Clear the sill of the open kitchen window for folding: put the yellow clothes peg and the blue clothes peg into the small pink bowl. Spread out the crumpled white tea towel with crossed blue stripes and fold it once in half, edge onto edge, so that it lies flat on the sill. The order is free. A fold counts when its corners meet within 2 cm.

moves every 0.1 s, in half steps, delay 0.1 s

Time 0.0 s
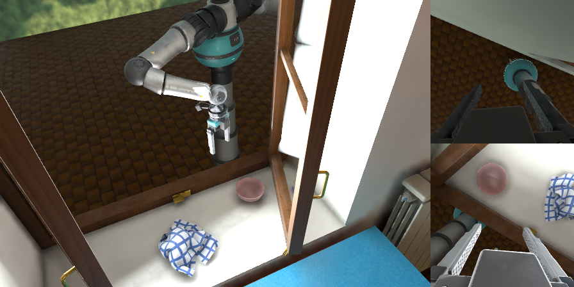C542 R495717488501600500436500423080e431634491 L577719583500600501437500423080e593655647

hold
R505500493499508497500e494514506
R510500484496522494500e488536515
R518500475495538490500e487544519
R526498463493554485500
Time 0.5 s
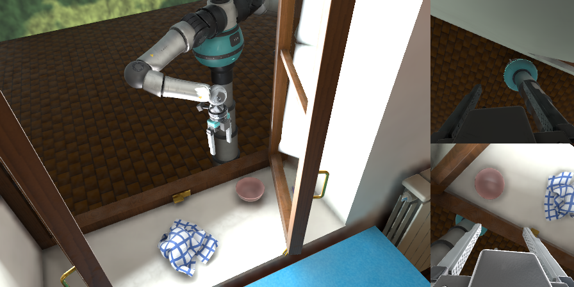C542 R497717484505600497425502434080e429640494 L577719583500600501437500423080e593655647

R533498457494562481500
R534498453496566477500
R534498453496566475500
R534498453499566474500
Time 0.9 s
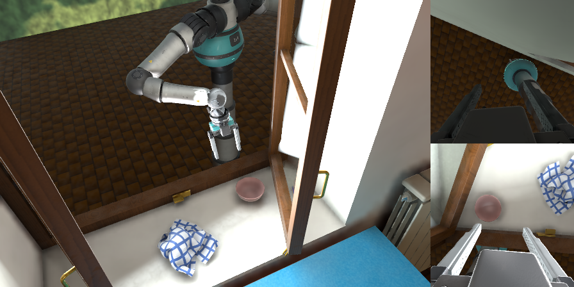C542 R504717476516598490405513471080e429647496 L577719583500600501437500423080e593655647

R534498453503566474500
R534498453504566472500
R534498453505564470500
R534498453508562467500
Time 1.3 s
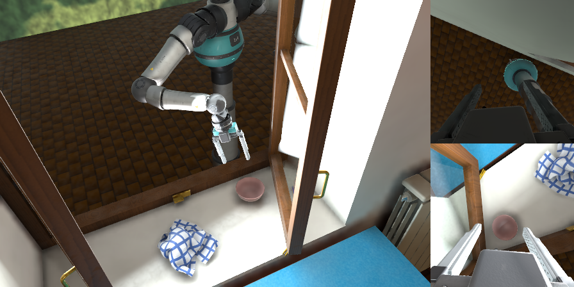C542 R511716465529594481408533520080e430658501 L577719582500600501437500423080e593655647

R534498453510562465500
R534498453514562467500e525548518
R536498453515560465500e530546517
R536498453516558463500
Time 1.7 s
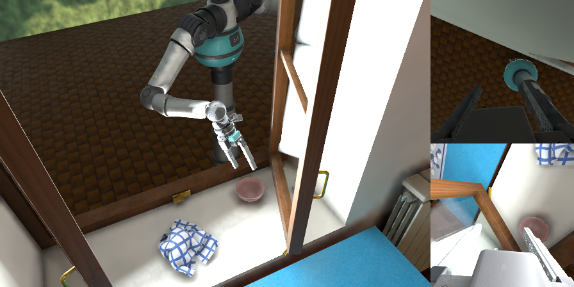C542 R519715454542587473438549561080e435669505 L577719583500600501437500423080e593655647

R533498455518556462500
R534498453521554461500
R536498453521552459500
R536498453524552458500
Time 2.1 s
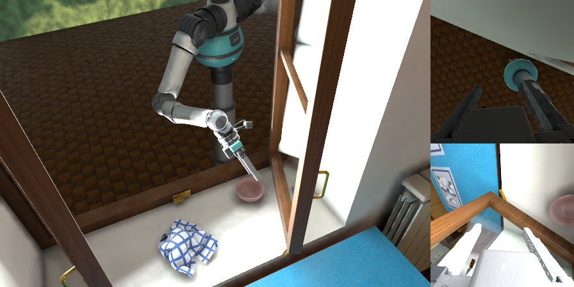C542 R526715444553577465485549586080e444680509 L577719582500600501437500423080e593655647

R536498453526550456500
R536498453526548456500
R533500457528544457500
R532498458528540457500
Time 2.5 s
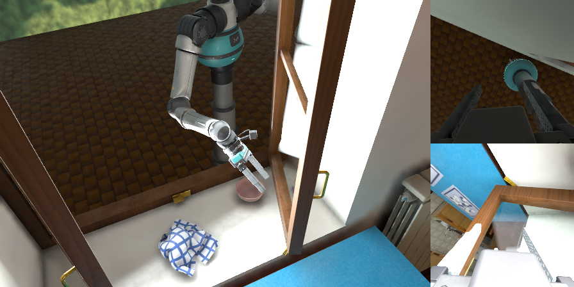C542 R534714433563566458532527591080e456687513 L577719582500600501437500423080e593655647

R527498465524532464500e542510500
R520498473518524475500
R512500485512514485500
R505500493505506493500
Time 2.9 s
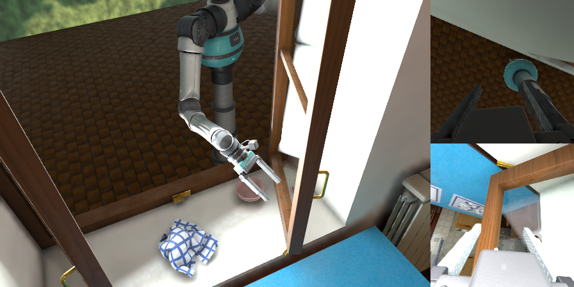C542 R539714426569557454554502584080e466690513 L577719582500600501437500423080e593655647

hold
R500498500
hold
R499502502 L500502500
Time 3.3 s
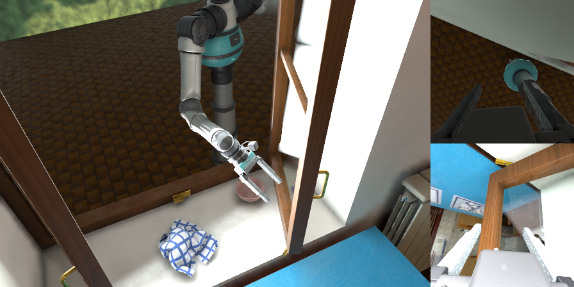C542 R539714426569556454556500583080e467690513 L577719582500600501437500423080e593655647

R500510500e497510501 L500510500e500510500
R500520500e498522499 L500520500e500522500
R500530500e498532499 L500530500e500532500
R500538500e500538500 L500538500e500538500
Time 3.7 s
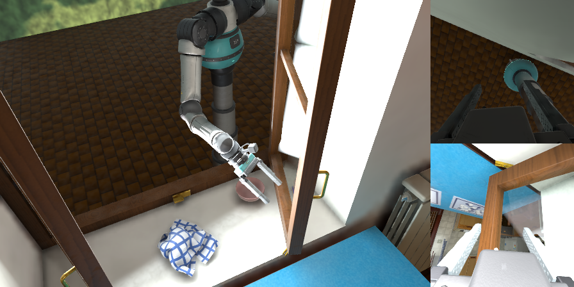C542 R539718426569556454556500583080e467694513 L577723582500600501437500423080e593659647

R500546500e501542503 L500546500e500542500
R500554500e501544503 L500554500e498546499
R500548500e499542502 L500548500e498544499
R500542500e500540500 L500540500e500542500
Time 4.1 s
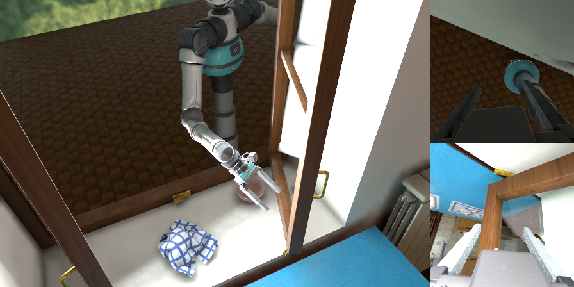C542 R539729426569556454556500583080e467704514 L577734583500600501437501423080e593669647

R500538500e500540500 L500538500e500540500
R498540499e500540500 L498540499e500540500
R500538500e500540500 L500538500e500538500
R500542500e500540500 L500540500e500540500
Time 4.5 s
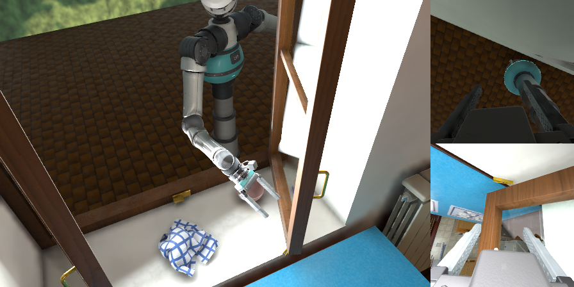C542 R539736426569556454556500583080e467710514 L577741582500600501437500423080e593675647

R500540500e500540500 L500540500e500540500
R500540500e500540500 L500540500e500540500
R500538500e500540500 L500538500e500540500
R500540500e500540500 L500540500e500540500
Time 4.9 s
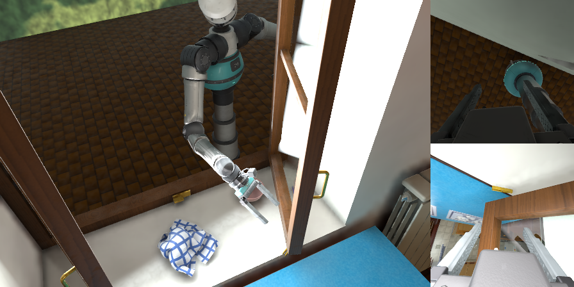C542 R539746426569556454556500583080e467721514 L577751582500600501437500423080e593686647

R500542500e500540500 L500542500e500540500
R500540500e500540500 L500540500e500540500
R500538500e500540500 L500538500e500540500
R500540500e500540500 L500540500e500540500
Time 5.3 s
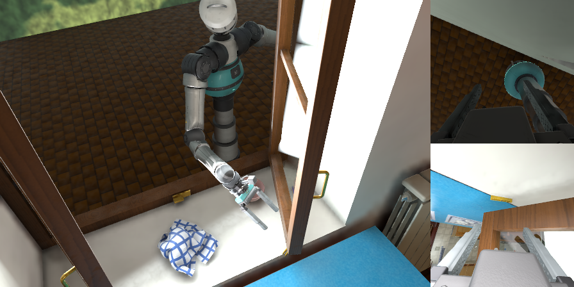C542 R539754426569556454556500583080e467728514 L577759582500600501437500423080e593693647

R500540500e500540500 L500540500e500540500
R500538500e500540500 L500538500e500538500
R500538500e500540500 L500538500e500540500
R500540500e500540500 L500540500e500540500
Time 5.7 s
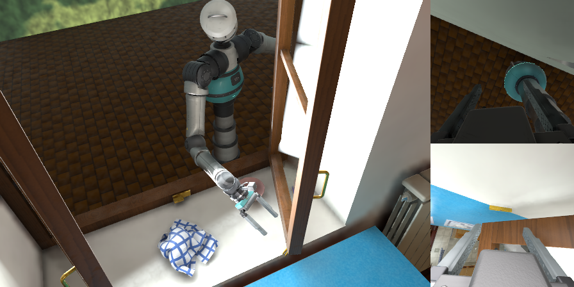C542 R539764426569556454556500583080e467739514 L577769582500600501437501423080e593704647

R500538500e498540499 L500538500e500540500
R500532500e498540499 L500530500e502536501
R500520500e499532497 L500520500e502528501
R500508500 L500510500
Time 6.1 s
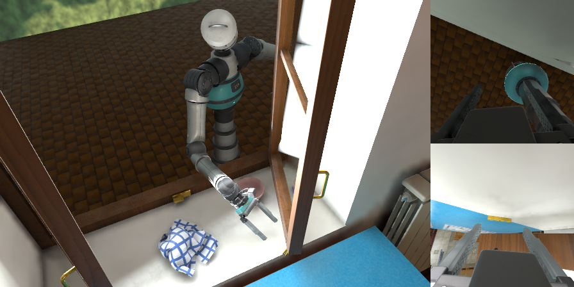C542 R539771426569556454556500583080e467747513 L577776582500600501437500423080e593712647

hold
R500502500
hold
hold
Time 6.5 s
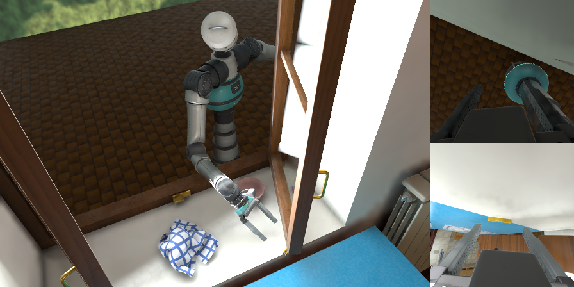C542 R539771426569556454556500583080e467747513 L577776582500600501437500423080e593712647

R501502498
R509510493496502494500
R517518487491502488500
R526526482488502485500
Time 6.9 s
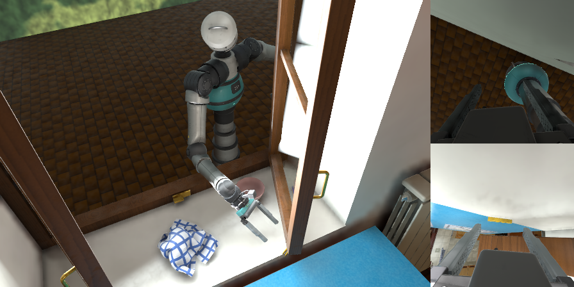C542 R540773425570553452556500583080e468748514 L577776583500600501437500423080e593712647

R532528476487504483500
R532526476489504483500
R530520477491502488500
R526514482494502494500
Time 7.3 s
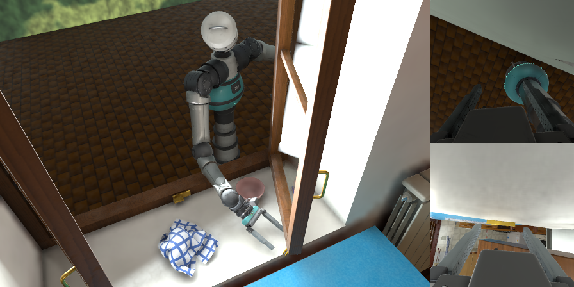C542 R547778419575540447558500581080e474748514 L577776582500600501437500423080e593712647

R522508487498502495500
R513504492499500497500
hold
hold
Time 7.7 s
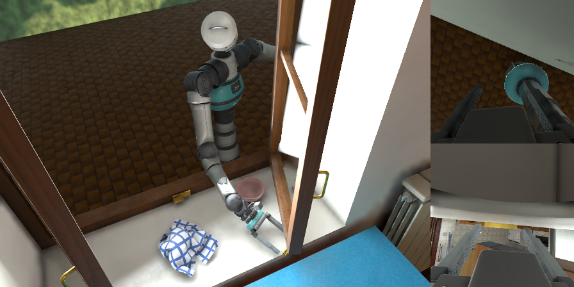C542 R551779416575536445559500581080e479746511 L577776582500600501437500423080e593712647

hold
R506500494
R513502488
R516502485
R517502487
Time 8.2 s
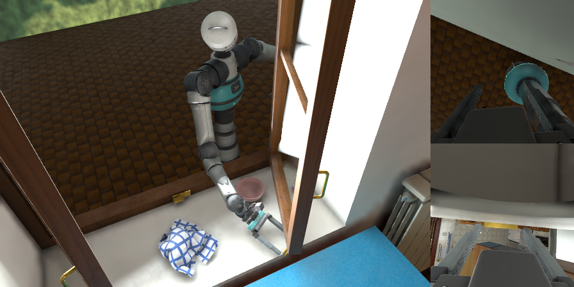C542 R552780415575537445559500581080e482745509 L577776582500600501437500423080e593712647

R517500489
R516502491500498500500
R511502493
R503500497
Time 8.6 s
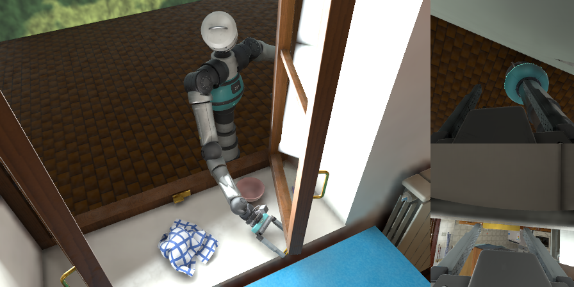C542 R555780412576537446558500581080e485742506 L577776582500600501437500423080e593712647

hold
hold
R500500500500500500472
hold
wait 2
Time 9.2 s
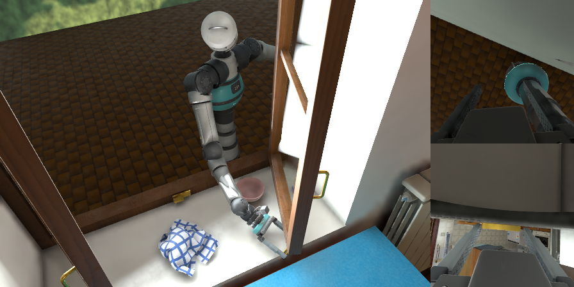C542 R556780412576536446558500581080e486742506 L577776583500600501437500423080e593712647

hold
hold
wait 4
R497500503
R481498510501502503500
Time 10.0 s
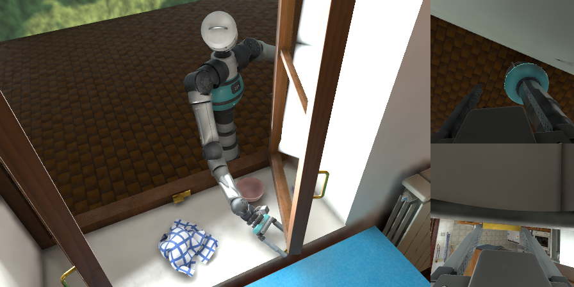C542 R556780412576536446558500581072e485742506 L577776582500600501437500423080e593712647

R465496521504502506500
R450492533506500506500
R441488540505500508500
R439476544506496513500
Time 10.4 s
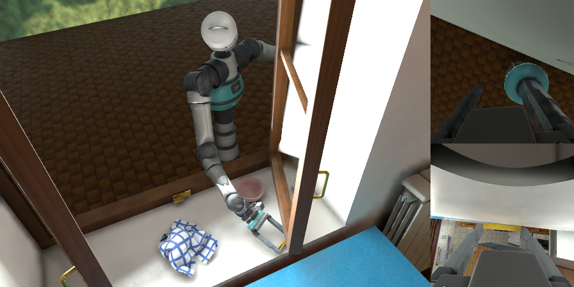C542 R548779418574542447559500581072e474748513 L577776582500600501437500423080e593712647

R442460547507490517500e427506518
R450442550507482522500e427490497
R456434556508476524500
R460444570509470527500
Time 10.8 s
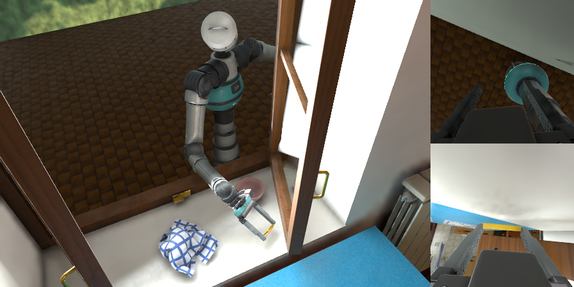C542 R536769429571554455551504586072e459747514 L577776582500600501437500423080e593712647

R462464588509466527500
R466482600509464522500
R468494605510464520500
R468498605510462519500
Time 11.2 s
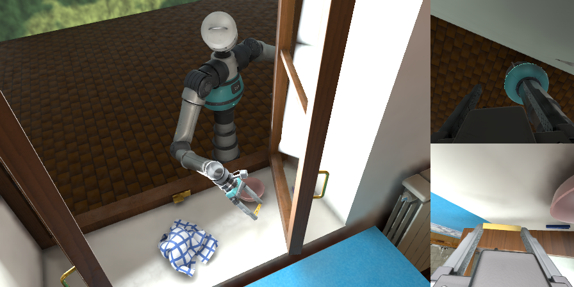C542 R528763449568570476527506596072e446742515 L577776582500600501437500423080e593712647

R470500606511462517500
R480508597510468512500
R491516584508476507500
R501520562
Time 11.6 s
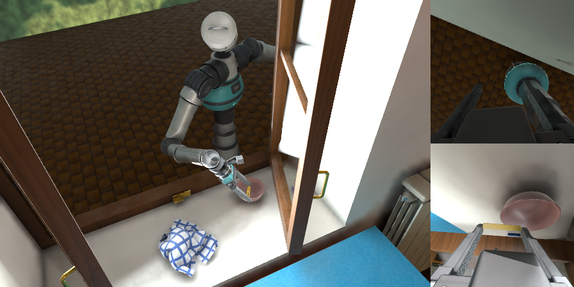C542 R523763469562578495505502600072e440740517 L577776583500600501437500423080e593712647

R507518541502496501500e491504518
R508512520
hold
hold
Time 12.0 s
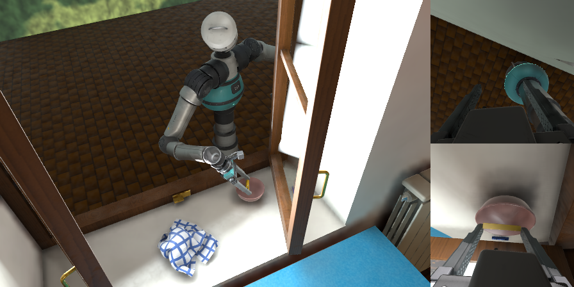C542 R524767479561579500499500600072e438741521 L577776582500600501437500423080e593712647

hold
R503514503501498498500
R505528508
R504532508
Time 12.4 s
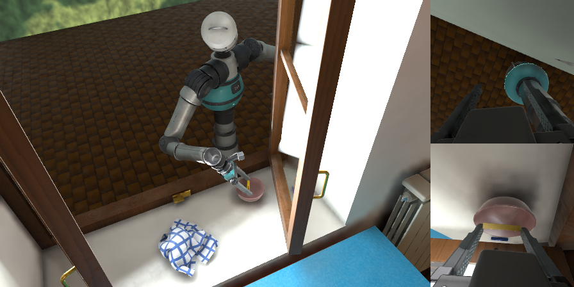C542 R524770480562578501498500600072e438742522 L577776582500600501437500423080e593712647

R501528503
R498518499
hold
R500500500
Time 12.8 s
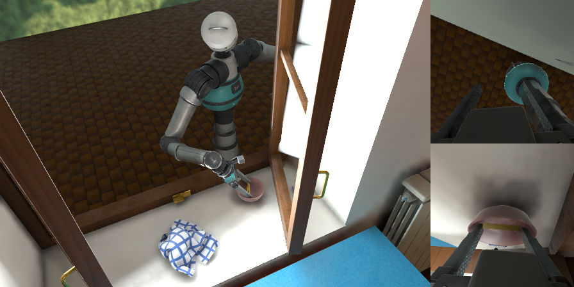C542 R524774480562578501498500600072e438743524 L577776582500600501437500423080e593712647

hold
R500500500500500500510
hold
hold
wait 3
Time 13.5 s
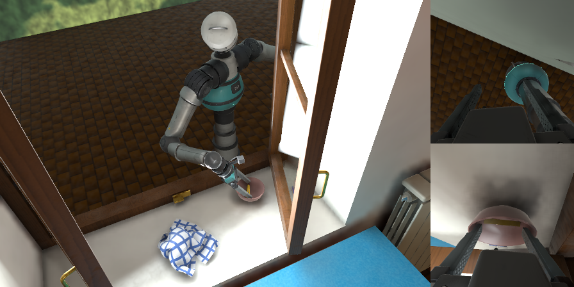C542 R524774480562578501498500600079e438743524 L577776582500600501437500423080e593712647

hold
hold
R501500498
R502500484
R503500467
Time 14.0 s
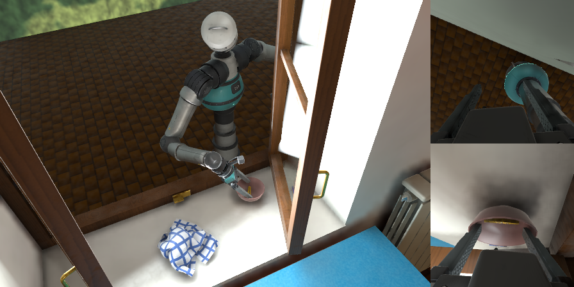C542 R524774478562578501498500600079e439743523 L577776583500600501437500423080e593712647

R503500456
R503500452
R503500450
R503500450
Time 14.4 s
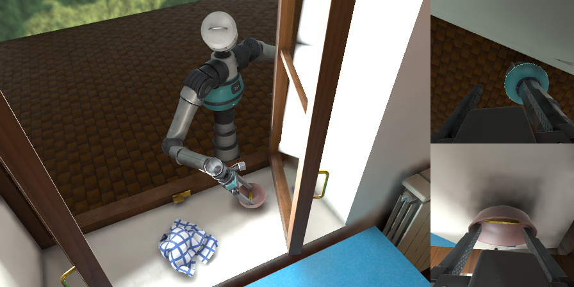C542 R525774470562578501498500600079e441742518 L577776582500600501437500423080e593712647

R503500450501500503500
R503502450
R503502450
R503502452
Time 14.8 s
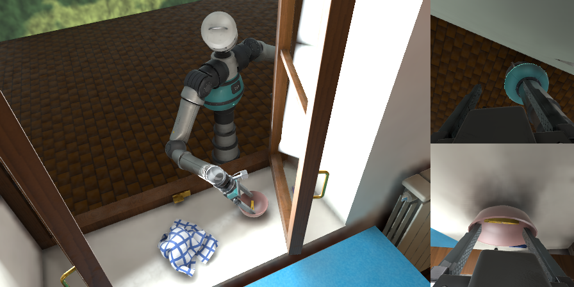C542 R526774458561579501498499600079e446739510 L577776582500600501437500423080e593712647

R505502451
R505502451
R503502456
R501504467
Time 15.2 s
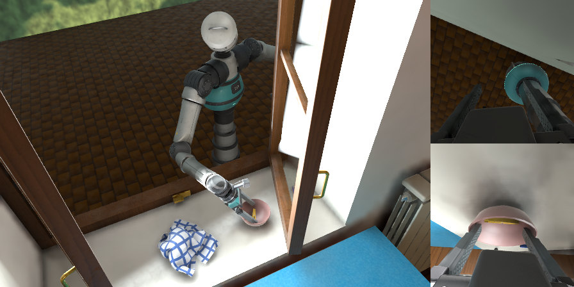C542 R526774447561579501499499600079e453736502 L577776583500600501437500423080e593712647

R500504481
R500502494500500500500
hold
hold
R499484502
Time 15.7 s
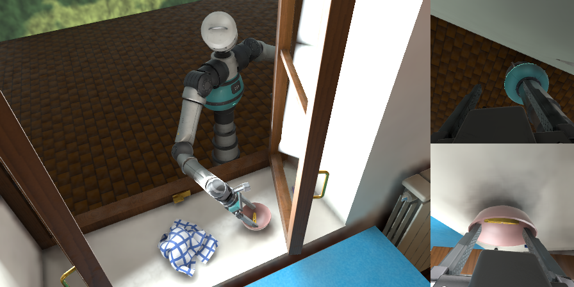C542 R526774444561579501499500600079e454735501 L577776583500600501437500423080e593712647

R497466508
R499452527499500496500
R501454551500500494500
R507470575499500491500
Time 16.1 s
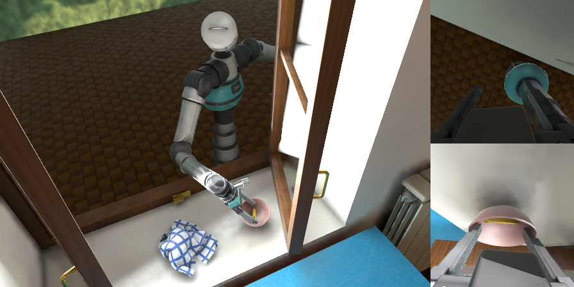C542 R526767448562578501499500600079e450735503 L577776582500600501437500423080e593712647

R514492590500500489500
R517502595500500487500
R522506593500500487500
R538522578500500481500
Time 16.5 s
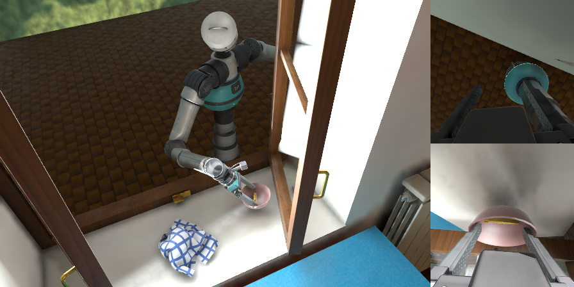C542 R529765468568573501499501600079e444743517 L577776582500600501437500423080e593712647

R555538560501498473500
R563550538502498471500
R563552519502500471500
R555546513502500477500
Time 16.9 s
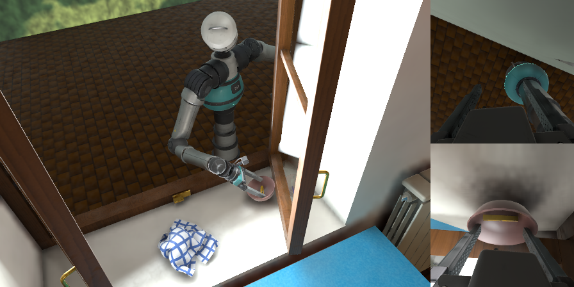C542 R539772478580560501498501600078e447749528 L577776583500600501437500423080e593712647

R546546513502498488500
R532542512503498497500
R530540511504498501500
R529540513
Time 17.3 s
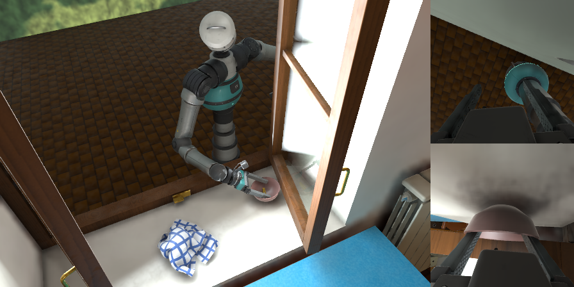C542 R544774478587549500499502600077e451751531 L576776583500600500437501423080e593712647

hold
hold
R530540511e495492483
Re473476463
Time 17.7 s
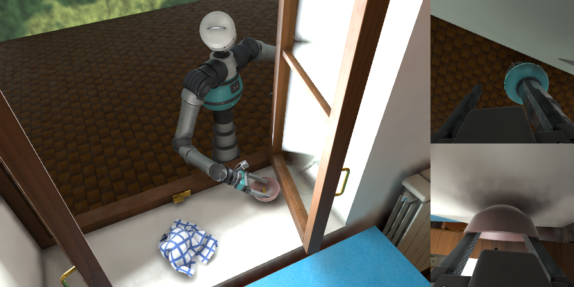C542 R544774478587549500499502600077e451751531 L576776583500600501437501423080e593712647

R528538510e470470453
Re473468450
Re482466449
Re491464450
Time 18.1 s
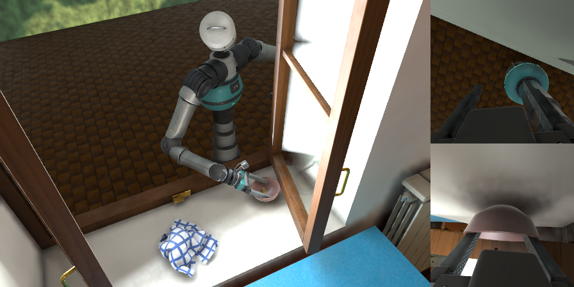C542 R544774479587549501499501600077e439740519 L576776583500600501437501423080e593712647

R528538510501498503500e497464450
Re503466452
R519534505e506466455
Re511468457
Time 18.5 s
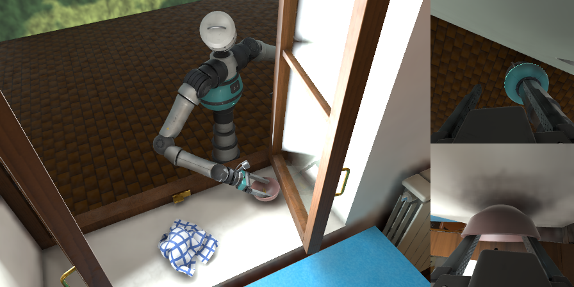C542 R545774479587549501498501600073e435731510 L576776583500600501437501423080e593712647

R519532507501500503500e514472461
Re519478466
hold
Re517510493
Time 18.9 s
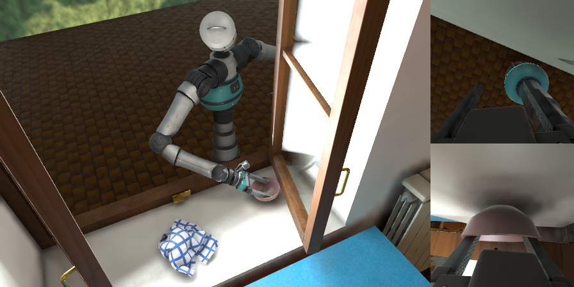C542 R545775479587549501498501600073e435720500 L576776583500600501437501423080e593712647

hold
hold
hold
hold
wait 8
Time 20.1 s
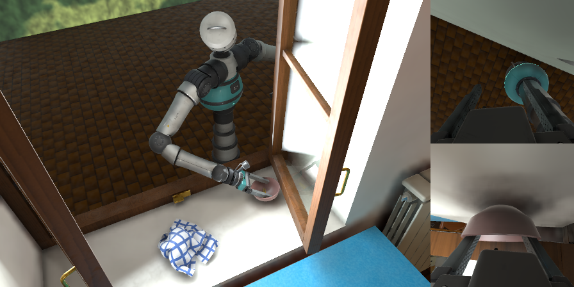C542 R545775479587549501498501600073e435720499 L576776583500600501437501423080e593712647

hold
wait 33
R517532506501500504491
R505524504502500507500
R492516504500500511500
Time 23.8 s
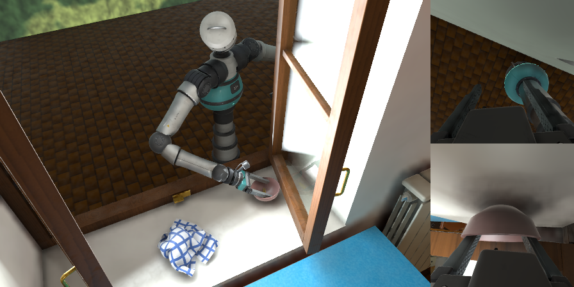C542 R545776480586550502498499600063e435719499 L577776583500600501437500423080e593712647

R475498493498500512500
R462490486498498512500
R473488469500500513500
R487494455500500511500
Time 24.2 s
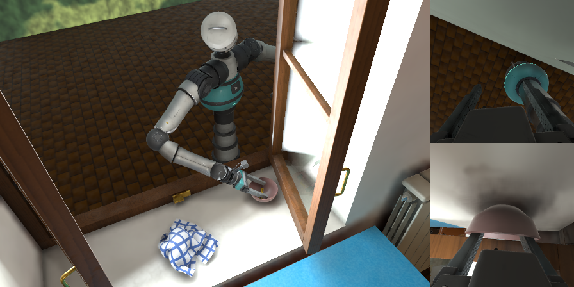C542 R540774477582558502498500600064e433711495 L577776583500600501437500423080e593712647

R493498444499500508500
R495500443499500508500
R496500441499500508500
R496502441499500508500
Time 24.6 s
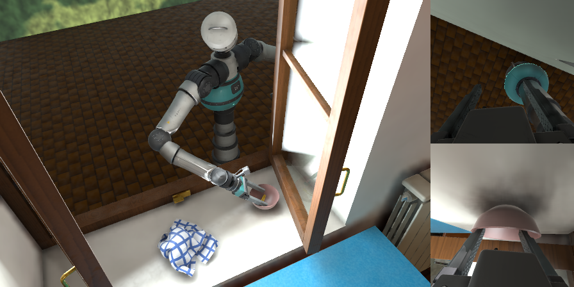C542 R539774464578563502498500600064e437713494 L577776582500600501437500423080e593712647

R496502441501500509500
R498502442501500509500
R498502442499500508500
R497502444499500508500
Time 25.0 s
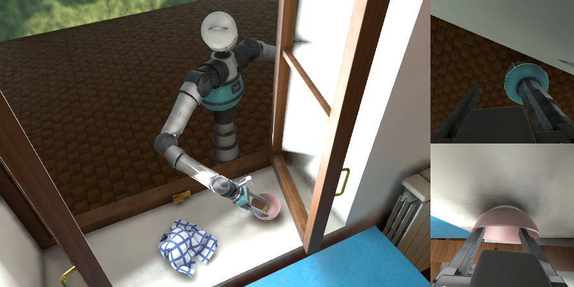C542 R538774451574567502497500600064e443716492 L577776582500600501437500423080e593712647

R497502450499500508500
R497502461499500508500
R497502478
R499502491
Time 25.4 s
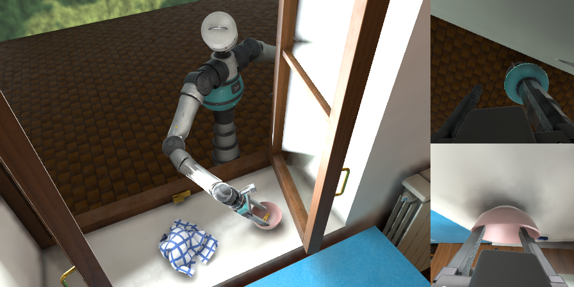C542 R537774443571571502497500600064e449718490 L577776582500600501437500423080e593712647

hold
hold
R498478506499502497500
R498456512499502496500
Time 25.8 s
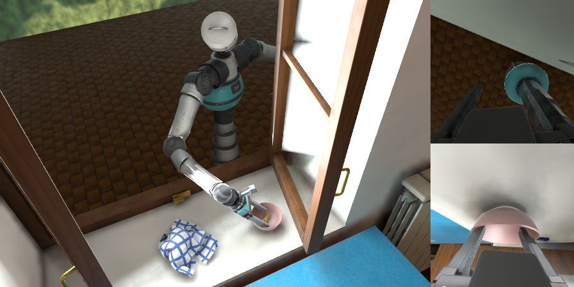C542 R537773443571570501498500600064e448717490 L577776582500600501437500423080e593712647

R496446528498500493500
R499448551499500491500
R504468578500500489500
R511490600502498488500
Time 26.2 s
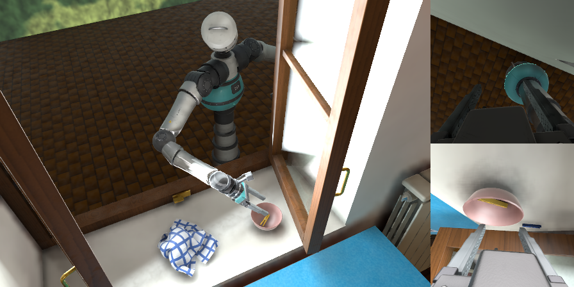C542 R537763451574567500498501600064e441710490 L577776582500600501437500423080e593712647

R516504608503498486500
R522514604501498485500
R539536580499498478500
R558556551500498470500
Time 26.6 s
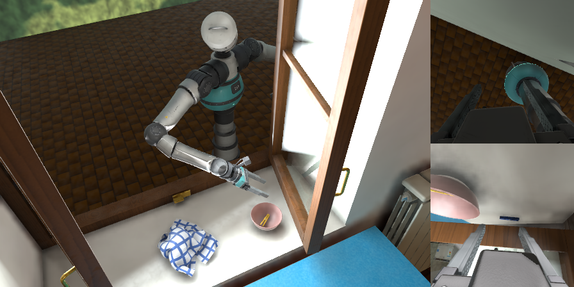C542 R543767475582557502497501600064e434707493 L577776583500600501437500423080e593712647

R571566528502498471500
R573560516503500474500
R571538511500500481500
R563520508500500489500
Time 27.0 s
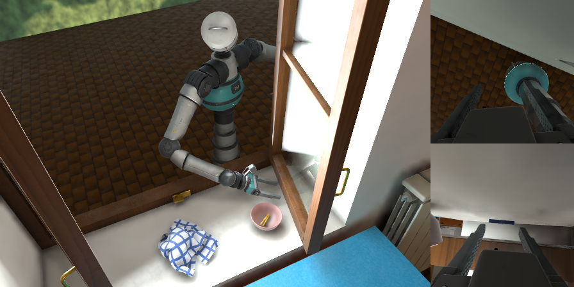C542 R556778479591541503497500600064e441731503 L577776582500600501437500423080e593712647

R554510503500500494500
R544506503499500496500
R525502503499500497500
hold
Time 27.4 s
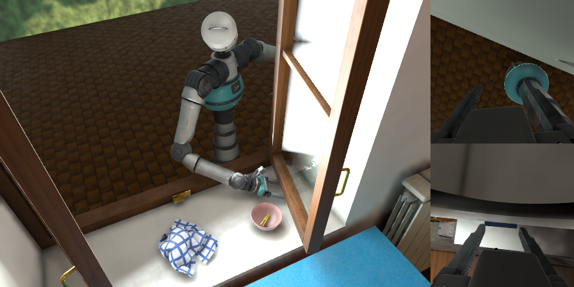C542 R567780480593536503496501600064e453740507 L577776582500600501437500423080e593712647

hold
hold
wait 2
R499502497
hold
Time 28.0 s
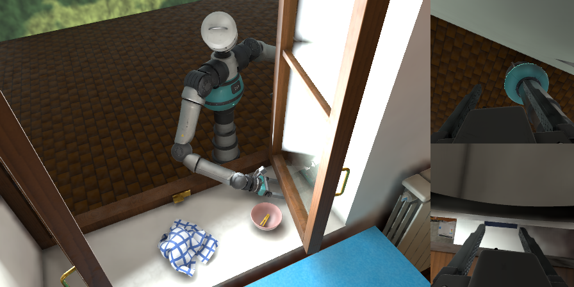C542 R567780479593536503497501600064e453740507 L577776583500600501437500423080e593712647

hold
hold
R500500500500500500516
hold
hold
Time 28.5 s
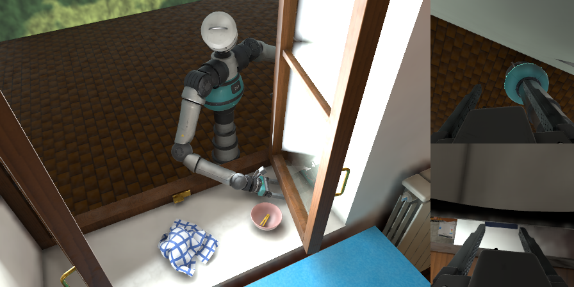C542 R567780479593536503497501600069e453740507 L577776582500600501437500423080e593712647

hold
hold
hold
R504500501501500498500
R511502500502500494500
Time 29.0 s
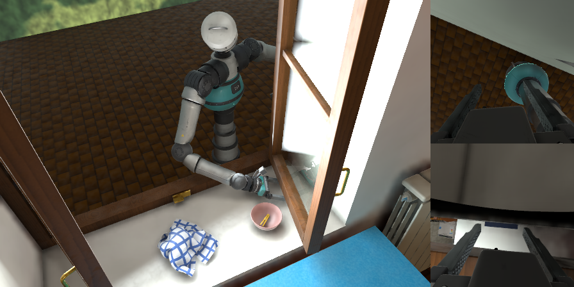C542 R567780479593536503497501600080e453740507 L577776582500600501437500423080e593712647

R519502500502500494500
R525502501501500496500
R525502501
R523502502
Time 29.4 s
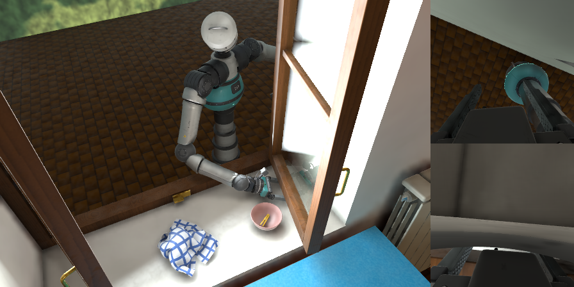C542 R571780479595532503497499600080e457743509 L577776582500600501437500423080e593712647

R516500502
hold
hold
R500500500
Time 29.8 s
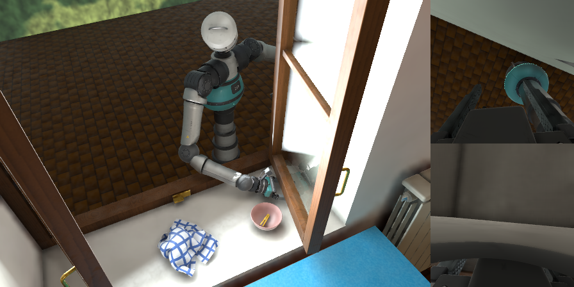C542 R574781479595532503497499600080e460743508 L577776582500600501437500423080e593712647

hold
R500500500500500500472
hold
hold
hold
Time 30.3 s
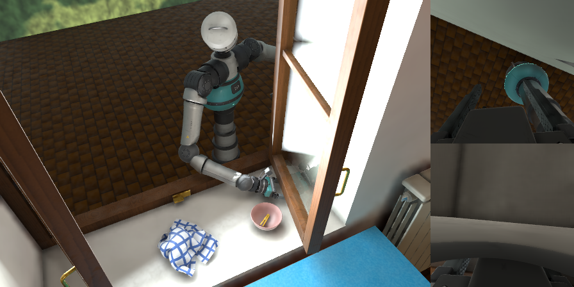C542 R574781480595532503497499600071e460743508 L577776582500600501437500423080e593712647

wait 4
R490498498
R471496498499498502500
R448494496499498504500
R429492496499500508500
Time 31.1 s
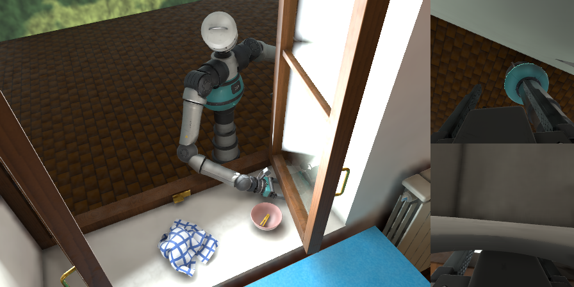C542 R571780479594533504496500600071e457742508 L577776582500600501437500423080e593712647

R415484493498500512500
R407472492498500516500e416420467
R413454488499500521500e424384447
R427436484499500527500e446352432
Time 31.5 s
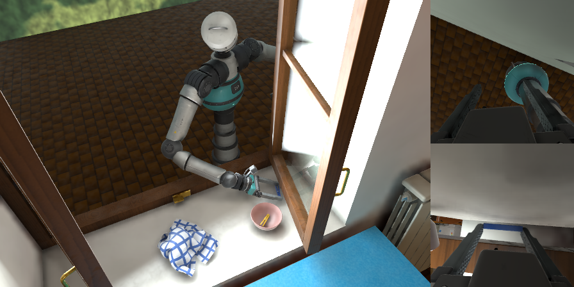C542 R551775478590544503496501600072e437724500 L577776582500600501437500423080e593712647

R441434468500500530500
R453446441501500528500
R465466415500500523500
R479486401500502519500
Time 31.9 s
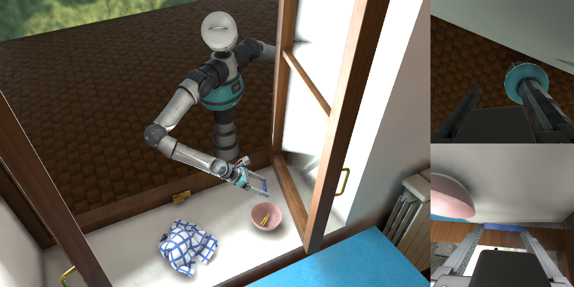C542 R539763469579561503496500600072e434702491 L577776583500600501437500423080e593712647

R489502400499502515500
R493516408498502510500
R497528433499502508500
R502540465500502506500
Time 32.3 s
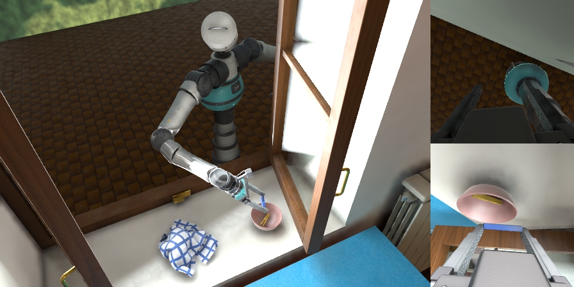C542 R536764448573568502497500600071e443712490 L577776582500600501437500423080e593712647

R505544485
R505538491499500502500
R504526495
R501512498499500502500
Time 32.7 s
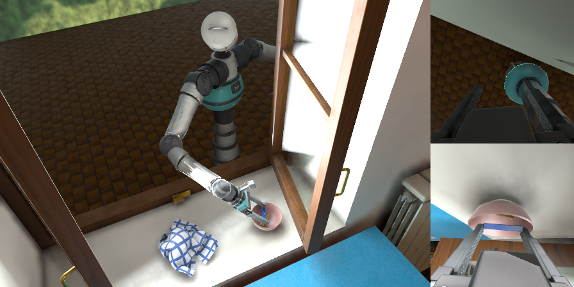C542 R537772444571570502498500600071e448717490 L577776582500600501437500423080e593712647

R500504500
R500500500
hold
hold
R500498500500500500510
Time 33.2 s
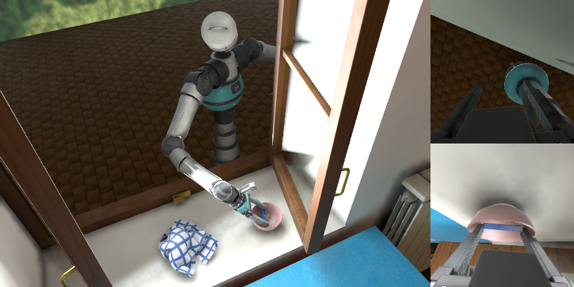C542 R537773444571571501498500600071e448717490 L577776582500600501437500423080e593712647

R500500500500500500506
R500500500
hold
hold
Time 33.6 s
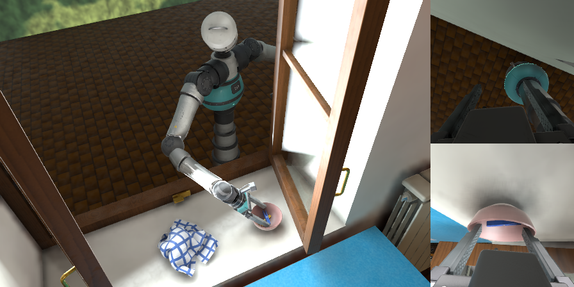C542 R537773444571571501498500600077e448717490 L577776582500600501437500423080e593712647

hold
R499500502
R494500517
R488500532499498502500
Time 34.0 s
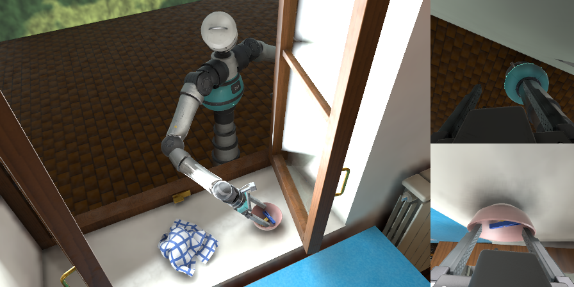C542 R537773445571571501498500600077e446716490 L577776582500600501437500423080e593712647

R484500543499496504500
R483498547499496504500
R482498551501496503500
R481500553501496503500
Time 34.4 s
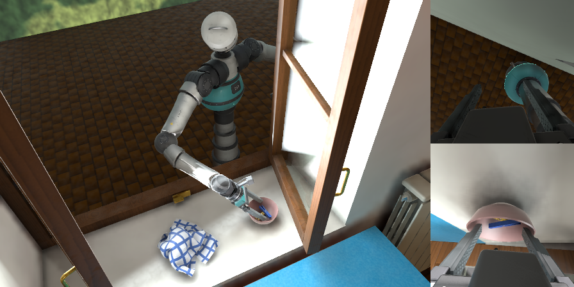C542 R534773455569573502495501600077e439711491 L577776582500600501437500423080e593712647

R481500553501494504500
R481500553
R483500553499496502500
R483500553499494502500
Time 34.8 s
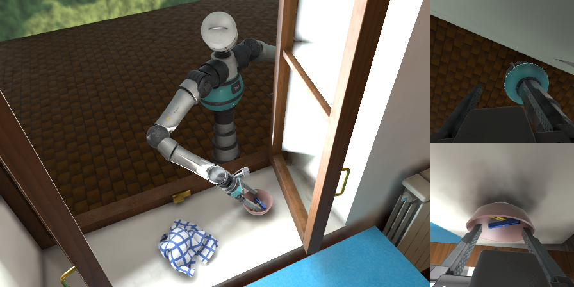C542 R530773466567574505492500600077e434701492 L577776582500600501437500423080e593712647

R483498553501494504500
R482498551501496504500
R484500543501496503500
R487500536
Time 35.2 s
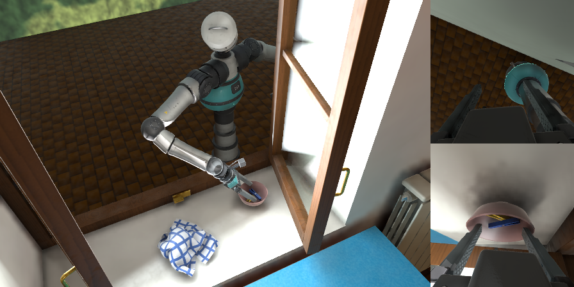C542 R526773478565576507489500599077e432692491 L577776582500600501437500423080e593712647

R494500521
hold
hold
hold
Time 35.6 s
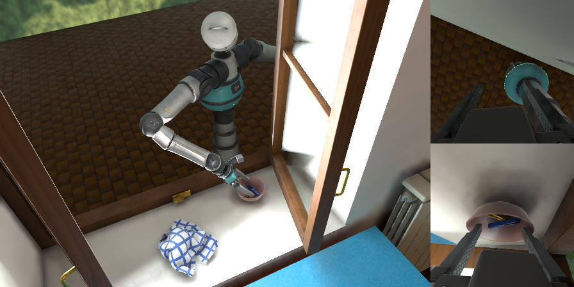C542 R525773482564576508488500599077e432689490 L577776582500600501437500423080e593712647

hold
hold
R501500498
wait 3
R500500500499500502491
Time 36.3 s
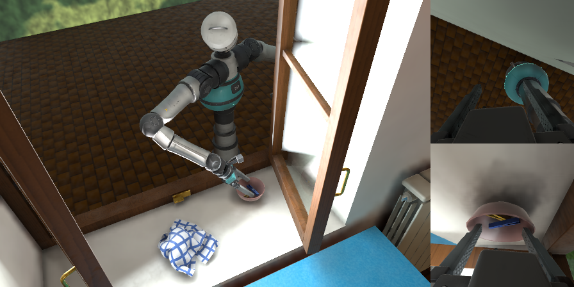C542 R525773481564576508488500599077e432690490 L577776582500600501437500423080e593712647

hold
hold
hold
R501488498
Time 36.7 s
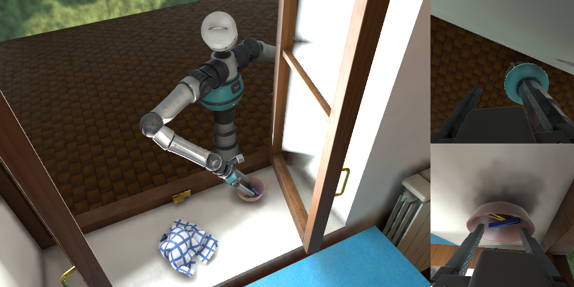C542 R525773481564577508488500599068e432690490 L577776582500600501437500423080e593712647

R499470496
R502452490496496499500
R504438482491494495500
R513448469481488487500
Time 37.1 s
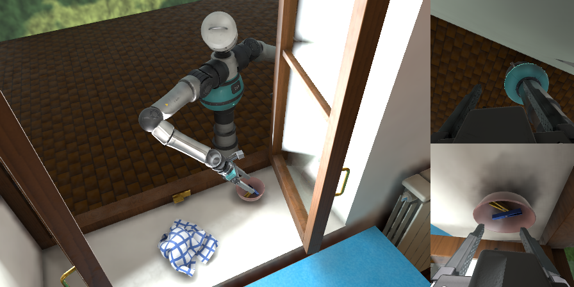C542 R525764479565576507486503599068e434679490 L577776582500600501437500423080e593712647

R525474454468480478500
R530496451461476473500
R526502456462478476500
R524500462464482481500
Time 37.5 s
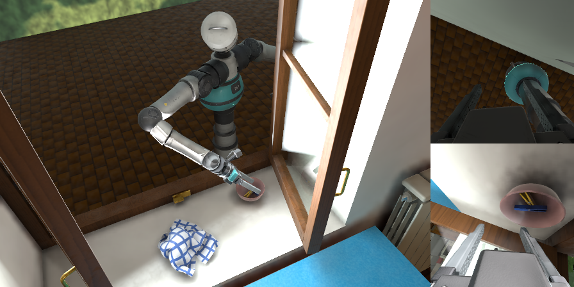C542 R530760470575566500475528593068e432683490 L577776582500600501437500423080e593712647

R522500463466484483500
R521502465468486484500
R520500467468488482500
R521500465466488483500
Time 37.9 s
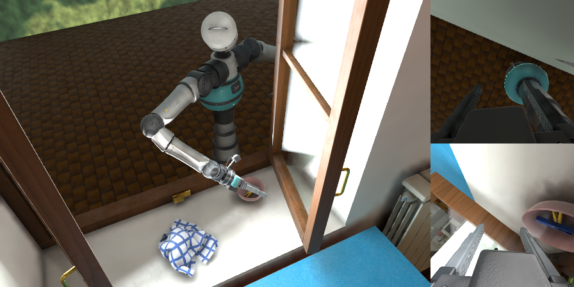C542 R535760461584553493471556577068e433693490 L577776582500600501437500423080e593712647

R525500456456486480500e500578517
R531500445447486476500e505616534
R529504443444488478500e517634547
R532502441442490477500e541636551
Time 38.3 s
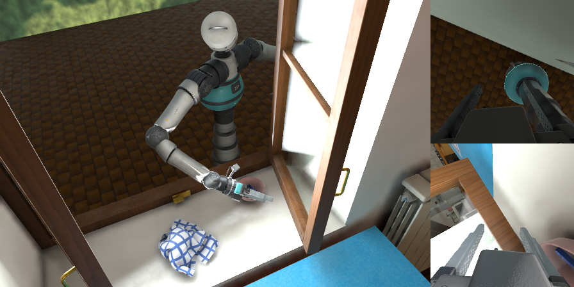C542 R542760450593535486476585548068e435715496 L577776582500600501437500423080e593712647

R534504442444494480500e565620545
R541506445445496480500e586598533
R554510451455498484500e601570515
R562514463466500488500e603542503
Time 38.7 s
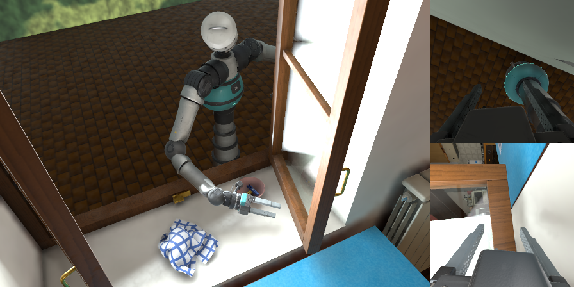C542 R550761437597513479489599510068e453737503 L577776582500600501437500423080e593712647

R557514478481500495500
R542512490
R521506495
R505502498
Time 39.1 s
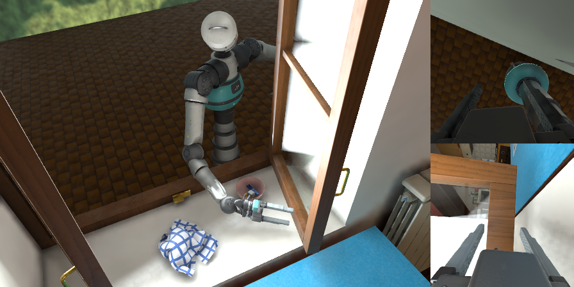C542 R559763434597509479491600501068e465739502 L577776583500600501437501423080e593712647

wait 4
R498500499
hold
R498500499
hold
hold
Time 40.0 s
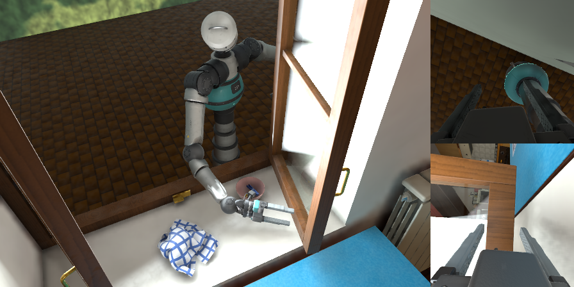C542 R559763434597509478491600501068e466739502 L577776582500600501437500423080e593712647

hold
R510502497501500498500
R521502495
R527500495
R523500496
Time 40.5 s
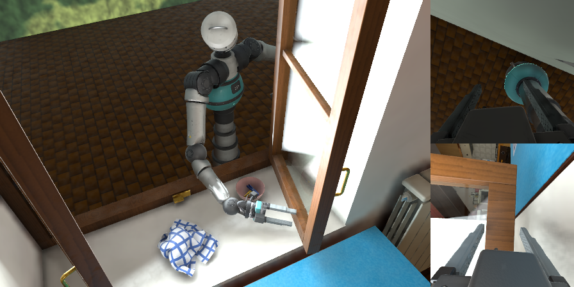C542 R563763433597509478492600502068e470739501 L577776582500600501437500423080e593712647

R514502497
hold
R500500500
hold
R498500499500500500470
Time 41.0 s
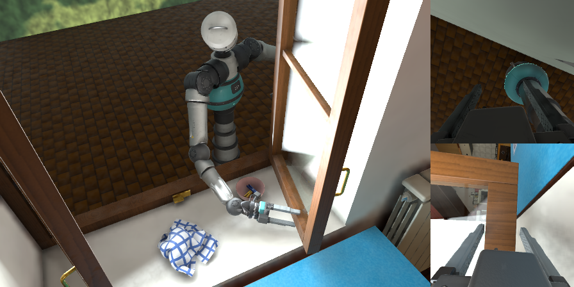C542 R564764432597509478492600502068e472739501 L577776582500600501437500423080e593712647

hold
R500500500
hold
hold
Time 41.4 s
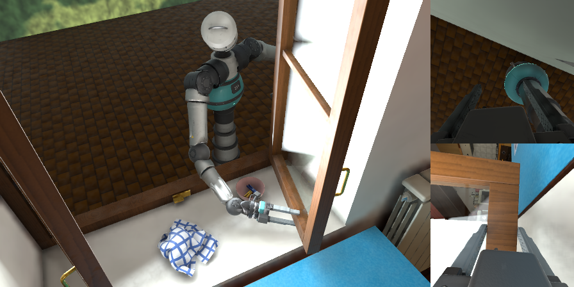C542 R564763432597508478492600502058e472739501 L577776583500600501437500423080e593712647

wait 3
R497506501500502500500
R489506500502504501500
R481504500502506501500
R475504499502508501500
R475504499502508501500
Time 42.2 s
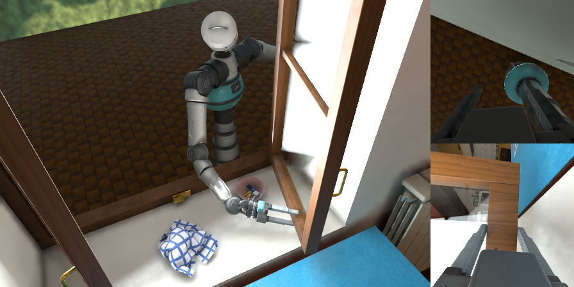C542 R562763432597508475492600502058e468740503 L577776583500600501437500423080e593712647

R477504500502508501500
R477504500502508501500
R477504500502508501500
R476504502502508501500
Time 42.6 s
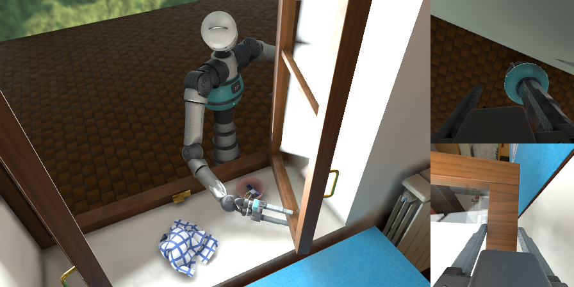C542 R558763433595508470492600502058e464741505 L577776583500600501437500423080e593712647

R477504500502508501500
R478504501502506501500
R487504500
hold
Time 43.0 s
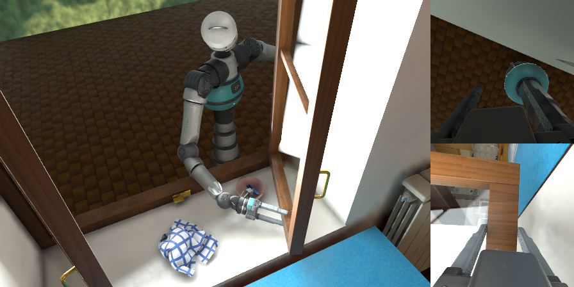C542 R552763433593508465492600503058e459742508 L577776583500600501437500423080e593712647

hold
R500500500500500500500
hold
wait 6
R500500500500500500510 L500500500500500500465
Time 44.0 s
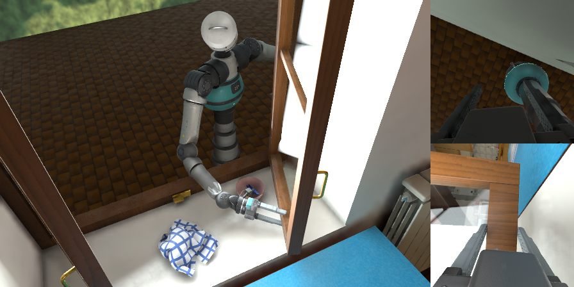C542 R552763433593508465493600503058e458742508 L577776583500600501437500423080e593712647

hold
hold
hold
hold
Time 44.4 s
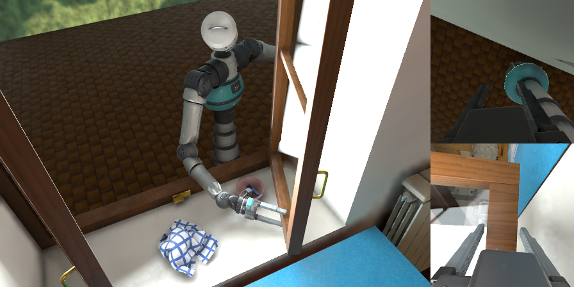C542 R552763433593508465492600503068e458742508 L577776582500600501437500423052e593712647

hold
hold
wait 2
R488500504 L491500497499506504500
R467500509502500501500 L474500490497514509500
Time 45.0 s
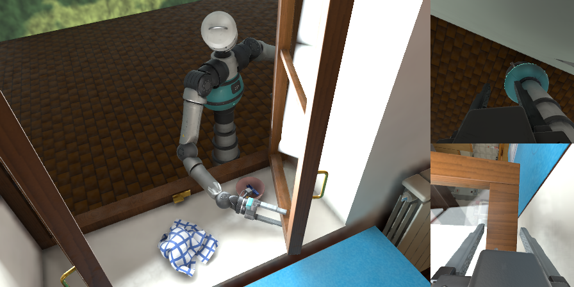C542 R551763433593508465492600503068e457742508 L576776582499600500435499424045e593712647

R445496516494500511500 L451500482492526516500
R427490518480498525500 L432502475487538525500
R422486523469492538500 L422502470482544527500
R422484521464488547500 L418500468479546529500
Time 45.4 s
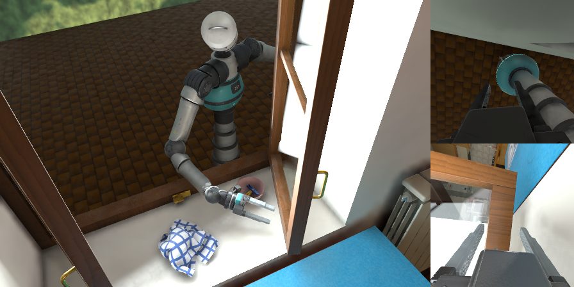C542 R537761438592520466475596490068e440735510 L563776577482598494420481443045e593715646

R425482520461484548500 L416500467477546528500
R425482520461480548500 L418500468473544527500
R426484522463478548500 L418500468470542525500
R428484523465474549500e452416502 L416500467468542524500
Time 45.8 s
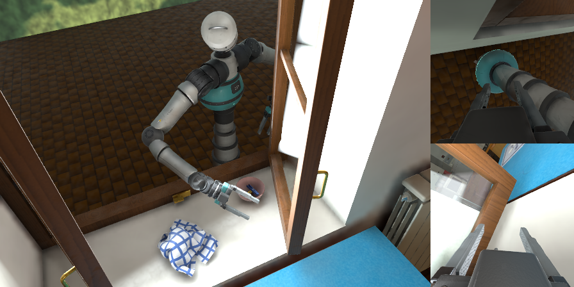C542 R521758443584543469447574459068e423711506 L545776570459590485413456479045e591720643

R428484523467470550500e463464527 L417496466464540523500
R420484520467468550500e468498542 L419488460458538523500
R417488519470466549500e479518541 L425482456453534519500
R417492517474462548500e490528535 L430474451450528516500
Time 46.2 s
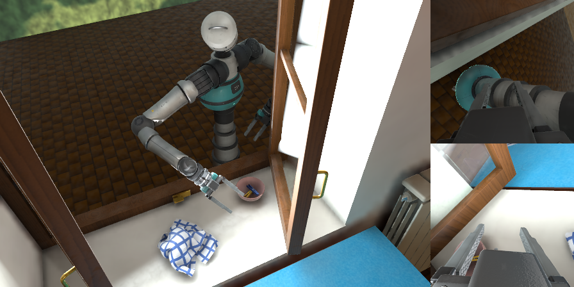C542 R508755448573563474439543433068e417707511 L529775563441577476419443514045e589725640

R418494515476460549500e497530525 L437464445446522514500
R419500513477456545500e501524515 L443456439445516512500
R419506511482454544500e500506506 L450446433442510509500
R418510509484452543500e503500499 L456440429440506506500
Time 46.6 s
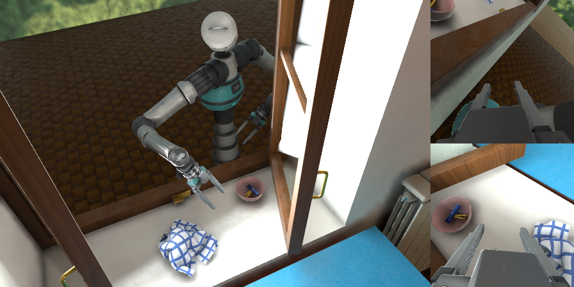C542 R489754451552583481459505409068e416712516 L514765548429554456430451552045e584733636

R419514507487450542500e502496494 L458438427441502504500
R420516505491448542500e503498491 L461436426441500504500
R420518503494446540500e502490488 L464438423444496501500
R423518502497444537500e502490488 L472444418452488497500
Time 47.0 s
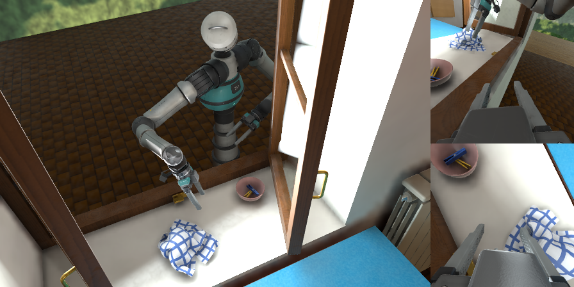C542 R471757452530595489499489401068e416711515 L505752531428529437431477569045e578740629

R420520503502444537500e505490487 L486454410462480495500
R420522503503444537500 L501466403473472492500
R425536501506448532500e502490490 L515478401482466491500
R437562496506460524500e506506494 L521488406489464494500
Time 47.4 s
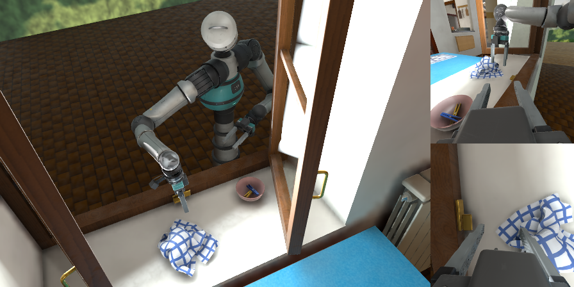C542 R454763453506600499541496409068e416708512 L504744511442516420419496558045e564750619

R456570493503474514500e508512495 L522492421493468495500
R477558494502488507500e506506496 L519496443496476499500
R491536497 L512500468498484499500
R497514497 L505500487
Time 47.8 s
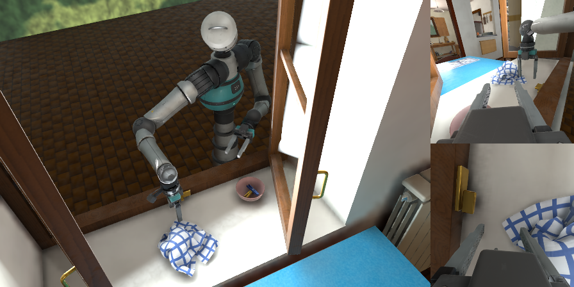C542 R448775451499600501551501414068e418710511 L507743498458514411410500543045e550755613

hold
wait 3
R502500501
R504500501
hold
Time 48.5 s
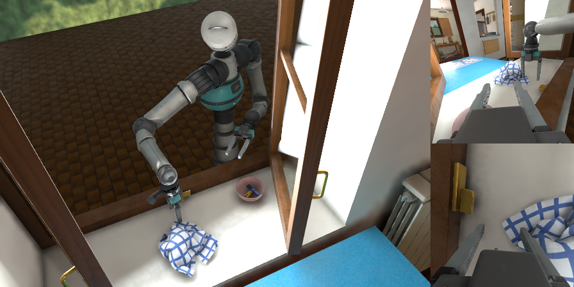C542 R448776451500600501551501414068e418710511 L507743497458514410409500542045e549755613

hold
hold
R501504496498500499479
R507512488496500499500
R508518484497500497500
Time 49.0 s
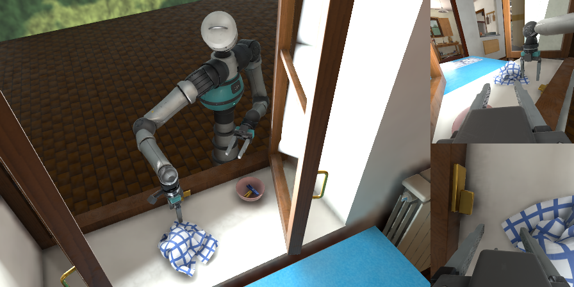C542 R448776451500600500551500414068e418710511 L507743497458514410409500542045e549755613

R509522480495498496500
R509524486
R505524493
R501520496
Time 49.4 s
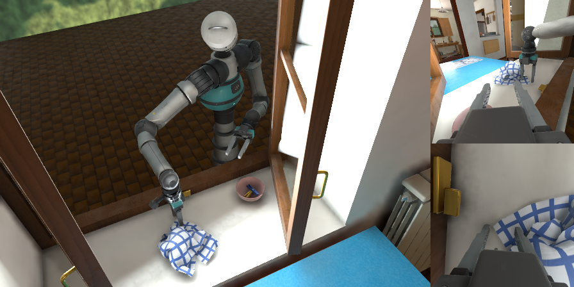C542 R450781447502600498552497415047e420711509 L507743497458514410409500542045e549755613

R500514500
R500508500
R499508502
hold
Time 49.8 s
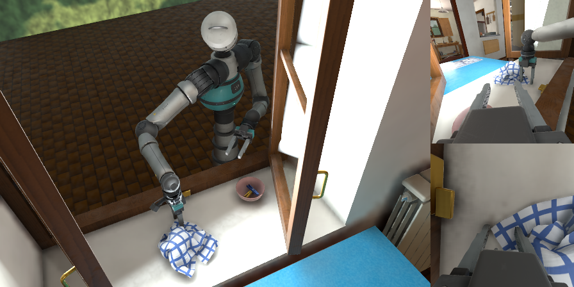C542 R450783447502600497552497415047e420712509 L507743498458514410409500542045e549755613

R499508502
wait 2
R499508502502500501490
R499508502502500501490
R499508504502500501490
R498508506502502501490
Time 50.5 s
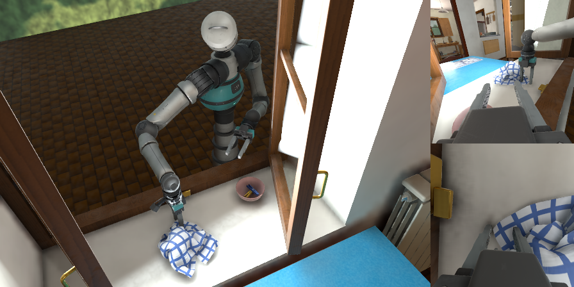C542 R451783446502600496552496415035e420712509 L507743497458514410409500542045e549755613

R496508505502502501465 L500500500
R496508505
hold
hold
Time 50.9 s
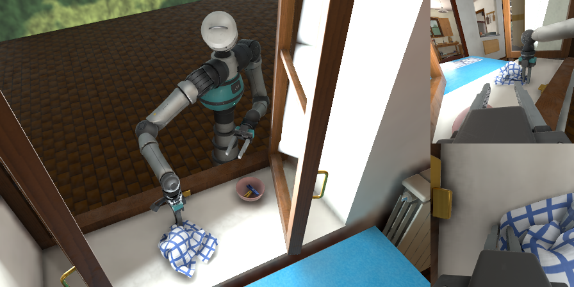C542 R451783446502600496552495414007e420712509 L507743498458514410409500542045e549755613

hold
hold
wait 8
R501502504
R503492503
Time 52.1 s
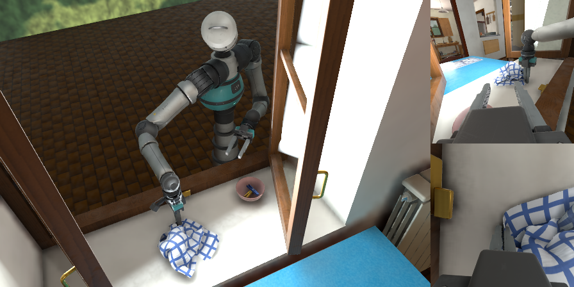C542 R450783447502600497551496414002e420712509 L507743497458514410409500542045e549755613

R506482500
R507476498
R504482499
R502492501
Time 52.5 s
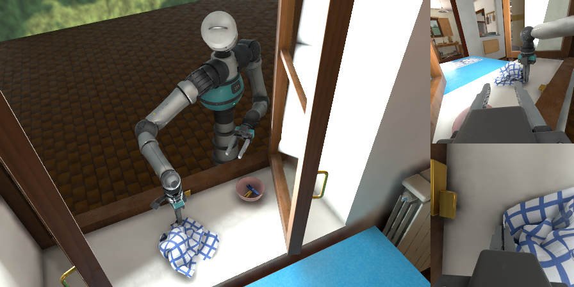C542 R452779447502600497551496414002e420711509 L507743497458514410409500542045e549755613

hold
hold
R506480500498498499500
R511458498495496496500
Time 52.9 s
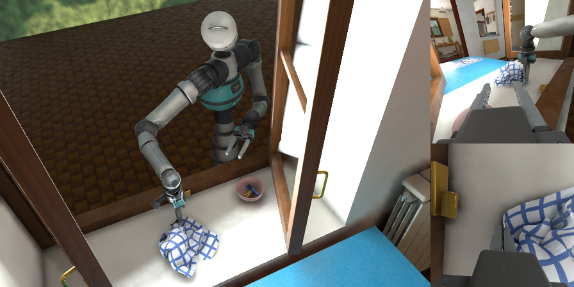C542 R452777447502600496552496415002e420710509 L507743497458514410409500542045e549755613

R518434496494492494500
R525416496493490491500
R529406498489490490500
R530404498489490490500
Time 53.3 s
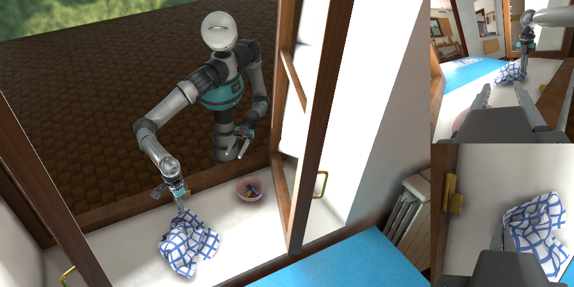C542 R456763446508599491556488418002e418710510 L507743497458514410409500542045e549755613

R533402497488488487500
R535400498486486484500
R535400502486486484500
R537402503485486482500
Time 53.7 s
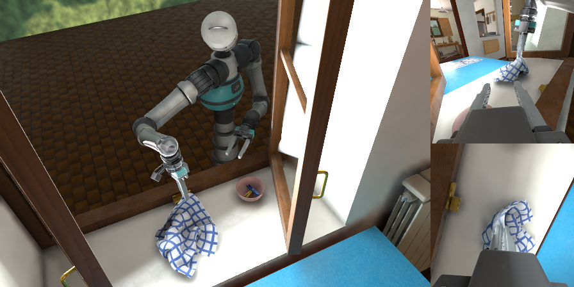C542 R463741446519597482562474426002e418709510 L507743497458514410409500542045e549755613

R539402504482486481500
R538402505482486481500
R540402506482486481500e505486485
R540402506480486480500e506482483
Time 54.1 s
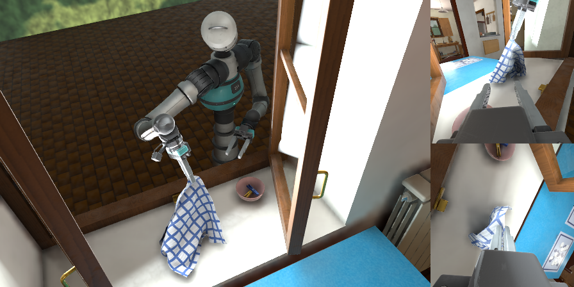C542 R473716448536589471564454439002e420707507 L507743497458514410409500542045e549755613

R538400507480486480500
R537398509480486480500
R537400509479486482500
R536400511477488481500
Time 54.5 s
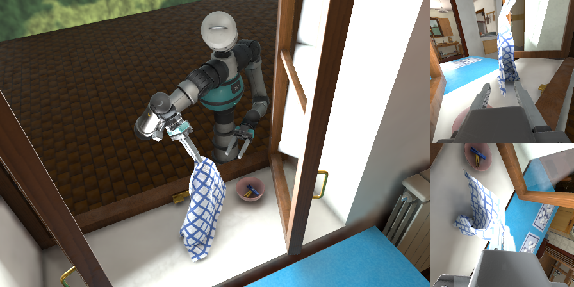C542 R480697450550579464563438452002e422704503 L507743497458514410409500542045e549755613

R534398512477490481500
R534398512477490481500
R532402512476490483500
R530410511478490484500
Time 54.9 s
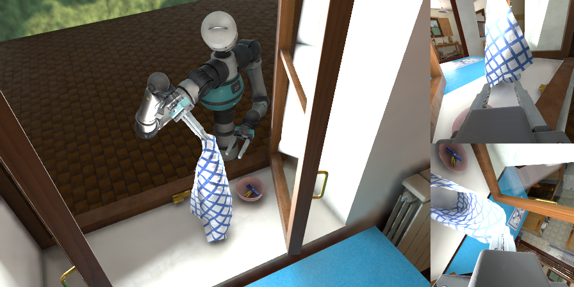C542 R487674453563564456557423470002e425698498 L507743497458514410409500542045e549755613

R524430509483492488500
R515452505488496491500
R508476503
hold
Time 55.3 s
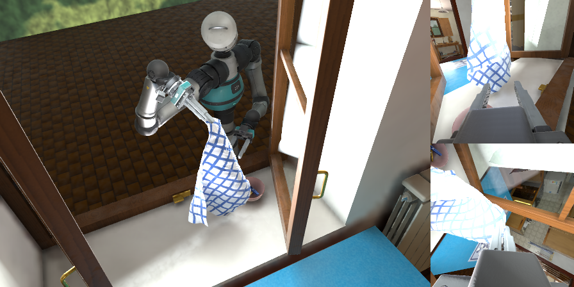C542 R492661455569554452551416481002e426691495 L507743497458514410409500542045e549755613

R501500498
R501500498498500499500
R500500500
hold
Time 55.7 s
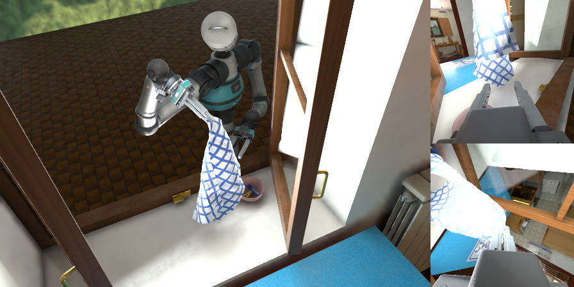C542 R492661455570553452551416482002e426692495 L507743497458514410409500542045e549755613

hold
hold
hold
hold
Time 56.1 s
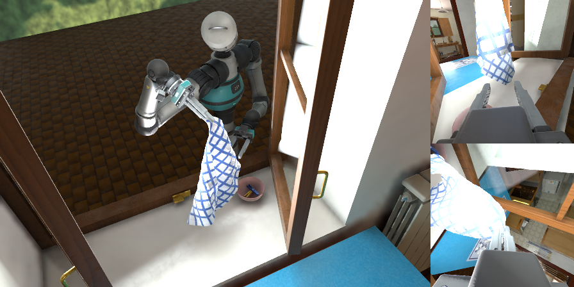C542 R492661455570553452551416482002e426692495 L507743497458514410409500542045e549755613

hold
hold
hold
hold
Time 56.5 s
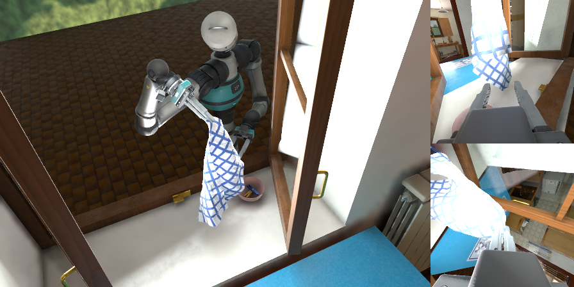C542 R492661455570553452551416482002e426692495 L507743497458514410409500542045e549755613

hold
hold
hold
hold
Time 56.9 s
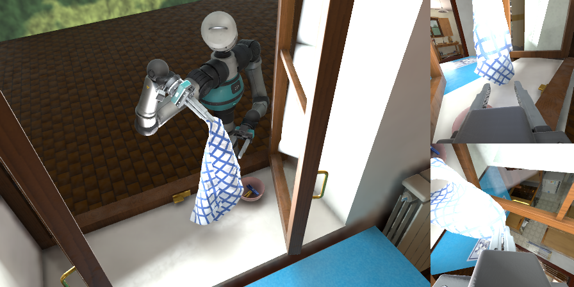C542 R492661455570553452551416482002e426692495 L507743497458514410409500542045e549755613

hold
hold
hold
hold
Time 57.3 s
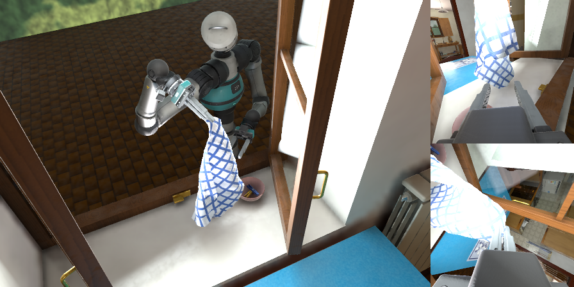C542 R492661455570553452551416482002e426692495 L507743497458514410409500542045e549755613

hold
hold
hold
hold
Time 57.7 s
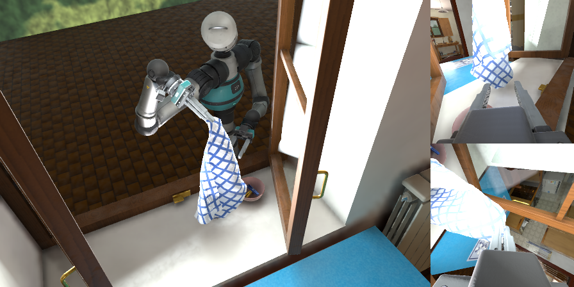C542 R492661455570553452551416482002e426692495 L507743497458514410409500542045e549755613

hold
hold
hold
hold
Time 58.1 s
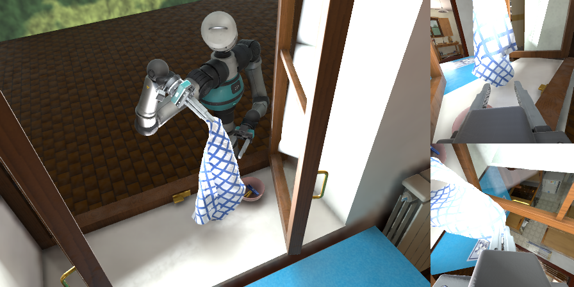C542 R492661455570553452551416482002e426692495 L507743497458514410409500542045e549755613

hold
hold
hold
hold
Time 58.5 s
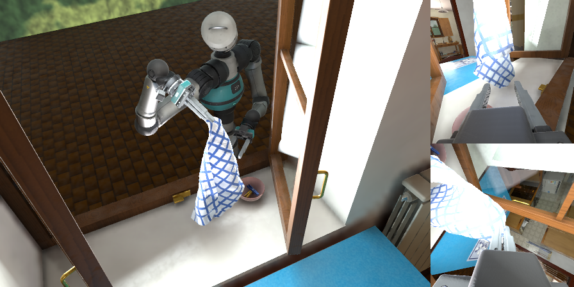C542 R492661455570553452551416482002e426692495 L507743497458514410409500542045e549755613

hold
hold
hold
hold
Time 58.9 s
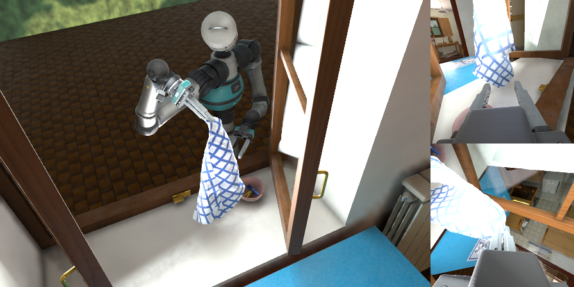C542 R492661455570553452551416482002e426692495 L507743497458514410409500542045e549755613

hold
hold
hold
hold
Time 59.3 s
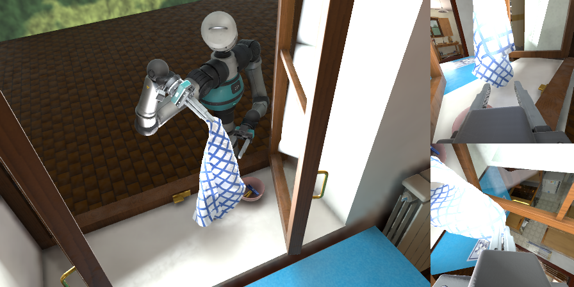C542 R492661455570553452551416482002e426692495 L507743497458514410409500542045e549755613

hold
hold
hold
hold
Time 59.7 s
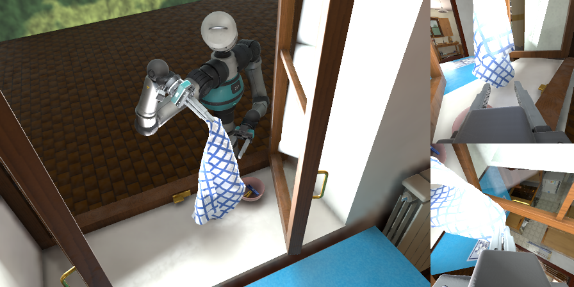C542 R492661455570553452551416482002e426692495 L507743497458514410409500542045e549755613

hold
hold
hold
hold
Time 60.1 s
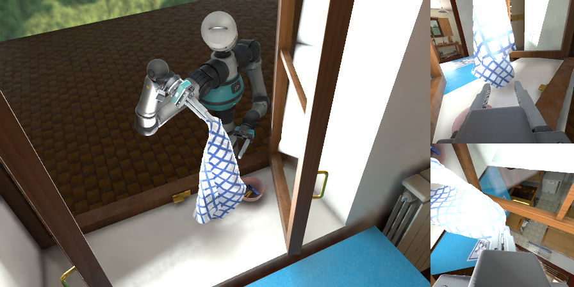C542 R492661455570553452551416482002e426692495 L507743497458514410409500542045e549755613

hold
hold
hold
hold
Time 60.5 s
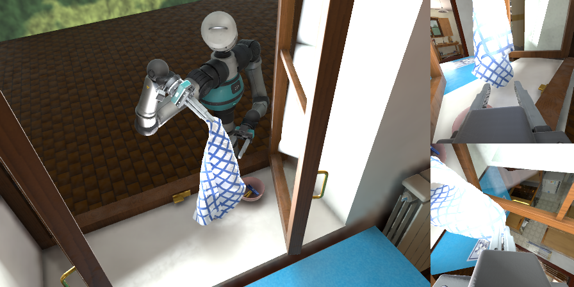C542 R492661455570553452551416482002e426692495 L507743497458514410409500542045e549755613

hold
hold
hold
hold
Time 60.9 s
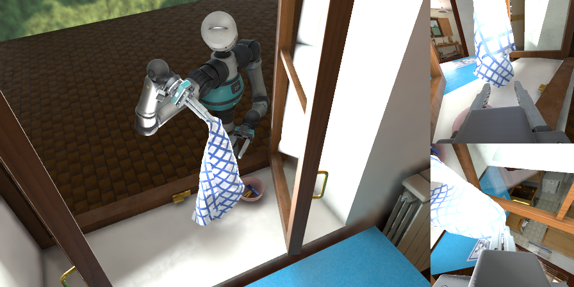C542 R492661455570553452551416482002e426692495 L507743497458514410409500542045e549755613

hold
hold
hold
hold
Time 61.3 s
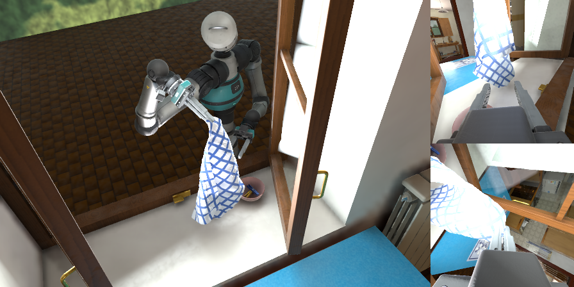C542 R492661455570553452551416482002e426692495 L507743497458514410409500542045e549755613

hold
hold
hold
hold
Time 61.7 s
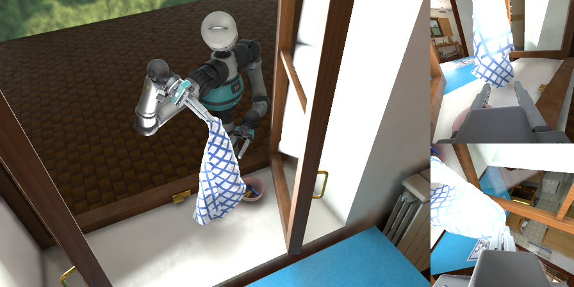C542 R492661455570553452551416482002e426692495 L507743497458514410409500542045e549755613

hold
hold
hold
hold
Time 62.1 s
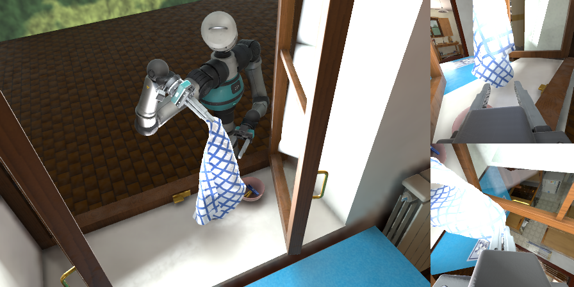C542 R492661455570553452551416482002e426692495 L507743497458514410409500542045e549755613

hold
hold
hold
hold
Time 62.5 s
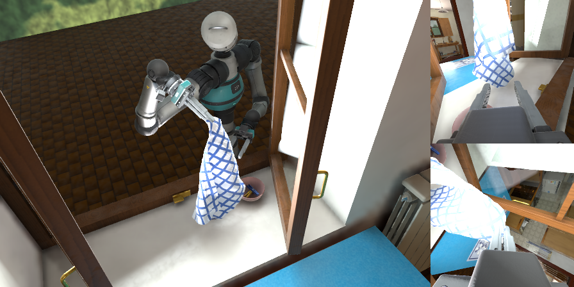C542 R492661455570553452551416482002e426692495 L507743497458514410409500542045e549755613

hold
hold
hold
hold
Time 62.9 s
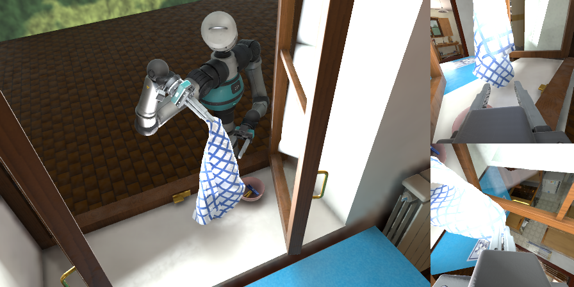C542 R492661455570553452551416482002e426692495 L507743497458514410409500542045e549755613

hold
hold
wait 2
R499500502508506495500
R497498503517512489500
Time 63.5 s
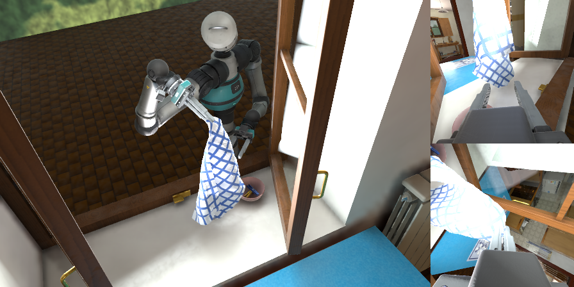C542 R492661455570553452551416481002e426692495 L507743497458514410409500542045e549755613

R495496507525518484500
R493496508531522479500
R493496508534524476500
R493496508537526475500e497494503
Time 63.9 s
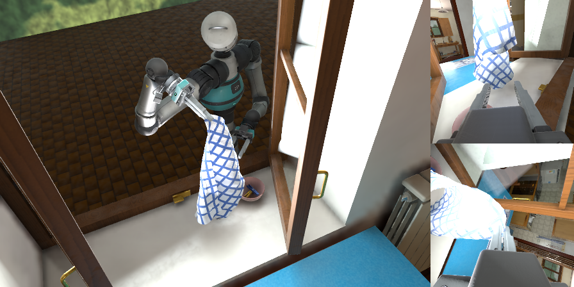C542 R491660456570553452538416461002e426692495 L507743497458514410409500542045e549755613

R493494508539528476500e494490504
R494494511539528476500
R494496511539528476500
R493496508538528478500
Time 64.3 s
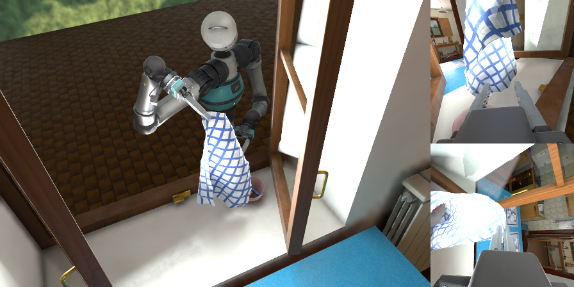C542 R489659458570554453512427433002e426691496 L507743497458514410409500542045e549755613

R493494508538526478500
R493494508539526476500
R492496510537528475500
R492496510536528477500
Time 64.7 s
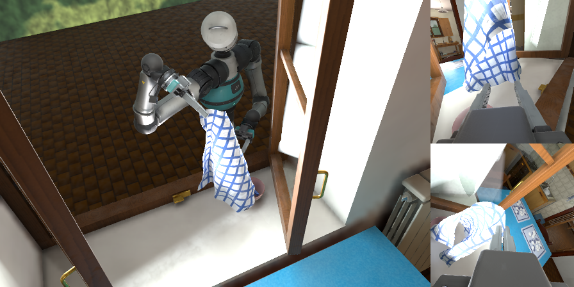C542 R487658460571555455482453414002e426690495 L507743497458514410409500542045e549755613

R495494509538528478500
R495494509538528478500
R493496508538528478500
R492496510538528478500
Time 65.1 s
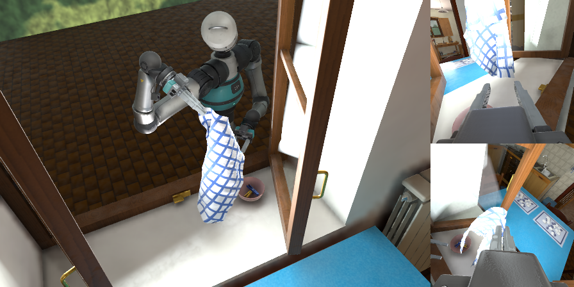C542 R486657462571555455457483411002e426689495 L507743497458514410409500542045e549755613

R492494510538528478500
R495494509538528478500
R495496509538526478500
R493496508535524481500
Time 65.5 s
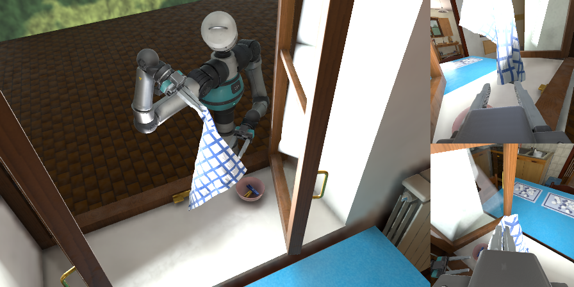C542 R484656464571556457440516422002e426688495 L507743497458514410409500542045e549755613

R494496506527520484500
R497498503519514490500
R499500502508508495500
R500500500503502497500
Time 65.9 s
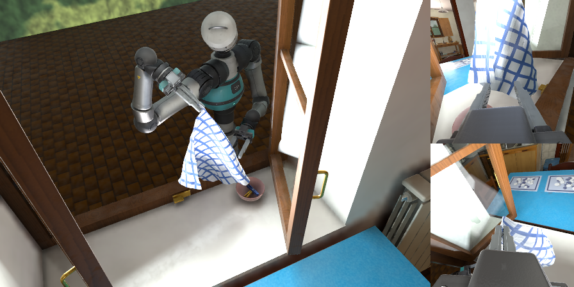C542 R483655465571556458433536435002e426688495 L507743497458514410409500542045e549755613

hold
R500500500500500500500
hold
hold
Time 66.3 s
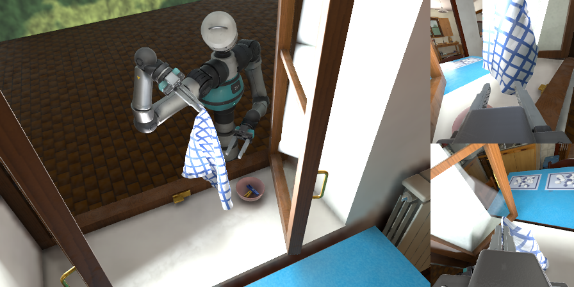C542 R483655465571556458433537436002e426688495 L507743497458514410409500542045e549755613

hold
hold
hold
hold
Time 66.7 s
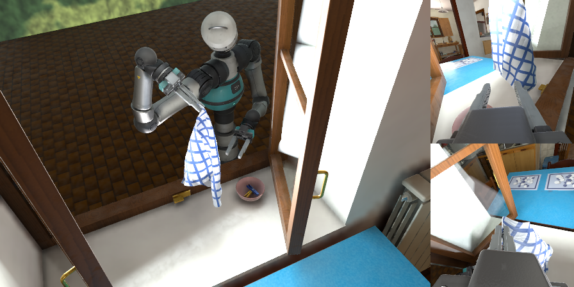C542 R483655465571556457433537436002e426688495 L507743497458514410409500542045e549755613

hold
hold
hold
hold
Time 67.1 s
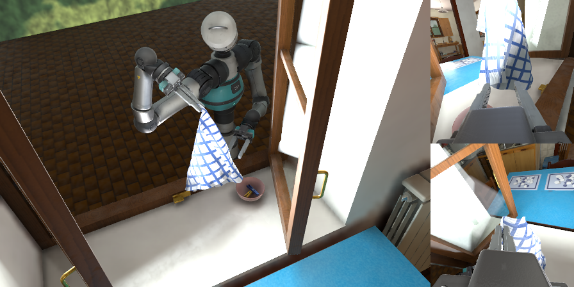C542 R483655465571556457433537436002e426688495 L507743497458514410409500542045e549755613

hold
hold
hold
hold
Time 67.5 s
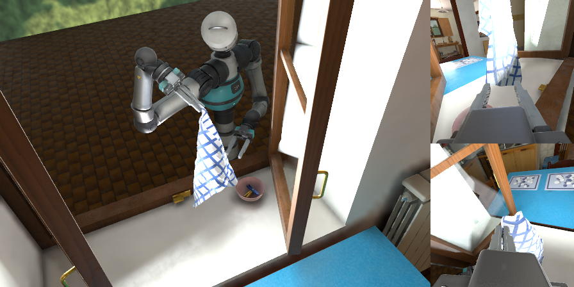C542 R483655465571556457433537436002e426688495 L507743497458514410409500542045e549755613

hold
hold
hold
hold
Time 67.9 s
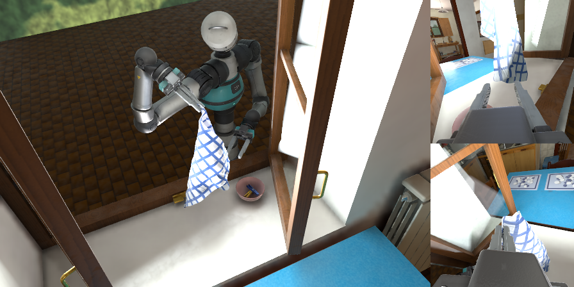C542 R483655465571556457433537436002e426688495 L507743497458514410409500542045e549755613

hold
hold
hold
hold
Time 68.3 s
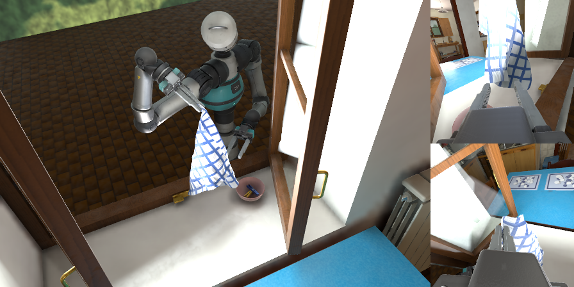C542 R483655465571556457433537436002e426688495 L507743497458514410409500542045e549755613

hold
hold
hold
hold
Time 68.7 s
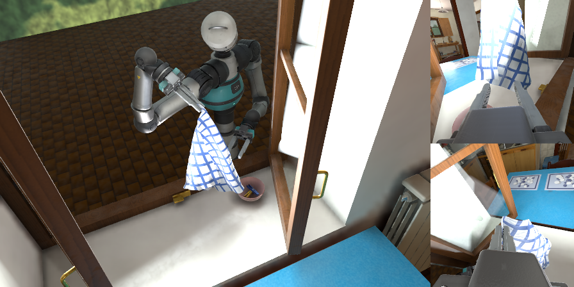C542 R483655465571556457433537436002e426688495 L507743497458514410409500542045e549755613

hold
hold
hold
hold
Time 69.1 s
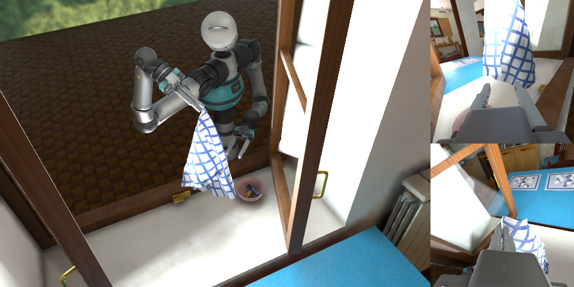C542 R483655465571556457433537436002e426688495 L507743497458514410409500542045e549755613

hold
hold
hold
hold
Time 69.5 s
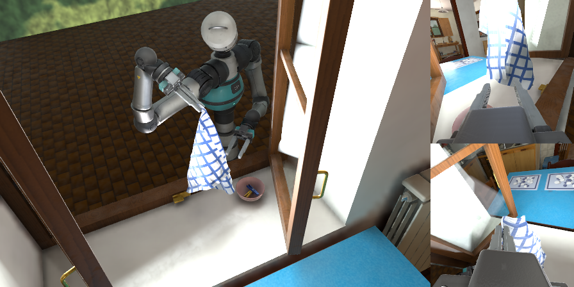C542 R483655465571556457433537436002e426688495 L507743497458514410409500542045e549755613

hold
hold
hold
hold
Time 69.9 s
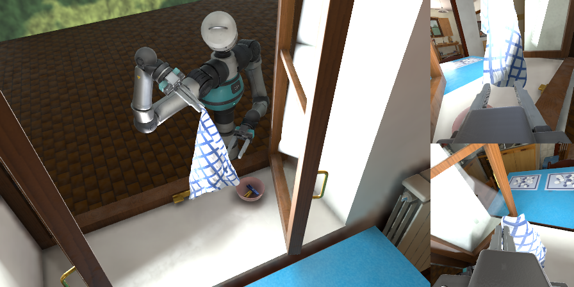C542 R483655465571556457433537436002e426688495 L507743497458514410409500542045e549755613

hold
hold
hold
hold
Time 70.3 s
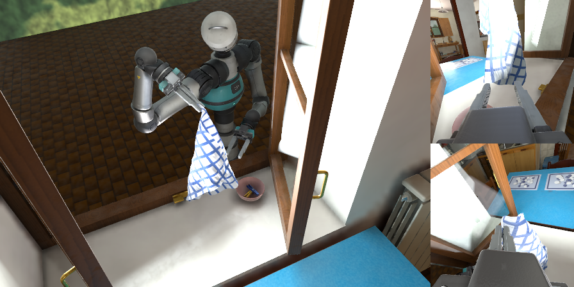C542 R483655465571556457433537436002e426688495 L507743497458514410409500542045e549755613

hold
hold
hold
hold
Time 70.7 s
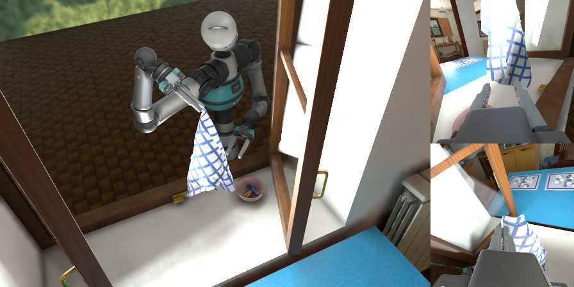C542 R483655465571556457433537436002e426688495 L507743497458514410409500542045e549755613

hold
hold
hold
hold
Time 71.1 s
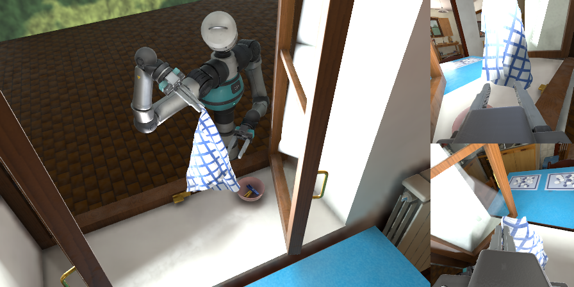C542 R483655465571556457433537436002e426688495 L507743497458514410409500542045e549755613

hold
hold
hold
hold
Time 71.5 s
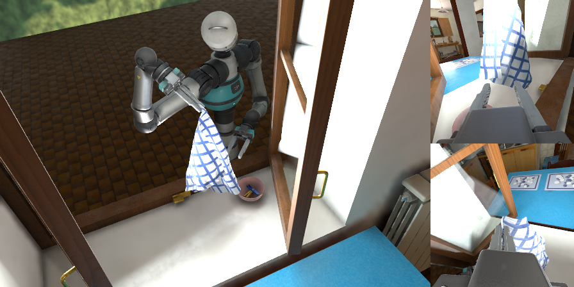C542 R483655465571556457433537436002e426688495 L507743497458514410409500542045e549755613

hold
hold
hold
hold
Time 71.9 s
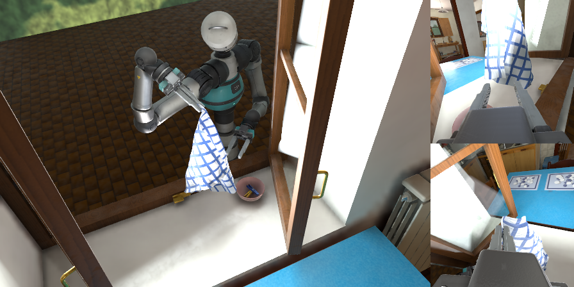C542 R483655465571556457433537436002e426688495 L507743497458514410409500542045e549755613

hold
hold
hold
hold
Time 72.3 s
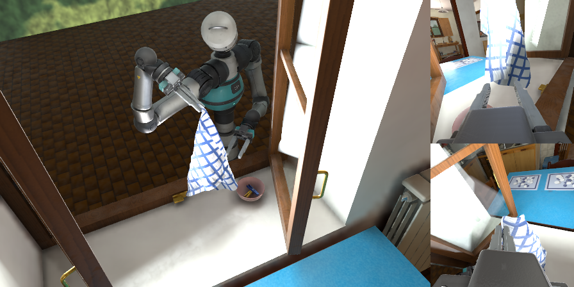C542 R483655465571556457433537436002e426688495 L507743497458514410409500542045e549755613

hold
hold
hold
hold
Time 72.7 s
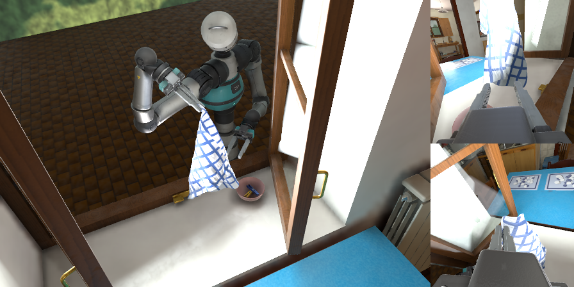C542 R483655465571556457433537436002e426688495 L507743497458514410409500542045e549755613

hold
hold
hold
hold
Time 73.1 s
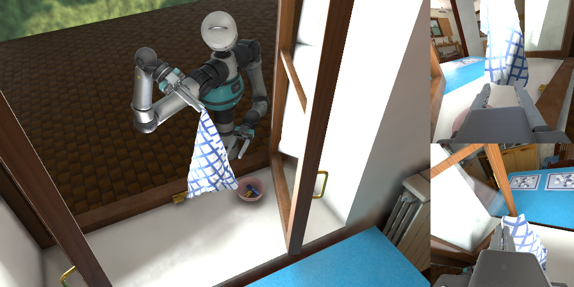C542 R483655465571556457433537436002e426688495 L507743497458514410409500542045e549755613

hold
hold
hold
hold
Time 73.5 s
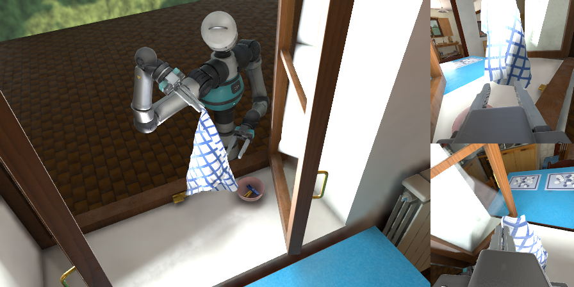C542 R483655465571556457433537436002e426688495 L507743497458514410409500542045e549755613

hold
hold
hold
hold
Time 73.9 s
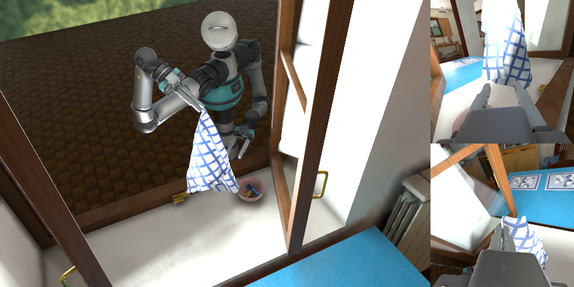C542 R483655465571556457433537436002e426688495 L507743497458514410409500542045e549755613

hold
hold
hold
Le511498498
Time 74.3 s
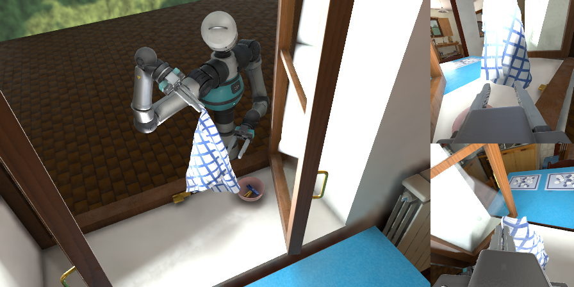C542 R483655465571556457433537436002e426688495 L507743497458514410409500542045e549755613

Le532492493
L500500500e546484489
Le549480488
Le547480487
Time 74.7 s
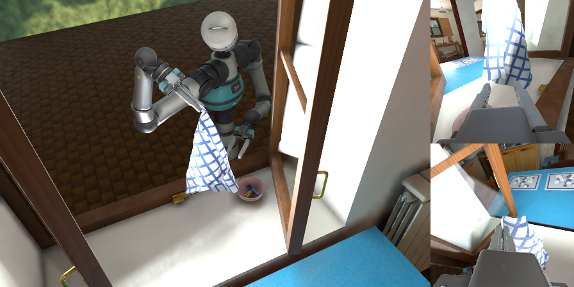C542 R483655465571556457433537436002e426688495 L507743497458514410409500542045e557752611

L497500501e544480484
L498500499500500500507e536482488
R502500501 L500500500
R504500501500502500500 L503502499502498501500
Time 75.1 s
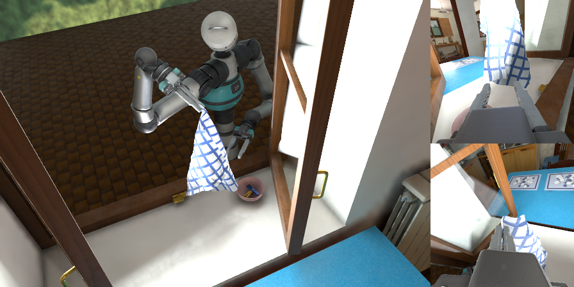C542 R483655465571556457433537436002e426688495 L507743497459514410409500542045e564749609

R508500501500504500500 L505502498502496501500
R512498502500506500500 L508502496503494499500
R515498501503508499500 L510504497505492498500
R518500502503510499500 L512504496506488500500
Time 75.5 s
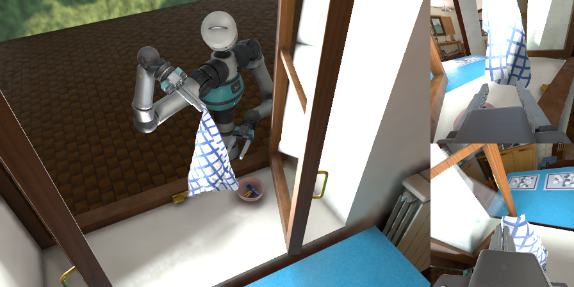C542 R485655466570556455431537438002e427687495 L509743497462516409408500539052e562750609

R522500504501512498500 L515504493506486500500
R526500505501514498500 L517506493505484498500
R528500504501516498500 L520508492505482498500
R533498503501518496500 L520508490506478500500
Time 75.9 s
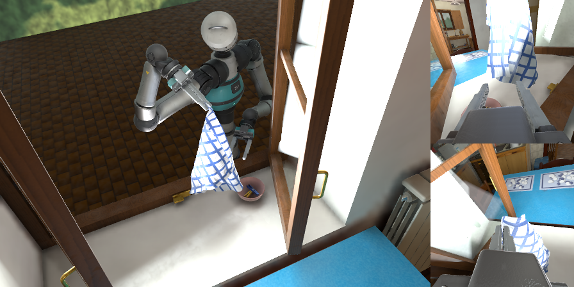C542 R491655466566556449425538446002e427685494 L512745496472521406404499528052e555753610

R535498504501518496500 L525508490506476500500
R537500505501518496500 L524508492504476499500
R535500504499518496500 L522508491503478499500
R532500505499518496500 L520508490503478499500
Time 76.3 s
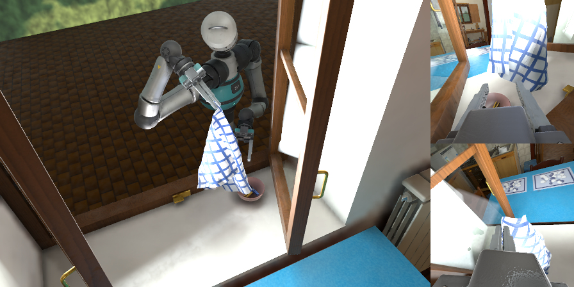C542 R498655467559555441419541457002e429680493 L517746494488524404401499512052e543756611

R528498504499514496500 L520508492501480498500
R525498503499512496500 L517506493500484500500
R520500503499510496500 L515504495500486500500e480502497
R518500502499510496500 L512506496498488499500e491500497
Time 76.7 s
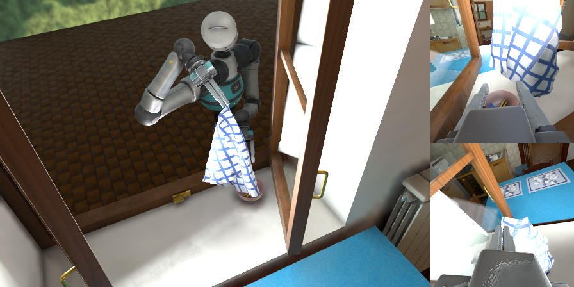C542 R504655468554553435417543466002e431676492 L521748492502525403400499498052e536757610

R515500501501508498500 L508504496498490499500e494500498
R510500502501506498500 L505502498
R506500502 L503502499500496500500
R504500501 L503500499
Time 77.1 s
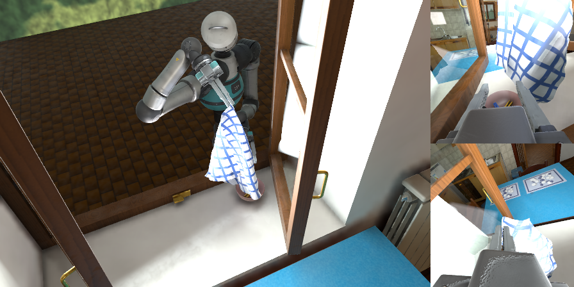C542 R507655468552552432416545470002e432674491 L522749491507524403400500492052e535757610

hold
hold
L500500500
hold
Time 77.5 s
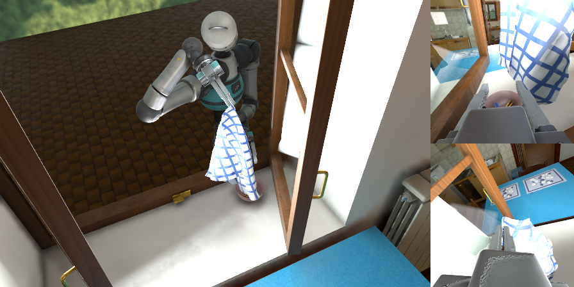C542 R508655468552552432416545470002e432673491 L522749491508524403400500491052e534757610

hold
hold
hold
hold
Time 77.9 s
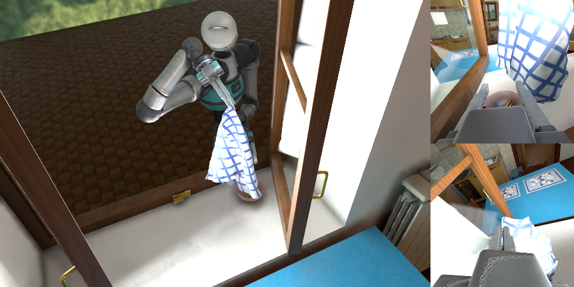C542 R507655468552552432416545470002e432673491 L522749491508524403400500491052e534757610

hold
hold
hold
hold
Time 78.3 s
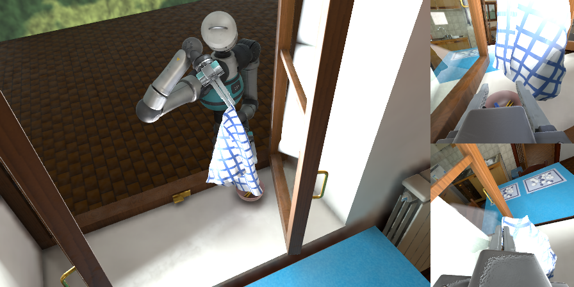C542 R507655468552552432416545470002e432673491 L522749491508524403400500491052e534757610

hold
hold
hold
hold
Le507500498
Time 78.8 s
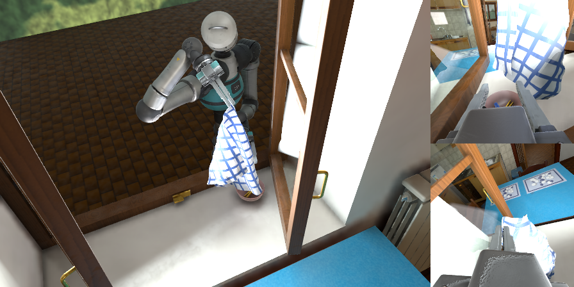C542 R507655468552552432416545470002e432673491 L522749491508524403400500491052e534757610

L498500499e531498492
Le552494485
L500500500e560490481
Le561486478
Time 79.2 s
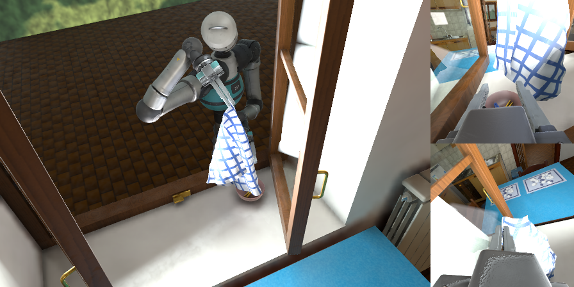C542 R507655468552552432416545470002e432673491 L522749491509524403400500491052e543756607

L497500501e560482475
R500500500500502500500 Le559478472
L499500497500500500486e555474471
L495502483497500501500e530482470
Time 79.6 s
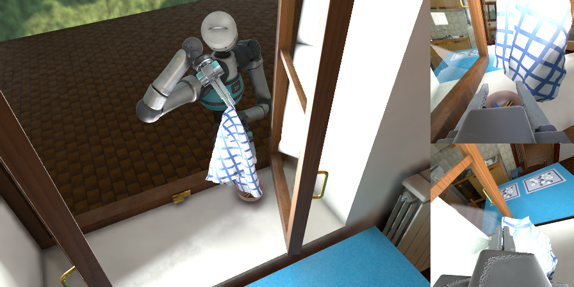C542 R507655468551552432416545471002e433673491 L522748491509524403400500491052e553753603

L493504466e500492470
L490504452496502499500e483496466
L488504445494500498500e477494464
L487506442494500500500
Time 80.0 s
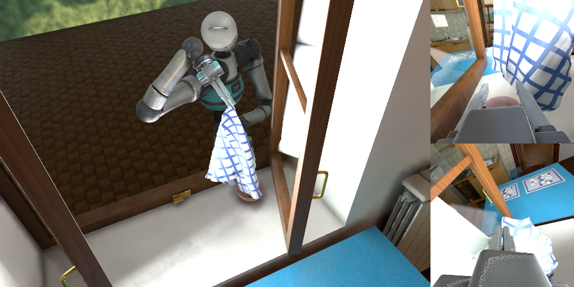C542 R507655468551552432416545471002e433673491 L521750481509521403400500491042e554750594

L489506443494500500500
L494504447
L498504452498500499500e495482460
L502502458e511476459
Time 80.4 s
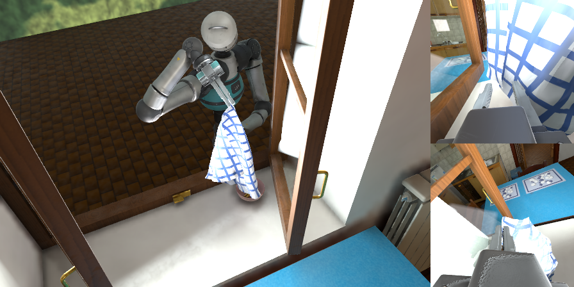C542 R507655468551552432416545471002e433673491 L519751471509518402400500491038e549748587

L505504463e516474463
R500498500 L505502468500502500500e515472465
L506502472e513472469
L502502482e507482479
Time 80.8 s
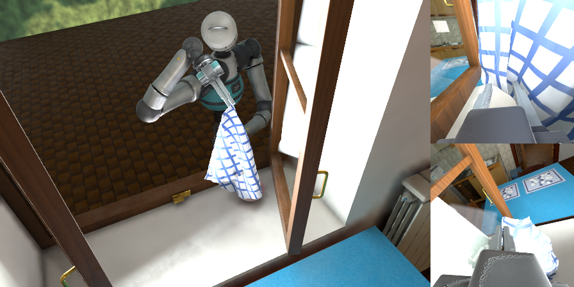C542 R507655468551552432416545471002e433673491 L520751463509517402400500491038e551743579

Le503494492
hold
hold
hold
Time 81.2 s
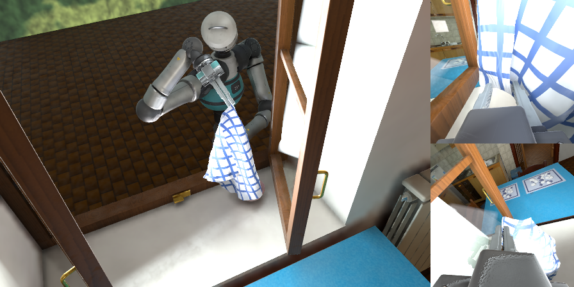C542 R507655468551552432416545471002e433673491 L520751461509517402400500491038e552740576

hold
hold
hold
hold
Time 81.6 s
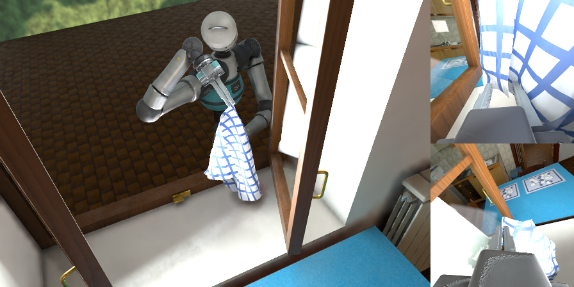C542 R507655468551552432416545471002e433673491 L520751461509517402400500491038e552740576

hold
hold
hold
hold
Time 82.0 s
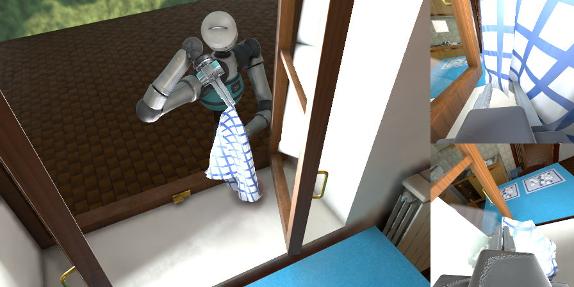C542 R507655468551552432416545471002e433673491 L521751461509517402400500491038e552740576

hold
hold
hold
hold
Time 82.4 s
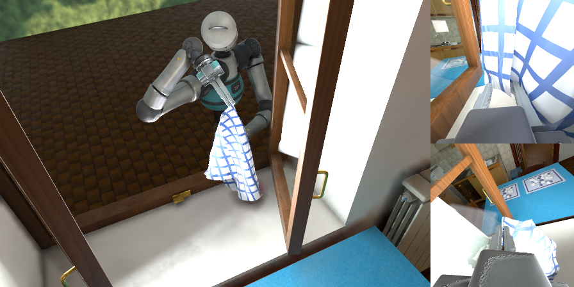C542 R507655468551552432416545471002e433673491 L521751461509517402400500491038e552740576

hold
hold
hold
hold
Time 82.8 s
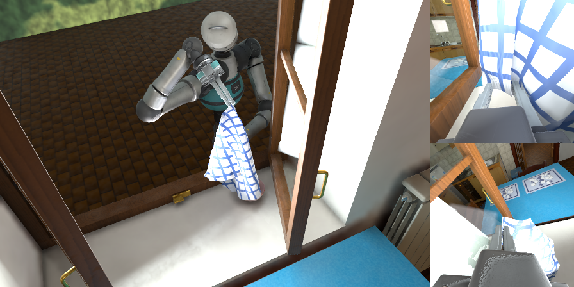C542 R507655468551552432416545471002e433673491 L521751461509517402400500491038e552740576

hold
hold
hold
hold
R500498500 L500498500
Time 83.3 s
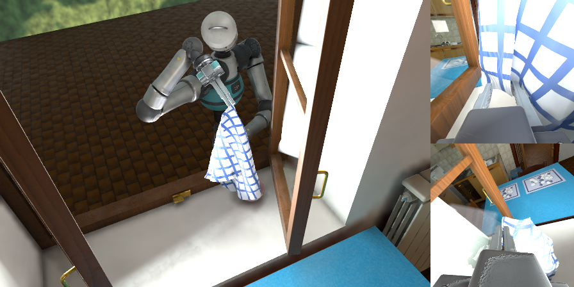C542 R507655468551552432416545471002e433673491 L520751461509517402400500491038e552740576

R500488500e503492499 L500488500e500488500
R500472500e501476498 L500472500e500472500
R500460500e500460500 L500458500e500460500
R500450500e502454501 L500450500e503456499
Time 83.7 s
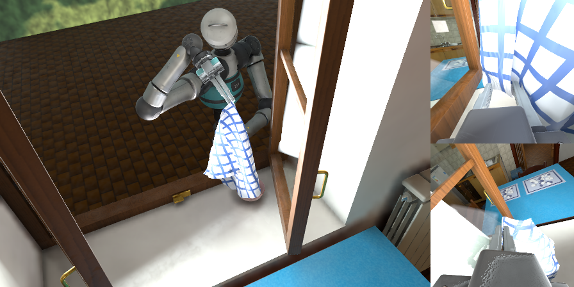C542 R508651468551552432416545471002e433670491 L521747461509517402400500491038e552737576

R500450500e503454499 L500450500e503456497
R500456500e500458500 L500458500e500460500
R500468500e497468501 L500470500e497462503
Re496484501 L500486500e497474503
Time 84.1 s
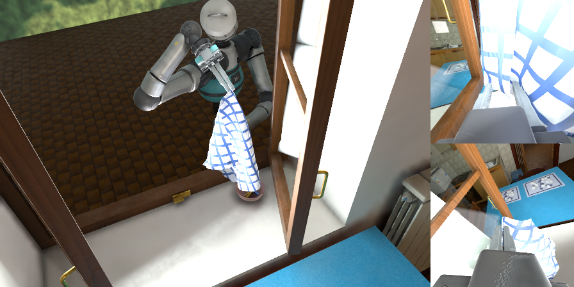C542 R508641468551552432416545471002e433660491 L521737461509517402400500491038e553728576

R500498500
hold
hold
hold
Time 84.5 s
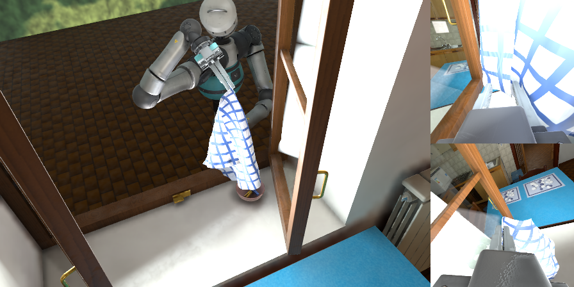C542 R508640468551552432416545471002e433658491 L520736461509517402400500491038e552725576

hold
hold
hold
hold
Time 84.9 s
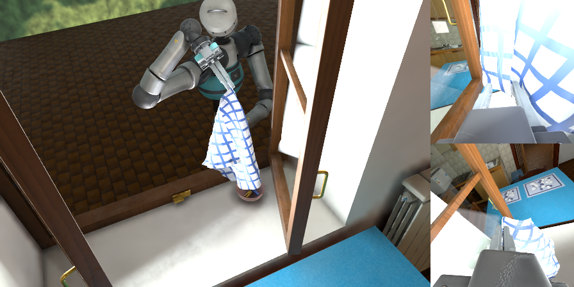C542 R508640468551552432416545471002e433658491 L521736461509517402400500491038e552725576

hold
hold
hold
hold
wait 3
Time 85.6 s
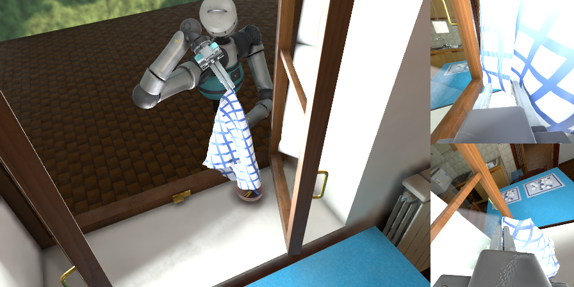C542 R508640468551552432416545471002e433658491 L521736461509517402400500491038e552725576

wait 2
L500498500498500499500
R499496502 L499496502496500501500
R499492504 L499494504494500500500
R499490504 L499490504492500499500
R497486503 L499486504487502500500
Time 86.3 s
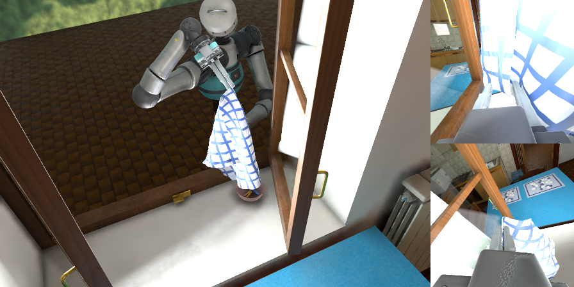C542 R507639469551552432416545471002e433657491 L520735462509514401400500491038e552726577

R496482505 L498482506485502501500
R497478508 L499478508481502500500
R497474508 L497474509477502498500
R497472509 L497470509473502499500
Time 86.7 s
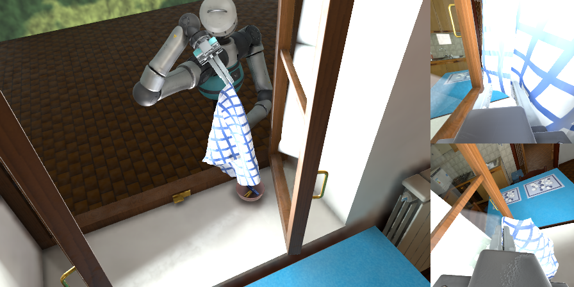C542 R507635470551552432416545471002e435653491 L520731463507501400400500493038e551728581

R496468511 L497468509471502498500
R496468511 L496468511471502498500
R497468509 L496468511471502498500
R495470509 L496470511473502499500e509490488
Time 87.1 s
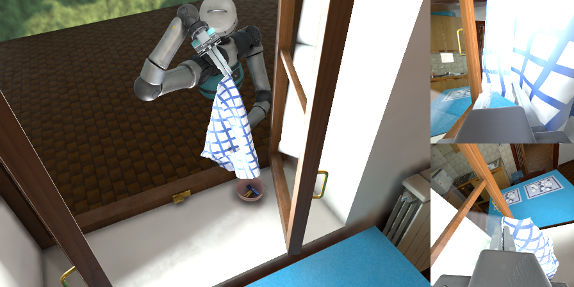C542 R506628472551552432416545471002e437648491 L519724465506480402400499494038e549730582

R495474507 L495472509475502499500e513484481
R497476508 L495476507479502499500e510482478
R498480506 L495480507484502498500e507484481
R498484506 L496484505485500499500e505486485
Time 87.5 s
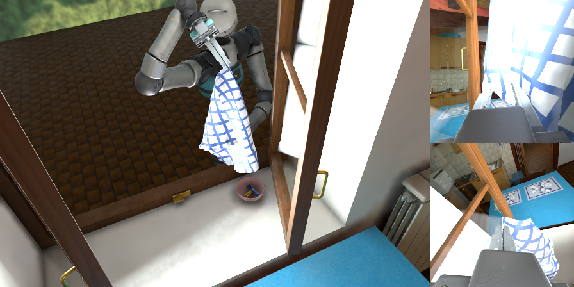C542 R505622474551552432416545471002e438644492 L518718467504463407400500496038e551726578

R499488504e495492507 L499490504489500500500e503490486
R499492502e493492508 L499494502494500500500
Re494496504 L499494502496500501500
hold
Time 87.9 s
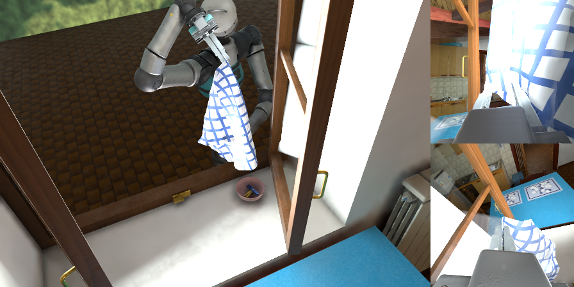C542 R505620475551552431416545471002e438642493 L518716468504457410400500496038e552725576

hold
hold
hold
hold
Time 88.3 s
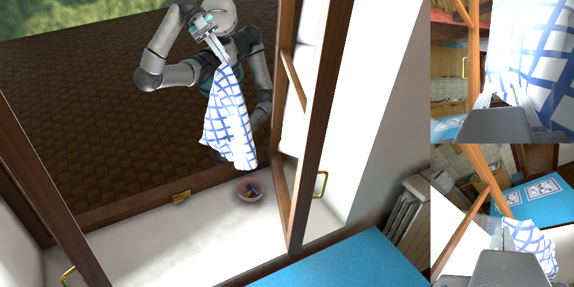C542 R505620475551552431416545471002e437642493 L518716468504456410400499496038e552724576

hold
hold
hold
hold
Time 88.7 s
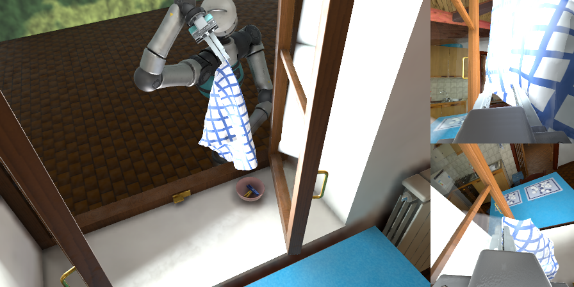C542 R505620475551552431416545471002e437642493 L518716468504456410400499496038e551724576

hold
hold
hold
hold
Le509492493
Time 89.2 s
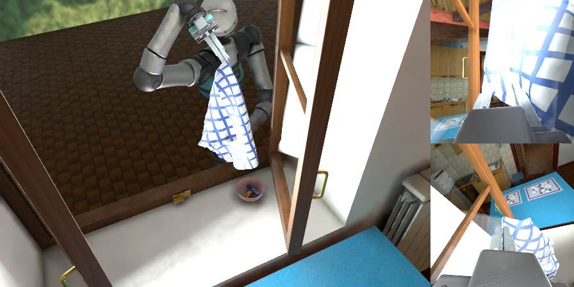C542 R505620475551552431416545471002e437642493 L518716468504456410400499496038e551724576

Le518478479
R500498500 L498502499e521466471
Le520462469
L500502500e515460469
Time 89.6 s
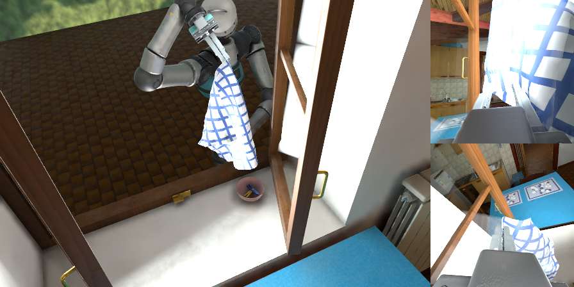C542 R505620475551552431416545471002e437642493 L518716468504456410400500496038e555718570

L497502501e512458468
L498502499501500498490e508464473
L499500497503500499490e502484488
L501504498500500500490
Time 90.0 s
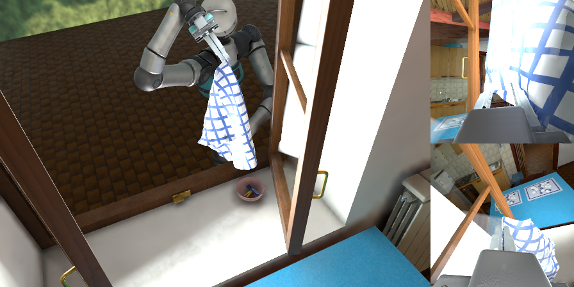C542 R505620475551552431416545471002e437642493 L518716468504456410400500496028e557713566

L502504501500500500490
L502502501500500500490
L500500500500500500491
L500500500500500500492
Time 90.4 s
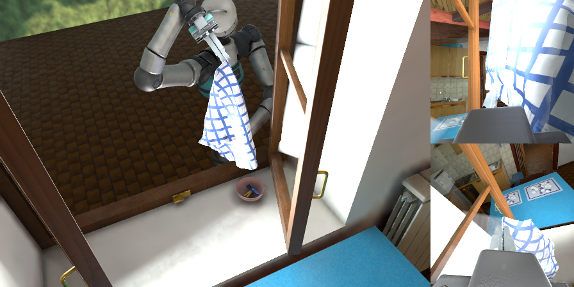C542 R505620475551552431416545471002e437642493 L518716468504456410400500496009e557714566

hold
L500500500500500500495
hold
hold
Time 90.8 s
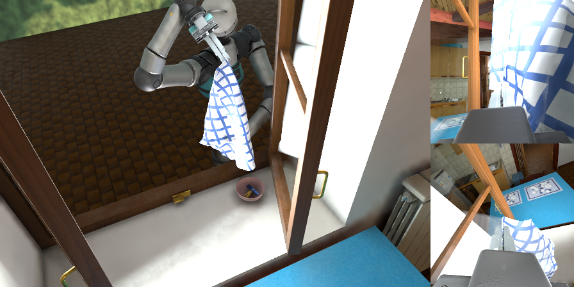C542 R505620475551552431416545471002e437642493 L518716468504456410400500496002e557714566

hold
hold
hold
hold
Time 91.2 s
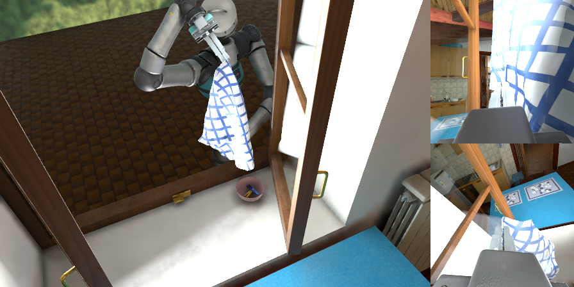C542 R505620475551552431416545471002e437642493 L518716468504456410400500496002e557714566

hold
hold
hold
hold
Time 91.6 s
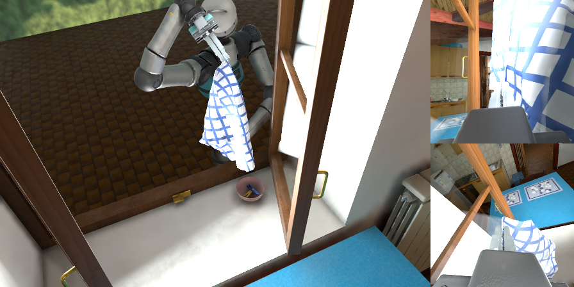C542 R505620475551552431416545471002e437642493 L518716468504456410400500496002e557714566

L500498500
Le496520516
Le492536529
L502500501e487538531
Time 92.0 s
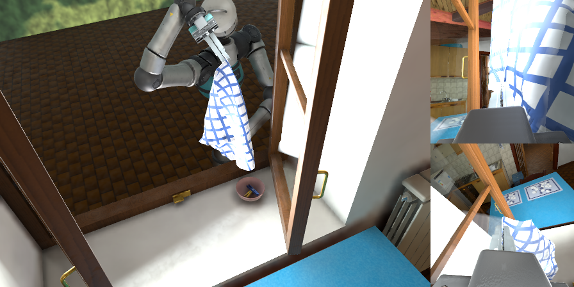C542 R505620475551552431416545471002e437642493 L518716468504456410400499496002e556718569

L502498501e483534528
Le482530525
hold
hold
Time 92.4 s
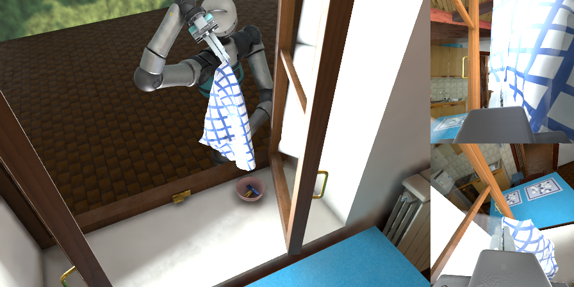C542 R505620475551552431416545471002e437642493 L518716468504456410400500496002e553723575

hold
hold
hold
hold
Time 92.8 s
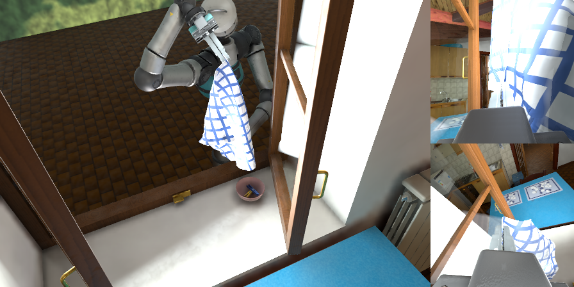C542 R505620475551552431416545471002e437642493 L518716468504456410400500496002e553723575

hold
hold
hold
hold
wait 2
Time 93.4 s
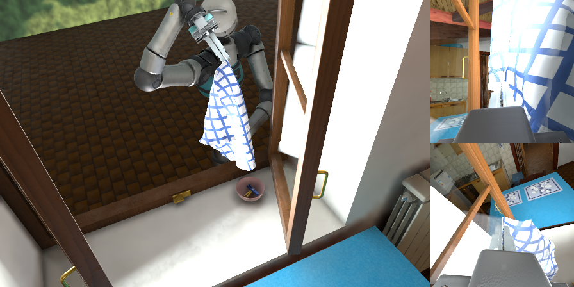C542 R505620475551552431416545471002e437642493 L518716468504456410400500496002e553723575

hold
R494500498499500497500 L499498502499498497500
R489502496495500496500 L497494503500498494500
R477504492492500493500 L491490507501496485500
R469504487490498488500 L488486510501494479500
R457506482485498484500 L484484514498494476500
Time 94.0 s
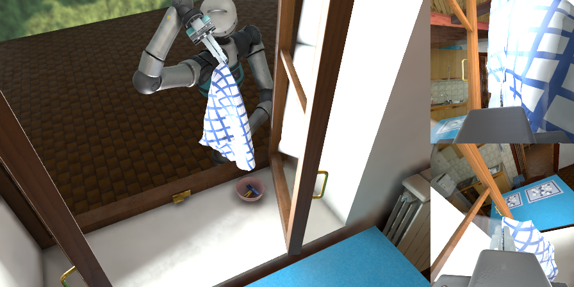C542 R501620474554546429418547469002e434648493 L516715469502456410400507494002e554723575

R444510478482498481500 L484482515499492472500
R433512474480500478500 L482480515498492470500
R424514470479502475500 L482480515498492471500
R418520468481504476500 L482482515498492471500
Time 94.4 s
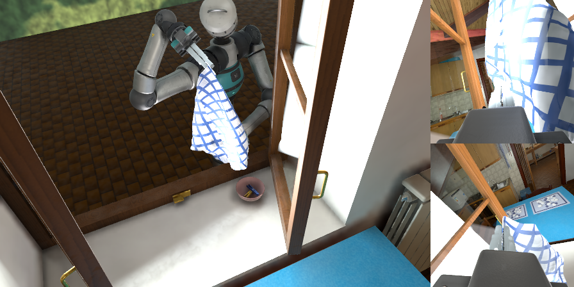C542 R490622469560530425425554461002e428664493 L513711472498455410404525489002e556724577

R412524466487508478500 L484480515498492471500
R412528466492512480500e498590523 L483480517496492471500
R412534466496512482500e501578526 L481480517496492471500
R414538469501514485500 L482480515495492473500
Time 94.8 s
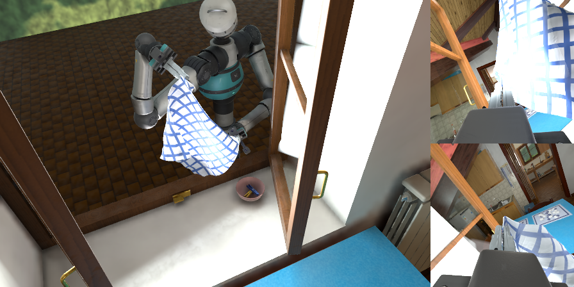C542 R469628461558509419433562459002e427691499 L509706476493454411414547482002e558724578

R415542469505516487500 L482480515495492473500
R421548471506516489500 L484482515495490473500
R424554475507514492500 L482480515493490472500
R428560476508514495500e495546538 L482480515493492472500
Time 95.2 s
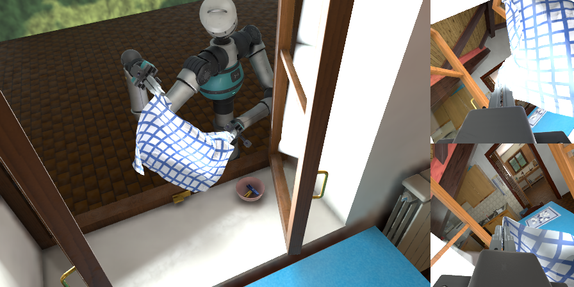C542 R453636455551506414436569467002e429700502 L505703479490453412425562476002e559724579

R432564477508514495500e493546544 L481480517493492472500
R437568481508512496500 L481480517493490472500
R442574483509510499500 L482482515491490473500
R446578485510508502500 L484482514491490473500
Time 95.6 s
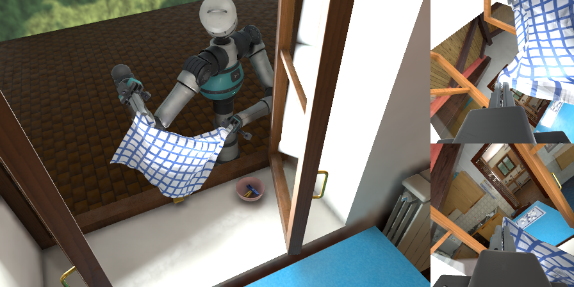C542 R438650450543509410436573477002e429710509 L501698482485452414442575468002e560723579

R450582486509506503500 L484482514492492476500e506492496
R455582490508506503500 L487486512494492481500e506492496
R459578489509506505500 L488488510493494483500
R463572491509504505500 L491490507495494485500
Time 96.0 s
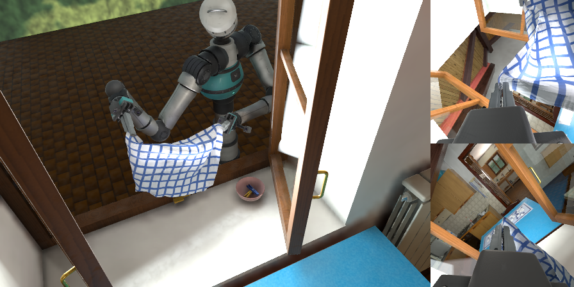C542 R426669447538516409434573486002e433720517 L497694485481449416460582459002e561722578

R469566493507502505500 L494492506495496490500
R474556495507502505500 L496494505498498495500
R478548496 L497496503499498496500
R482538496506502502500 L500498500499498497500
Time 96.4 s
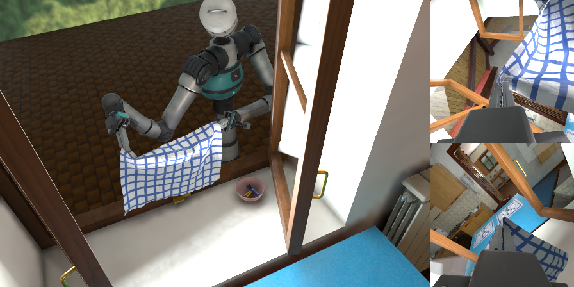C542 R420682445536522409431572490002e434722521 L496693486480448417466583456002e561722578

R486530497 L500500500
R492520497
R496512499502502501500
R498504499
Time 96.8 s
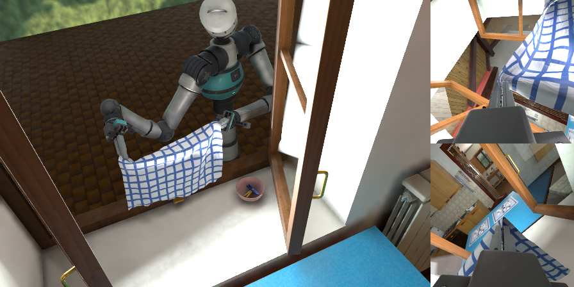C542 R416688444535524409430571492002e435724523 L496693486480448417468584456002e561722578

hold
hold
R500500500
hold
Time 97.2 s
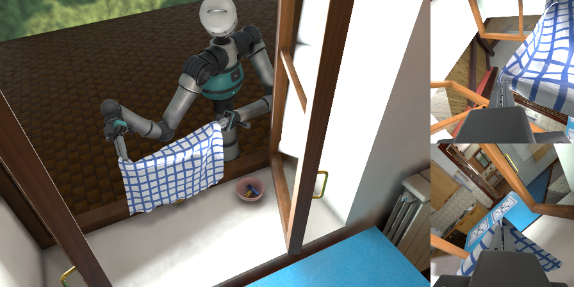C542 R416689444534525409430571493002e435724523 L496693486480448417468584456002e561722578

hold
hold
hold
hold
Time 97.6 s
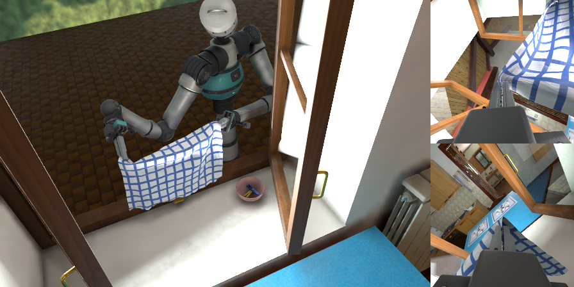C542 R416689444534525409430571493002e435724523 L496693486480448417468584456002e561722578

hold
hold
hold
hold
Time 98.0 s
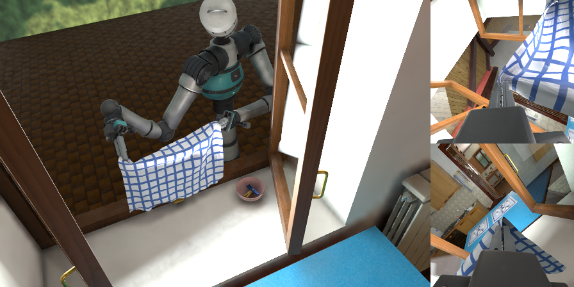C542 R416689444534525409430571493002e435724523 L496693486480448417468584456002e561722578

hold
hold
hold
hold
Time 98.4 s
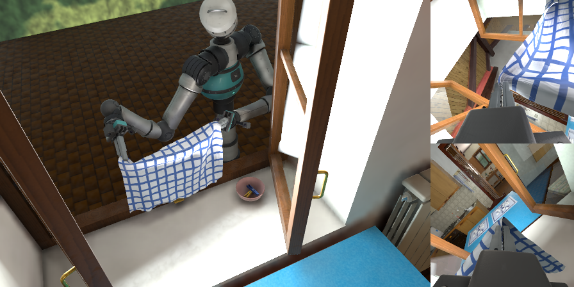C542 R416689444534525409430571493002e435724523 L496693486480448417468584456002e561722578

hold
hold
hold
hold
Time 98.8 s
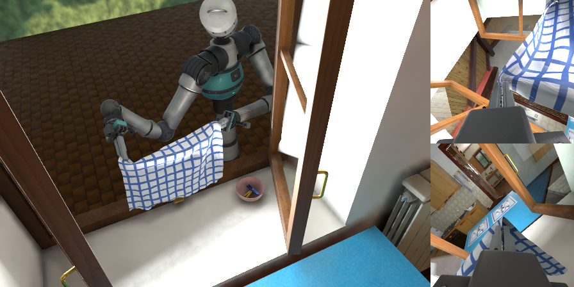C542 R416689444534525409430571493002e435724523 L496693486480448417468584456002e561722578

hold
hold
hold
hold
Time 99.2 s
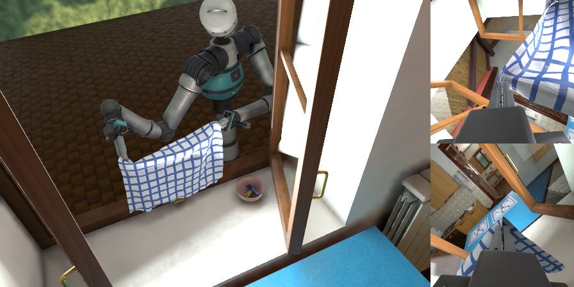C542 R416689444534525409430571493002e435724523 L496693486480448417468584456002e561722578

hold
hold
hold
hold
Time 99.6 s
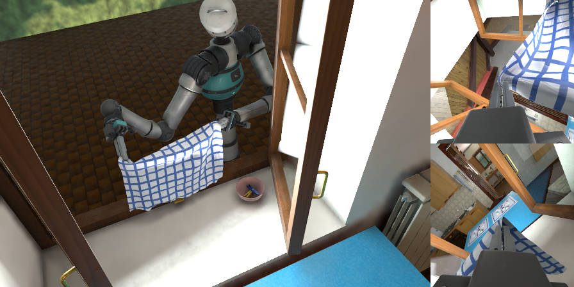C542 R416689444534525409430571493002e435724523 L496693486480448417468584456002e561722578

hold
Le493510508
Le484526522
L500498500e475532527
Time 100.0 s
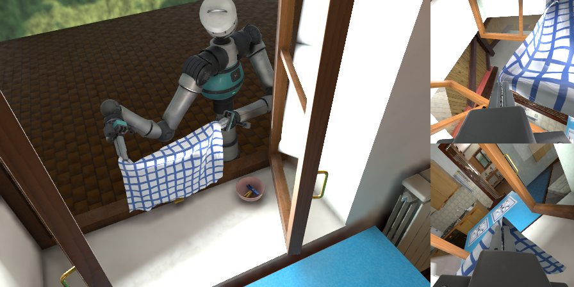C542 R416689444534525409430571493002e435724523 L496693486480448417468584456002e559724580

L502498501e473532528
Le474526525
hold
hold
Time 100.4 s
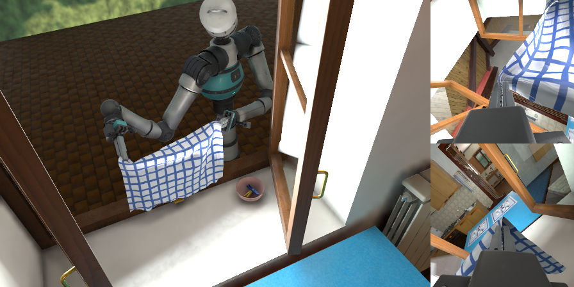C542 R416689444534525409430571493002e435724523 L496693486480448417468584456002e555730585

hold
hold
hold
hold
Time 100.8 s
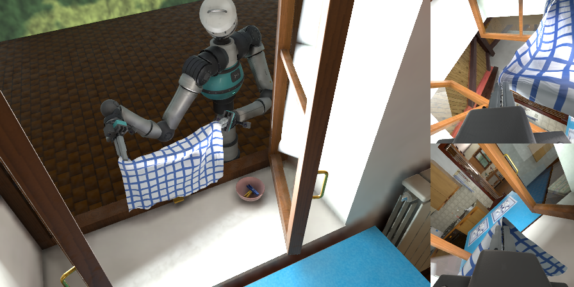C542 R416689444534525409430571493002e435724523 L496693486480448417468584456002e555730585

hold
R499518497503498503500 L502516501510500497500
R499538496509498505500 L501534503519500494500
R503554497513498505500 L502550505525498494500
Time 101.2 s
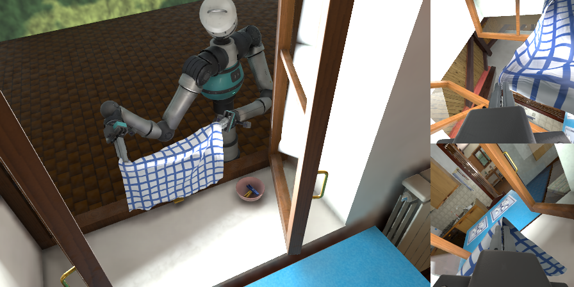C542 R416693444535528411429570495002e435725524 L496696487479455413469587462002e555731587

R508562495516500508500 L504558499528496493500
R521564471516502508500 L516558480526494492500
R536558447512502509500 L530556458521494495500
R547560434510502508500 L541558438518494496500
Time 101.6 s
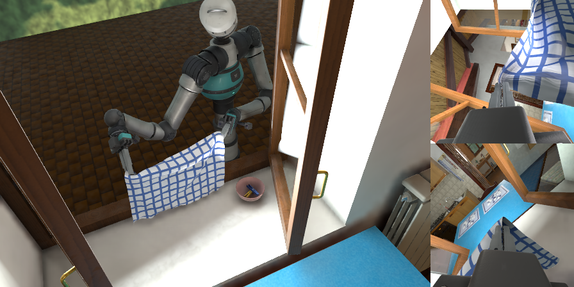C542 R420705439533538414426567502002e436727526 L499707484480471406474594477002e554733591

R550562433507504509500 L545562433518492496500
R550566433507504509500 L546568438520492497500
R546570438507504511500 L542572443524492498500
R539576446507504511500 L533576450527492497500
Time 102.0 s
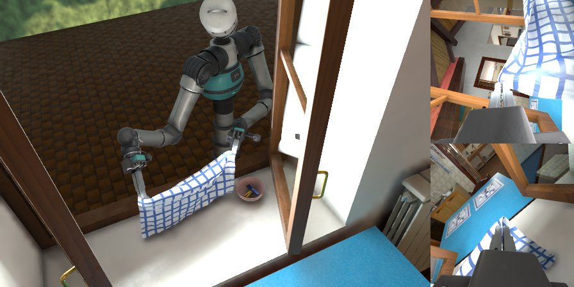C542 R431721422527547416421561508002e444730522 L510723469486488402477597491002e554730585

R530580458505506510500 L524576462527494495500e505480470
R520574473505506510500 L515574476525498494500e511480476
R511564487507504511500 L509564488524500494500
R504546495506502506500 L503548497518500496500
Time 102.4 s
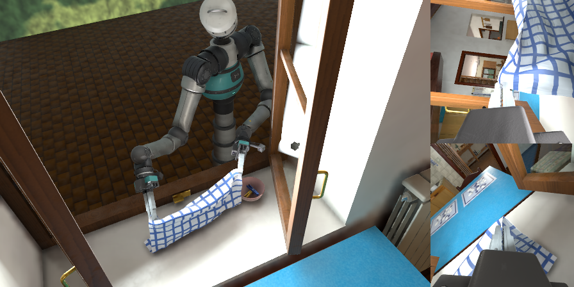C542 R436735415521551417417555513002e449732522 L513737463488504401481598507002e555727581

R500532500506500502500 L500534500511500498500
R499516502 L498516499505500498500
L498504499503500499500
L500500500
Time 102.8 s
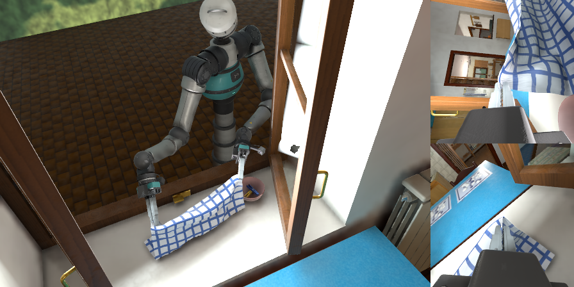C542 R436741415520554418416553515002e450732523 L514743463488512401483598514002e556725579

hold
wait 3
R499508497501498503500 L498504499
R500520494505496504500e502496490 L496512501503502499500
R499540491509492505500 L492520504505504498500
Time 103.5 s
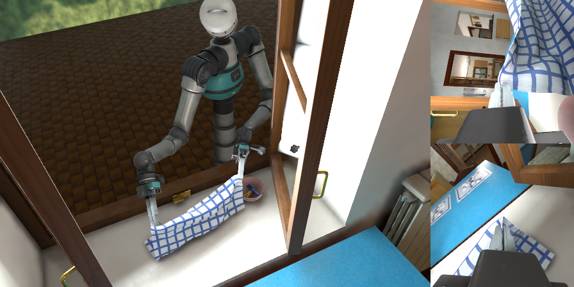C542 R436742415520555419416552515002e449732523 L513744463488512401483597514002e555726579

R495556490514486509500 L490528505507506498500
R487568495516482514500 L485536507510506497500
R480578503519478518500 L480540508511508498500
R473578516520476520500 L479538511511508498500
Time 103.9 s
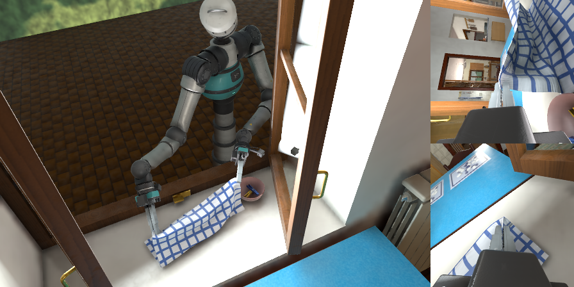C542 R434755413523565428410543510002e445728518 L511751465484519403485597521002e555725578

R468574524520474520500 L478536513510508495500
R468566531517478517500 L477530515510508495500
R469556531514482516500 L476528515510508495500
R475544527510486512500 L481522512508506496500
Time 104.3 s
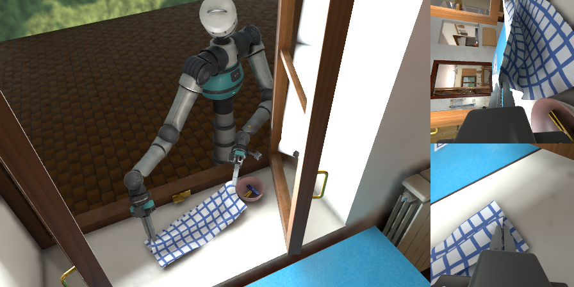C542 R428771418525577442405530499002e439723516 L506758468479526406489595529002e555724577

R480534520507490509500 L486516510507504498500
R486522514504494506500 L491512507
R492514510503496503500 L494506504503502499500
R494508504
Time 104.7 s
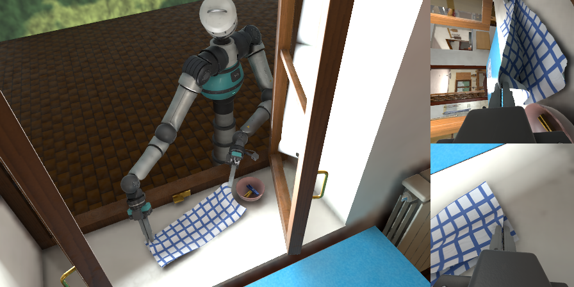C542 R424777422524582447403525493002e437722515 L503761469477531408491594533002e555724577

hold
L500500500
hold
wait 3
R500504500496506516522
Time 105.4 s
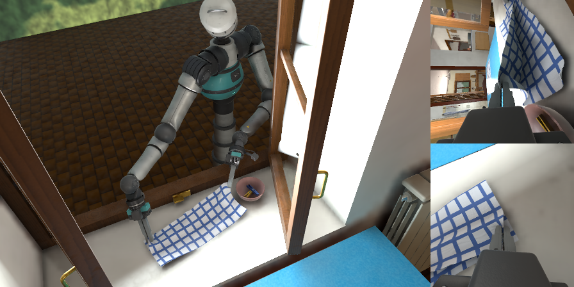C542 R424778422524582448403524493002e437722515 L503761470477531408492594533002e555724576

R498506499494512530500
R497506501494516534500
R493502502495516530500
R483502507499510521500
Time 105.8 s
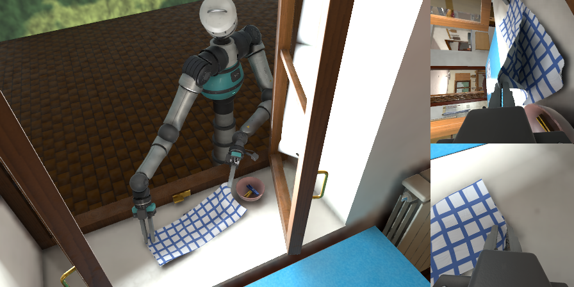C542 R423779423506583445400508500020e440727521 L503761470477531408492594533002e555724576

R470502513500506511500
R463502514
R465496515
R473476509
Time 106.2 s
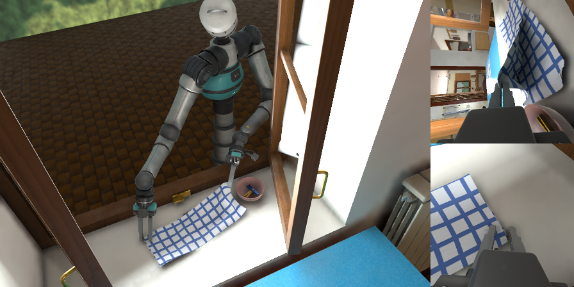C542 R417779425495583444400498506024e439728524 L503761470477531408492594533002e556724577

R484456509
R499442527
R515442546e496516545
R523456547
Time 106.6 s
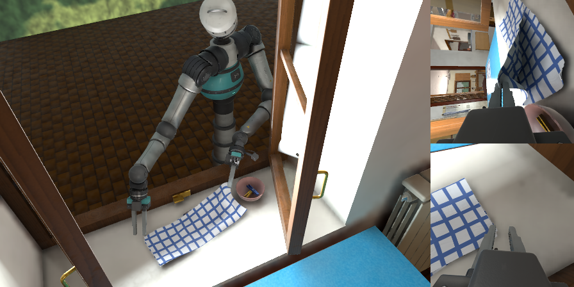C542 R415769430495583444400498506024e436728531 L503761470477531408492594533002e556724576

R523474536
R516490521
hold
hold
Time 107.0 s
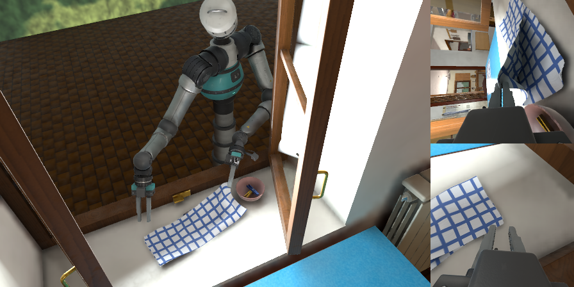C542 R419765437495583444400497506024e437730535 L502761470477531408492594533002e556724576

hold
hold
hold
R517500511503498497476
R540500525508494495500
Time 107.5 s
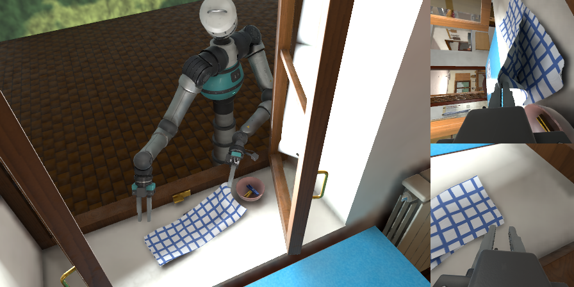C542 R419765437495583445400498506023e437730535 L503761470477531408492594533002e556724576

R562500541516490491500
R579500552522488487500
R588500557524486485500
R593502561524486485500
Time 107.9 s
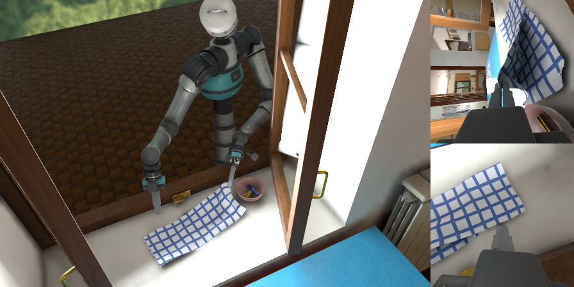C542 R437765448507590458400507496000e438732538 L503761470477531408492594533002e556724576

R595502562523484483500
R595502560523484483500
R596504558524484481500e509504503
R595508554522484480500e486492503
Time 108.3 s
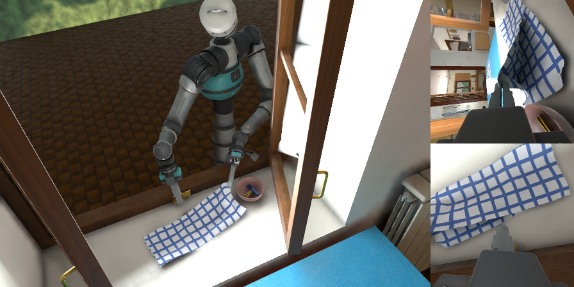C542 R455765460521594473402518488000e441733540 L503761470477531408492594533002e556724576

R594518551522484480500e480488501
R596524547522484480500e485490495
R593528542520486480500e503500491
R587530536518488481500
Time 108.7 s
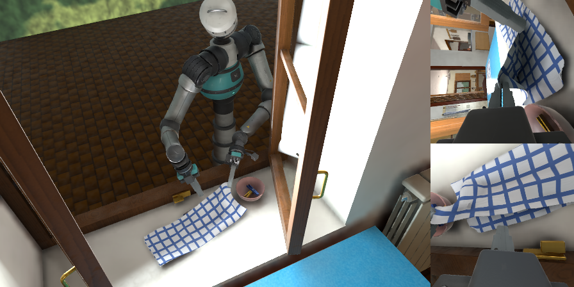C542 R478770472538592494409536480000e439732539 L503761470477531408492594534002e555724577

R569524527514490486500
R545516516510492491500
R523508508
hold
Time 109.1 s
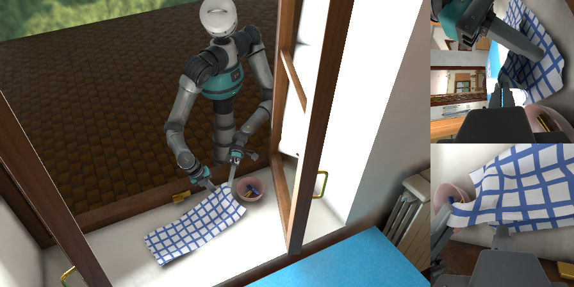C542 R489774476545589504413544478000e443734538 L503761470477531408492594533002e556724576

hold
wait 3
R497500501
hold
hold
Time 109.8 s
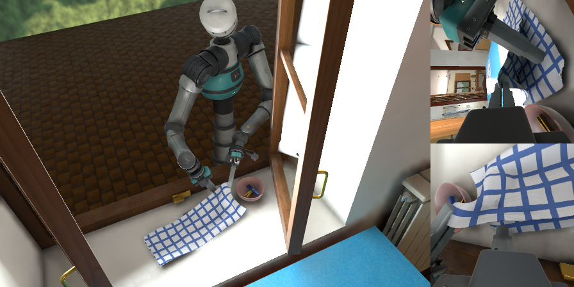C542 R489774476545589503413545478000e443734538 L503761470477531408492594533002e556724577

hold
R518510496489486496500
R534520493477474494500
R534526493472472494500
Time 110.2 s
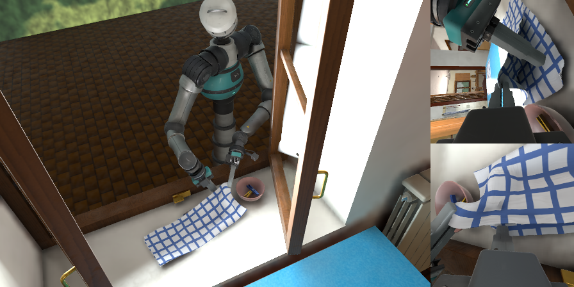C542 R493776475547588500417544466000e443734539 L503761470477531408492594533002e556724576

R525526494472476496500
R513520498478482496500
R505510504486488497500
R501506515492494499500
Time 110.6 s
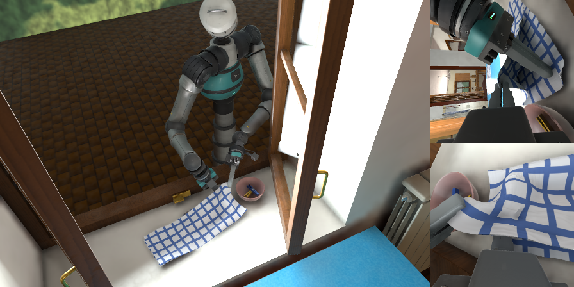C542 R496780475550587493424539448000e443735543 L503761470477531408492594533002e556724576

R500502523
R500500530
R499500532
R498500529
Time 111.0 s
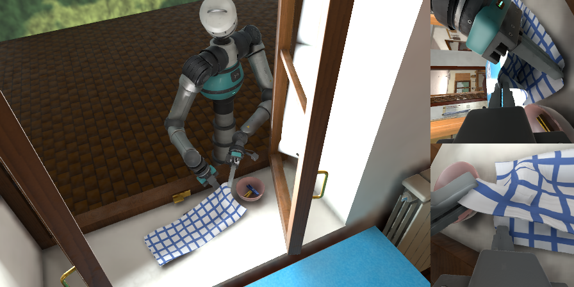C542 R496781480549587492424538447000e442735548 L503761470477531408492594533002e556724576

R497500525
R499498515
R497494508
R489478500
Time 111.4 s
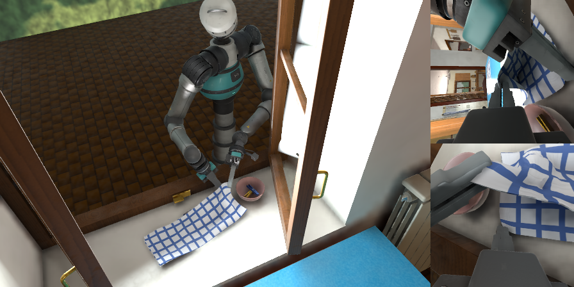C542 R496780485549587492424538447000e441734553 L503761470477531408492594533002e556724576

R479460494
R465456485
R459462483
R472476488
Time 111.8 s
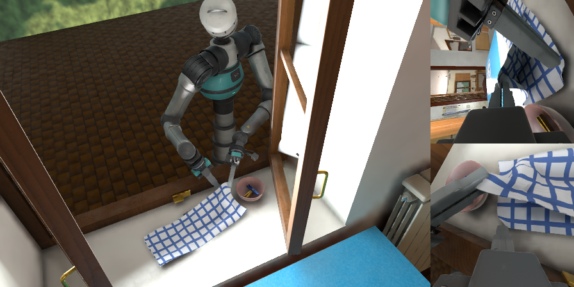C542 R489772483549587492424538447000e436731550 L503761470477531408492594533002e556724577

hold
hold
hold
hold
R514510490509512499500
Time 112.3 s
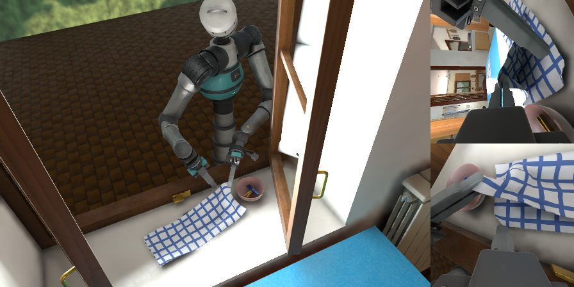C542 R488771482549587492425538447000e435731550 L503761470477531408492594533002e556724577

R530518481518526498500
R535524479520532497500e544524478
R534530483520532497500
R530532487520530497500
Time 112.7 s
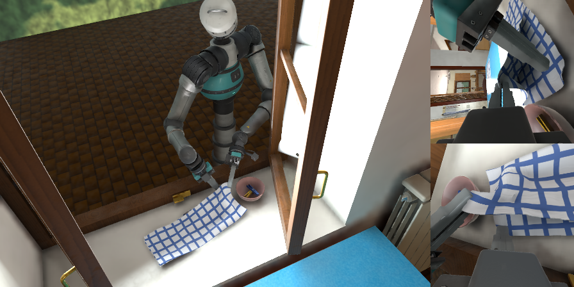C542 R495776478550586494417547470000e444735545 L502761470477531408492594533002e556724576

R522530491521530495500
R513522498520530497500
R504514506520530499500
R499508515515522499500
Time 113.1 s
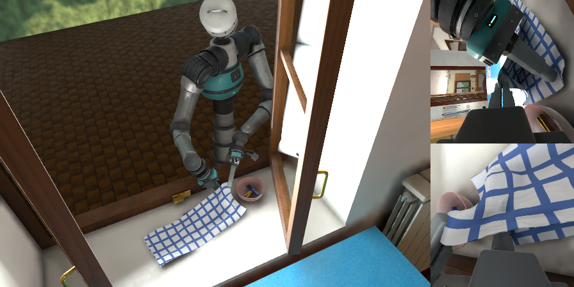C542 R498781477552586496414552498000e450738545 L503761470477531408492594533002e556724576

R498502523508512501500
R499500525
R500500523
R500500513
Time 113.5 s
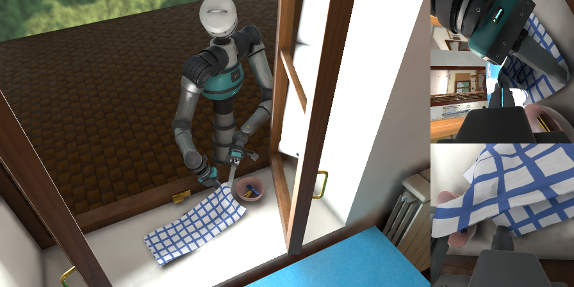C542 R498781482551586497414551504000e450738550 L503761470477531408492594533002e556724576

R501500504
hold
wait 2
R499504502
R499508504
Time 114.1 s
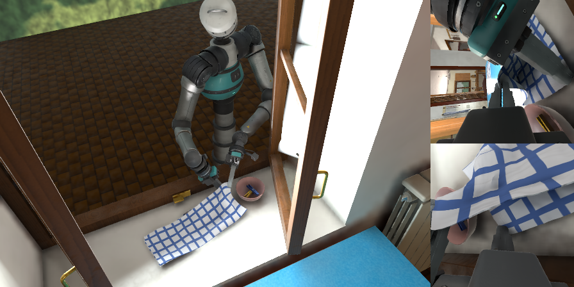C542 R498781483551586497414551504000e450738550 L503761470477531408492594533002e556724576

R499510502
R499510502500500500500
hold
hold
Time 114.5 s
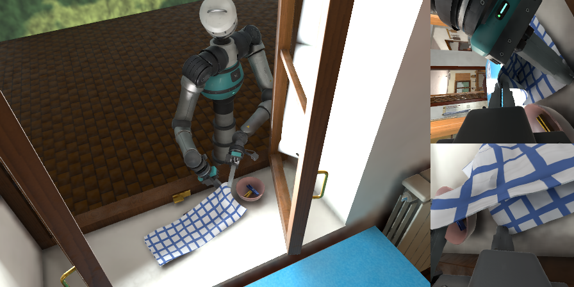C542 R498782483552585496415552503000e450738551 L503761470477531408492594533002e556724576

hold
R497494501
R494478500504502501500
R486458493
R472448490500498500500
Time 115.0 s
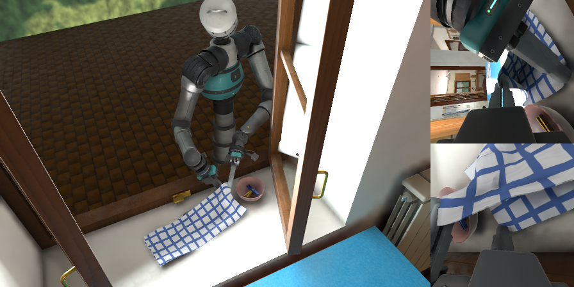C542 R497778483551586497414551505000e449738550 L503761470477531408492594533002e556724576

R456454486496494501500
R444462480489488500500
R435470474486482503500 L499506504502500501500
R434478472486478503500 L499512508506498500500
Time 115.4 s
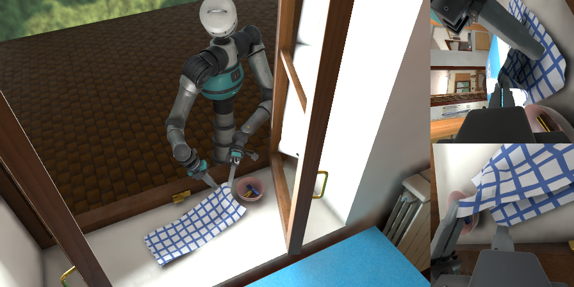C542 R486769479551586496414551496000e443735547 L503761470477531408492594534002e556724576

R440488472486476503500 L497524514513496500500
R448494473486478503500 L498532518516496502500
R464498481491486501500 L495542526523496502500e506488489
R479500488 L494548530526494503500e503486486
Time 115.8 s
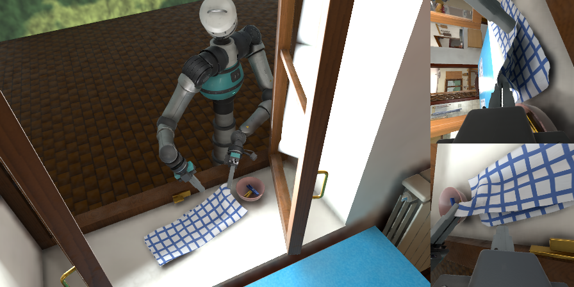C542 R473766473550587495415547477000e434730542 L502768474479542412490589545002e556723575

L492544527525494503500e498490487
L494536521521494501500e497494490
R500500500 L498526516515496501500e496498494
L498516510508496501500e497498497
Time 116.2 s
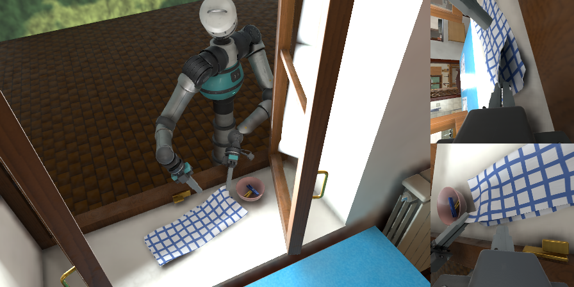C542 R472766472550587495415547476000e434729542 L501776479482554418486581557002e556721574

Le499498497
L500502500
hold
hold
hold
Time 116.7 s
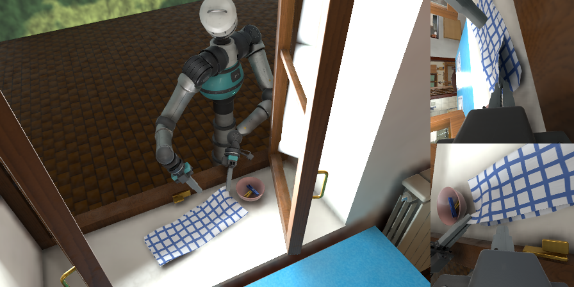C542 R472766472550587495415547476000e434729542 L501777479483556419485580558002e556721573

R495500490497502501500 L500500500500500500518
R489496477494504504500
R480492456491506507500
R472490437486510510500
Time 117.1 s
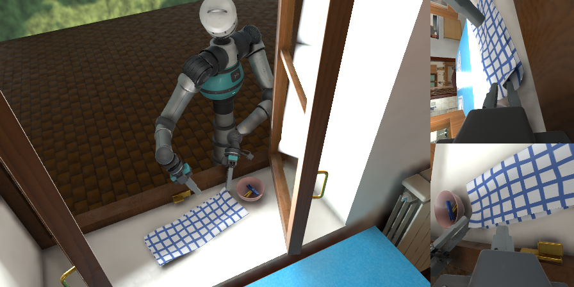C542 R470765467547588490413544477000e433729539 L501777479483556419485580558020e556721573

R465490419482512515500 L502496505
R460490411481512517500 L508490513
R459494407479514516500e507492458 L511486521
R460496405479516518500 L513482528
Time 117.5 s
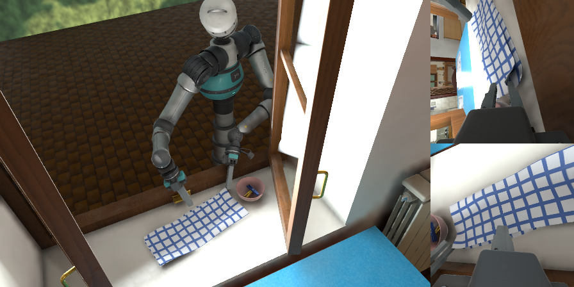C542 R461763448535590474407531481000e433726530 L502775482483556419485580558020e559721575

R461502407480516520500 L512476536497502501500
R463506408479514522500 L511470540493502502500
R464510406479516522500 L505460540487498506500
R464514406481516523500 L499450538481496510500
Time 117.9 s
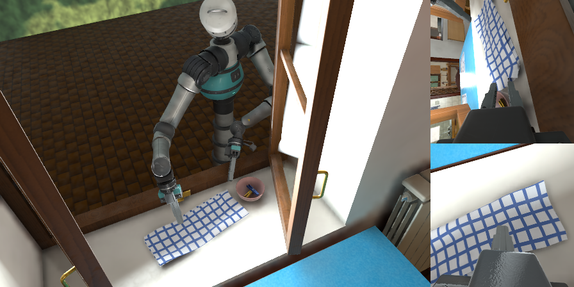C542 R454764430520589459402516487000e435724523 L504770489482552417485582555020e565721580

R469516416482514521500 L499444527476496513500
R475514429482512519500 L503446516476496515500
R482510449488510515500 L502456505479496511500
R490506469493506508500 L501468498485498507500
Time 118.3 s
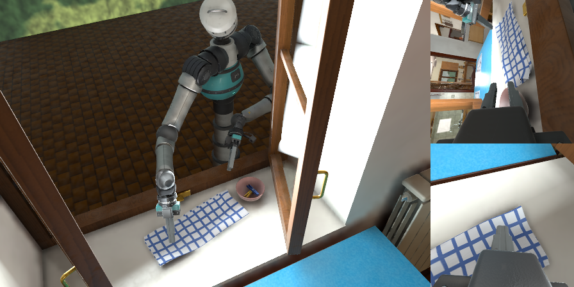C542 R447767412501585447400499498000e440721512 L504757495480535408475589539020e567727592

R497504486 L499482496492500504500
hold
hold
hold
hold
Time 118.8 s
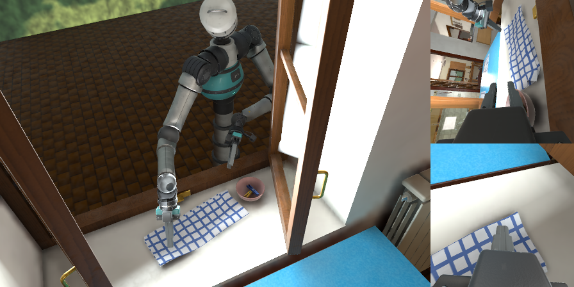C542 R446767410499584445400498499000e441721511 L504755494480531407473589536020e567728593

hold
hold
R502502501
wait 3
R495508490501500503500
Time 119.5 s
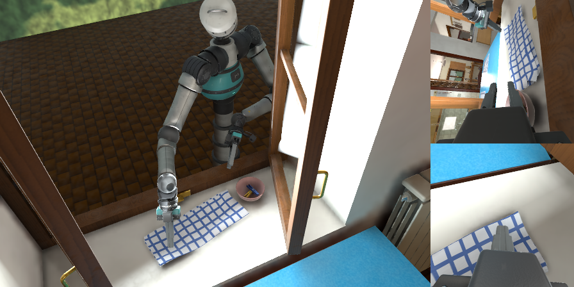C542 R447768410499584445400498499000e441721511 L504755494480531407473589536020e567728593

R487524472505500504500
R483532464508500503500
R483530470
R488526481
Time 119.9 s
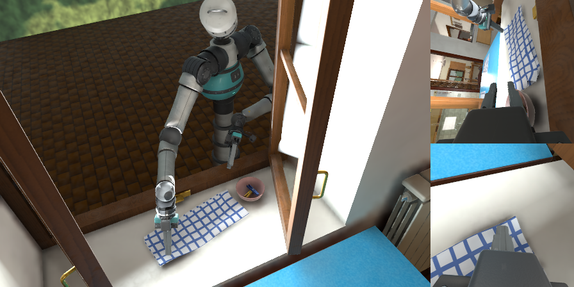C542 R443773404498586449400497499000e445717503 L504755494480531407473589536020e567728593

R495524490
R499516496
hold
hold
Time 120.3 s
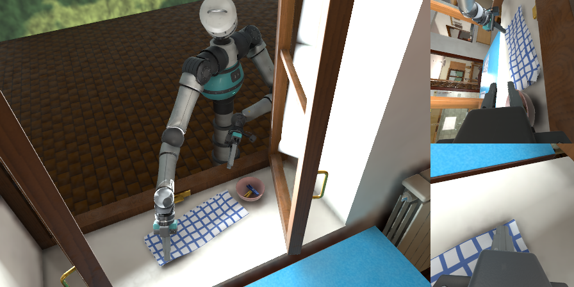C542 R443777402498586448400496499000e447716501 L504755494480531407473589536020e567728593

R499502502
R500506500
R500506500
hold
hold
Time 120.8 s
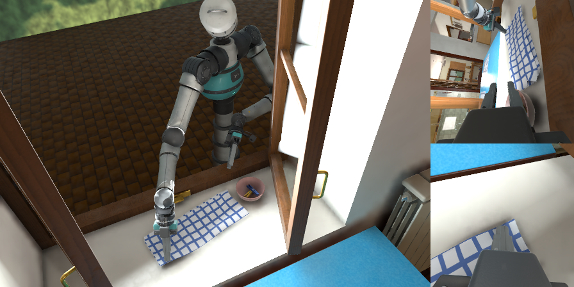C542 R443778403497586448400496499000e448716501 L504755494480531407473589536020e567728593

hold
R500502500
R500504500
R500506500
R500506500
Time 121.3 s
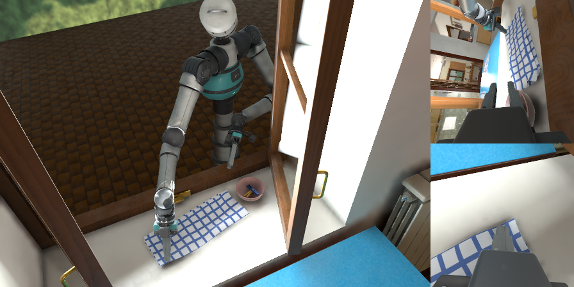C542 R442779403497586448400496499000e448716501 L504755494480531407473589536020e567728593

R500504500
R500504500
R500504500
R500504500
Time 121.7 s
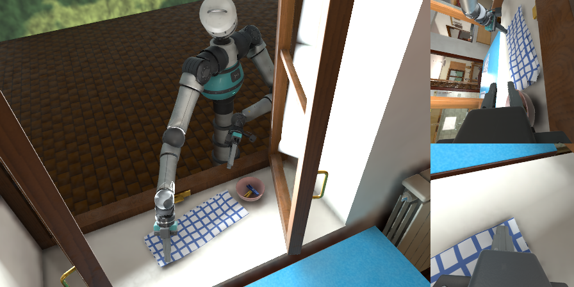C542 R442780403497586448400496499000e448716500 L504755494480531407473589536020e567728593

hold
R500502500
hold
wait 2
R500506500
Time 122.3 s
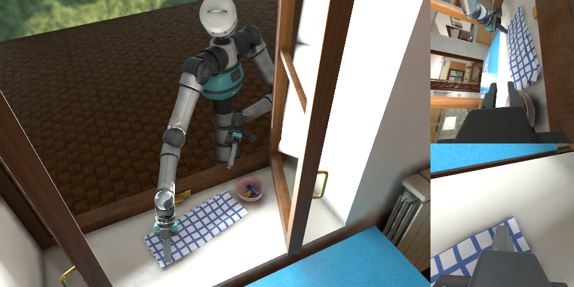C542 R442780403497586448400496499000e448716500 L504755494480531407473589536020e567728593

R500510500
R500508500
R499508502
R500504500
R501498503
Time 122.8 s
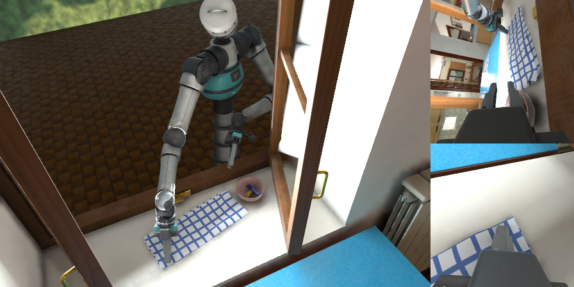C542 R442781402497585448400496499000e449716500 L504755494480531407473589536020e567728593

R502476505
R505454510
R515450524503500497500
R527458542507498492500
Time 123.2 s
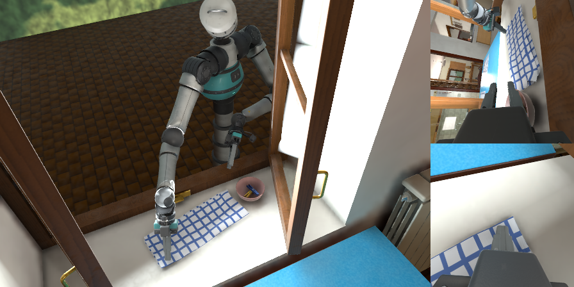C542 R444774404498586448400497499000e445718504 L504755494480531407473589536020e567728593

R540464555510498489500
R547466564512498485500
R551474570514496484500
R552484574514496484500
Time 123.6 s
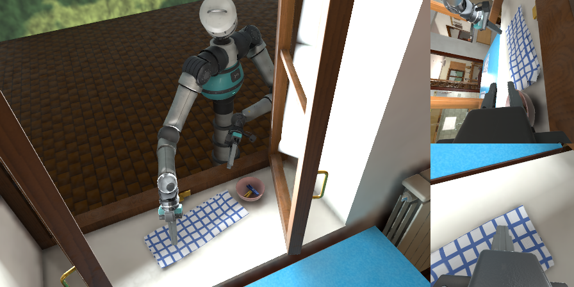C542 R453766417507589455400506497000e440722512 L504755494480531407473589536020e567728593

R556494575514498484500
R557500578516498485500
R556504580517496483500
R558506581517496483500
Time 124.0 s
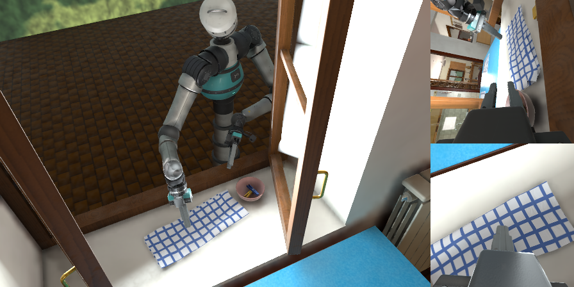C542 R465765434518592466402518496000e440727521 L504755494480531407473589536020e567728593

R558504581517498483500
R561500579519498483500
R561498579519498483500
R561500579519498483500
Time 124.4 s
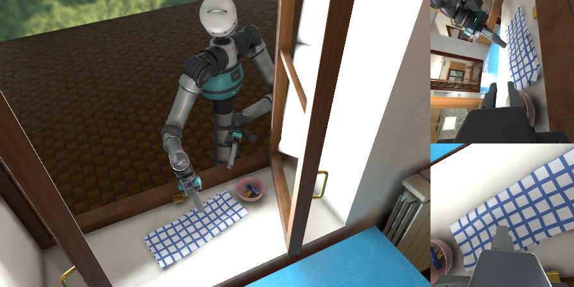C542 R476766450529593476404529497000e442731527 L504755494480531407473589536020e567728593

R559502577516498485500
R558506574516496486500
R556518567515496488500
R555528560512498490500
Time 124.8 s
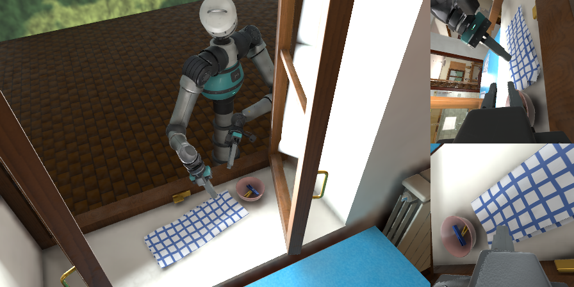C542 R491767468540591490409541499000e447736537 L504755494480531407473589536020e567728593

R546532549509498493500
R536530536506498496500
R523524523504498499500
R512518513
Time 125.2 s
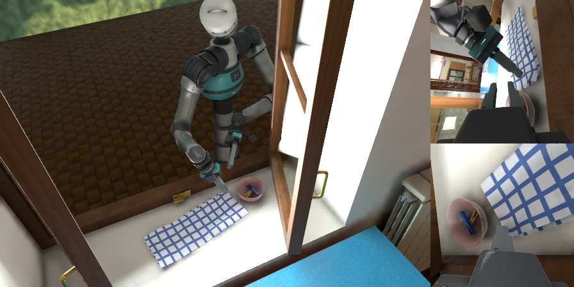C542 R500773478545589496411545501000e450738542 L504755494480531407473589536020e567728593

R506524506
R503532503501500498500
R502528501
R500520500500500500500
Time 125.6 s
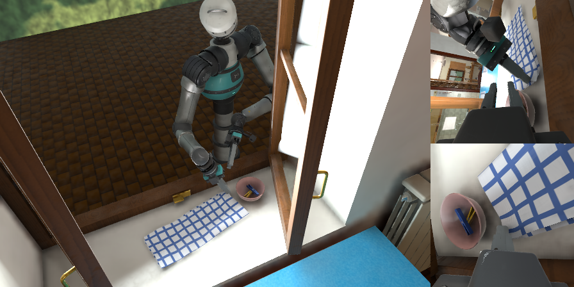C542 R501778479545589497411545501000e451738544 L504755494480531407473589536020e567728593

R499512502
R500506500
hold
R500494500
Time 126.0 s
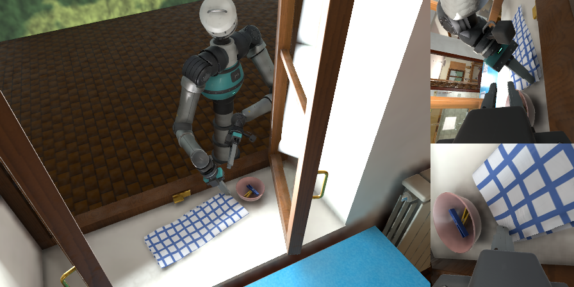C542 R501781479545589497411545501000e451738545 L504755494480531407473589536020e567728593

R498478499
R492460497
R477448494
R461442490e469484480
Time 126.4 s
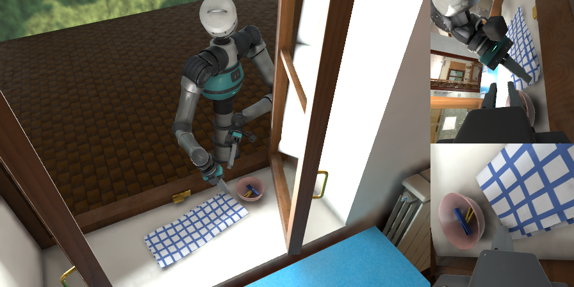C542 R500775479545589497411545501000e449737543 L504755494480531407473589536020e567728593

R448448485e451476478
R442458483e442470479
R450470484e446470485
R464482489e465478491
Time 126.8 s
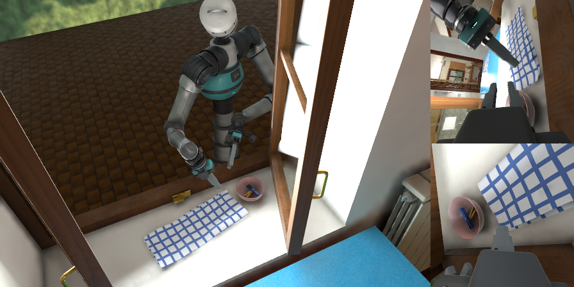C542 R489765476545589497411545500000e438731539 L504755494480531407473589536020e567728593

R481492495
hold
hold
hold
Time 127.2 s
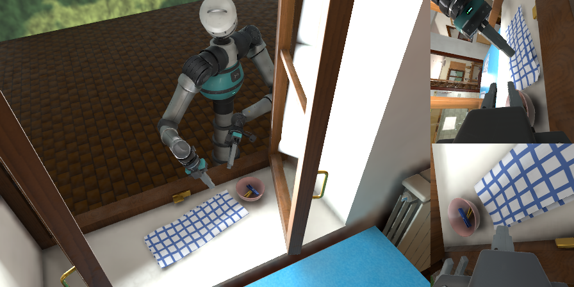C542 R485763475545589497411545500000e436730538 L504755494480531407473589536020e567728593

R493496495496502501540 L500498500497500501540
R484490492491502501540 L500492500496500501540
R469480487485500501540 L500486500493498502540
R457470478478500503540 L500480500490498503540e500502506
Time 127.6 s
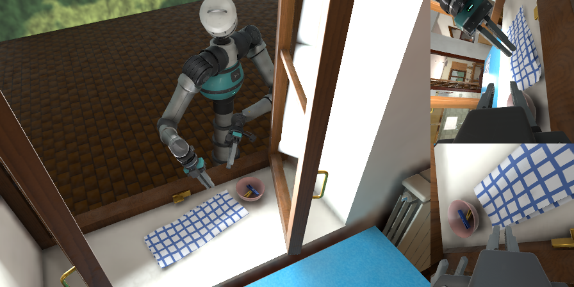C542 R482761474544589491410544498018e434729540 L504754494480528406472590533039e567729594

R446460472471502504540 L499476502489500502540
R439456469468502506540 L501472503487500502532
R434456470466502505540 L501472503486500503500
R434458470466502505535 L499474502486500503500
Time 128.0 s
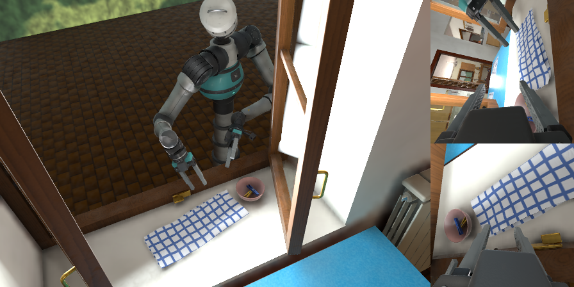C542 R469751467541586470409540489054e430727547 L504748495480519404470592525075e566729597

R443460471471500504500 L500476500488498504500
R451466476475500504500 L500478500490498503500
R466478483482502504500 L500484500493500502500
R480486491489502502500 L499490502496500501500
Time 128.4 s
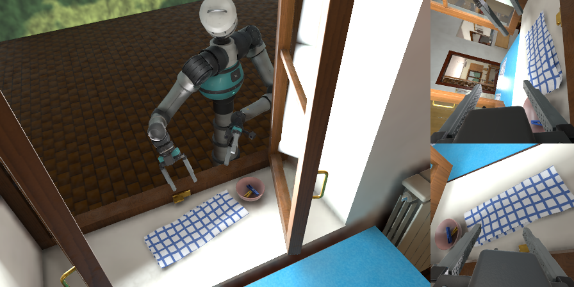C542 R458744462538580454408534483080e428726551 L504744495480511403468593518080e565731599

R491494495 L500496500497500501500
hold
hold
hold
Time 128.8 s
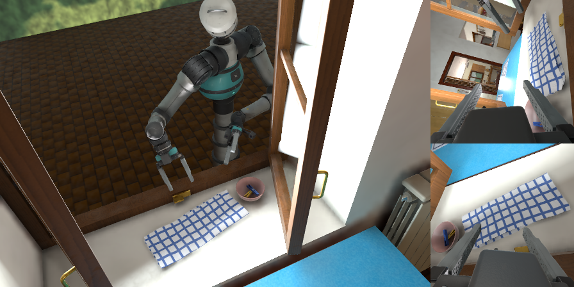C542 R457743462538579452408534482080e428725552 L504743495480510403468593517080e565731599

hold
hold
hold
hold
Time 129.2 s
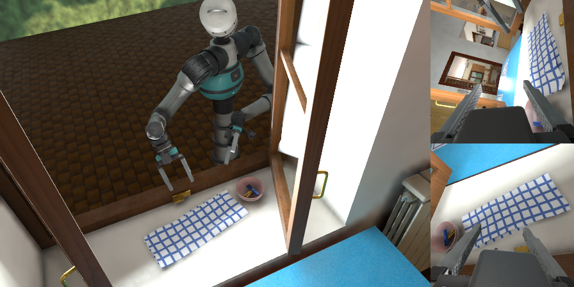C542 R457743462538579452408534483080e428726552 L504743495480510403468593517080e565731599

hold
hold
hold
hold
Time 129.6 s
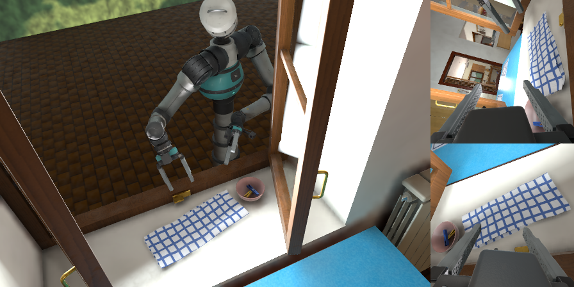C542 R457743462538579452408534482080e428726552 L504743495480510403468593517080e565731599

done
